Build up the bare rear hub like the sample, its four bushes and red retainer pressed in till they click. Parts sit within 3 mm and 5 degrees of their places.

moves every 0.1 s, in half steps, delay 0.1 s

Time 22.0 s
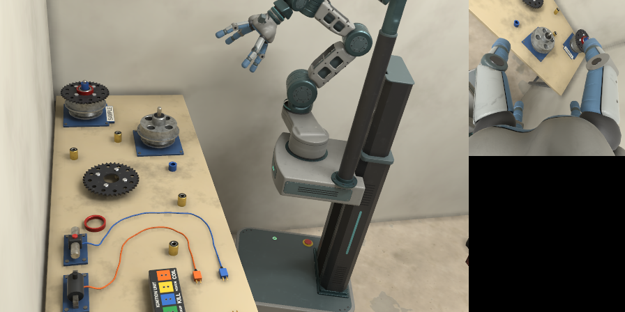C534 R525674668435574481470499595160t500407658i593500658m500593658r407500658e629658688

hold
B503500505
B510500519
B520501538
B528501554
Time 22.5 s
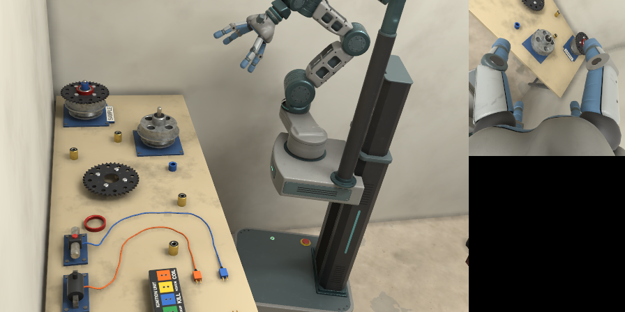C534 R522674665436574478467499594160t500407658i593500658m500593658r407500658e627658689

R497502498 B533502561
R499500497 B535502563
B533502559
B527501548
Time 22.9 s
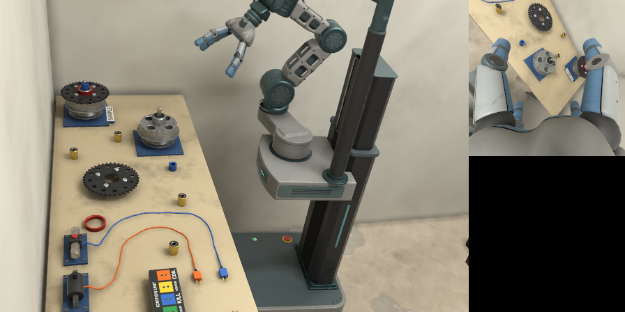C534 R506674647441574467450499586160t500407658i593500658m500593658r407500658e606658690

B518501533
B509500515
R502500504
hold
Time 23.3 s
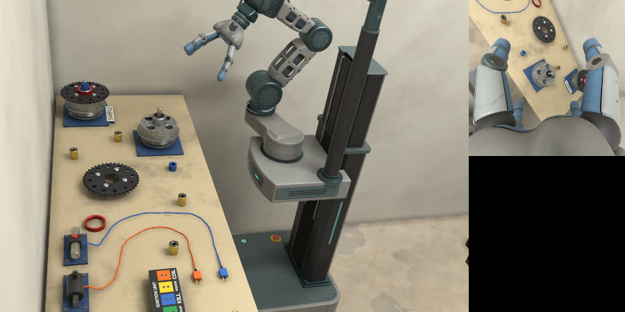C534 R500674638444574462443499582160t500407658i593500658m500593658r407500658e593659689

hold
hold
hold
hold
R484500477497496501500t500509500i491500500m500491500r509500500
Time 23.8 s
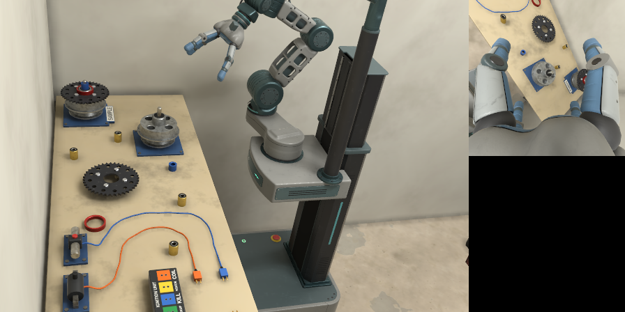C534 R500674639444574462443499582160t500407658i593500658m500593658r407500658e593658689

R464502452494490498500t500512500i488500500m500488500r512500500
R448506430492486497500t500511500i489500500m500489500r511500500
R446508419491484499500t500511499i490500499m500490499r510500499
R446512409492484502500t500511500i489500500m500489500r511500500
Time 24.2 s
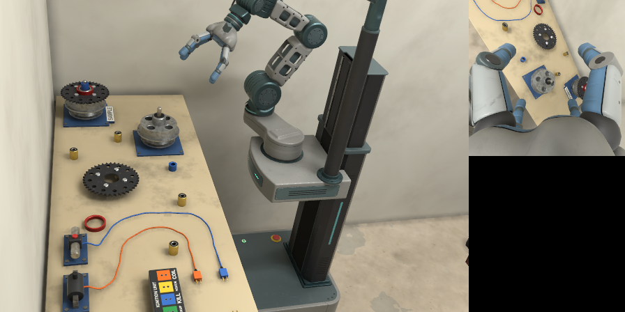C534 R494675630447573457438502579145t500418658i582500658m500582658r418500658e585655688

R446518404493484500500t500511500i489500500m500489500r511500500
R452522403494484501500t500512500i489500500m500489500r511500500
R457526402495486504500t500511500i489500500m500489500r511500500
R464530402497488505500t500511500i489500500m500489500r511500500
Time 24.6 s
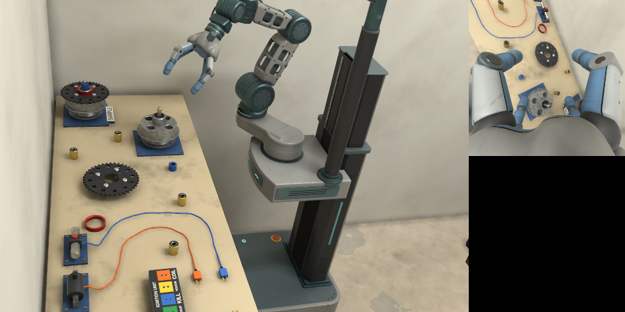C534 R483678610453571447429506570119t500432658i570500658m500570658r430500658e569651683

R468534400498488506500t500512500i489500500m500489500r511500500
R474538401500486507500t500512500i489500500m500489500r511500500
R480540400502488508500t500512500i488500500m500488500r512500500
R486544402503488509500t500512500i488500500m500488500r512500500
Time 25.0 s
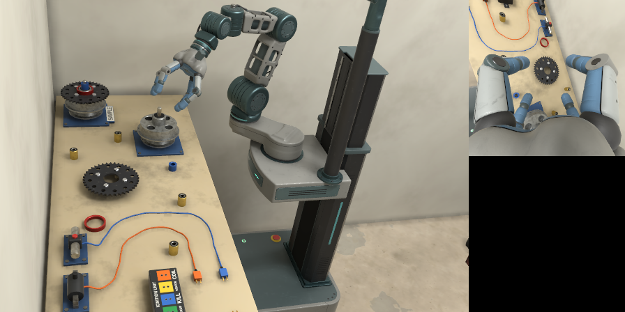C534 R476685589457569442422504563091t500447658i557500658m500557658r443500658e556649676

R492548401505488511500t500505500i488500500m500488500r512500500
R498550402504488512500t500506500i494500500m500494500r506500500
R505552402506486513500i494500500m500494500r506500500
R511554404506486516500t500505499i493500498m500493498r507500498
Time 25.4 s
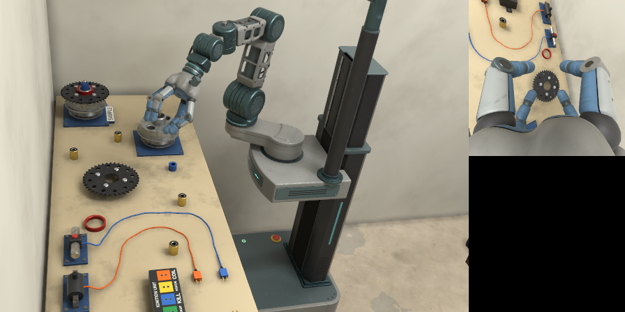C534 R473695569457568441417497556068t500457658i544500658m500544658r456500658e545647665

R517556406508486517500t500513496i480500494m500480494r520500494
R523556407507486519500t500499500i498500500m500498500r502500500
R529558409507484522500t500496501
R536558413507484522500
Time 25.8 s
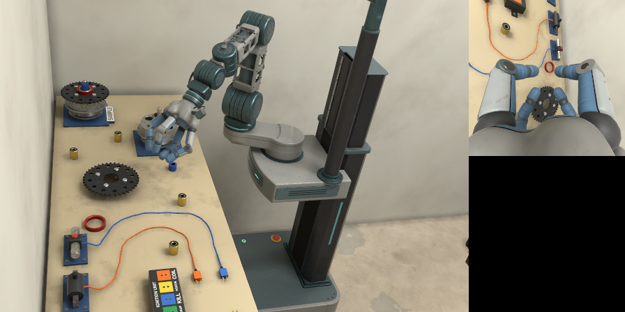C534 R476707549456567440413484546046t500467656i532500655m500532655r468500655e537646650

R542558415508482524500i504500501m500504501r496500501
R549558420508480527500
R554558423508480527500
R560556427507480529500e508514409
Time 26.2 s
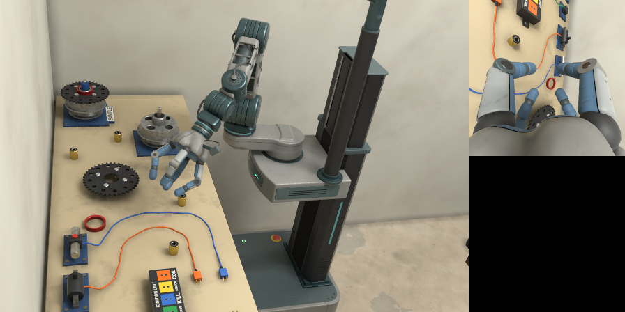C534 R484719531453563438412466533060t500460657i539500657m500539657r461500657e534646632

R564554432507480529500
R558546445504480527500
R552536455503482524500
R539526471503488517500
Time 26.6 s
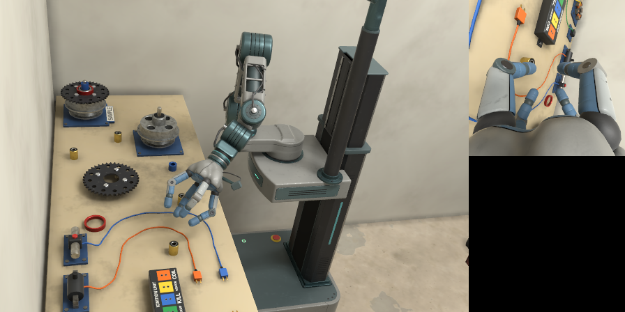C534 R496730516450556434417448518060t500460657i539500657m500539657r461500657e536649613

R529516481502492511500
R514508490
R504504498499498502500
hold
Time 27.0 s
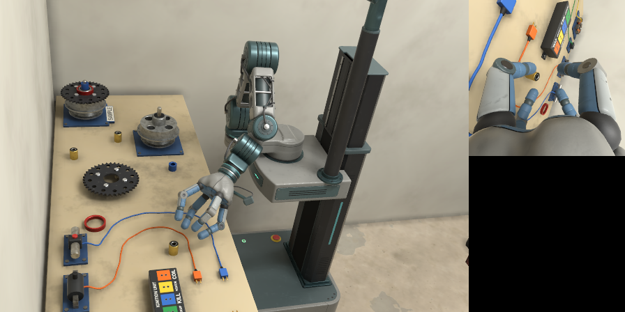C534 R502734511450553432421440512060t500460657i539500657m500539657r461500657e540651605

hold
R476506486
R452514475
R444528472502500501500
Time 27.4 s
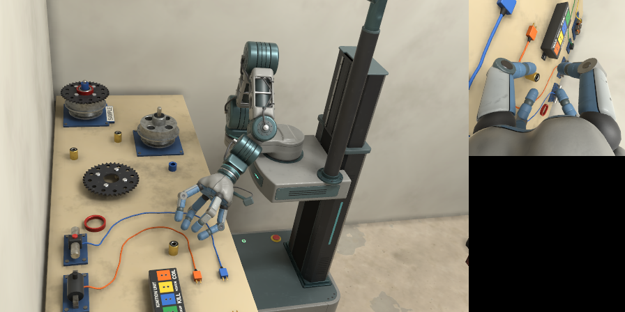C534 R501734510450553431421440512060t500460657i539500657m500539657r461500657e539652604

R455534477
R476532486
R491528496
R499516502
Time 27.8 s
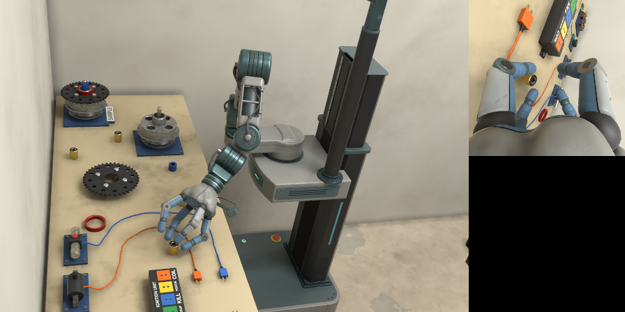C534 R491741505450553432421440511060t500460657i539500657m500539657r461500657e535656598

hold
R500500500
hold
Rt500506500i494500500m500494500r506500500
Rt500512500i488500500m500488500r512500500
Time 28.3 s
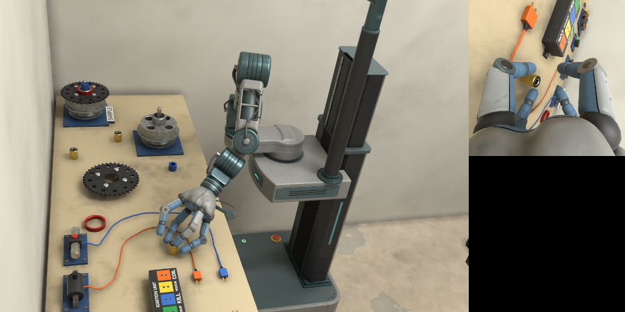C534 R491743505450553432421440511060t500460657i539500657m500539657r461500657e535656596

R500502500499500497500t500506500i495500500m500495500r505500500
R501504498t500504499i493500498m500494498r506500498
Rt500507497i488500496m500488496r512500496
R503502499t500511496i483500494m500483494r517500494
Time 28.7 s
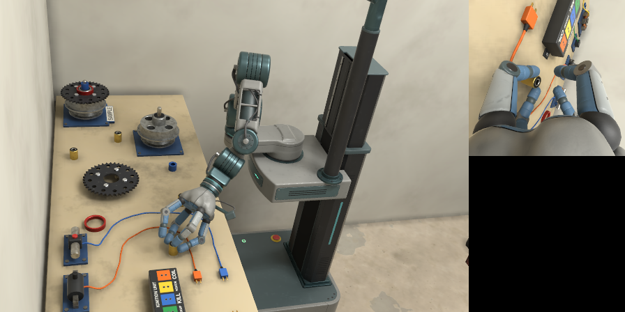C534 R491743505450553432420441512044t500469657i531500657m500531657r469500657e535657596

R502502501i487500495r514500495
Ri493500497
R500502500m500498499
R500502500
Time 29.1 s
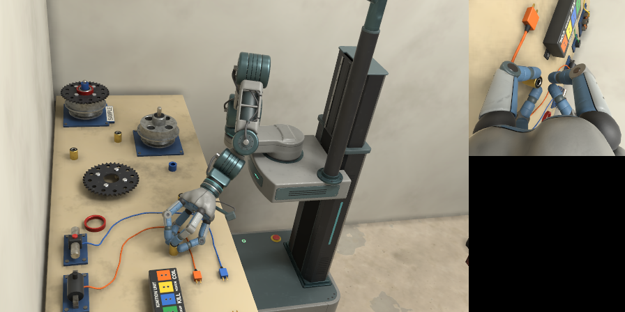C534 R491744505450553432420441511025t500472656i516500652m500516652r473500656e535657596

R500502500
R500500500
R499494502
R497474515
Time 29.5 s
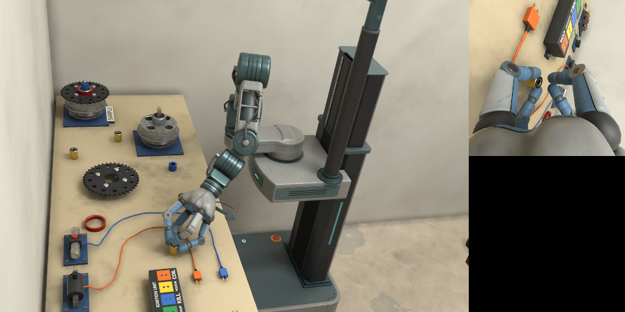C534 R491744505450553432420441512024t500472656i515500651m500515652r473500656e535657596

R494456534
R491448561500498500500
R483450583
R482454596500498500500
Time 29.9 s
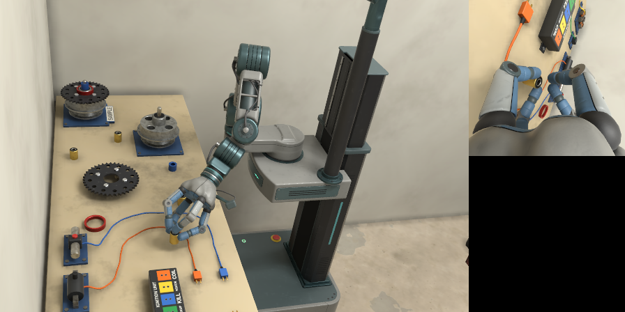C534 R491737512451553431420441511024t500472656i515500651m500515652r473500656e534652606

R481456600500498500500
R483460602500498500500
R483460602500498500500
R483462602
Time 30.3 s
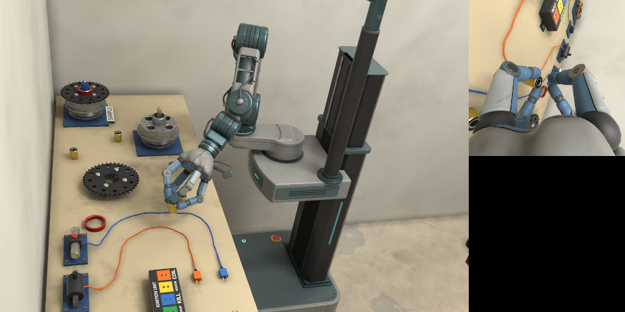C534 R487727533451553431420440510024t500472656i515500651m500515652r473500656e533647630

R482462603500498500500
R482462603
R482464603e535502614
R483464602501498498500e543500601
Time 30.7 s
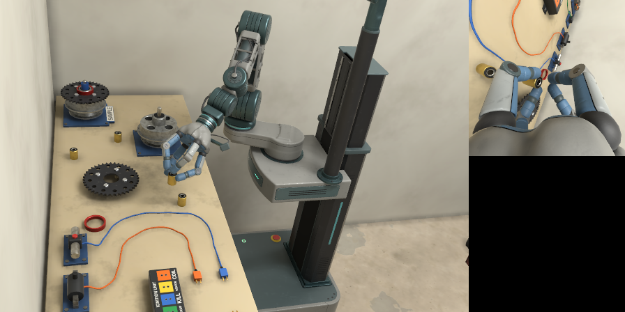C534 R484719554452553430420440509025t500472656i515500651m500516652r473500656e537646656

R482464603
R482464603500496500500e565502579
R482466603e568502560
R482466606e569500544
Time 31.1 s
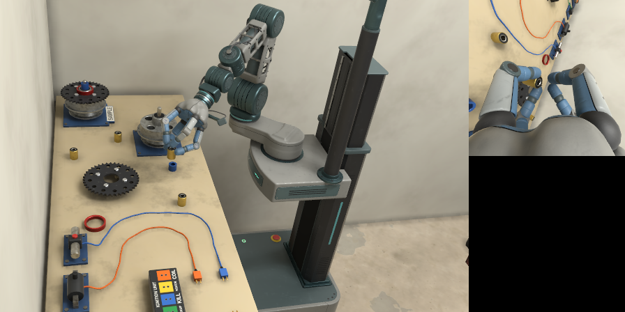C534 R481712576453553429420440508025t500472656i515500651m500516652r473500656e548646675

R482466603500498500500
R480468602
R481470605500498500500
R480472607500496500500
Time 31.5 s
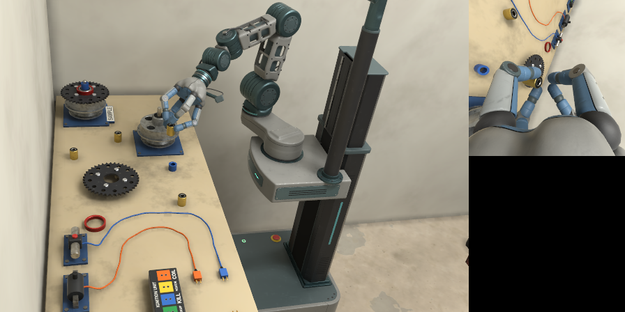C534 R478705598454553429420440507025t500472656i515500651m500516652r473500656e562646682

R480476607
R479480608
R480484607500498500500
R479494608
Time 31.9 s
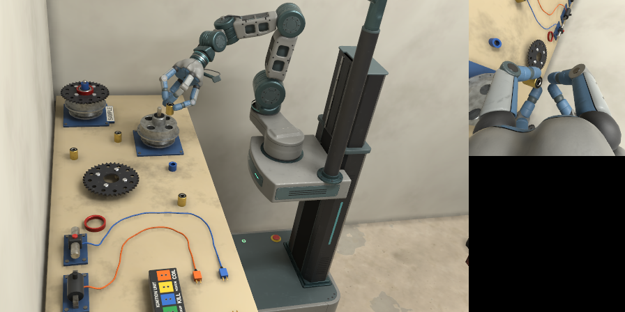C534 R474700620455553428420440506025t500472656i515500651m500516652r473500656e566646681

R478510605500498500500
R482538592
R486564572501498498500r512499495
R491578542
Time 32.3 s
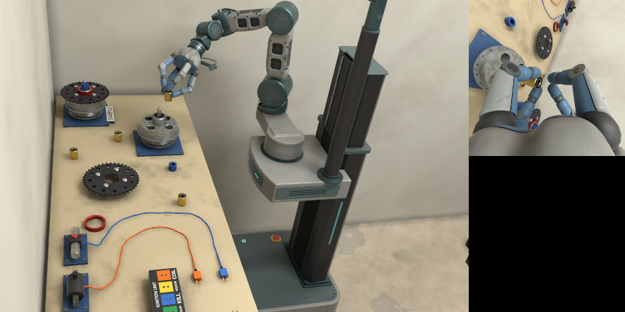C534 R471702641456553427420440504025t500472656i515500651m500516652r473500656e560646685

R495576518500498500500r512499495e466514526
R499560504r512499495
R501542503r512499495
R500522500r512499495
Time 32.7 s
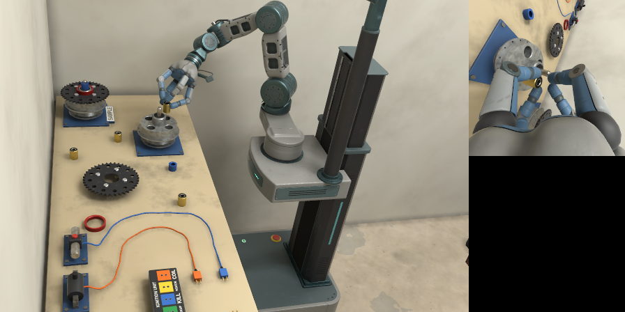C534 R470717647457553427420440503025t500472656i515500651m500516652r473500656e552648691

Rr512499495
Rr512499495
Rr512498495
Rr512498495
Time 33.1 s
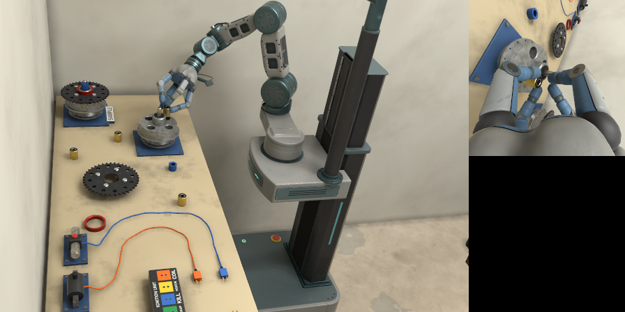C534 R470720647457553427420440503025t500472656i515500651m500516652r473500656e551649691

R498506499498500499500r512498495
R497510501497500498500r512498495
R497514501r512498495
R500516500r512498495
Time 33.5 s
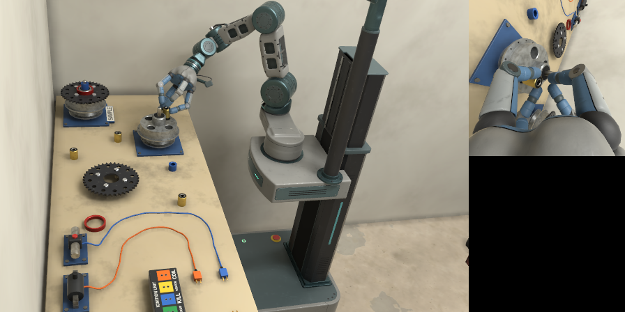C534 R469722647458553426419441504025t500472656i515500651m500516652r473500656e549649692

R501520498r512498495
R500520500r512498495
R500516500r512498495
R500510500t500507498r512498495
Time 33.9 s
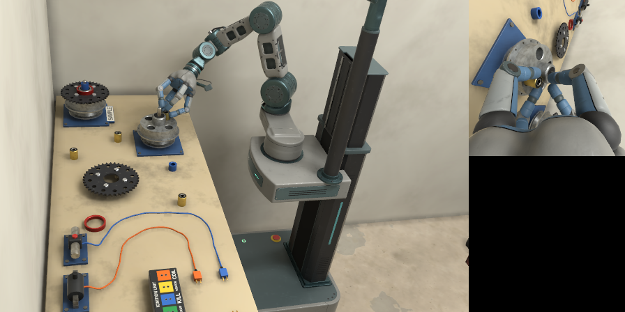C534 R470725647458552426419441504025t500472656i515500651m500516652r473500656e547650692

R500506500r512498495
Rr512498495
Rr512498495
Rr512498495
Rt500506498r509498496
R500496500t500502499r503499499
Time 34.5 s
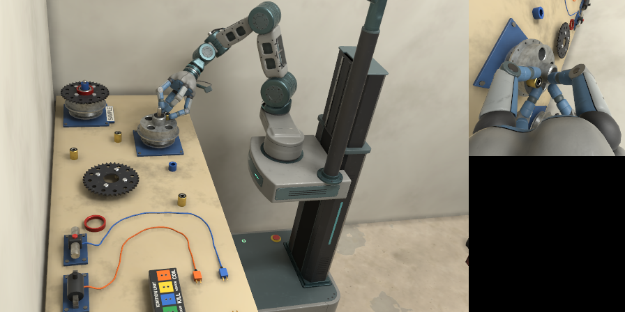C534 R470727647458553426419441504025t500472656i515500651m500516652r473500656e546650693

R500494500t500499500i501500500m500501500r499500500
Rt500497500i503500500m500503500r497500500
Rt500497500i504500501m500504501r497500500
hold
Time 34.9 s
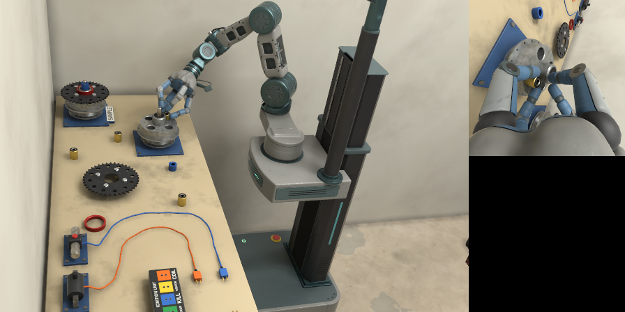C534 R470726647458553426419441504029t500469657i517500651m500517652r470500656e547650693

Ri504500501m500504501
Rt500499500i509500503m500509503r499500500
Rt500503501i507500505m500507505r502500501
R502496501502500501500
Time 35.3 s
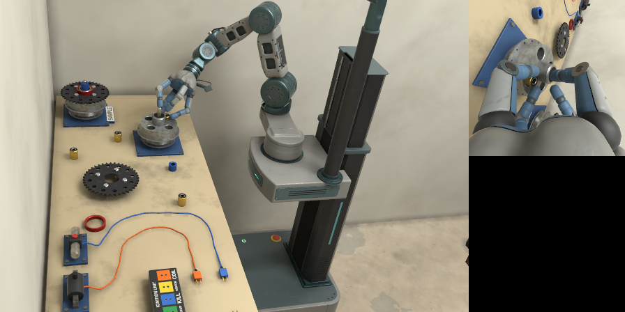C534 R470726647458552426419441504037t500468657i523500654m500524654r469500656e547650693

R503494502t500504501r503500501
R504494501502500501500t500501500i501500501m500501501r501500500
Rt500508497i489500496m500489496r512500496
R500504500t500501500i499500500m500499500r501500500
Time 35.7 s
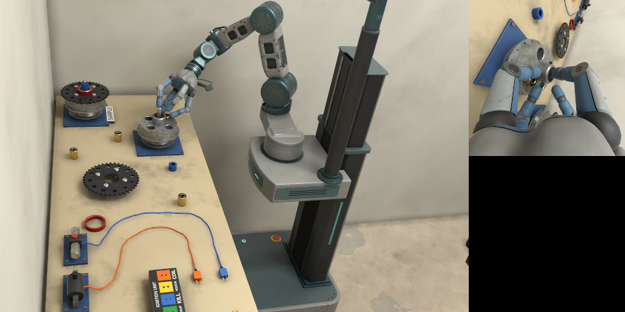C534 R470725647457553427420440503036t500471658i526500657m500527657r471500657e548650692

R500512500t500507497i490500496m500490496r510500496
R500516500t500498501i505500502m500505502r497500502
R500518500
R500520500r494500503
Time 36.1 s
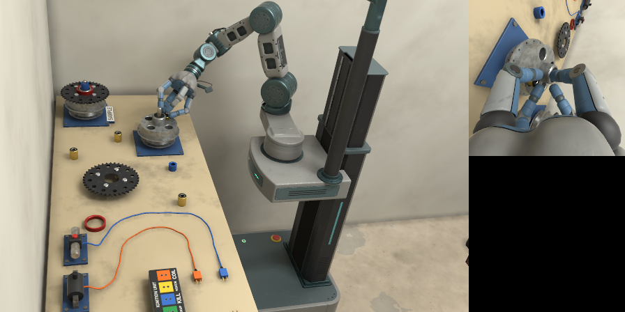C534 R470727647457553427420440504027t500476656i521500656m500522656r479500655e547650692

R501526498t500497502r492500503
R501528498t500496502r491500504
R501530498r489500504
Rt500495503r488500505
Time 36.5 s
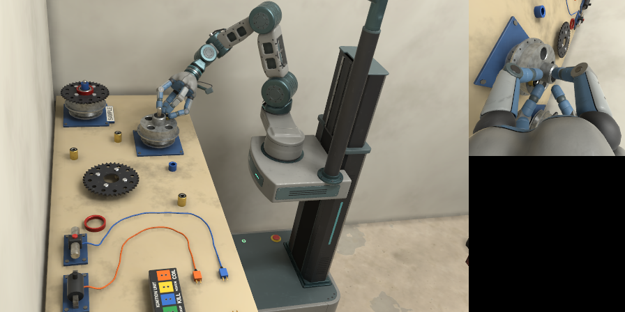C534 R470727648456552426421438504031t500476656i526500657m500526657r480500655e546650693

Rt500494503r487500506
Rr486500506
Rt500493503r484500506
R501528498t500487503i506500500m500506500r477500506
R501510498t500476502i514500500m500514500r465500505
R501492498t500474501r461500504
R501478498t500478500r462500502
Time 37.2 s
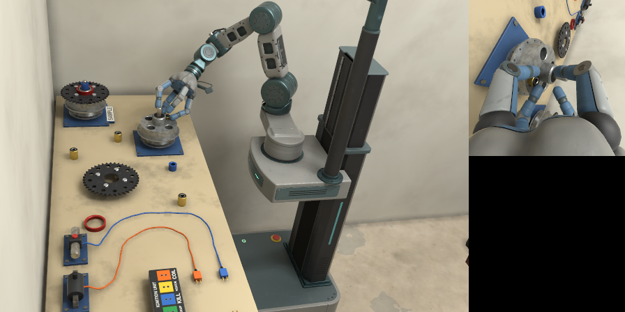C534 R470727647457553427420439503049t500467657i534500657m500534658r467500658e547650693

R500470500t500484500r477500500
R498454499t500496499i499500499m500498499r495500499
R503436492501500498500t500518497i482500494m500482494r530500494
R509424472t500533491i464500484m500464484r553500483
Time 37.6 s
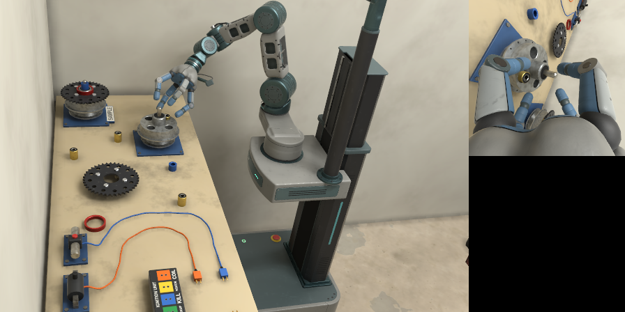C534 R470718647457553427420441503071t500449657i538500657m500538657r445500658e551649691

R515428448503498499500t500501501i505500502m500505502r501500500
R525454423t500497502i512500504m500512504r495500502
R533482407503496499500t500490505i523500508m500523508r482500507
R535502401t500499501
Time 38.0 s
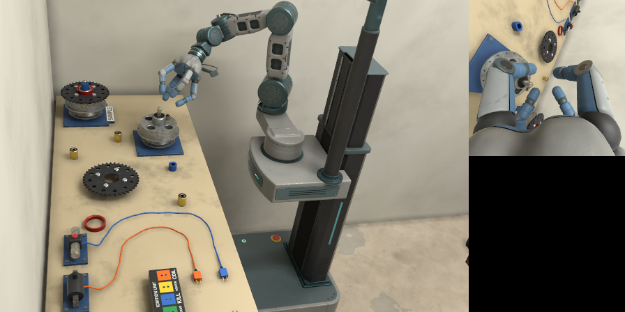C534 R474706635458555428419441501052t500461657i532500656m500532656r465500656e560646684

R533512400501498498500r496500501
R535518401502498497500
R534522402504498498500e504502508
R534524402503498499500
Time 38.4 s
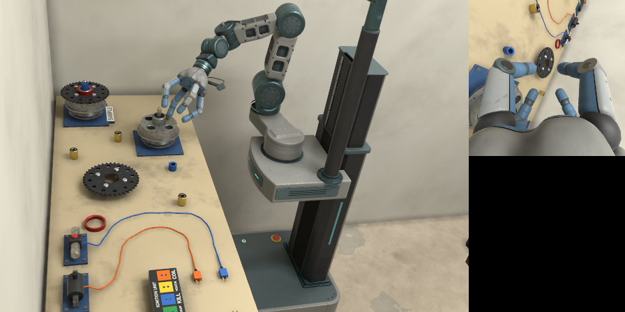C534 R481709614461557428418442499060t500460657i540500658m500540658r460500657e566646681

R535526403503498499500
R534526402503498499500
R534528402503498499500e450494488
R534530402503498499500e444492472
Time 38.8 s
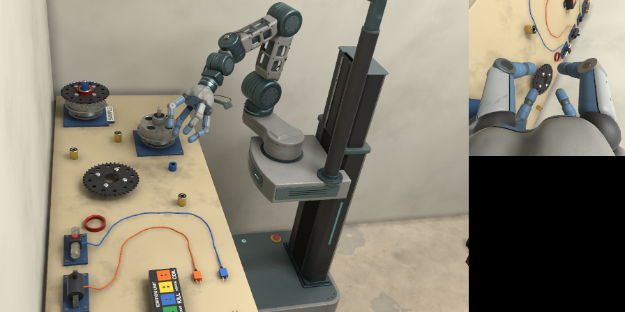C534 R488714593462559428418443496061t500460657i540500658m500540658r460500657e562647683

R535532403503498499500
R531534403501498498500
R531536406502498497500
R529536416503498499500
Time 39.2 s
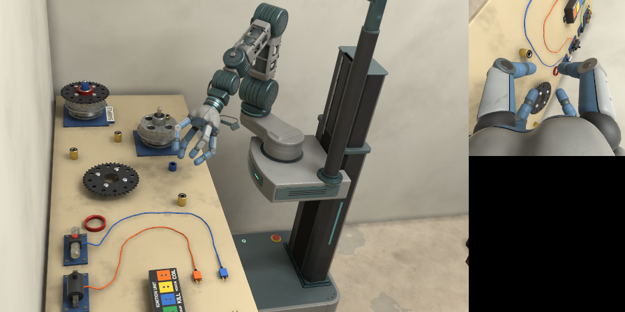C534 R494721572464560429417444494061t500460657i540500658m500540658r460500657e550646675

R526540428503498499500
R517540453
R508536477
R503522492
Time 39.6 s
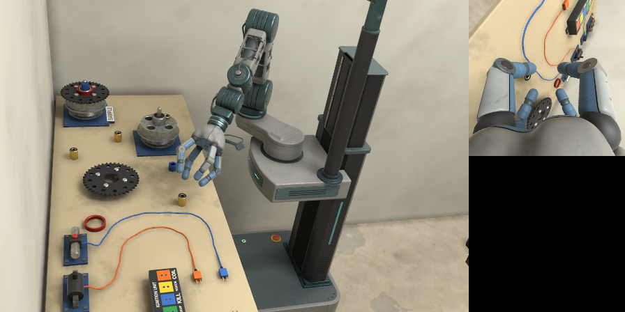C534 R499730559465562430417445493061t500460657i540500658m500540658r460500657e542646661

hold
hold
hold
R499502502
R497504501
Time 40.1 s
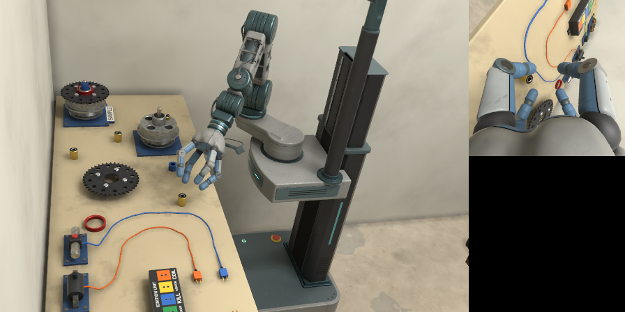C534 R499731559465562429417444493061t500460657i540500658m500540658r460500657e541647658

R482516495
R469532489
R469544489
R476544493
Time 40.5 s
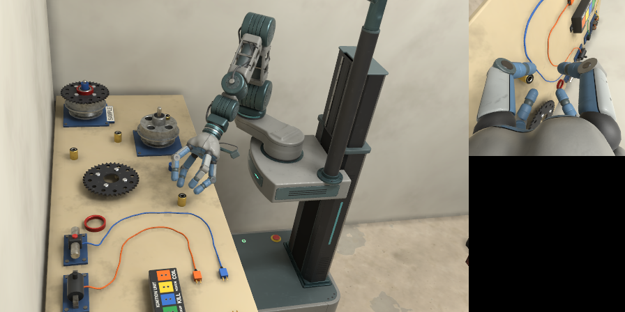C534 R495736557465562430417445493061t500460657i540500658m500540658r460500657e539648655

R487536498
R496528499
hold
R500504500
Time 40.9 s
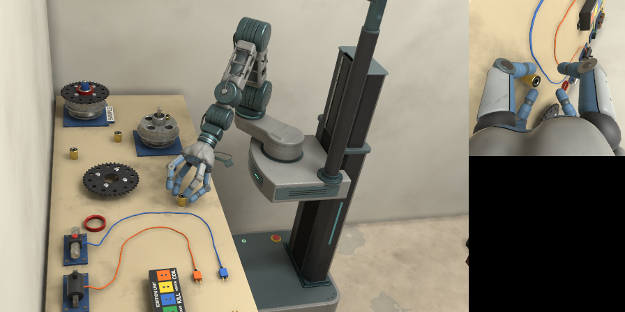C534 R492743557465562429417445493061t500460657i540500658m500540658r460500657e535650648

hold
hold
R501502498502498501500t500506500i494500500m500493500r506500500
Rt500512500i488500500m500487500r512500500
R501502498
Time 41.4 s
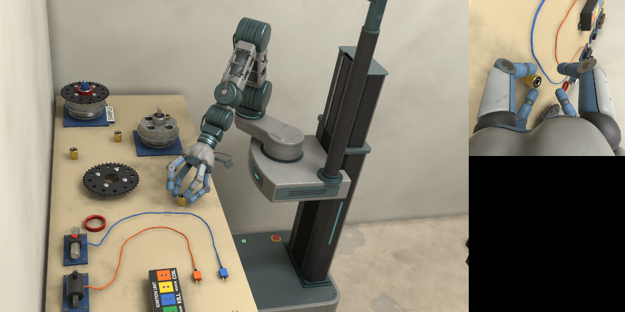C534 R492743557465562429417444492054t500464657i537500658m500537658r463500657e535650647

R500502500t500503499i495500498m500495498r505500499
R500502500t500502500i497500500m500497500r501500500
R500502500t500504499i495500498m500494498r505500498
R500504500t500508497i489500496m500489496r511500496
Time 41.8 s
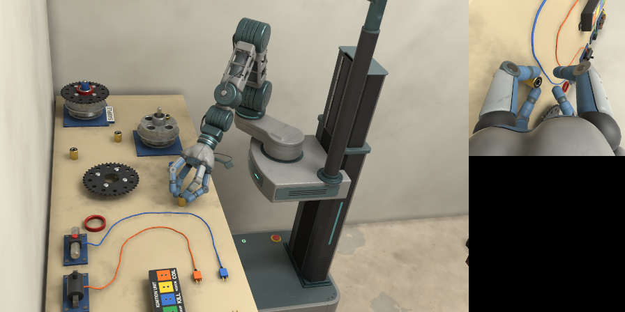C534 R492744557465562429417444492038t500471657i529500657m500528657r469500657e535650647

Rt500510496i486500494m500486494r516500494
R500502500
Ri494500498r513500495
R500498500m500498499
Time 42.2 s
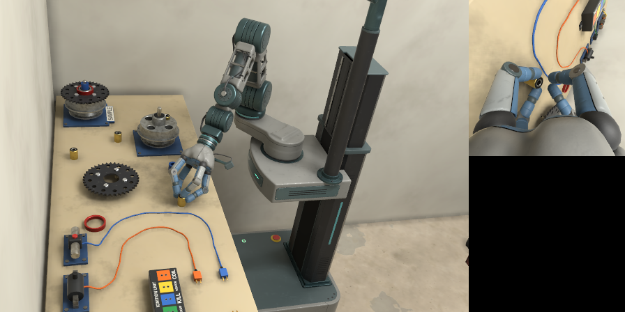C534 R492744557465562430417444492022t500473656i516500652m500515652r472500656e535650647

R499492502
R495474511
R489454524t500507497i501500500m500501500
R475444548500502500500
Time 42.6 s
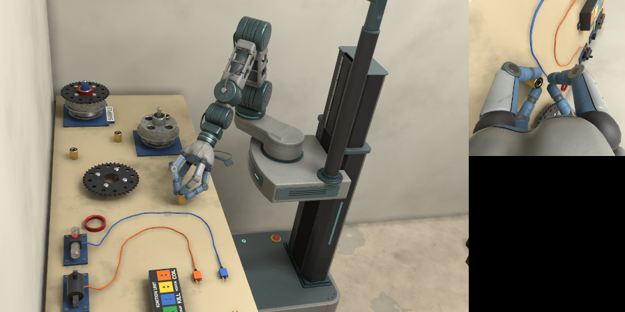C534 R492741558465562429417444491021t500473656i514500652m500514651r472500656e535650649

R466444569t500506498i502500501m500502501r511500496
R460448582500502500500t500507497i501500500m500500501r512500495
R458452585500502500500i499500500m500499500r513500495
R457454587500502500500i499500500
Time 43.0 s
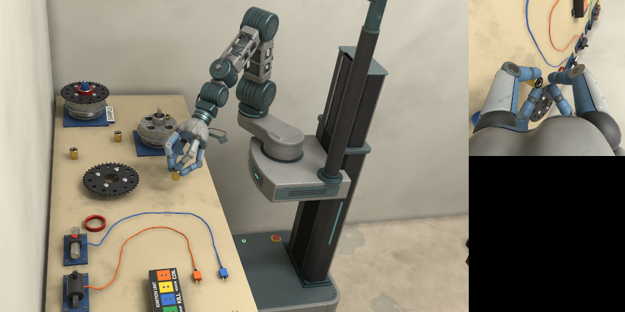C534 R485729573464562430417444493023t500473656i516500652m500515652r472500657e541646664

R456454588500502500500
R456456588500504500500
R456458588
R456460588500502500500
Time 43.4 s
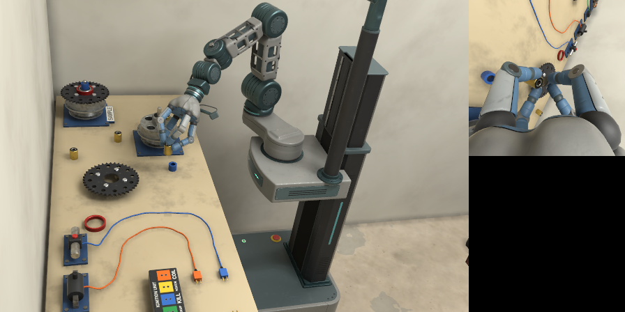C534 R476720591463562431417444495022t500473656i515500652m500514652r472500657e549646674

R456462588500502500500
R453466589
R453468589500504500500
R454478592
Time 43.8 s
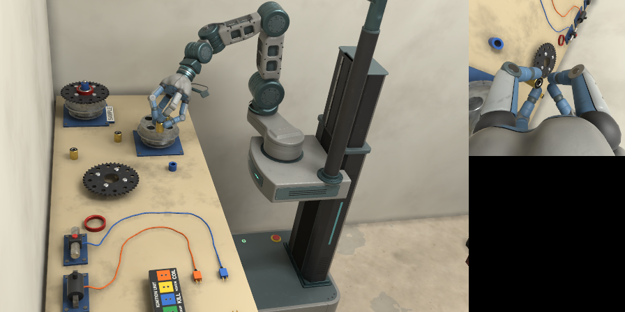C534 R467712611462562431417444496021t500473656i515500652m500514652r472500657e552646678

R457492587
R466522566500502500500
R478548541
R491550518500502500500
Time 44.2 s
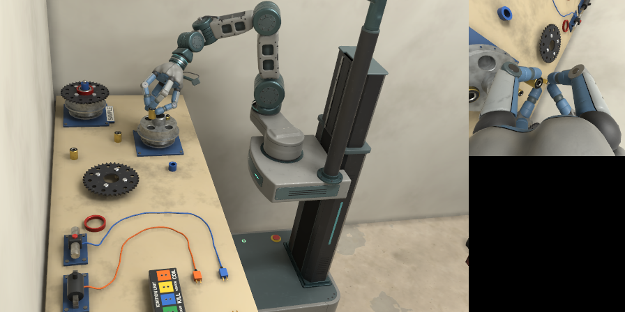C534 R459713627461562432417444497021t500473656i515500652m500514652r472500657e547647681

R497540505
R500520500
hold
R500500500
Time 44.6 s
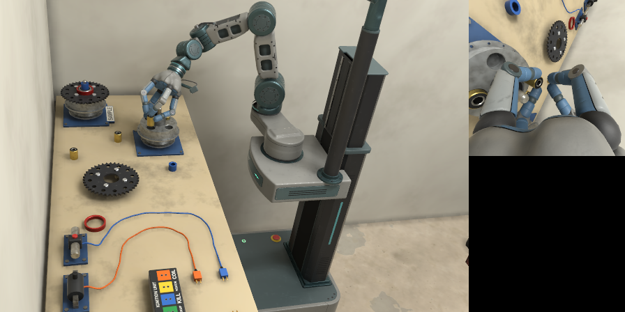C534 R459720628460562432417444498021t500473656i515500652m500514652r472500657e543648682

hold
hold
R503506499
R503512499
R502514501
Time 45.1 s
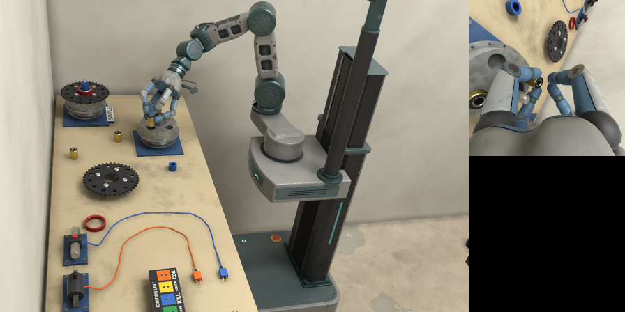C534 R459721628460562432417444498021t500473656i515500652m500514652r472500657e543648682

R500516500
R500518500
R500518500
R502516501
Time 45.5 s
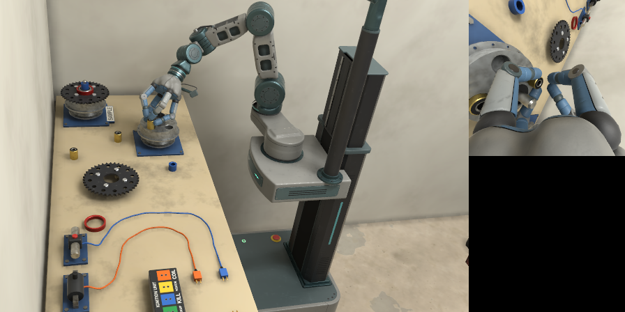C534 R459724628460562432417444498021t500474656i515500652m500514652r472500657e542648682

R501510498
R501504498
hold
hold
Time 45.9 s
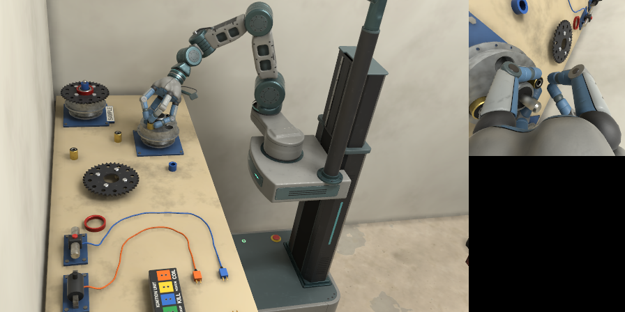C534 R459726628460562432417444498021t500474656i515500652m500514652r472500657e541648682

R500498500t500503499r507500497
R500494500t500501500r500500501
Rt500498500i502500500m500502500r498500500
Rt500496500i505500501m500505501r496500500
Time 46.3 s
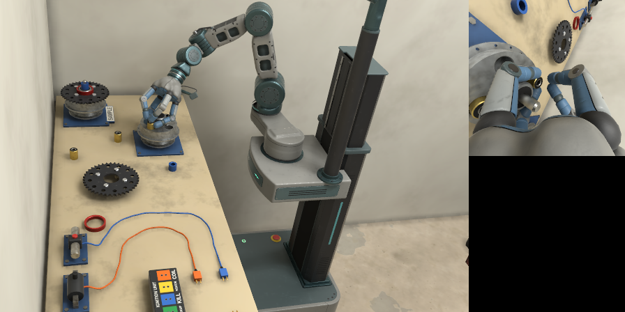C534 R459726628460562432417444498023t500472656i515500652m500514652r470500657e541648682

Rr497500499
hold
Ri508500502m500508502
Rt500502501i507500505m500508505r503500501
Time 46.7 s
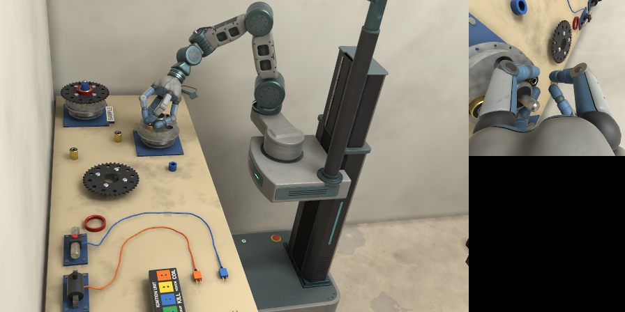C534 R459726628460562432417444498031t500469656i520500653m500519653r467500657e541648682

R502498501i506500504
R502496504498502499500t500503501
R501494503t500503500r505500500
Rt500507497i490500496m500490496r511500496
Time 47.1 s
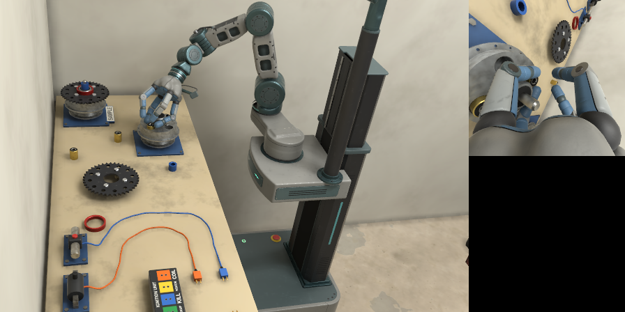C534 R459725628460562432417444499036t500471657i526500657m500526657r470500658e541648682

R500506500t500514494i478500490m500478490r522500490
R500514500t500517492i474500486m500474486r526500486
R502518501t500495503i509500504m500509504r494500504e494508506
R503522499t500488506r484500508
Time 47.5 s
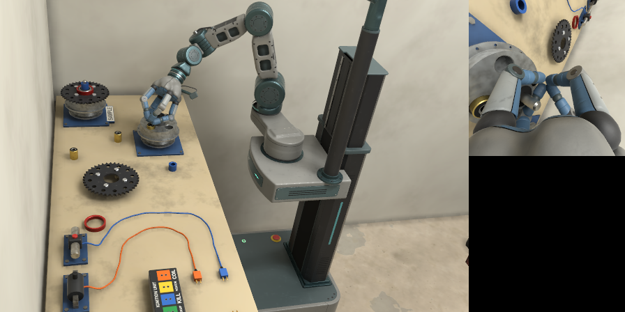C534 R459726628460561432417444499006t500485652i510500650m500510650r488500650e541648682

R503526502t500485507m500515506r480500509
R503528502t500490504r485500505
R502530501t500489504r485500505
R502532501t500488505i501500500r484500505
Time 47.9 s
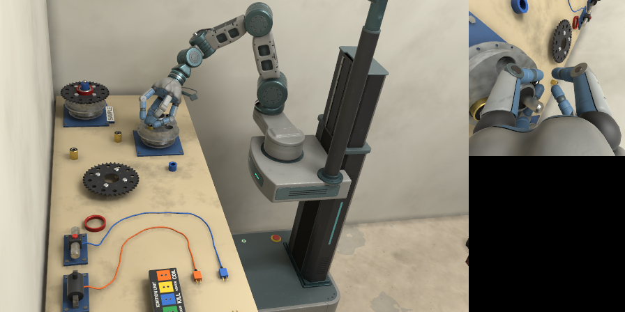C534 R459727628459560432418443499028t500478655i526500658m500526657r479500655e540649683

Rt500486505r482500505
Rr481500506
Rt500484505r480500506
Rt500483506r479500506
R502530501t500477505i506500500m500506500r472500505
R502512501t500465504i514500500m500514500r460500503
R504492501t500470500r455500503
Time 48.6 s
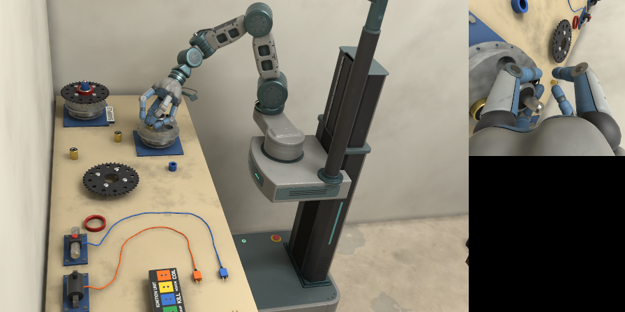C534 R459727628459560432418443499038t500471658i527500658m500527657r480500655e540649683

R503478499t500470500
R500478500i503500500
R489474495500506500500t500496499i494500498m500494498r495500499
R476468486499514502500t500526495i473500490m500473490r534500493
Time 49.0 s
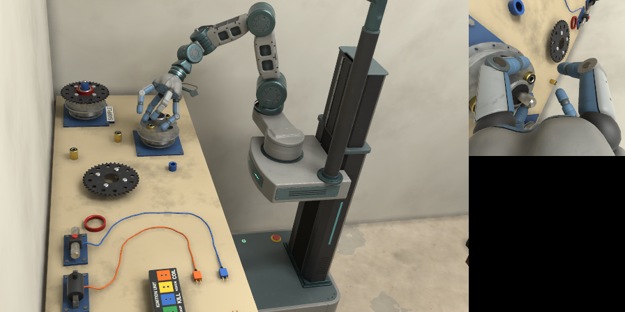C534 R459723628460562432417444499079t500442658i540500658m500540657r442500658e543649683

R456480476498522503500t500543488i457500477m500457477r558500480
R440502467496530502500t500501500i508500502m500508502r500500501
R432518465496534502500t500494504r490500505
R432522465498536503500i528500511m500528511r481500508
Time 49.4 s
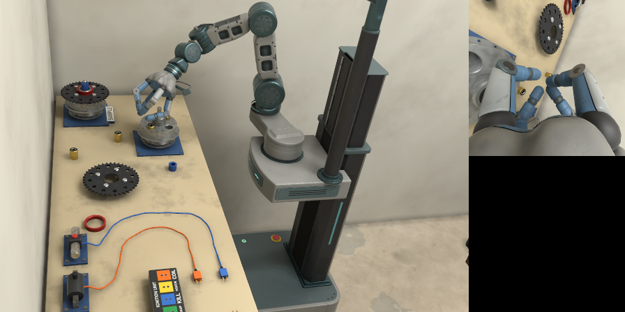C534 R450719624449560438418444512022t500471652i512500647m500512646r479500649e542648679

R434524466498536503500r496500502
R432524465497536505500
R432526465497536505500
R432528465499536504500
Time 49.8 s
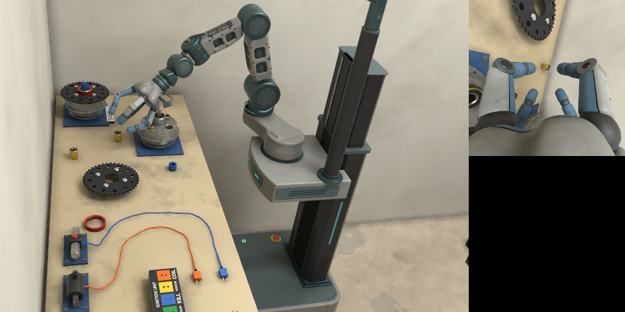C534 R435724618434557451425443533060t500460657i539500658m500539657r460500657e534648671

R432528465499536504500e447518436
R435528464498534506500
R442526468498532506500
R449526471499528504500
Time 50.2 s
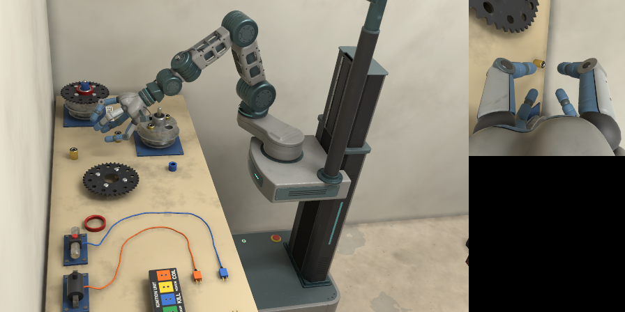C534 R421730611423555468437441551061t500460657i540500658m500540657r460500657e523651659

R463526480501520503500
R476526489501512503500
R489518498
hold
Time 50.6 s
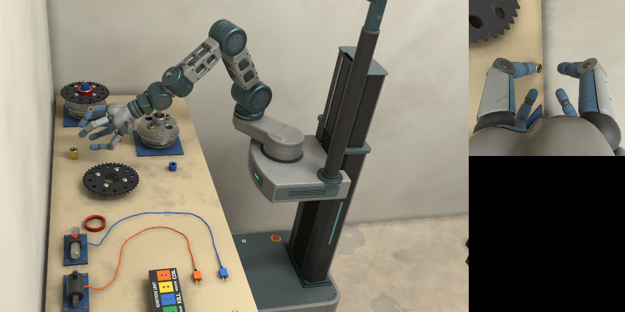C534 R412735607418553480446440559061t500460657i540500658m500540657r460500657e515655647

R501502498
hold
R497502498
R480510494
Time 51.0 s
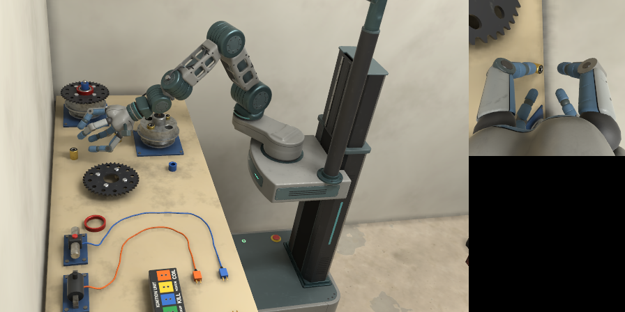C534 R412736607417553480447440560061t500460657i540500658m500540657r460500657e514656646

R462522489
R452530485
R456528487
R465520491
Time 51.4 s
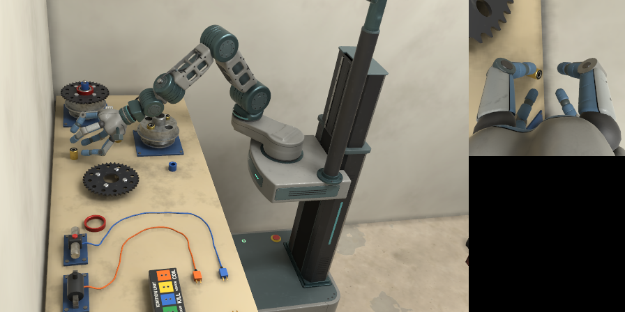C534 R405740605418553480447440560061t500460657i540500658m500540657r460500657e508660643

R476514493
hold
R498502499
hold
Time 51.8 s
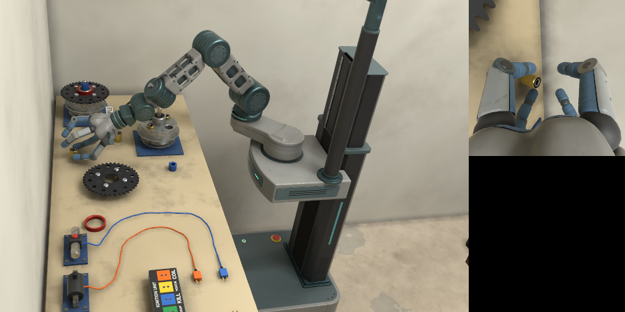C534 R400743603418553480447440560061t500460657i540500658m500540657r460500657e503663641

hold
Rt500506500i494500500m500494500r506500500
R499502502498498499500t500512500i488500500m500488500r512500500
Rt500511500r512500500
R499502502500500500500t500503499i494500498m500495499r505500499
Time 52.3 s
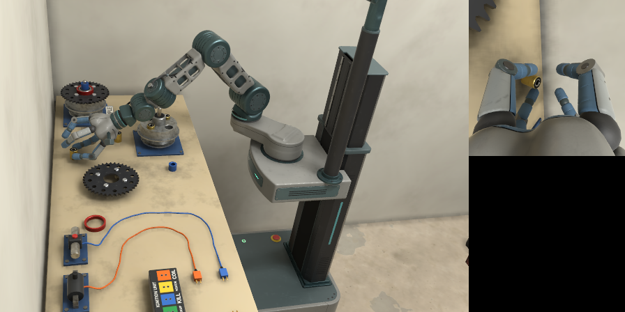C534 R400743603418553480447440560050t500466657i535500658m500535657r465500657e503663641

R500502500t500503500i497500500m500497500r504500500
R501504498t500504499i495500498m500496498r505500498
Rt500508497i490500496m500490496r511500496
R500502500t500510496i486500494m500486494r515500494
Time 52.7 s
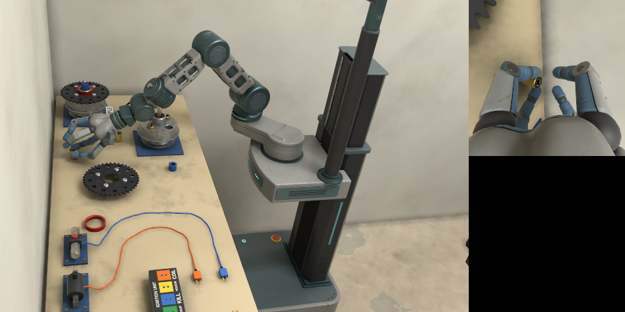C534 R400744603418553480447440560038t500471657i528500657m500528657r471500657e503663641

R500502500
Rt500508497m500494498
R500498500i498500499
R502492501
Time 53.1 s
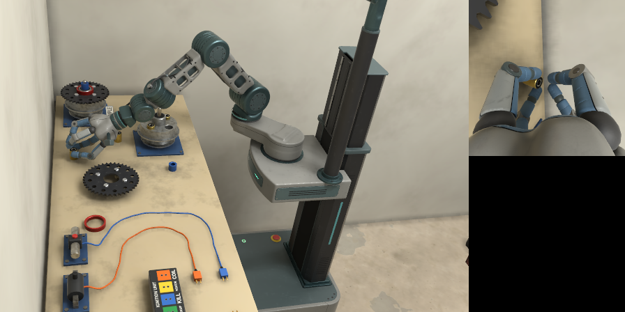C534 R400744603418553480447440560023t500473656i515500651m500515652r472500657e503664641

R511472505500504500500
R527450511500508500500
R552438520500516500500
R573438532500522500500
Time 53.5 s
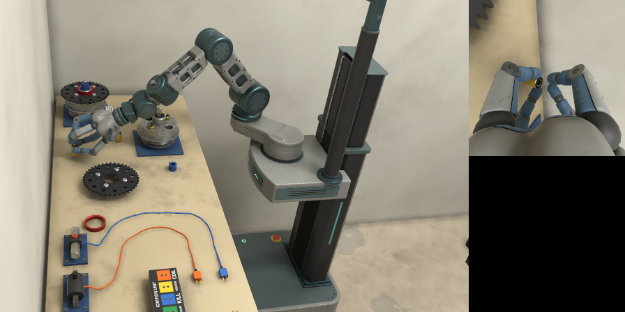C534 R402739604417553482448440561023t500473656i514500651m500515652r472500657e507660642

R587440536500524500500
R590444538500524500500
R590446538500524500500
R592448539501526498500
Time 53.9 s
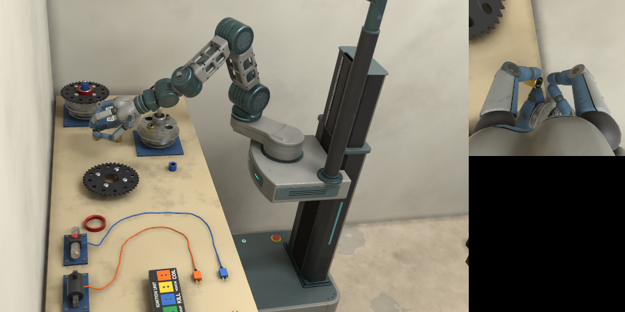C534 R419726612415553494458440569023t500473656i514500651m500515652r472500657e522651646

R593450538501526498500
R593452538500526500500
R593454540500526500500
R595456541501526498500
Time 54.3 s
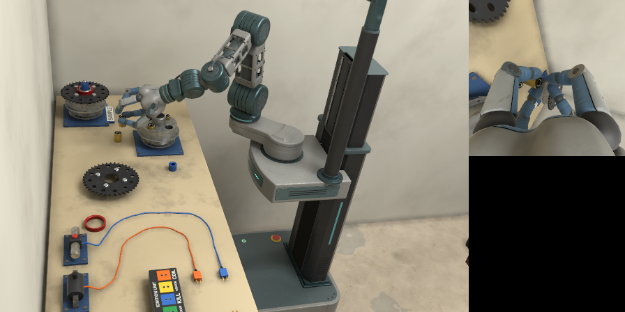C534 R439716620416553509471441575023t500473656i514500651m500515652r472500657e535646654

R596460540501526498500e521498526
R594466539503526499500
R589484540503526499500
R579504533501522498500
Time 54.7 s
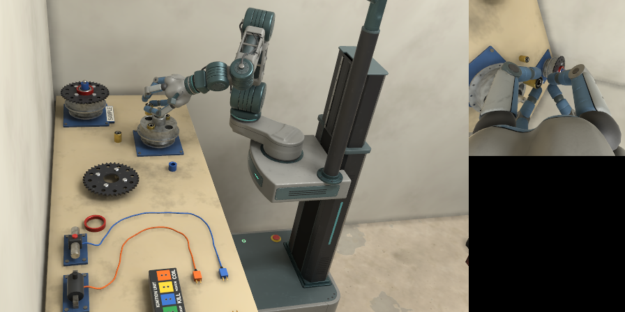C534 R459707628419553523484441579023t500473656i514500651m500515652r472500657e540646661

R562528527500522500500e517504478
R539554517500520500500e518508454
R519566508501516498500
R506556499501510498500
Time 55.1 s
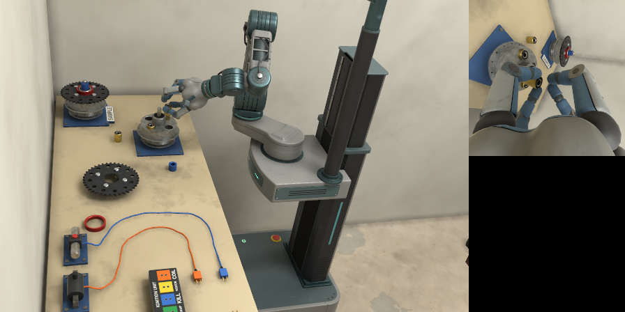C534 R473712634423553535496441580023t500473656i514500651m500515652r472500657e542646657

R502534501
hold
R500502500
R500500500
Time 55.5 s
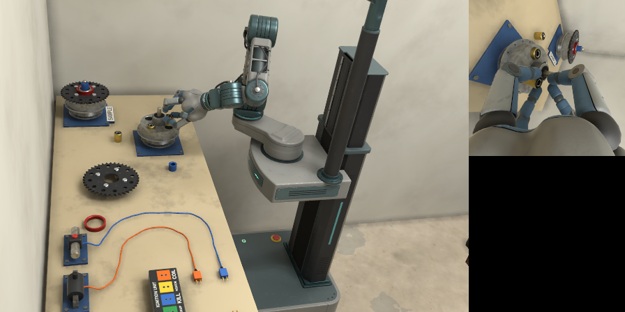C534 R473720634424553539499440580023t500473656i514500651m500515652r472500657e542647652

hold
R501502498
R501506498
R501510498
R501514498
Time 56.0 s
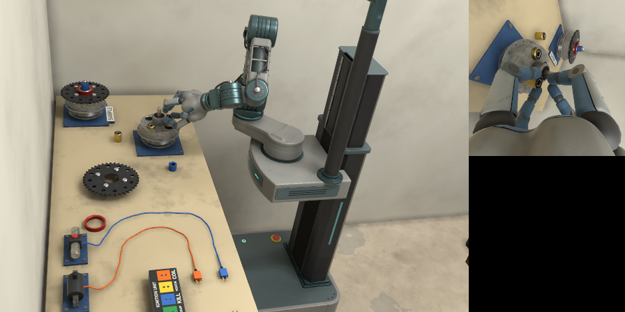C534 R473721634425553539499440580023t500473656i514500651m500515652r472500657e542647651

R501516498
R500518500
R500516500
R500512500
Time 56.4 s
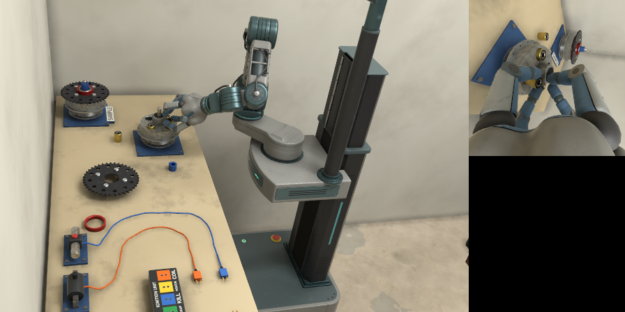C534 R473724634425553539499440580023t500473656i514500651m500515652r472500657e542648649

R500506500
hold
hold
hold
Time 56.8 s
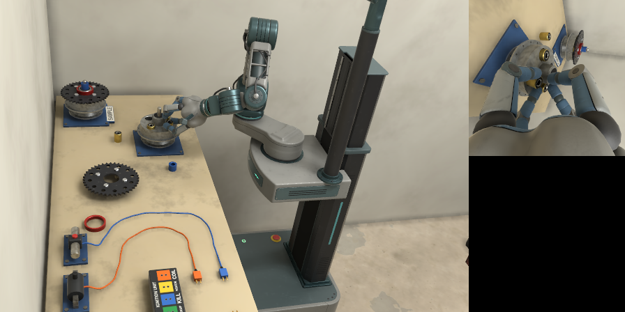C534 R473726634425553539499440580023t500473656i514500651m500515652r472500657e542648648

R500498500t500504499r507500497
R500496500t500499500r499500500
R500496500t500498500i502500500m500502500r498500500
Rt500496500i505500501m500505501r496500500
Rt500497500
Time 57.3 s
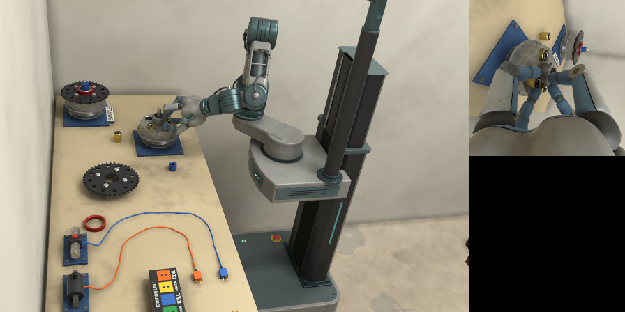C534 R473725634425553539499440580026t500471657i515500651m500516652r470500657e542648649

hold
Ri507500502m500507502
R500498500t500503501i508500506m500507505r504500501
R501496498i507500505
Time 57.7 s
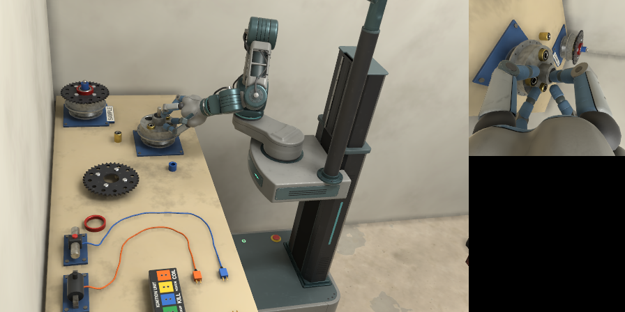C534 R473725634425553539499440580035t500468657i521500653m500522654r468500657e542648649

Rt500504500r504500500
R499496497t500504499i497500499m500497499r505500498
R500498500503502499500t500511496i485500494m500485494r516500494
R500506500t500503499i495500498m500494498r506500498
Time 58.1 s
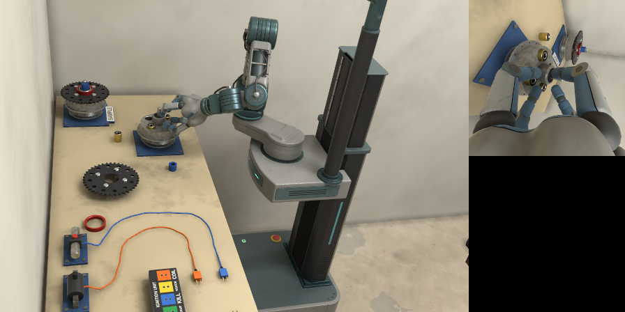C534 R473724633425553539499440580032t500473657i525500657m500525657r473500657e542648649

R500514500500500500500t500507497i489500495m500489495r512500495
R500516500t500495502i509500503m500509503r493500503
R502518501i509500504
R500520500t500493503m500510504r491500504
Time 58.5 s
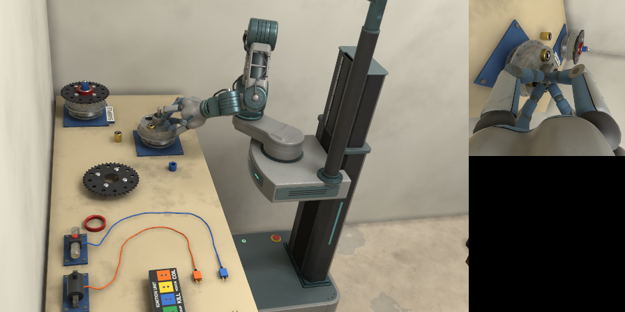C534 R473727634425553539500440580020t500480655i519500654m500519654r482500654e542649647

R500526500t500492504r489500505
R500528500t500491504r487500505
R500530500t500489505r485500506
Rt500488505r483500506
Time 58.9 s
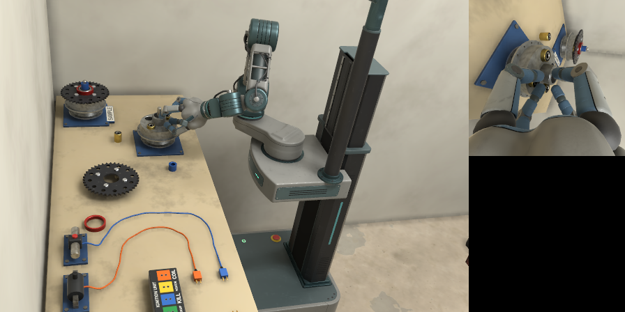C534 R474727634424551539501441581027t500480655i526500658m500526657r483500653e542649646

R498530499t500487505r481500507
Rt500485506r479500508
Rt500484506r477500508
R498528499t500477506i506500500m500506500r469500508
R498510499t500465505i514500500m500514501r457500506
R498492499t500461504m500513500r452500505
R498478499r449500504
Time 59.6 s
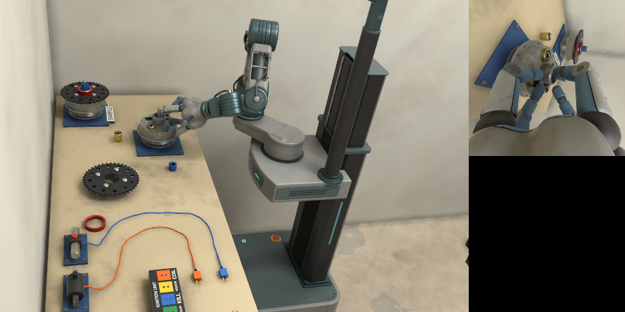C534 R474727634424552539501440580044t500468658i531500658m500531657r481500654e542649647

R499472497t500479500r474500500
R496454499501494496500t500495499i498500499m500498499r494500499
R489432502497488493500t500523496i481500494m500481494r530500494
R470418502494482487500t500539489i463500483m500464483r555500482
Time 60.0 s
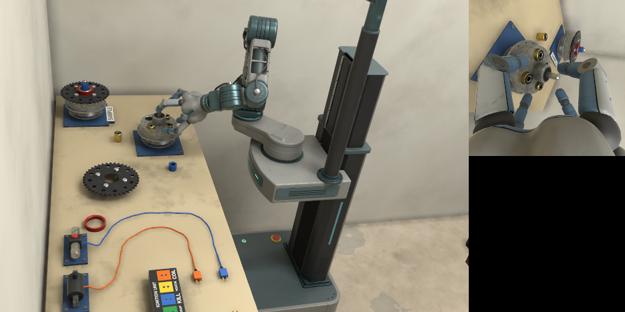C534 R473720633425554538497440580078t500442658i539500657m500539657r440500658e542647652

R446420498494478484500t500501500i505500501m500505501r501500500
R418446496495474482500t500495503r492500504
R401480494495472482500r483500507
R395514495495472482500
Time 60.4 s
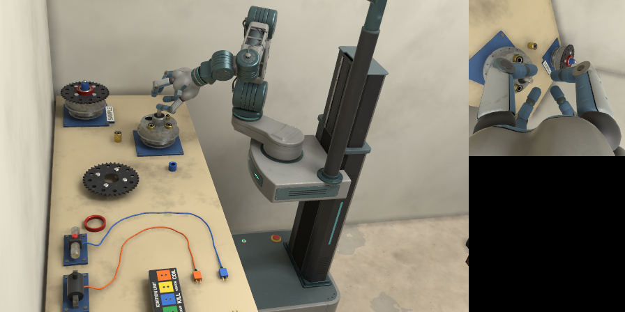C534 R463705633427564524478445581051t500459657i529500655m500529654r464500656e542646667

R401540494495472482500m500504501
R412564495495470482500
R424578495496472481500
R443586498498474482500
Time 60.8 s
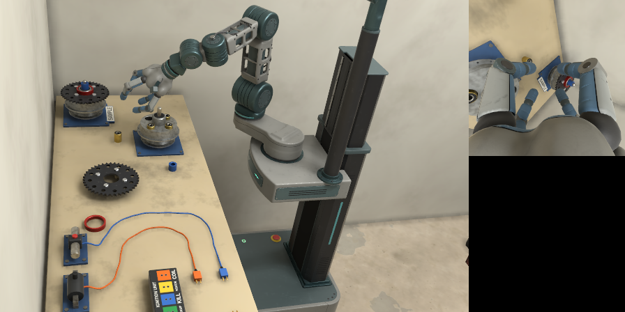C534 R442712631433574508456452576061t500460658i539500657m500539657r460500657e540646665

R461584498498476484500
R479572498498482489500
R491556499497490493500
R500534500
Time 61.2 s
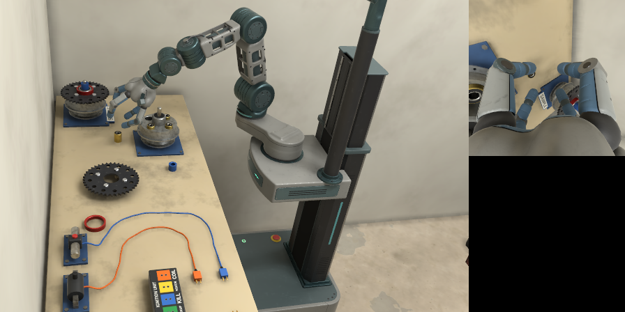C534 R433728631442581498439458568061t500460658i540500657m500540657r460500657e530648661

hold
hold
hold
R484516513
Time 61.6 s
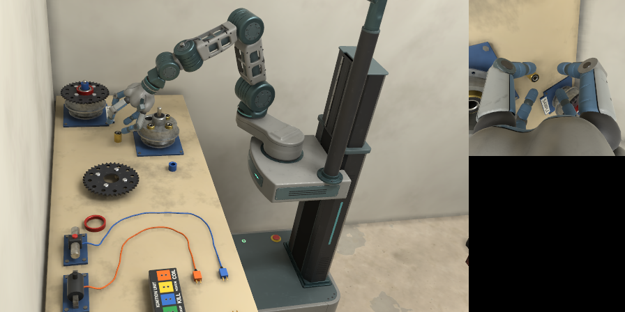C534 R433732631443582496438459567061t500460658i540500657m500540657r460500657e529649661

R472530524
R472542524
R483546515
R493540507
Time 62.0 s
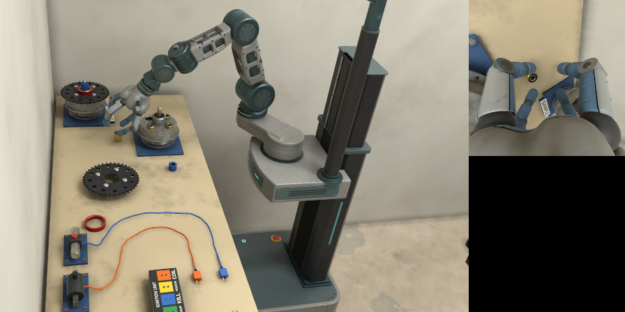C534 R428738634443582496438460567061t500460658i540500657m500540657r460500657e524650661

R498530503
R501514503e494508501
R502506501e499508504
R500500500
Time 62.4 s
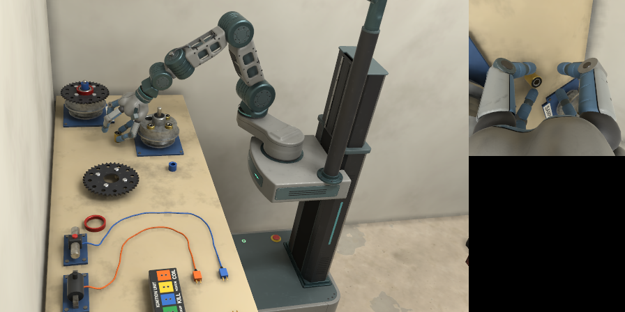C534 R427744636443582496438460567061t500460658i540500657m500540657r460500657e521652660

hold
Rt500506500i495500500m500495500r506500500
R500500500500498500500t500513500i489500500m500489500r512500500
R500502500i489500500m500489500
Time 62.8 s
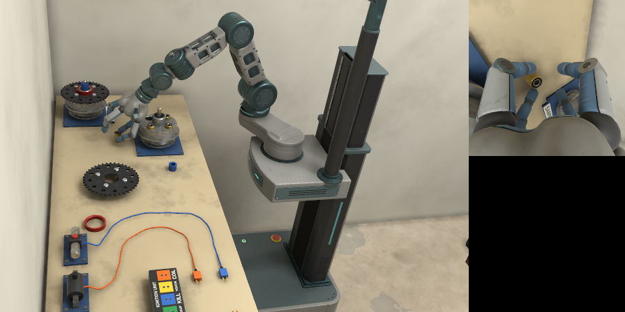C534 R427744636443582496438460567059t500461658i539500657m500539657r461500658e521653661

Rt500504499i495500499m500495499r505500499
R500502500t500506497i490500496m500490496r511500496
R500502500t500509495i486500494m500486494r516500493
R500504500i487500495m500487495r515500494
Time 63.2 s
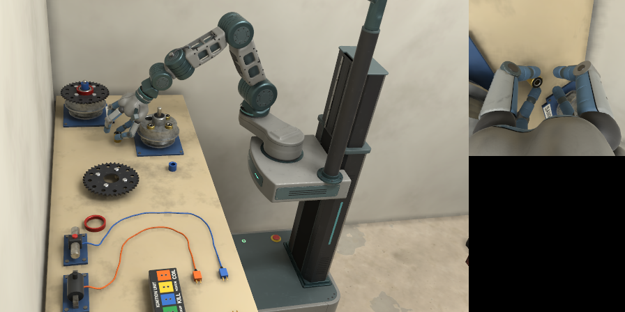C534 R427744636443582496437460566039t500471657i528500656m500528656r470500657e521653661

Rt500508497r513500495
R500502500i497500499m500497499
R500502500t500507498
hold
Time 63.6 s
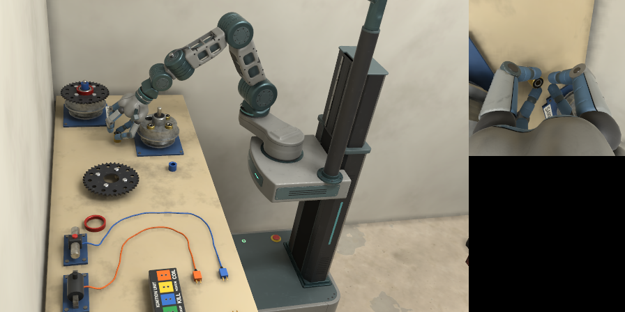C534 R427745635443582496437459566024t500473656i516500652m500516652r472500656e521653661

R500500500
R500494500
R503470499500506500500
R506444502502514501500
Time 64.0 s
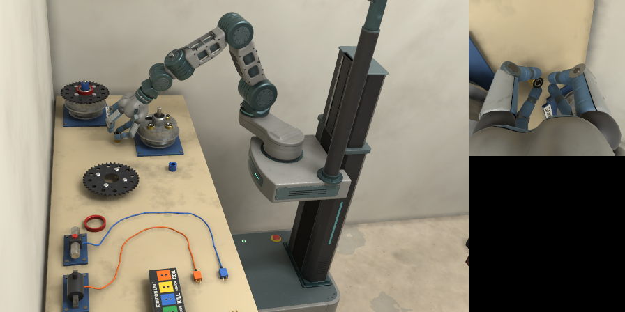C534 R427745636443582496437460566024t500473656i516500651m500516651r472500656e521653661

R523426506500524500500
R540418512500534500500
R556420520501540498500
R564426523501540498500
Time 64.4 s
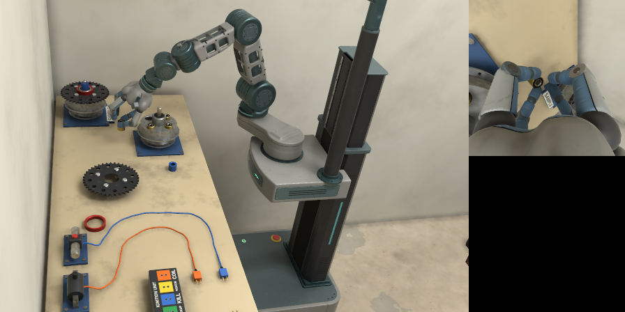C534 R432731637443582505449459576024t500473656i516500651m500516651r472500656e529649661

R569434527500540500500
R572444529500538500500
R565474524501534498500
R550506519503530499500
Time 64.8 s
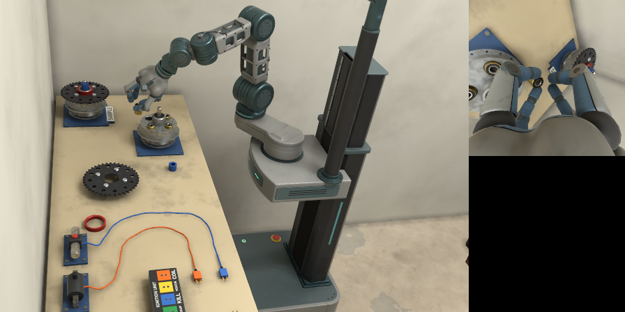C534 R446716643446582520472460587024t500473656i516500651m500516651r472500656e538646664

R527528511503522499500
R509532504501512498500
R502522501
hold
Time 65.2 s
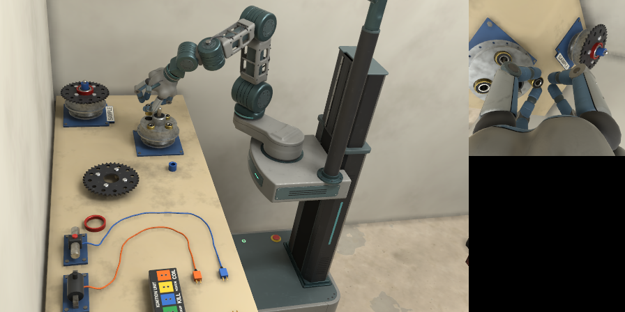C534 R453720645450582529485459590024t500473656i516500651m500516651r472500656e538646663

hold
Rr513499495
Rr513499495
R499504502r513499495
R499508502r513498495
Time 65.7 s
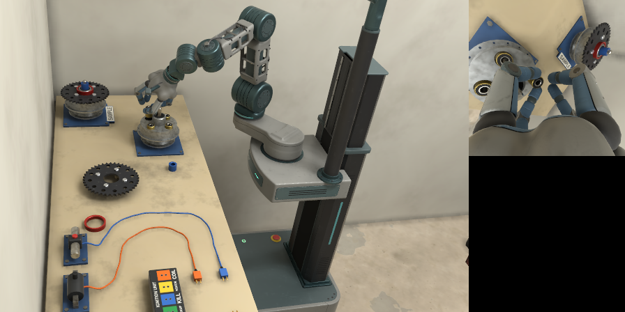C534 R453721646451582529486459590024t500473656i516500651m500516651r472500656e538646663

R499512502r513498495
R500514500r513498495
R500518500r513498495
R500520500r513498495
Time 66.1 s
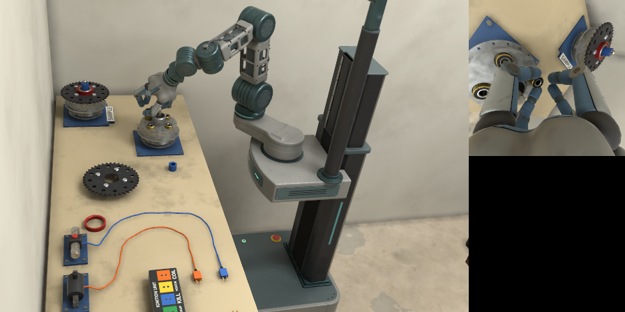C534 R453724646451582529486459590024t500473656i516500651m500516651r472500656e538646662

R500516500r513498495
R500510500r513498495
Rr513498495
Rr513498495
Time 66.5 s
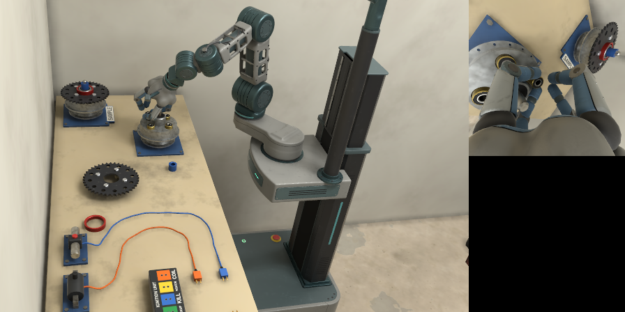C534 R453727646451582529486459590024t500473656i516500651m500516651r472500656e537646661

Rr513498495
Rr513498495
Rt500505498r510498496
R500498500t500502499r503499499
R500494500t500499500i501500500m500501500r499500500
Rt500497500i503500500m500503500r497500500
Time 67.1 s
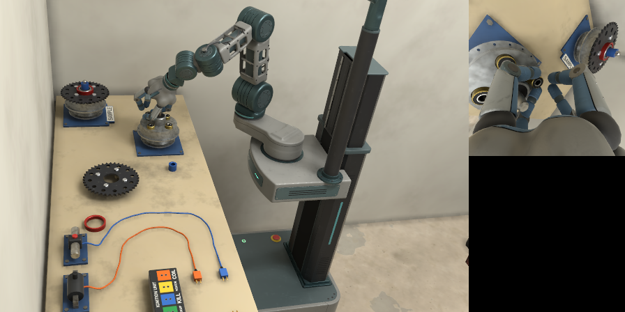C534 R453727646451582529485459590025t500472656i516500651m500516651r471500657e537646662

Rt500497500i504500501m500504501r497500500
hold
Ri504500501m500504501
Rt500499500i509500503m500509503r499500500
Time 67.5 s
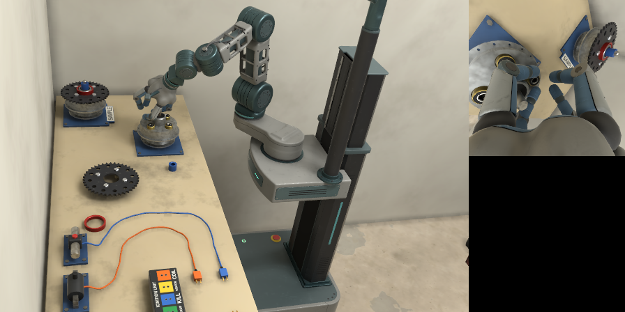C534 R453726646451582529485459590032t500469656i519500652m500519652r468500657e537646662

Rt500503501i507500505m500507505r503500501
R503498499t500503501
R504496498t500503501m500501503r504500501
Rt500501500m500501501r502500500
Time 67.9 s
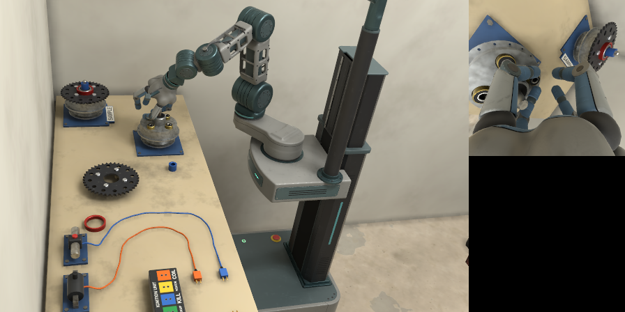C534 R453726646451582529486459590037t500471657i527500657m500527657r470500658e537646662

Rt500509496i488500495m500488495r514500494
R500506500t500502499i498500499m500498499r503500498
R500512500t500507497i489500495m500488495r512500495
R500516500t500511496i484500492m500483492r517500492
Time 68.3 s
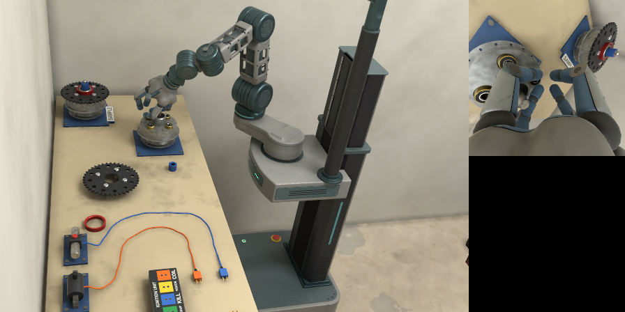C534 R453726645451582529486459590027t500476656i521500655m500521655r478500655e537646662

R500520500t500513494i481500490m500481490r518500491
R501520503t500504498i495500498m500494497r505500498
R501522506500502500500t500490505i516500508m500516507r481500509
R501524506t500489506r478500510
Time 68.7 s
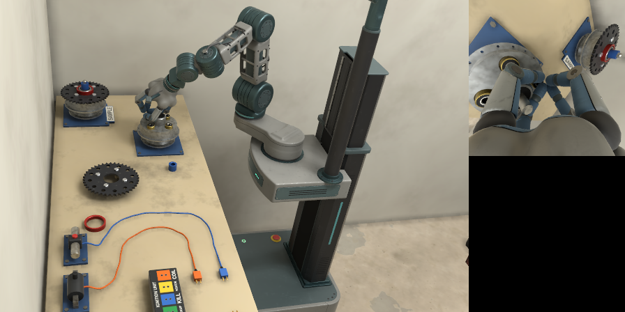C534 R453728645450582528485460590011t500481653i511500651m500511651r489500650e537646661

R501524503t500488506r475500510
R501524503t500488505i506500502r472500511
Rr468500512
Rt500490504r465500512
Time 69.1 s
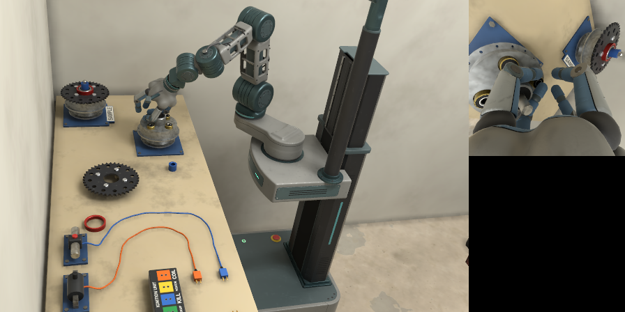C534 R453729645450582528486461591031t500476657i526500658m500526657r489500650e537646661

Rr461500512
R501526503r458500512
R501528503t500490504r455500512
R501532503t500489503r453500512
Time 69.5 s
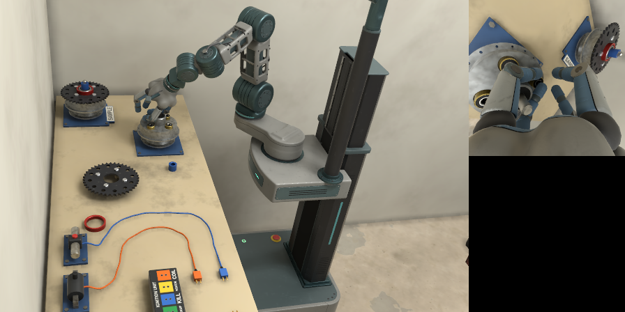C534 R453728645450582528486461591032t500475657i527500658m500526657r487500651e537646662

R501534503r450500512
R501536503r447500511
Rt500488504r445500511
Rr443500511
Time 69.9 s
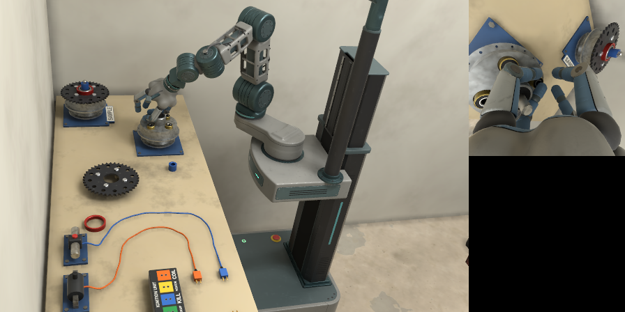C534 R453728645449582528486461591032t500475657i527500658m500526657r487500651e537646661

Rr442500510
Rt500487504r440500510
R502530504t500480503i506500500m500507500r433500507
R502508504t500465501i518500500m500519500r422500502
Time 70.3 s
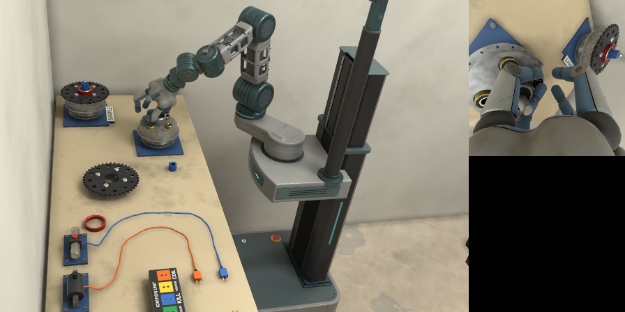C534 R453728645449582527485461591033t500475657i527500658m500526657r486500651e537646662

R504486505t500457499i523500500m500523500r418500499
R507482507t500462497r425500497
R506478506t500478496r452500497
R501458498501504496500t500493498r482500497
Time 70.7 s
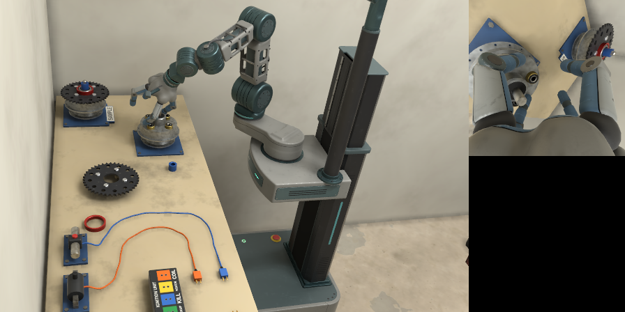C534 R453723645450582528486460591096t500433656i548500658m500548658r434500658e538646662

R502430487497510491500t500509501r492500499
R492414466492514487500t500519503r515500502
R483422438489514483500t500518502r526500502
R481448413488516482500t500512501r525500501
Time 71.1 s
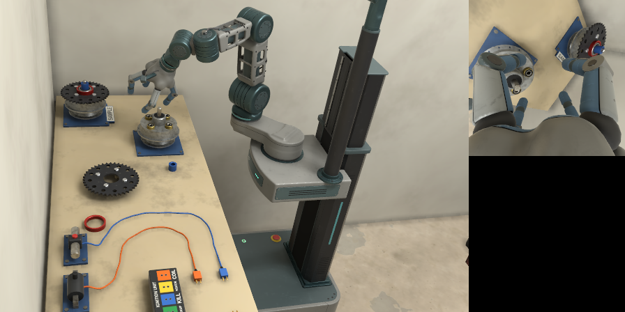C534 R452709641458587528489465593090t500442657i550500658m500550657r428500657e536646659

R478478396488516482500r517500500
R475506390488516482500
R475524390488516482500e440520381
R477536394487516484500e453518394
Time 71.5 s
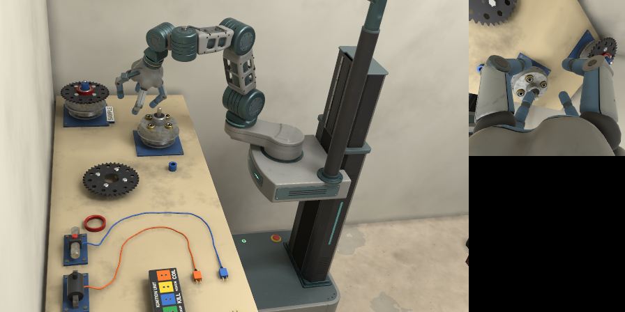C534 R448706620473594523495475597082t500450658i551500658m500550657r449500658e521649637

R478542396487516484500e456524411
R479546402486516486500e451536426
R477550405483516486500
R477554405483514486500
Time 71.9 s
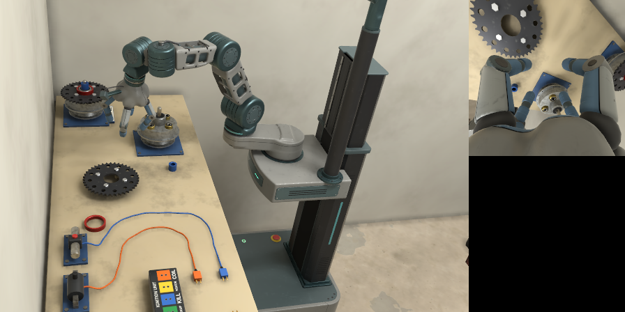C534 R444715598487598515505485599082t500450658i551500658m500550657r449500658e510654617

R479556409483514486500
R480554415482514488500
R481550427485512490500
R484540444489508495500
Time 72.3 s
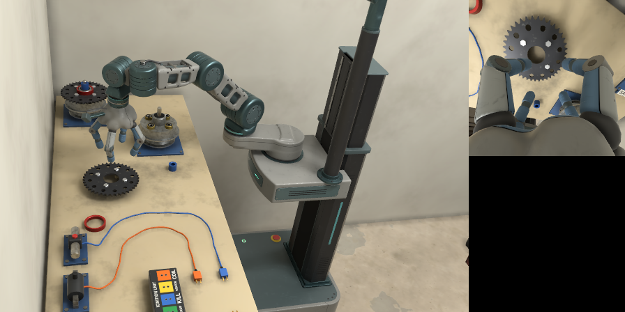C534 R439727579498600505514496599082t500450658i551500658m500550657r450500658e499667607

R489528459492504497500
R494514479
hold
hold
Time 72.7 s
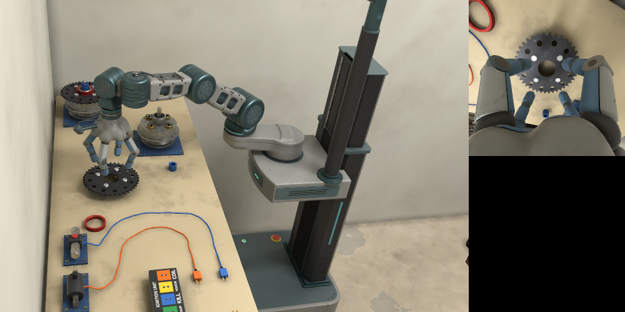C534 R438732572500600501517499599082t500450658i551500658m500550657r450500658e494676601

hold
hold
R500520500
R498540499
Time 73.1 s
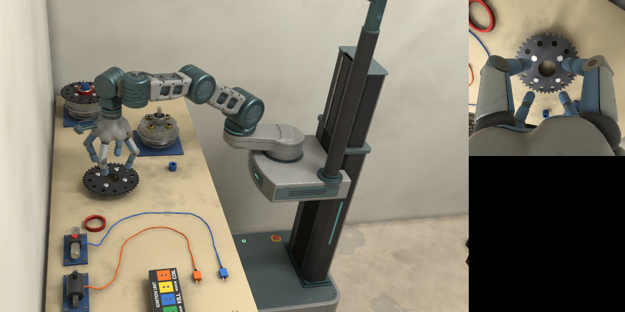C534 R438732572500600500517500599082t500450658i551500658m500550657r450500658e494676601

R497550501
R499546502
R501534503
R499524502e498524511
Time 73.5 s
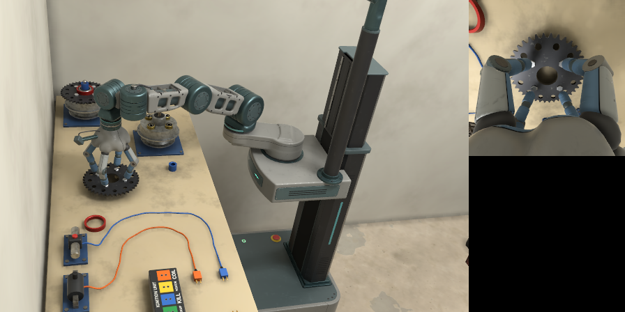C534 R437742572500600500517500599082t500450658i551500658m500550657r450500658e492685601

R500512500
hold
hold
Ri499500500
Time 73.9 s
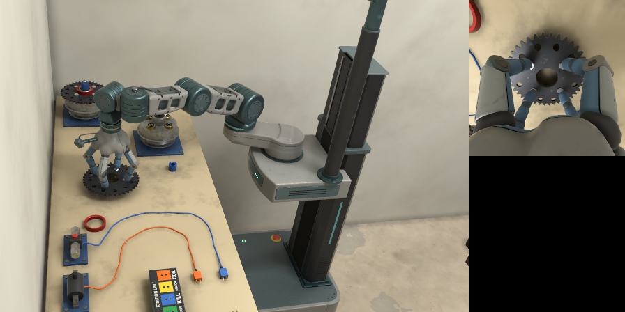C534 R437744572500600500517500599082t500450658i551500658m500550657r450500657e492687603

Rt500506500i494500500m500494500r506500500
Rt500505499i492500499m500493499r508500499
Rt500517495i474500493m500474493r526500493
Rt500528490i458500483m500459483r541500483
Rt500532488i453500479m500453479r547500479
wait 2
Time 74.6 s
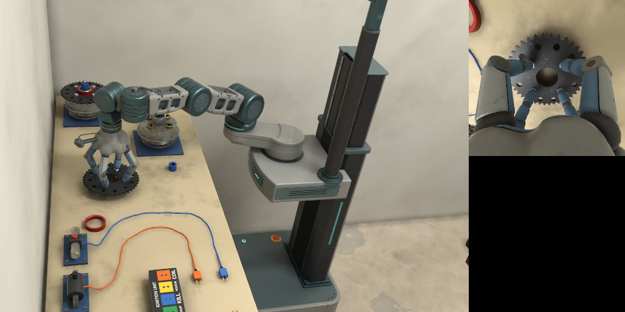C534 R437743572500600500517500599077t500453657i548500658m500548657r452500657e492687602

R500504500
R500502500
R500496500
R501488503500502500500
R506466513
R510442528500504500500
R520424549499508502500
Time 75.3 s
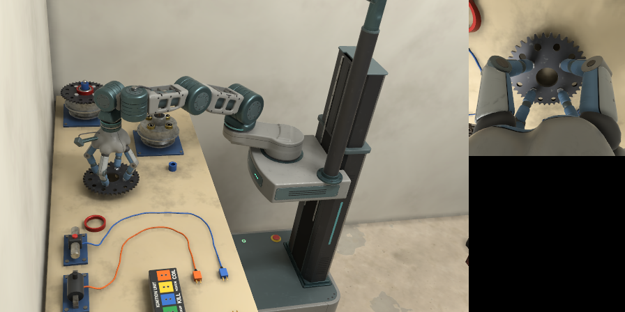C534 R438742573500600500518500598077t500453657i548500658m500548657r452500657e492685603

R526412563499512502500
R531410573500512500500
R533414577500512500500
R533422580500512500500
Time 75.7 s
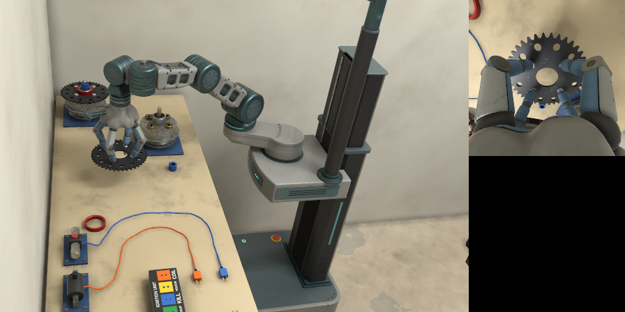C534 R443726585499600500524500597077t500453657i548500658m500548657r452500657e498669613

R534424583500512500500
R536428584500512500500
R535436581500512500500
R527454564500510500500
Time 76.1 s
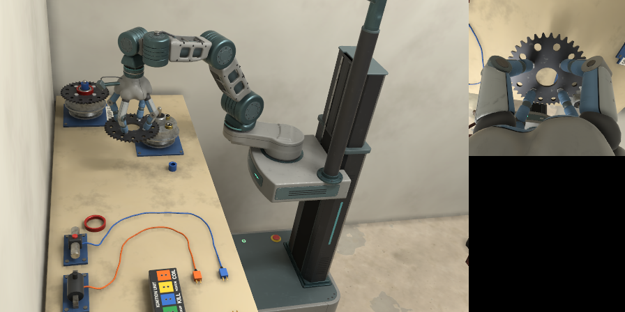C534 R449711602499600500533500595077t500453657i548500658m500548657r452500657e508654625

R522472543
R515482532501504498500e542486520
R512482532500504500500e546488514
R514480533500506500500e547490505
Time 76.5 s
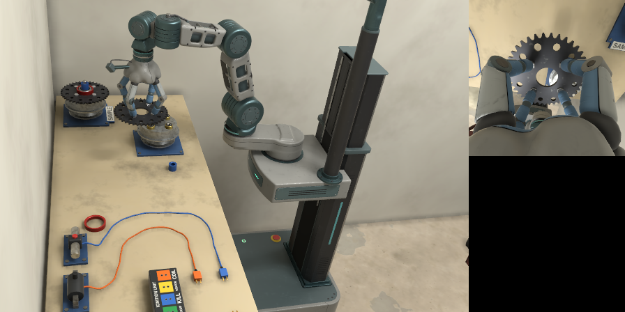C534 R454704612500600500537500593077t500453657i548500658m500548657r453500657e519648630

R518480534500506500500e543494507
R529478558500506500500
R536480586500510500500
R536504594500512500500
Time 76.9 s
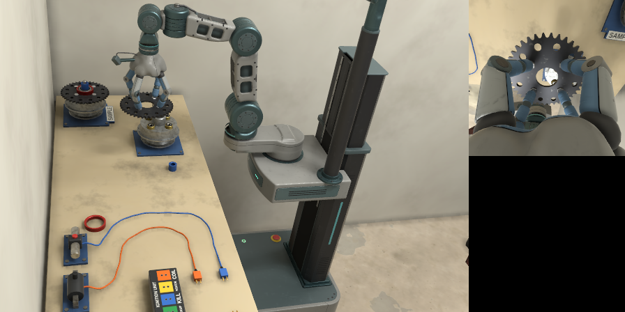C534 R458701621500600500541500591077t500453657i548500658m500548657r452500657e528646633

R533536580500512500500
R521560552500510500500
R512566529500508500500
R506554513500506500500
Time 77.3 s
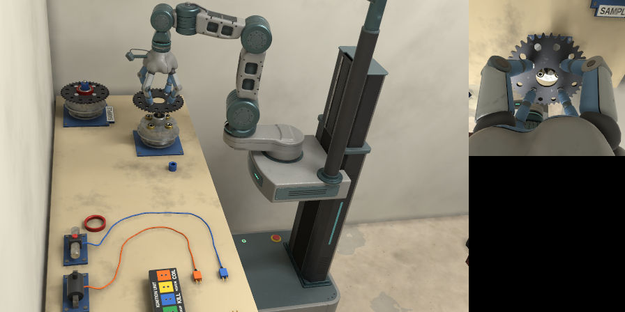C534 R464708637500600500549500587077t500453657i548500658m500548657r453500657e537646638

R502536504
R502514501
hold
hold
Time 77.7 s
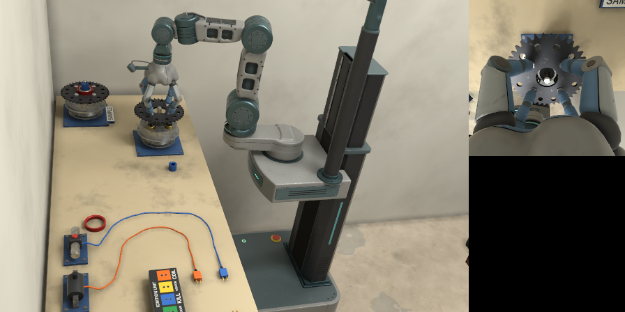C534 R465717639500600500551500586077t500453657i548500658m500548657r453500657e537646638

hold
hold
R500498500
R500502500500498500500
R500506500
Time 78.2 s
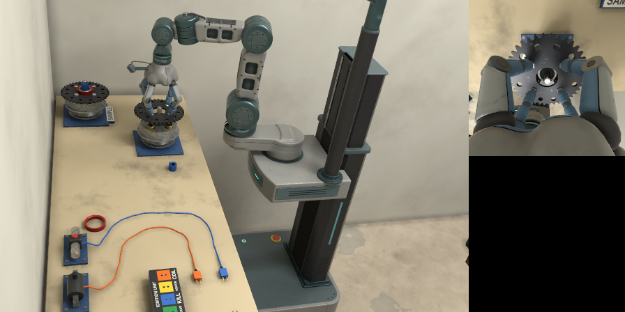C534 R465718639500600500551500586077t500453657i548500658m500548657r453500657e537646638

R502510501
R502512501
R502514501
R500516500
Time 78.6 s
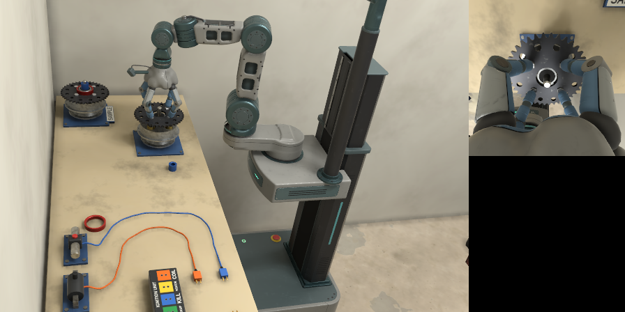C534 R465721639500600500550500586077t500453657i548500658m500548657r453500657e537646638

R500518500
R500516500
R500510500
R502504501
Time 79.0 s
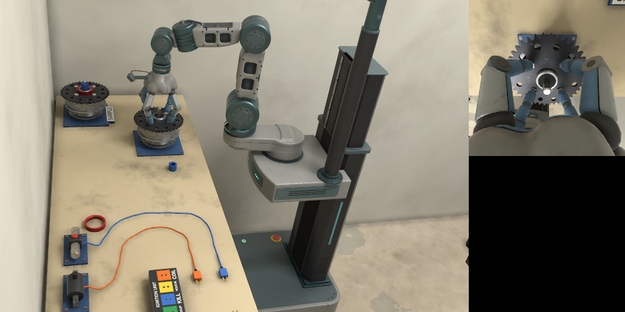C534 R465726639500600500550500586077t500453657i548500658m500548657r452500657e536646638

hold
hold
R500494500500500500500
hold
hold
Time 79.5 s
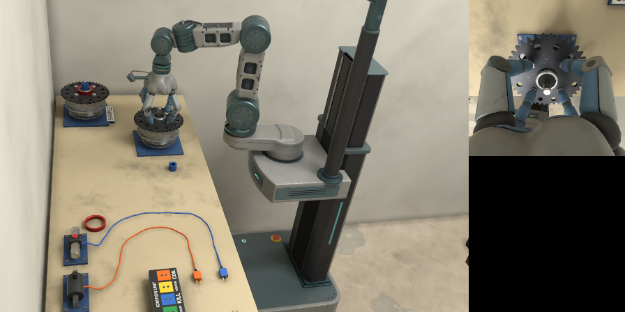C534 R465726639500600500550500586077t500453657i548500658m500548657r452500657e536646638

hold
R500500500
R500504500t500526492i461500485m500461485r539500485
R502506501t500511497i481500495m500481495r519500495
Rt500498500i500500499m500500499r499500500
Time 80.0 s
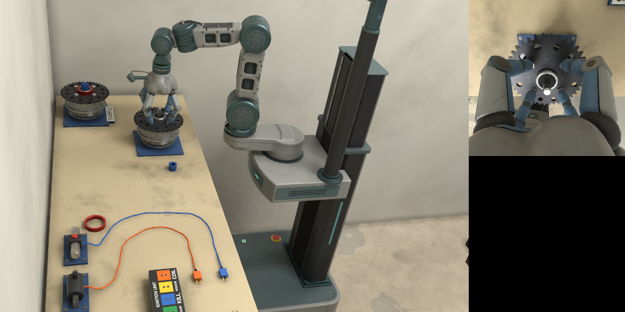C534 R465726639500600500550500586077t500453657i548500658m500548657r452500657e536645638

R502508501t500495500i504500500m500504500r495500500
Rt500494501i505500500m500505501
Ri506500501m500505501r494500501
Rt500497501m500505501r493500501
Ri504500500m500506501
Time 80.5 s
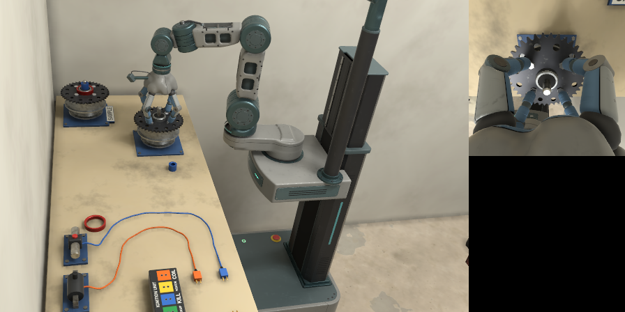C534 R465726639500600500550500586083t500447658i552500658m500549657r451500657e536646638

R502502501t500499500i501500500r493500501
R502498501i499500499r492500501
R500490500i499500500r496500501
R501482498t500507499i490500499m500489499r512500499
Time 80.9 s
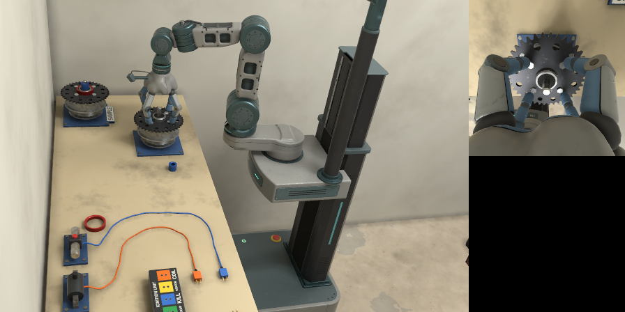C534 R465725639500600500550500586090t500446658i553500657m500555658r445500658e536646638

R501486498t500516497i478500496m500476495r526500495
R500494500t500501500i501500500m500499500r501500500
Ri507500501
hold
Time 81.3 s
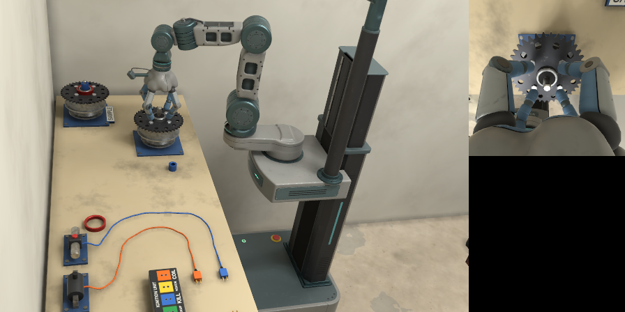C534 R465723639500600500550500586071t500453657i544500656m500543657r457500657e536646638

hold
R501472498502496501500t500504500i496500500m500496500r504500500
R499446494506492502500t500512500i488500500m500488500r512500500
R496438478512486503500t500512500i488500500m500488500r512500500
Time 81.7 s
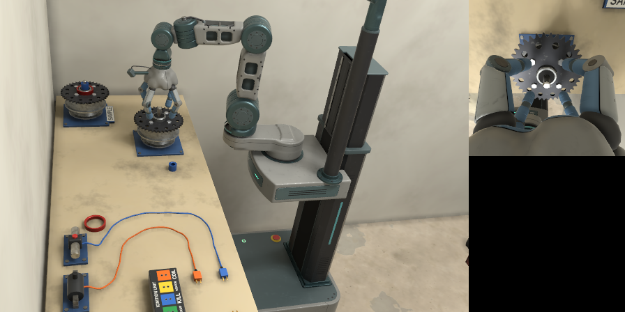C534 R465719639499600501549499587079t500451658i549500658m500549658r451500658e537646638

R489444462514484504500t500513500i488500500m500487500r513500500
R487456441516480506500t500503499i496500499m500496499r504500499e474500449
R483478417517478507500t500513495i481500493m500480493r520500493e466500429
R479500397519476508500t500504500i495500500m500495500r505500500e466504422
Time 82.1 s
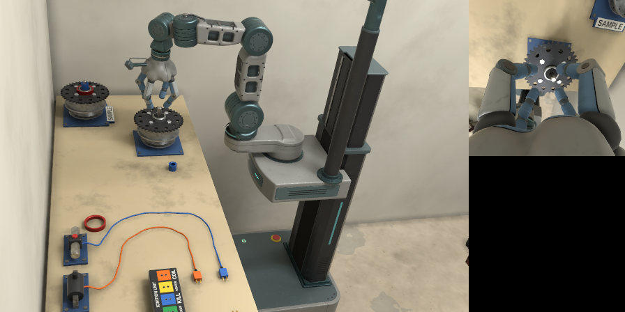C534 R462708630494599510537493592054t500464657i537500657m500537657r463500657e535646633

R477514394521474509500e471506425
R478522396521474512500t500502500i495500499m500495499r505500499
R478524396518474512500t500517492i474500488m500473487r527500487
R478526396518474512500t500499501i502500501m500502501r498500501
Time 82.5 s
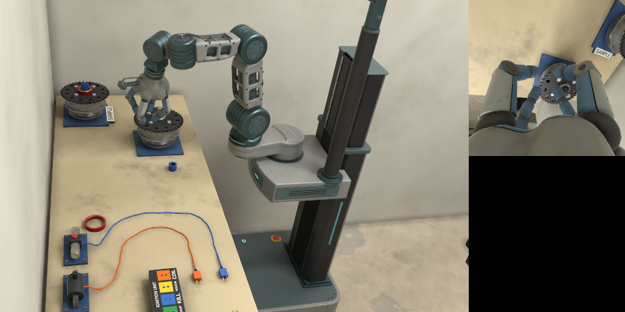C534 R457711608485596522521481596037t500471656i527500655m500527656r473500656e529646617

R477528398517474514500t500494503
R477530398514474514500
R478530399513474516500
R478530399513474516500
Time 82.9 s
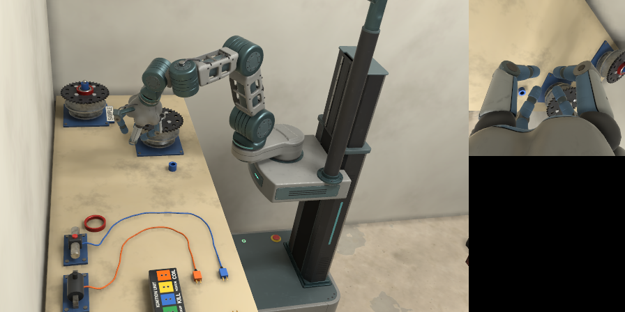C534 R452717587471591530505471595042t500469657i530500657m500530657r470500657e526650602

R477532398512474518500
R477532401512474518500m500501500r499500500
R476532402511474519500
R477534401509474518500
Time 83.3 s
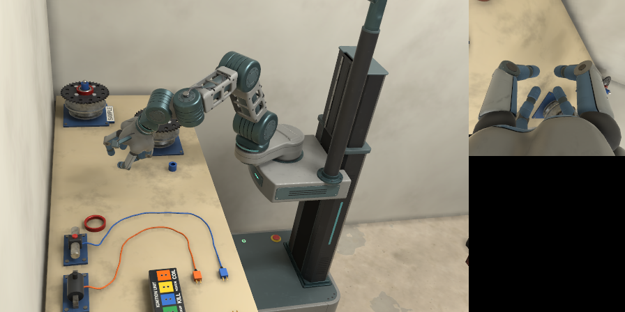C534 R446724566455584532492461592044t500468657i532500657m500532658r468500658e524655587

R477536401508474520500
R478534404508474520500
R478534404507474519500
R477534408507474519500
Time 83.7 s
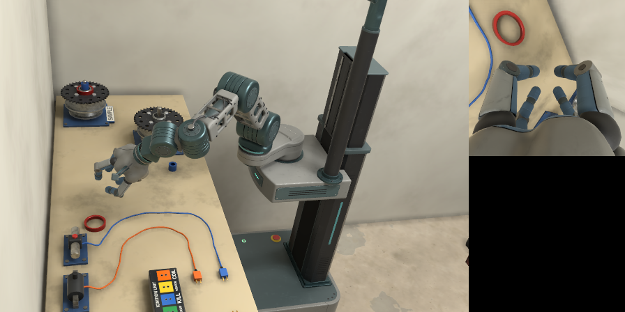C534 R441731545439574528481452586045t500468657i532500657m500532658r468500657e524664573

R479530419505478518500
R484524434502482516500
R486516452
R489510469499494504500
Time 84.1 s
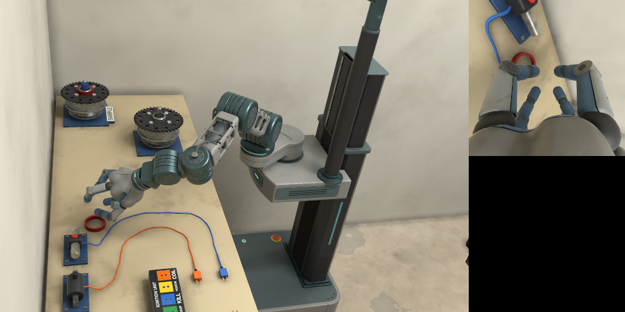C534 R437737529428566521475447581045t500468657i532500657m500532658r468500657e525674562

hold
hold
hold
hold
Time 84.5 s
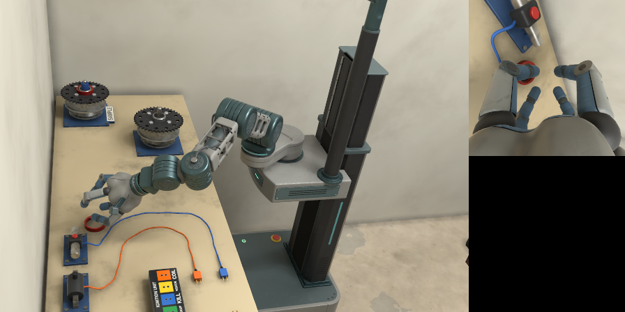C534 R436737526427565520474447580045t500468657i532500657m500532658r468500657e525677560

R501520498
R501540498
R501542498
R500530500
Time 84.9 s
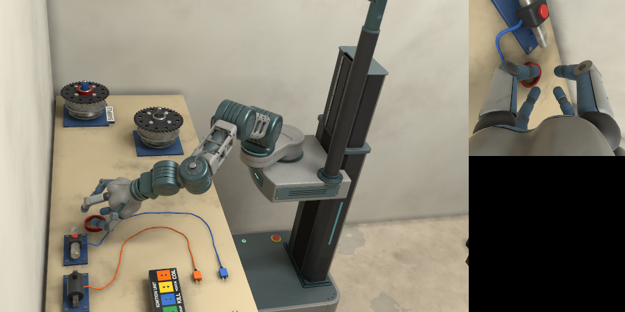C534 R436743526427565520474446580045t500468657i532500657m500532658r468500657e524678559

R502520501
R501514503
R503510517
R508510539r498500501
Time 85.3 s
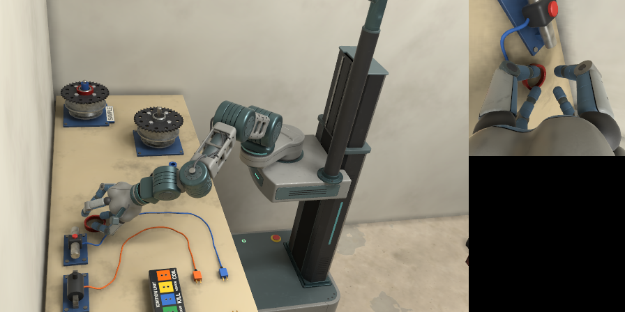C534 R436746526427565519474447581043t500470657i532500657m500532658r470500657e524679559

R512508573t500497501r496500501
R516504595r493500502
R521504610t500498501r491500503
R522504611r491500503
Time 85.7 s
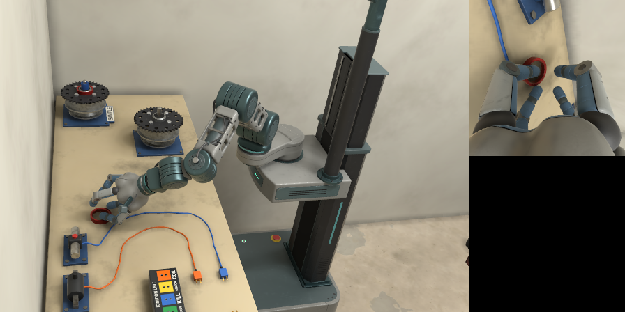C534 R440747541427565519474447581045t500468657i532500657m500532658r471500656e524669568

R520500600r498500501
R517500586r501500500
R511502563
R506500545501502498500
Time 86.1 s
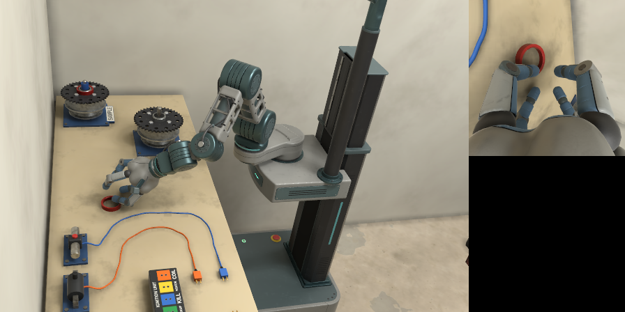C534 R444747561427565519474447581046t500467658i532500657m500532658r467500658e526658582

R504496522
R502488508
R500478500t500500499
R500468500t500501499
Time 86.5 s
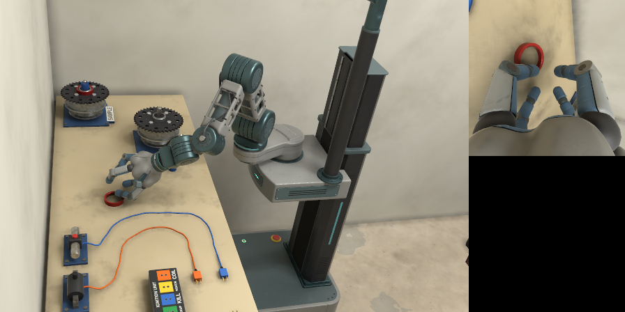C534 R445745565427566520474447581046t500467658i532500657m500532658r467500658e527656586

R500460500
R500458500
R500472500
hold
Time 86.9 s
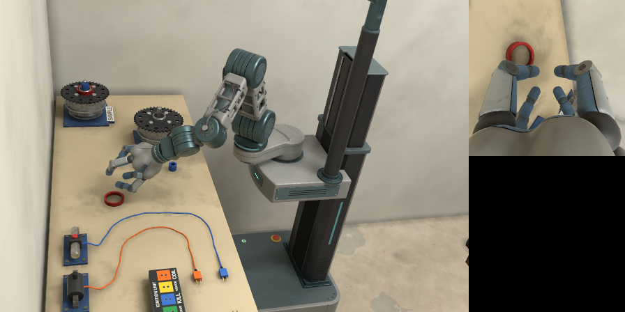C534 R445737565427566520474447581045t500468657i532500657m500532658r467500658e529653589

hold
hold
R498502489498500492500
R497502479497500483500
R495500482494500477500
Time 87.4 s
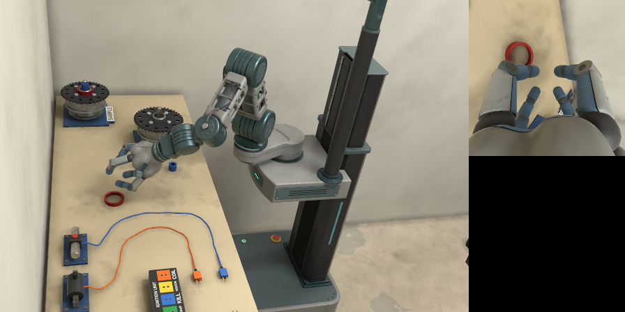C534 R445737564429567519473448581045t500468657i532500657m500532658r467500658e529653590

R495498489491500470500
R494496494492502466500
R494496494490502465500
R496498492490500465500
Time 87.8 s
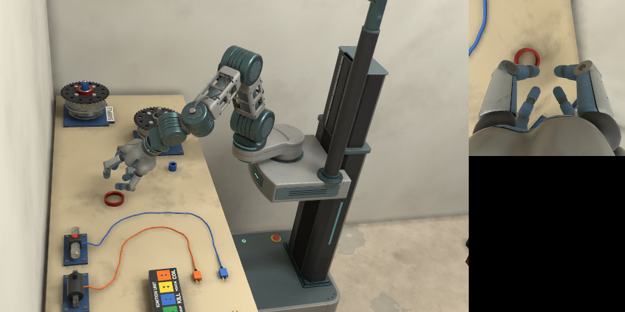C534 R444737561444581516464458584045t500468657i532500657m500532658r467500658e525653593

R494498494490500465500
R493500493490500465500
R493500493490500465500
R493500496490500465500
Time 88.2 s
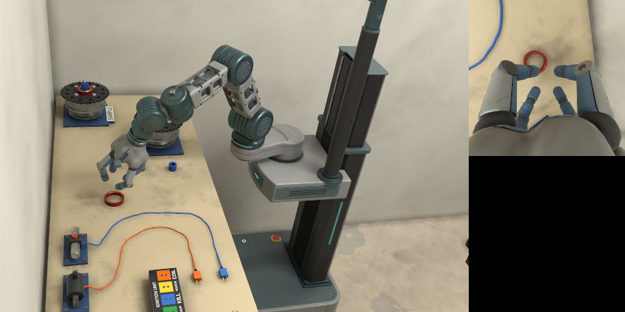C534 R444737559466594510456475586045t500468657i532500657m500532658r467500658e518655595

R494500494490500465500
R494502494491502467500
R494502494492502473500
R496502488493500481500
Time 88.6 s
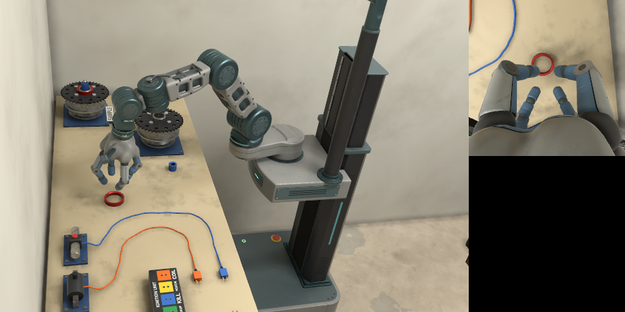C534 R443737558490599503452492587045t500468657i532500657m500532658r467500658e507660596

R498502482495500489500
hold
R501502496499500497500
hold
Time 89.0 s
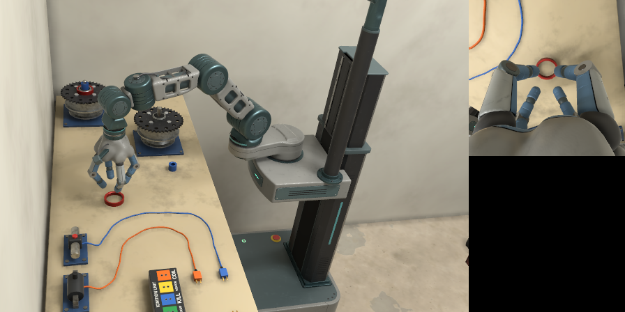C534 R443738555499600500452499587045t500468657i532500657m500532658r467500658e502664596

hold
R500522500
R500542500499502502500
R498550499
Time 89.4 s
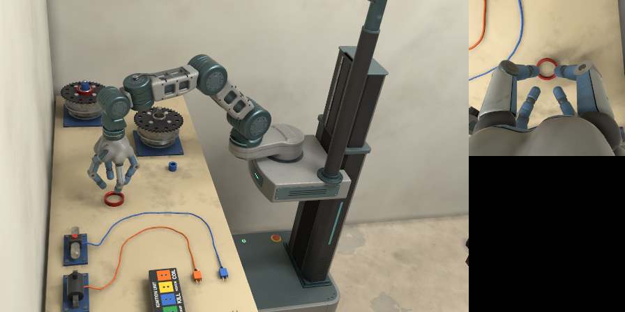C534 R443739555500600500452500588045t500468657i532500657m500532658r467500658e501665596

R500544500
R500534500
R500524500
R500512500
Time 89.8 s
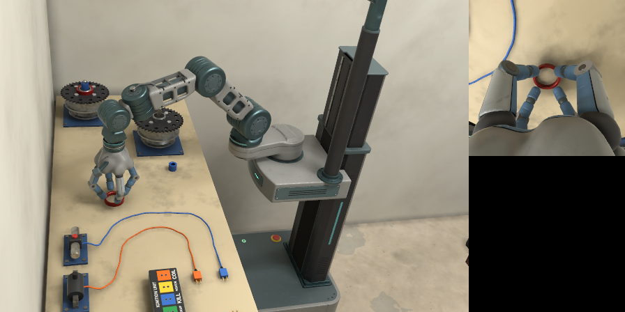C534 R443749555500600500452500588045t500468657i532500657m500532658r467500658e500666595

hold
hold
Rt500510500i490500500m500490500r510500500
Rt500505498i492500497m500492497r509500497
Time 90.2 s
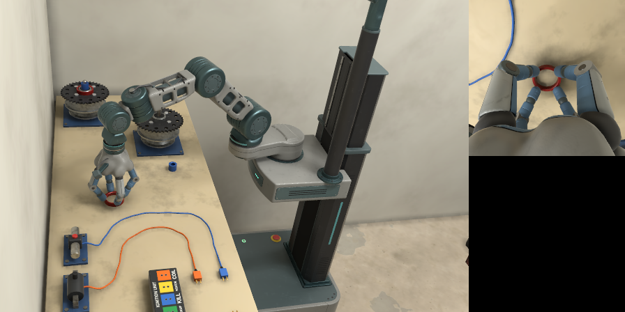C534 R443750555500600500452500588044t500468657i532500657m500532657r468500657e500666595

Rt500510496i483500493m500482493r518500493
Rt500514493i477500489m500476488r524500488
Rm500476489r524500489
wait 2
R500502500
R500498500
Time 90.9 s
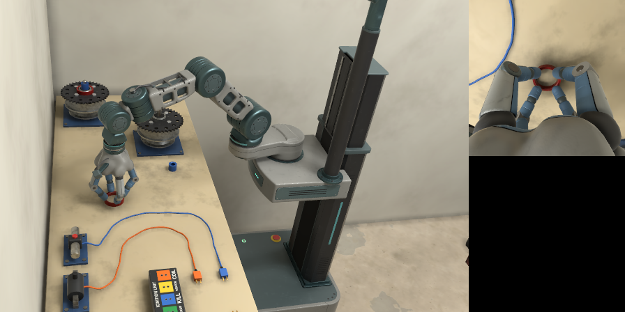C534 R443749555499600500452500588037t500472656i528500657m500529657r471500657e500666595

R500492500
R501476506
R503458517
R511444538
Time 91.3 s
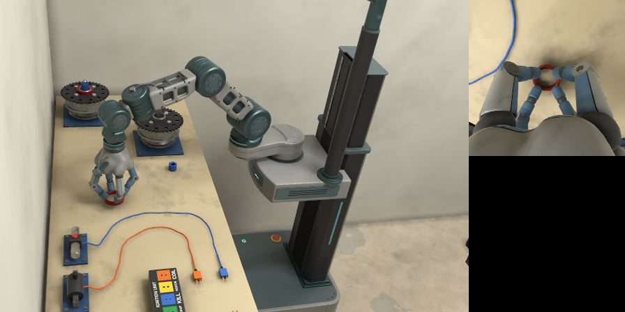C534 R443747555500600500452500588037t500472656i527500657m500528657r471500657e501665596

R517438564
R520438583
R521440591e534458571
R523444592
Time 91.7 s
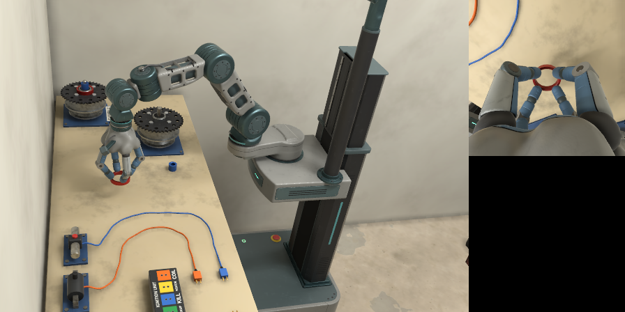C534 R446735567499600500452500588037t500472656i527500657m500528657r471500657e507657605

R525446593
R525446593
R525448593
R525450596
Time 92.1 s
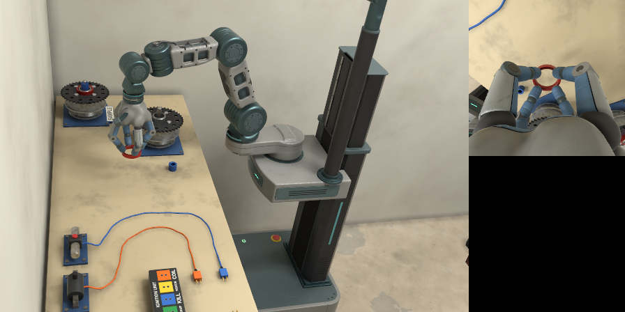C534 R451724586499600499452500588037t500472656i527500657m500528657r471500657e516650619

R524450598
R524452598
R524454598
R524456598
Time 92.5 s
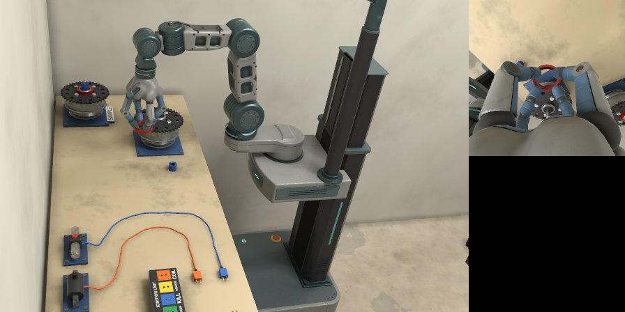C534 R457713606499600499452500588037t500472656i527500657m500528657r471500657e526646631

R525460600
R525476600
R524498598
R520526578
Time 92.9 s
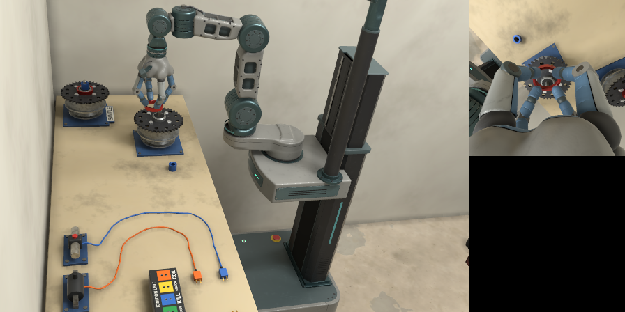C534 R462705627499600499452500588037t500472656i527500657m500528657r471500657e534646639

R511552545
R502560518
R499552504
R500532500
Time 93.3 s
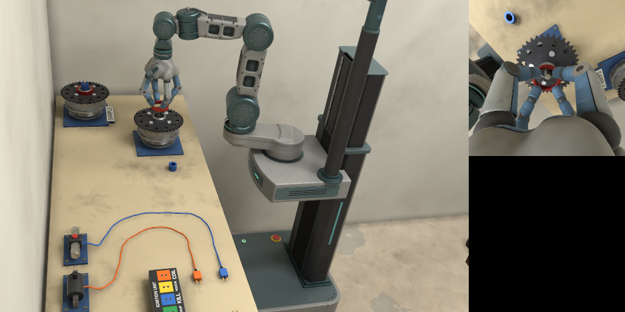C534 R465714638500600499452500588037t500472656i527500657m500528657r471500657e537646643

R501512498
hold
hold
R500500500
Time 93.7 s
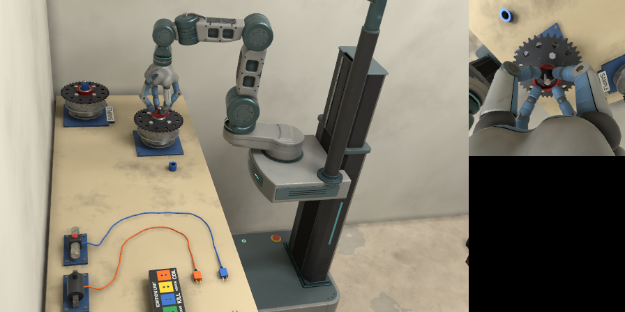C534 R465718639500600500452500588037t500472656i527500657m500528657r471500657e537646643

R500502500
R497506501
R496510502
R497514501
R500516500
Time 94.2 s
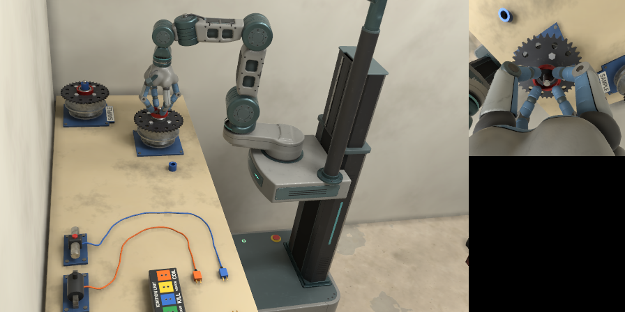C534 R465720639500600500452500588037t500472656i527500657m500528657r471500657e537646643

R500518500
R500518500
R500518500
R500518500
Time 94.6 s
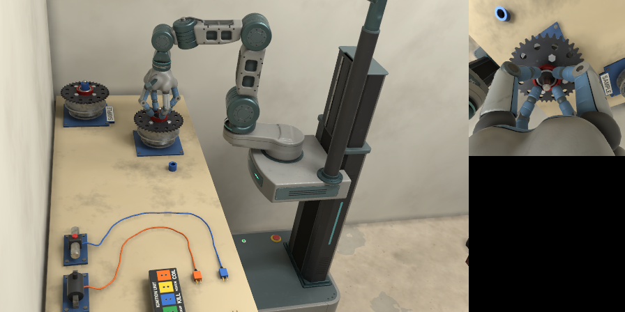C534 R465723639500600500452500588037t500472656i527500657m500528657r471500657e536646643

R500522500
R500528500
R500530500
R499532502
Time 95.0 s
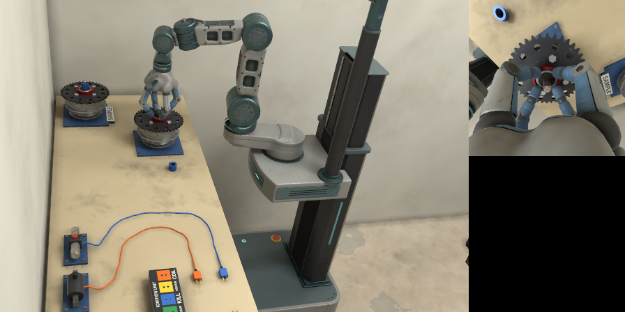C534 R465724639499600500452499588037t500472656i527500657m500528657r471500657e536645643

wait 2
Rt500523489i465500480m500464480r536500480
Rt500532482i454500467m500453467r548500467e495500482
Rt500532481i453500466m500452465r548500466e494500465
Rt500533481i453500465r549500465e494500458
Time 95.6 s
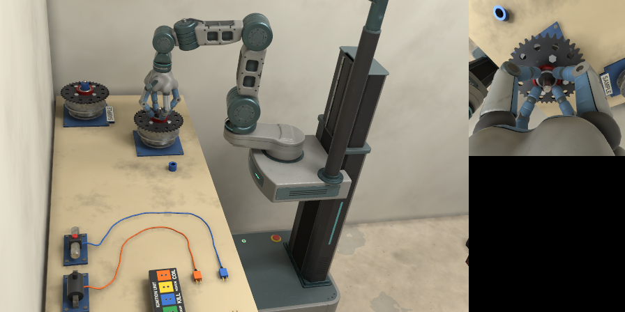C534 R465724639499600500452499588037t500472656i527500657m500528657r471500657e536645641

Re493500457
Re492500458
Re491500460
Re489502462
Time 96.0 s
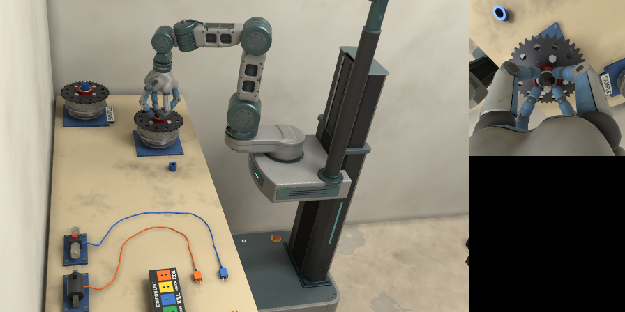C534 R465724639499600500452499588037t500472656i527500657m500528657r471500657e536645633

Re490502465
Re488502468
Re487502470
Re488504471
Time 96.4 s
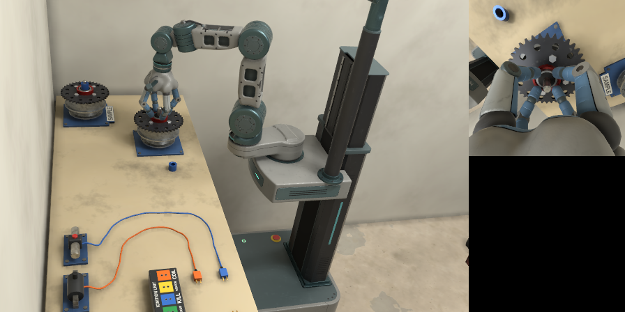C534 R465724639499600500452499588037t500472656i527500657m500528657r471500657e535646625

Re488506475
Re488506478
Re489508481
Re491510482
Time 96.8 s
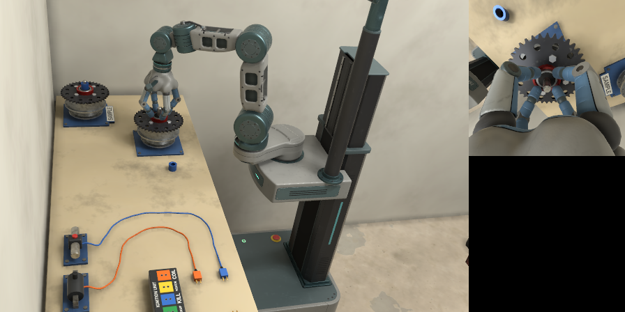C534 R465724639499600500452499588037t500472656i527500657m500528657r471500657e534646619

hold
Re493514488
hold
Re494522491
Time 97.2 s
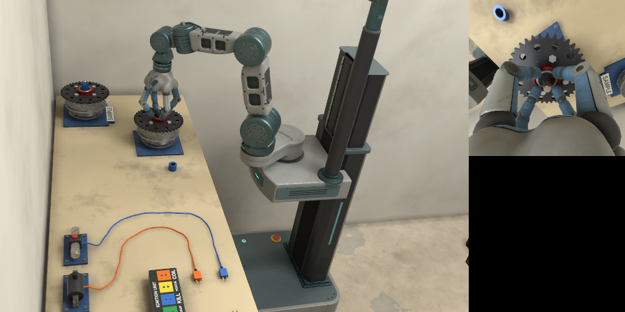C534 R465724639499600500452499588037t500472656i527500657m500528657r471500657e533648616

R497528501t500532481i453500466r548500466
R500516500t500523488i464500478m500463478r537500478
R500502500t500504497i490500494m500489494r512500494
R500500500t500490501i510500500m500509500r491500500
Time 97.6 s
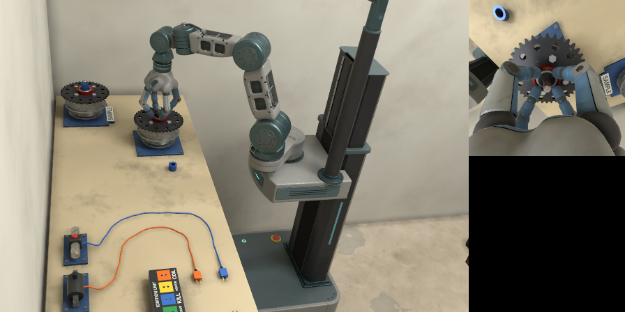C534 R465724639499600500452500588037t500472656i527500657m500528657r471500657e533650615

R500494500500500500500t500487501i514500500m500512500r488500500
R501466498503500507500t500486502i516500501m500514501r486500501
R503440495503500517500t500494501i508500501m500508501r492500501
R514428478507500526500t500499501i502500501m500502501r498500501
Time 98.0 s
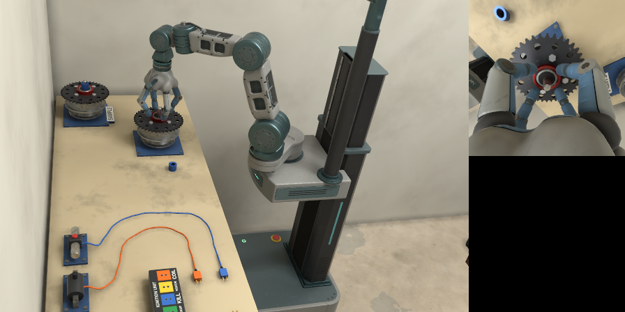C534 R465721639498600501452498588059t500461657i539500657m500538657r462500657e534650614

R524438456509500533500t500501500i499500500
R534478431510500535500m500499500r501500500
R538520417511500538500i499500500
R539548416511500538500
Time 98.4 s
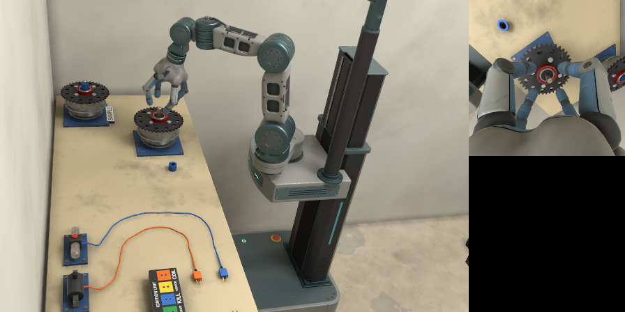C534 R469710630476597507454482587062t500460658i541500657m500540658r459500658e554646606

R541556417512500537500
R540562418512500537500
R539564420512500537500
R534562427508500534500
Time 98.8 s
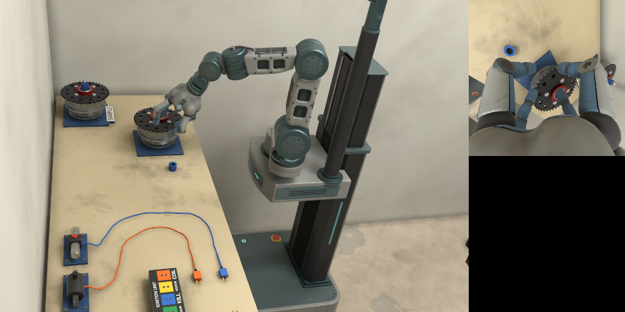C534 R476721613451586515462464585061t500460657i540500657m500540658r460500657e577645601

R532556435508500532500
R524546446507498522500
R517532461504498512500
R509518479
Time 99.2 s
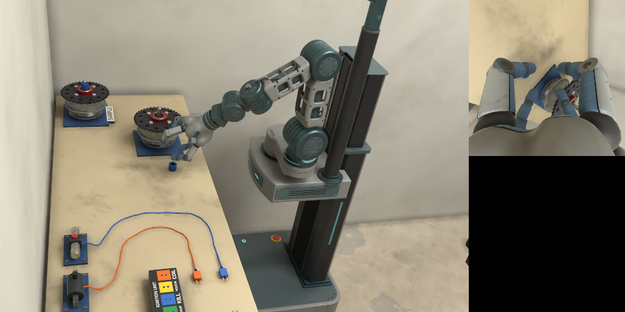C534 R482732599433572519471451582061t500460657i540500657m500540658r460500657e582645601

hold
R500502500500500500500
hold
hold
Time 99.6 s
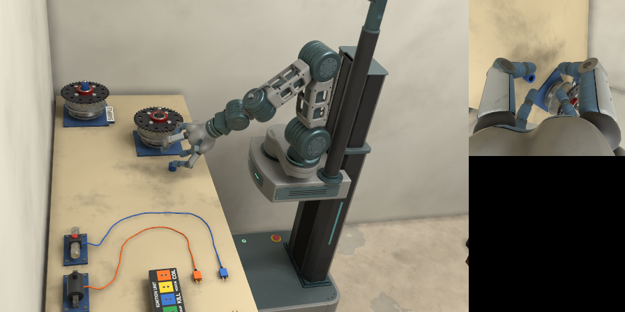C534 R483734596432570520472450582061t500460657i540500657m500540658r460500657e581646600

R494518513
R486538524
R483546529e466510490
R488542526e468512491
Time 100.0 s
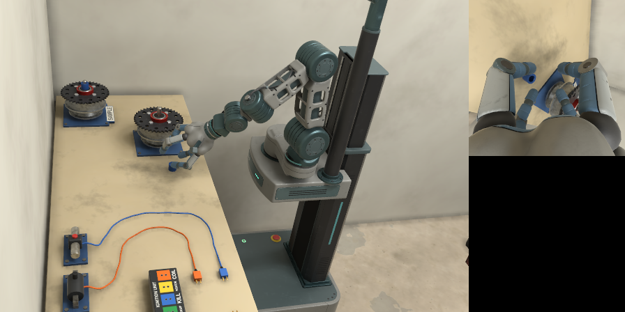C534 R481738599432570520472450582061t500460657i540500657m500540658r460500657e578646599

R496534517500500500500e476510493
R496526507e482508495
R499514502
hold
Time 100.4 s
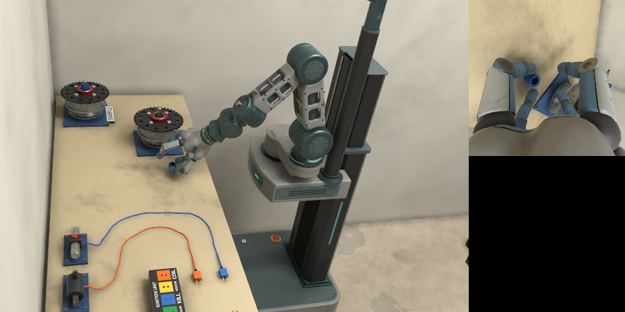C534 R479745603432571520472450582061t500460657i540500657m500540658r460500657e572648598

hold
hold
R498502499t500506500i494500500m500494500r506500500
Rt500501500i498500500m500498500r502500500
R497504501t500505499i493500498m500492498r507500498
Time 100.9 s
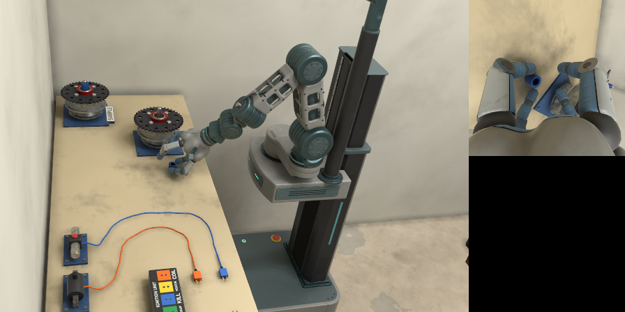C534 R479746603432571520472450582059t500461657i539500657m500539658r461500657e572648598

Rt500505500i495500500m500495500r505500500
R500502500t500505500
R500502500t500504501i497500501m500497501r503500501
R500504500t500504500i496500500m500496500r504500500
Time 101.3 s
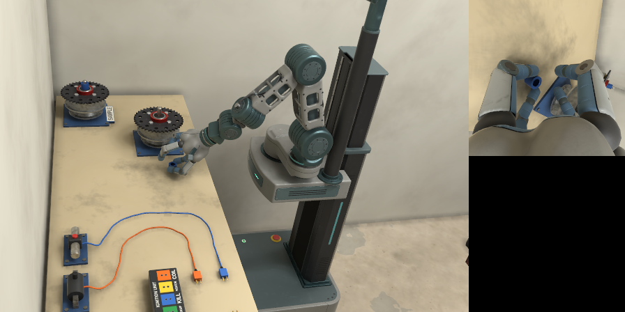C534 R479746603432571520472450582046t500467657i533500657m500533657r467500657e571648597

Rt500502499i497500499m500496499r503500499
R500502500t500506498i491500497m500491497r509500497
Rt500509497i487500495m500486495r514500495
R500498500t500509497i487500495m500487495r514500495
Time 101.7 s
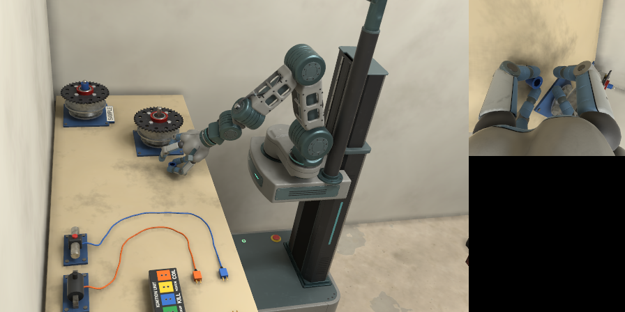C534 R479747602432571520472450582039t500470657i528500656m500528656r470500657e571648597

R500492500t500510496i491500496m500491496r514500494
R502470501500496500500i495500498m500496498
R499444504500490500500t500509497i498500500r513500495
R497420512500482500500t500508497
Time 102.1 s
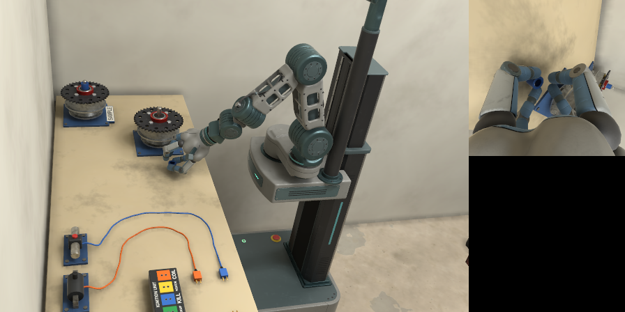C534 R479745602432571519471450582024t500472656i516500651m500515652r472500656e573648598

R491406521501476498500
R482408538501474498500i502500501m500501501r512500496
R472416556500472500500t500507498i503500501m500502501r511500496
R464428572498472499500t500506498m500503502r510500496e489498491
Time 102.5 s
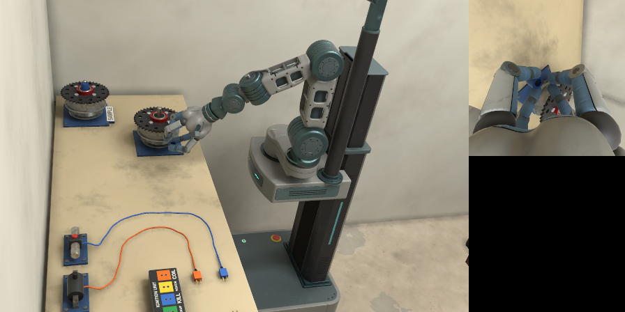C534 R478727607430571509459450576024t500472656i515500652m500515652r472500657e586646602

R460436582498472499500t500505498i503500501m500504501
R459446588500472500500i503500502m500503502r509500497
R457454587499472502500i503500501m500503501e404500511
R461464580499476502500t500507498i499500500m500499500r511500496e396500520
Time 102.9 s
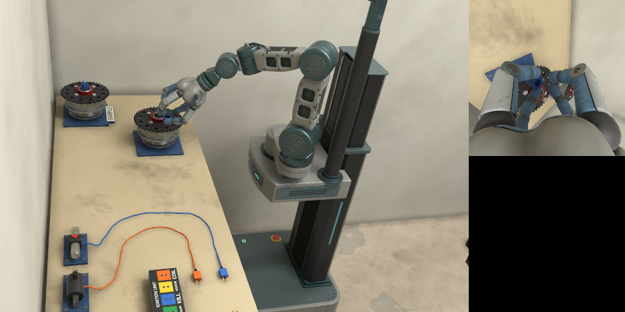C534 R470712622430571494444450566028t500471657i519500653m500518653r471500657e579645601

R465474570500480500500t500508497i497500498m500497498r513500495e405502531
R476492551500486500500m500496498e431502531
R486506532i498500499m500498499r512500495e458502523
R492508512t500507498i500500501
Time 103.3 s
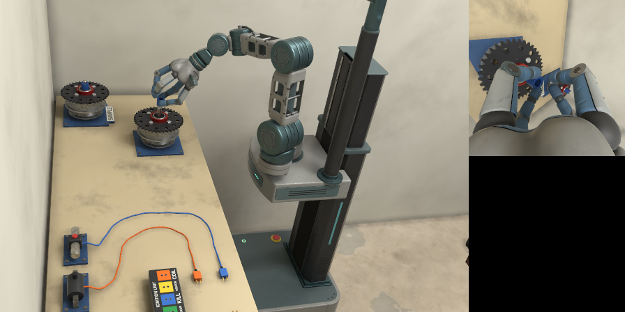C534 R464707636432571484435450557026t500472657i518500653m500517653r472500657e561646607

hold
R500500500
Rt500506498i502500500m500502501r510500496
Rt500504498i504500501m500505502r507500497
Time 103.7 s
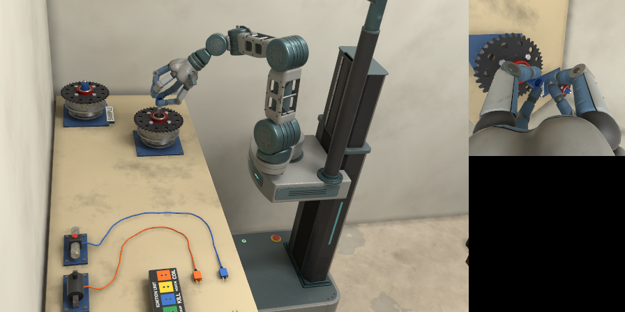C534 R463708638431571484435450557026t500472657i518500653m500517652r472500657e559646608

R502506501t500503499i506500502m500506503r505500498
R502510501
R501514503t500506498i498500499m500499499r510500496
R501516503t500509497i493500497m500493497r514500495
R500522500
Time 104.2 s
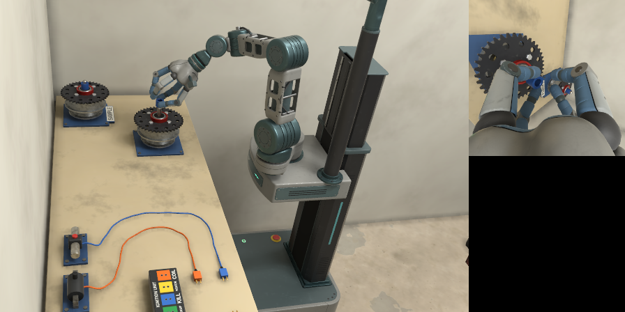C534 R463710638431571484435450557031t500471657i523500655m500521655r471500657e558646608

R500528500t500510497i495500498r514500495
R500530500t500508497i499500500m500499500r512499495
R500528500t500506498i503500501m500503501r510499496
R500524500t500504499i506500503m500506503r507499498
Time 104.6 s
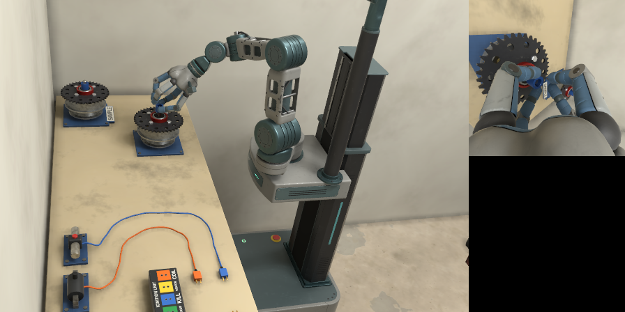C534 R463715638431571484435450557024t500472657i516500652m500515652r472500657e558646609

R500516500t500503499i507500503m500507503r505499498
Rt500502500i507500503m500507503r504499499
Ri505500502m500506502r503499499
Rt500501500i504500502r503499499
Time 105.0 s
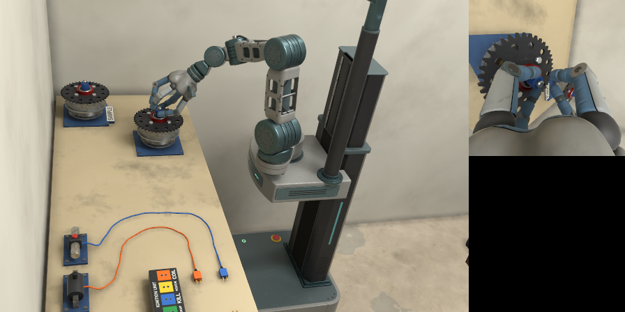C534 R463719638431571484435450557032t500471657i523500655m500522655r471500657e557646610

Ri503500501m500503501r502499499
hold
R500500500498500499500t500501500i499500500m500499500r501500500
Rt500499500i499500499m500500499r499500500
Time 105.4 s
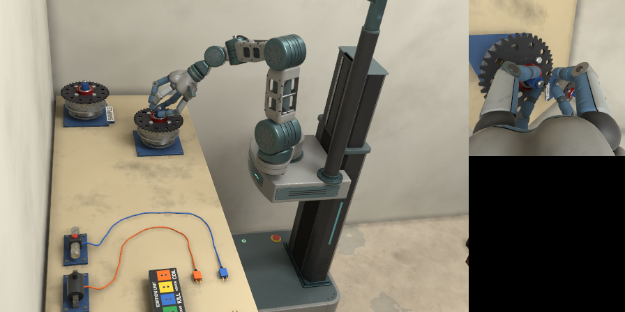C534 R463719638431571484435450557036t500471658i527500657m500526656r470500657e557646610

R500498500t500497500i502500500m500502500r497500500
R500496500t500495500i505500500m500505500r495500500
R500494500t500488500i512500501m500512501r489500500
R500490500t500491500i511500501m500512501r492500500
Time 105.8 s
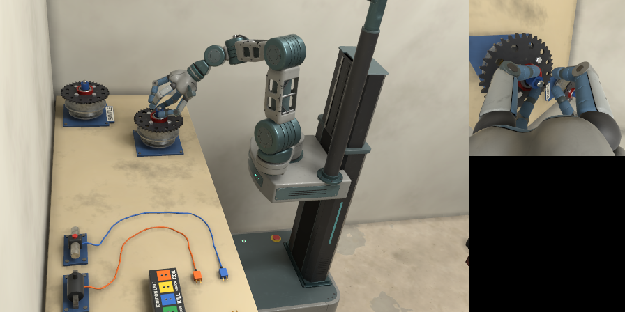C534 R463718638432571483434451557041t500468658i528500657m500527656r467500658e557646610

R500482500t500495500
R500476500i504500500
R509468504i502500500m500502500
R520460506t500501499
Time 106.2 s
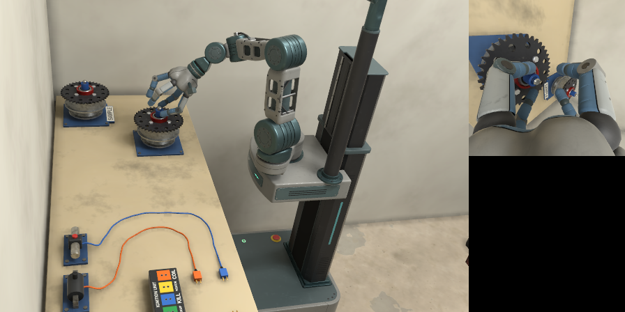C534 R463715638432571483435451557060t500459658i538500657m500539657r460500658e558646609

R531446508i501500500m500501500e502496475
R537438510500498500500e492498473
R536442512e490500479
R532448509
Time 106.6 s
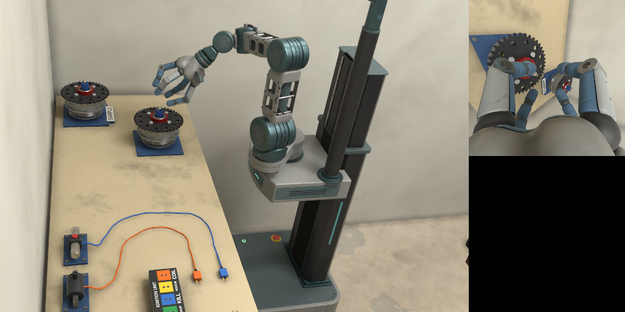C534 R469704640432571484435450557060t500460657i540500657m500540657r460500658e558645604

R526458505
R518470505
R509484504
hold
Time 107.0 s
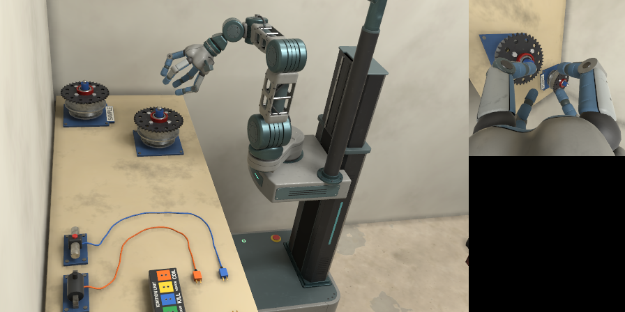C534 R475695641432571483434450557061t500460657i540500657m500540657r460500658e557646603

hold
hold
hold
hold
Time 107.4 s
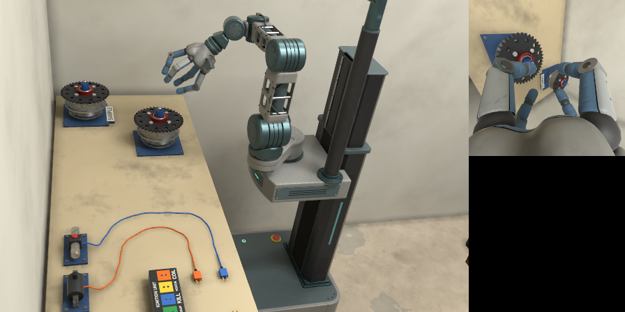C534 R475694641432571483434451557061t500460657i540500657m500540657r460500658e557646603

hold
hold
hold
hold
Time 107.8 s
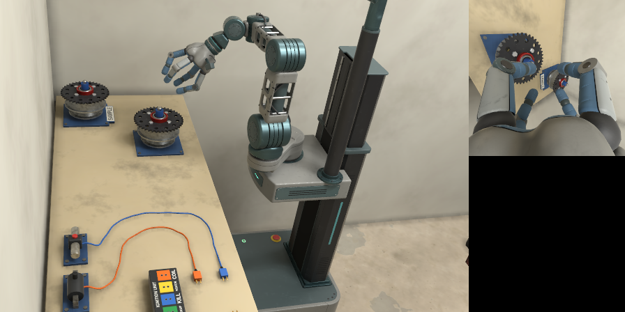C534 R475694641432571483434451557061t500460657i540500657m500540657r460500658e557646603

hold
hold
hold
hold
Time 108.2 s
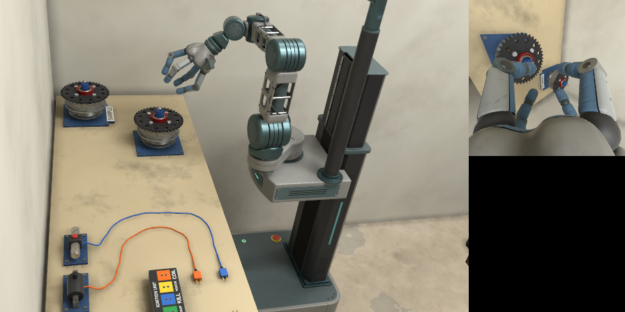C534 R475694641432571483434451557061t500460657i540500657m500540657r460500658e557646603

done
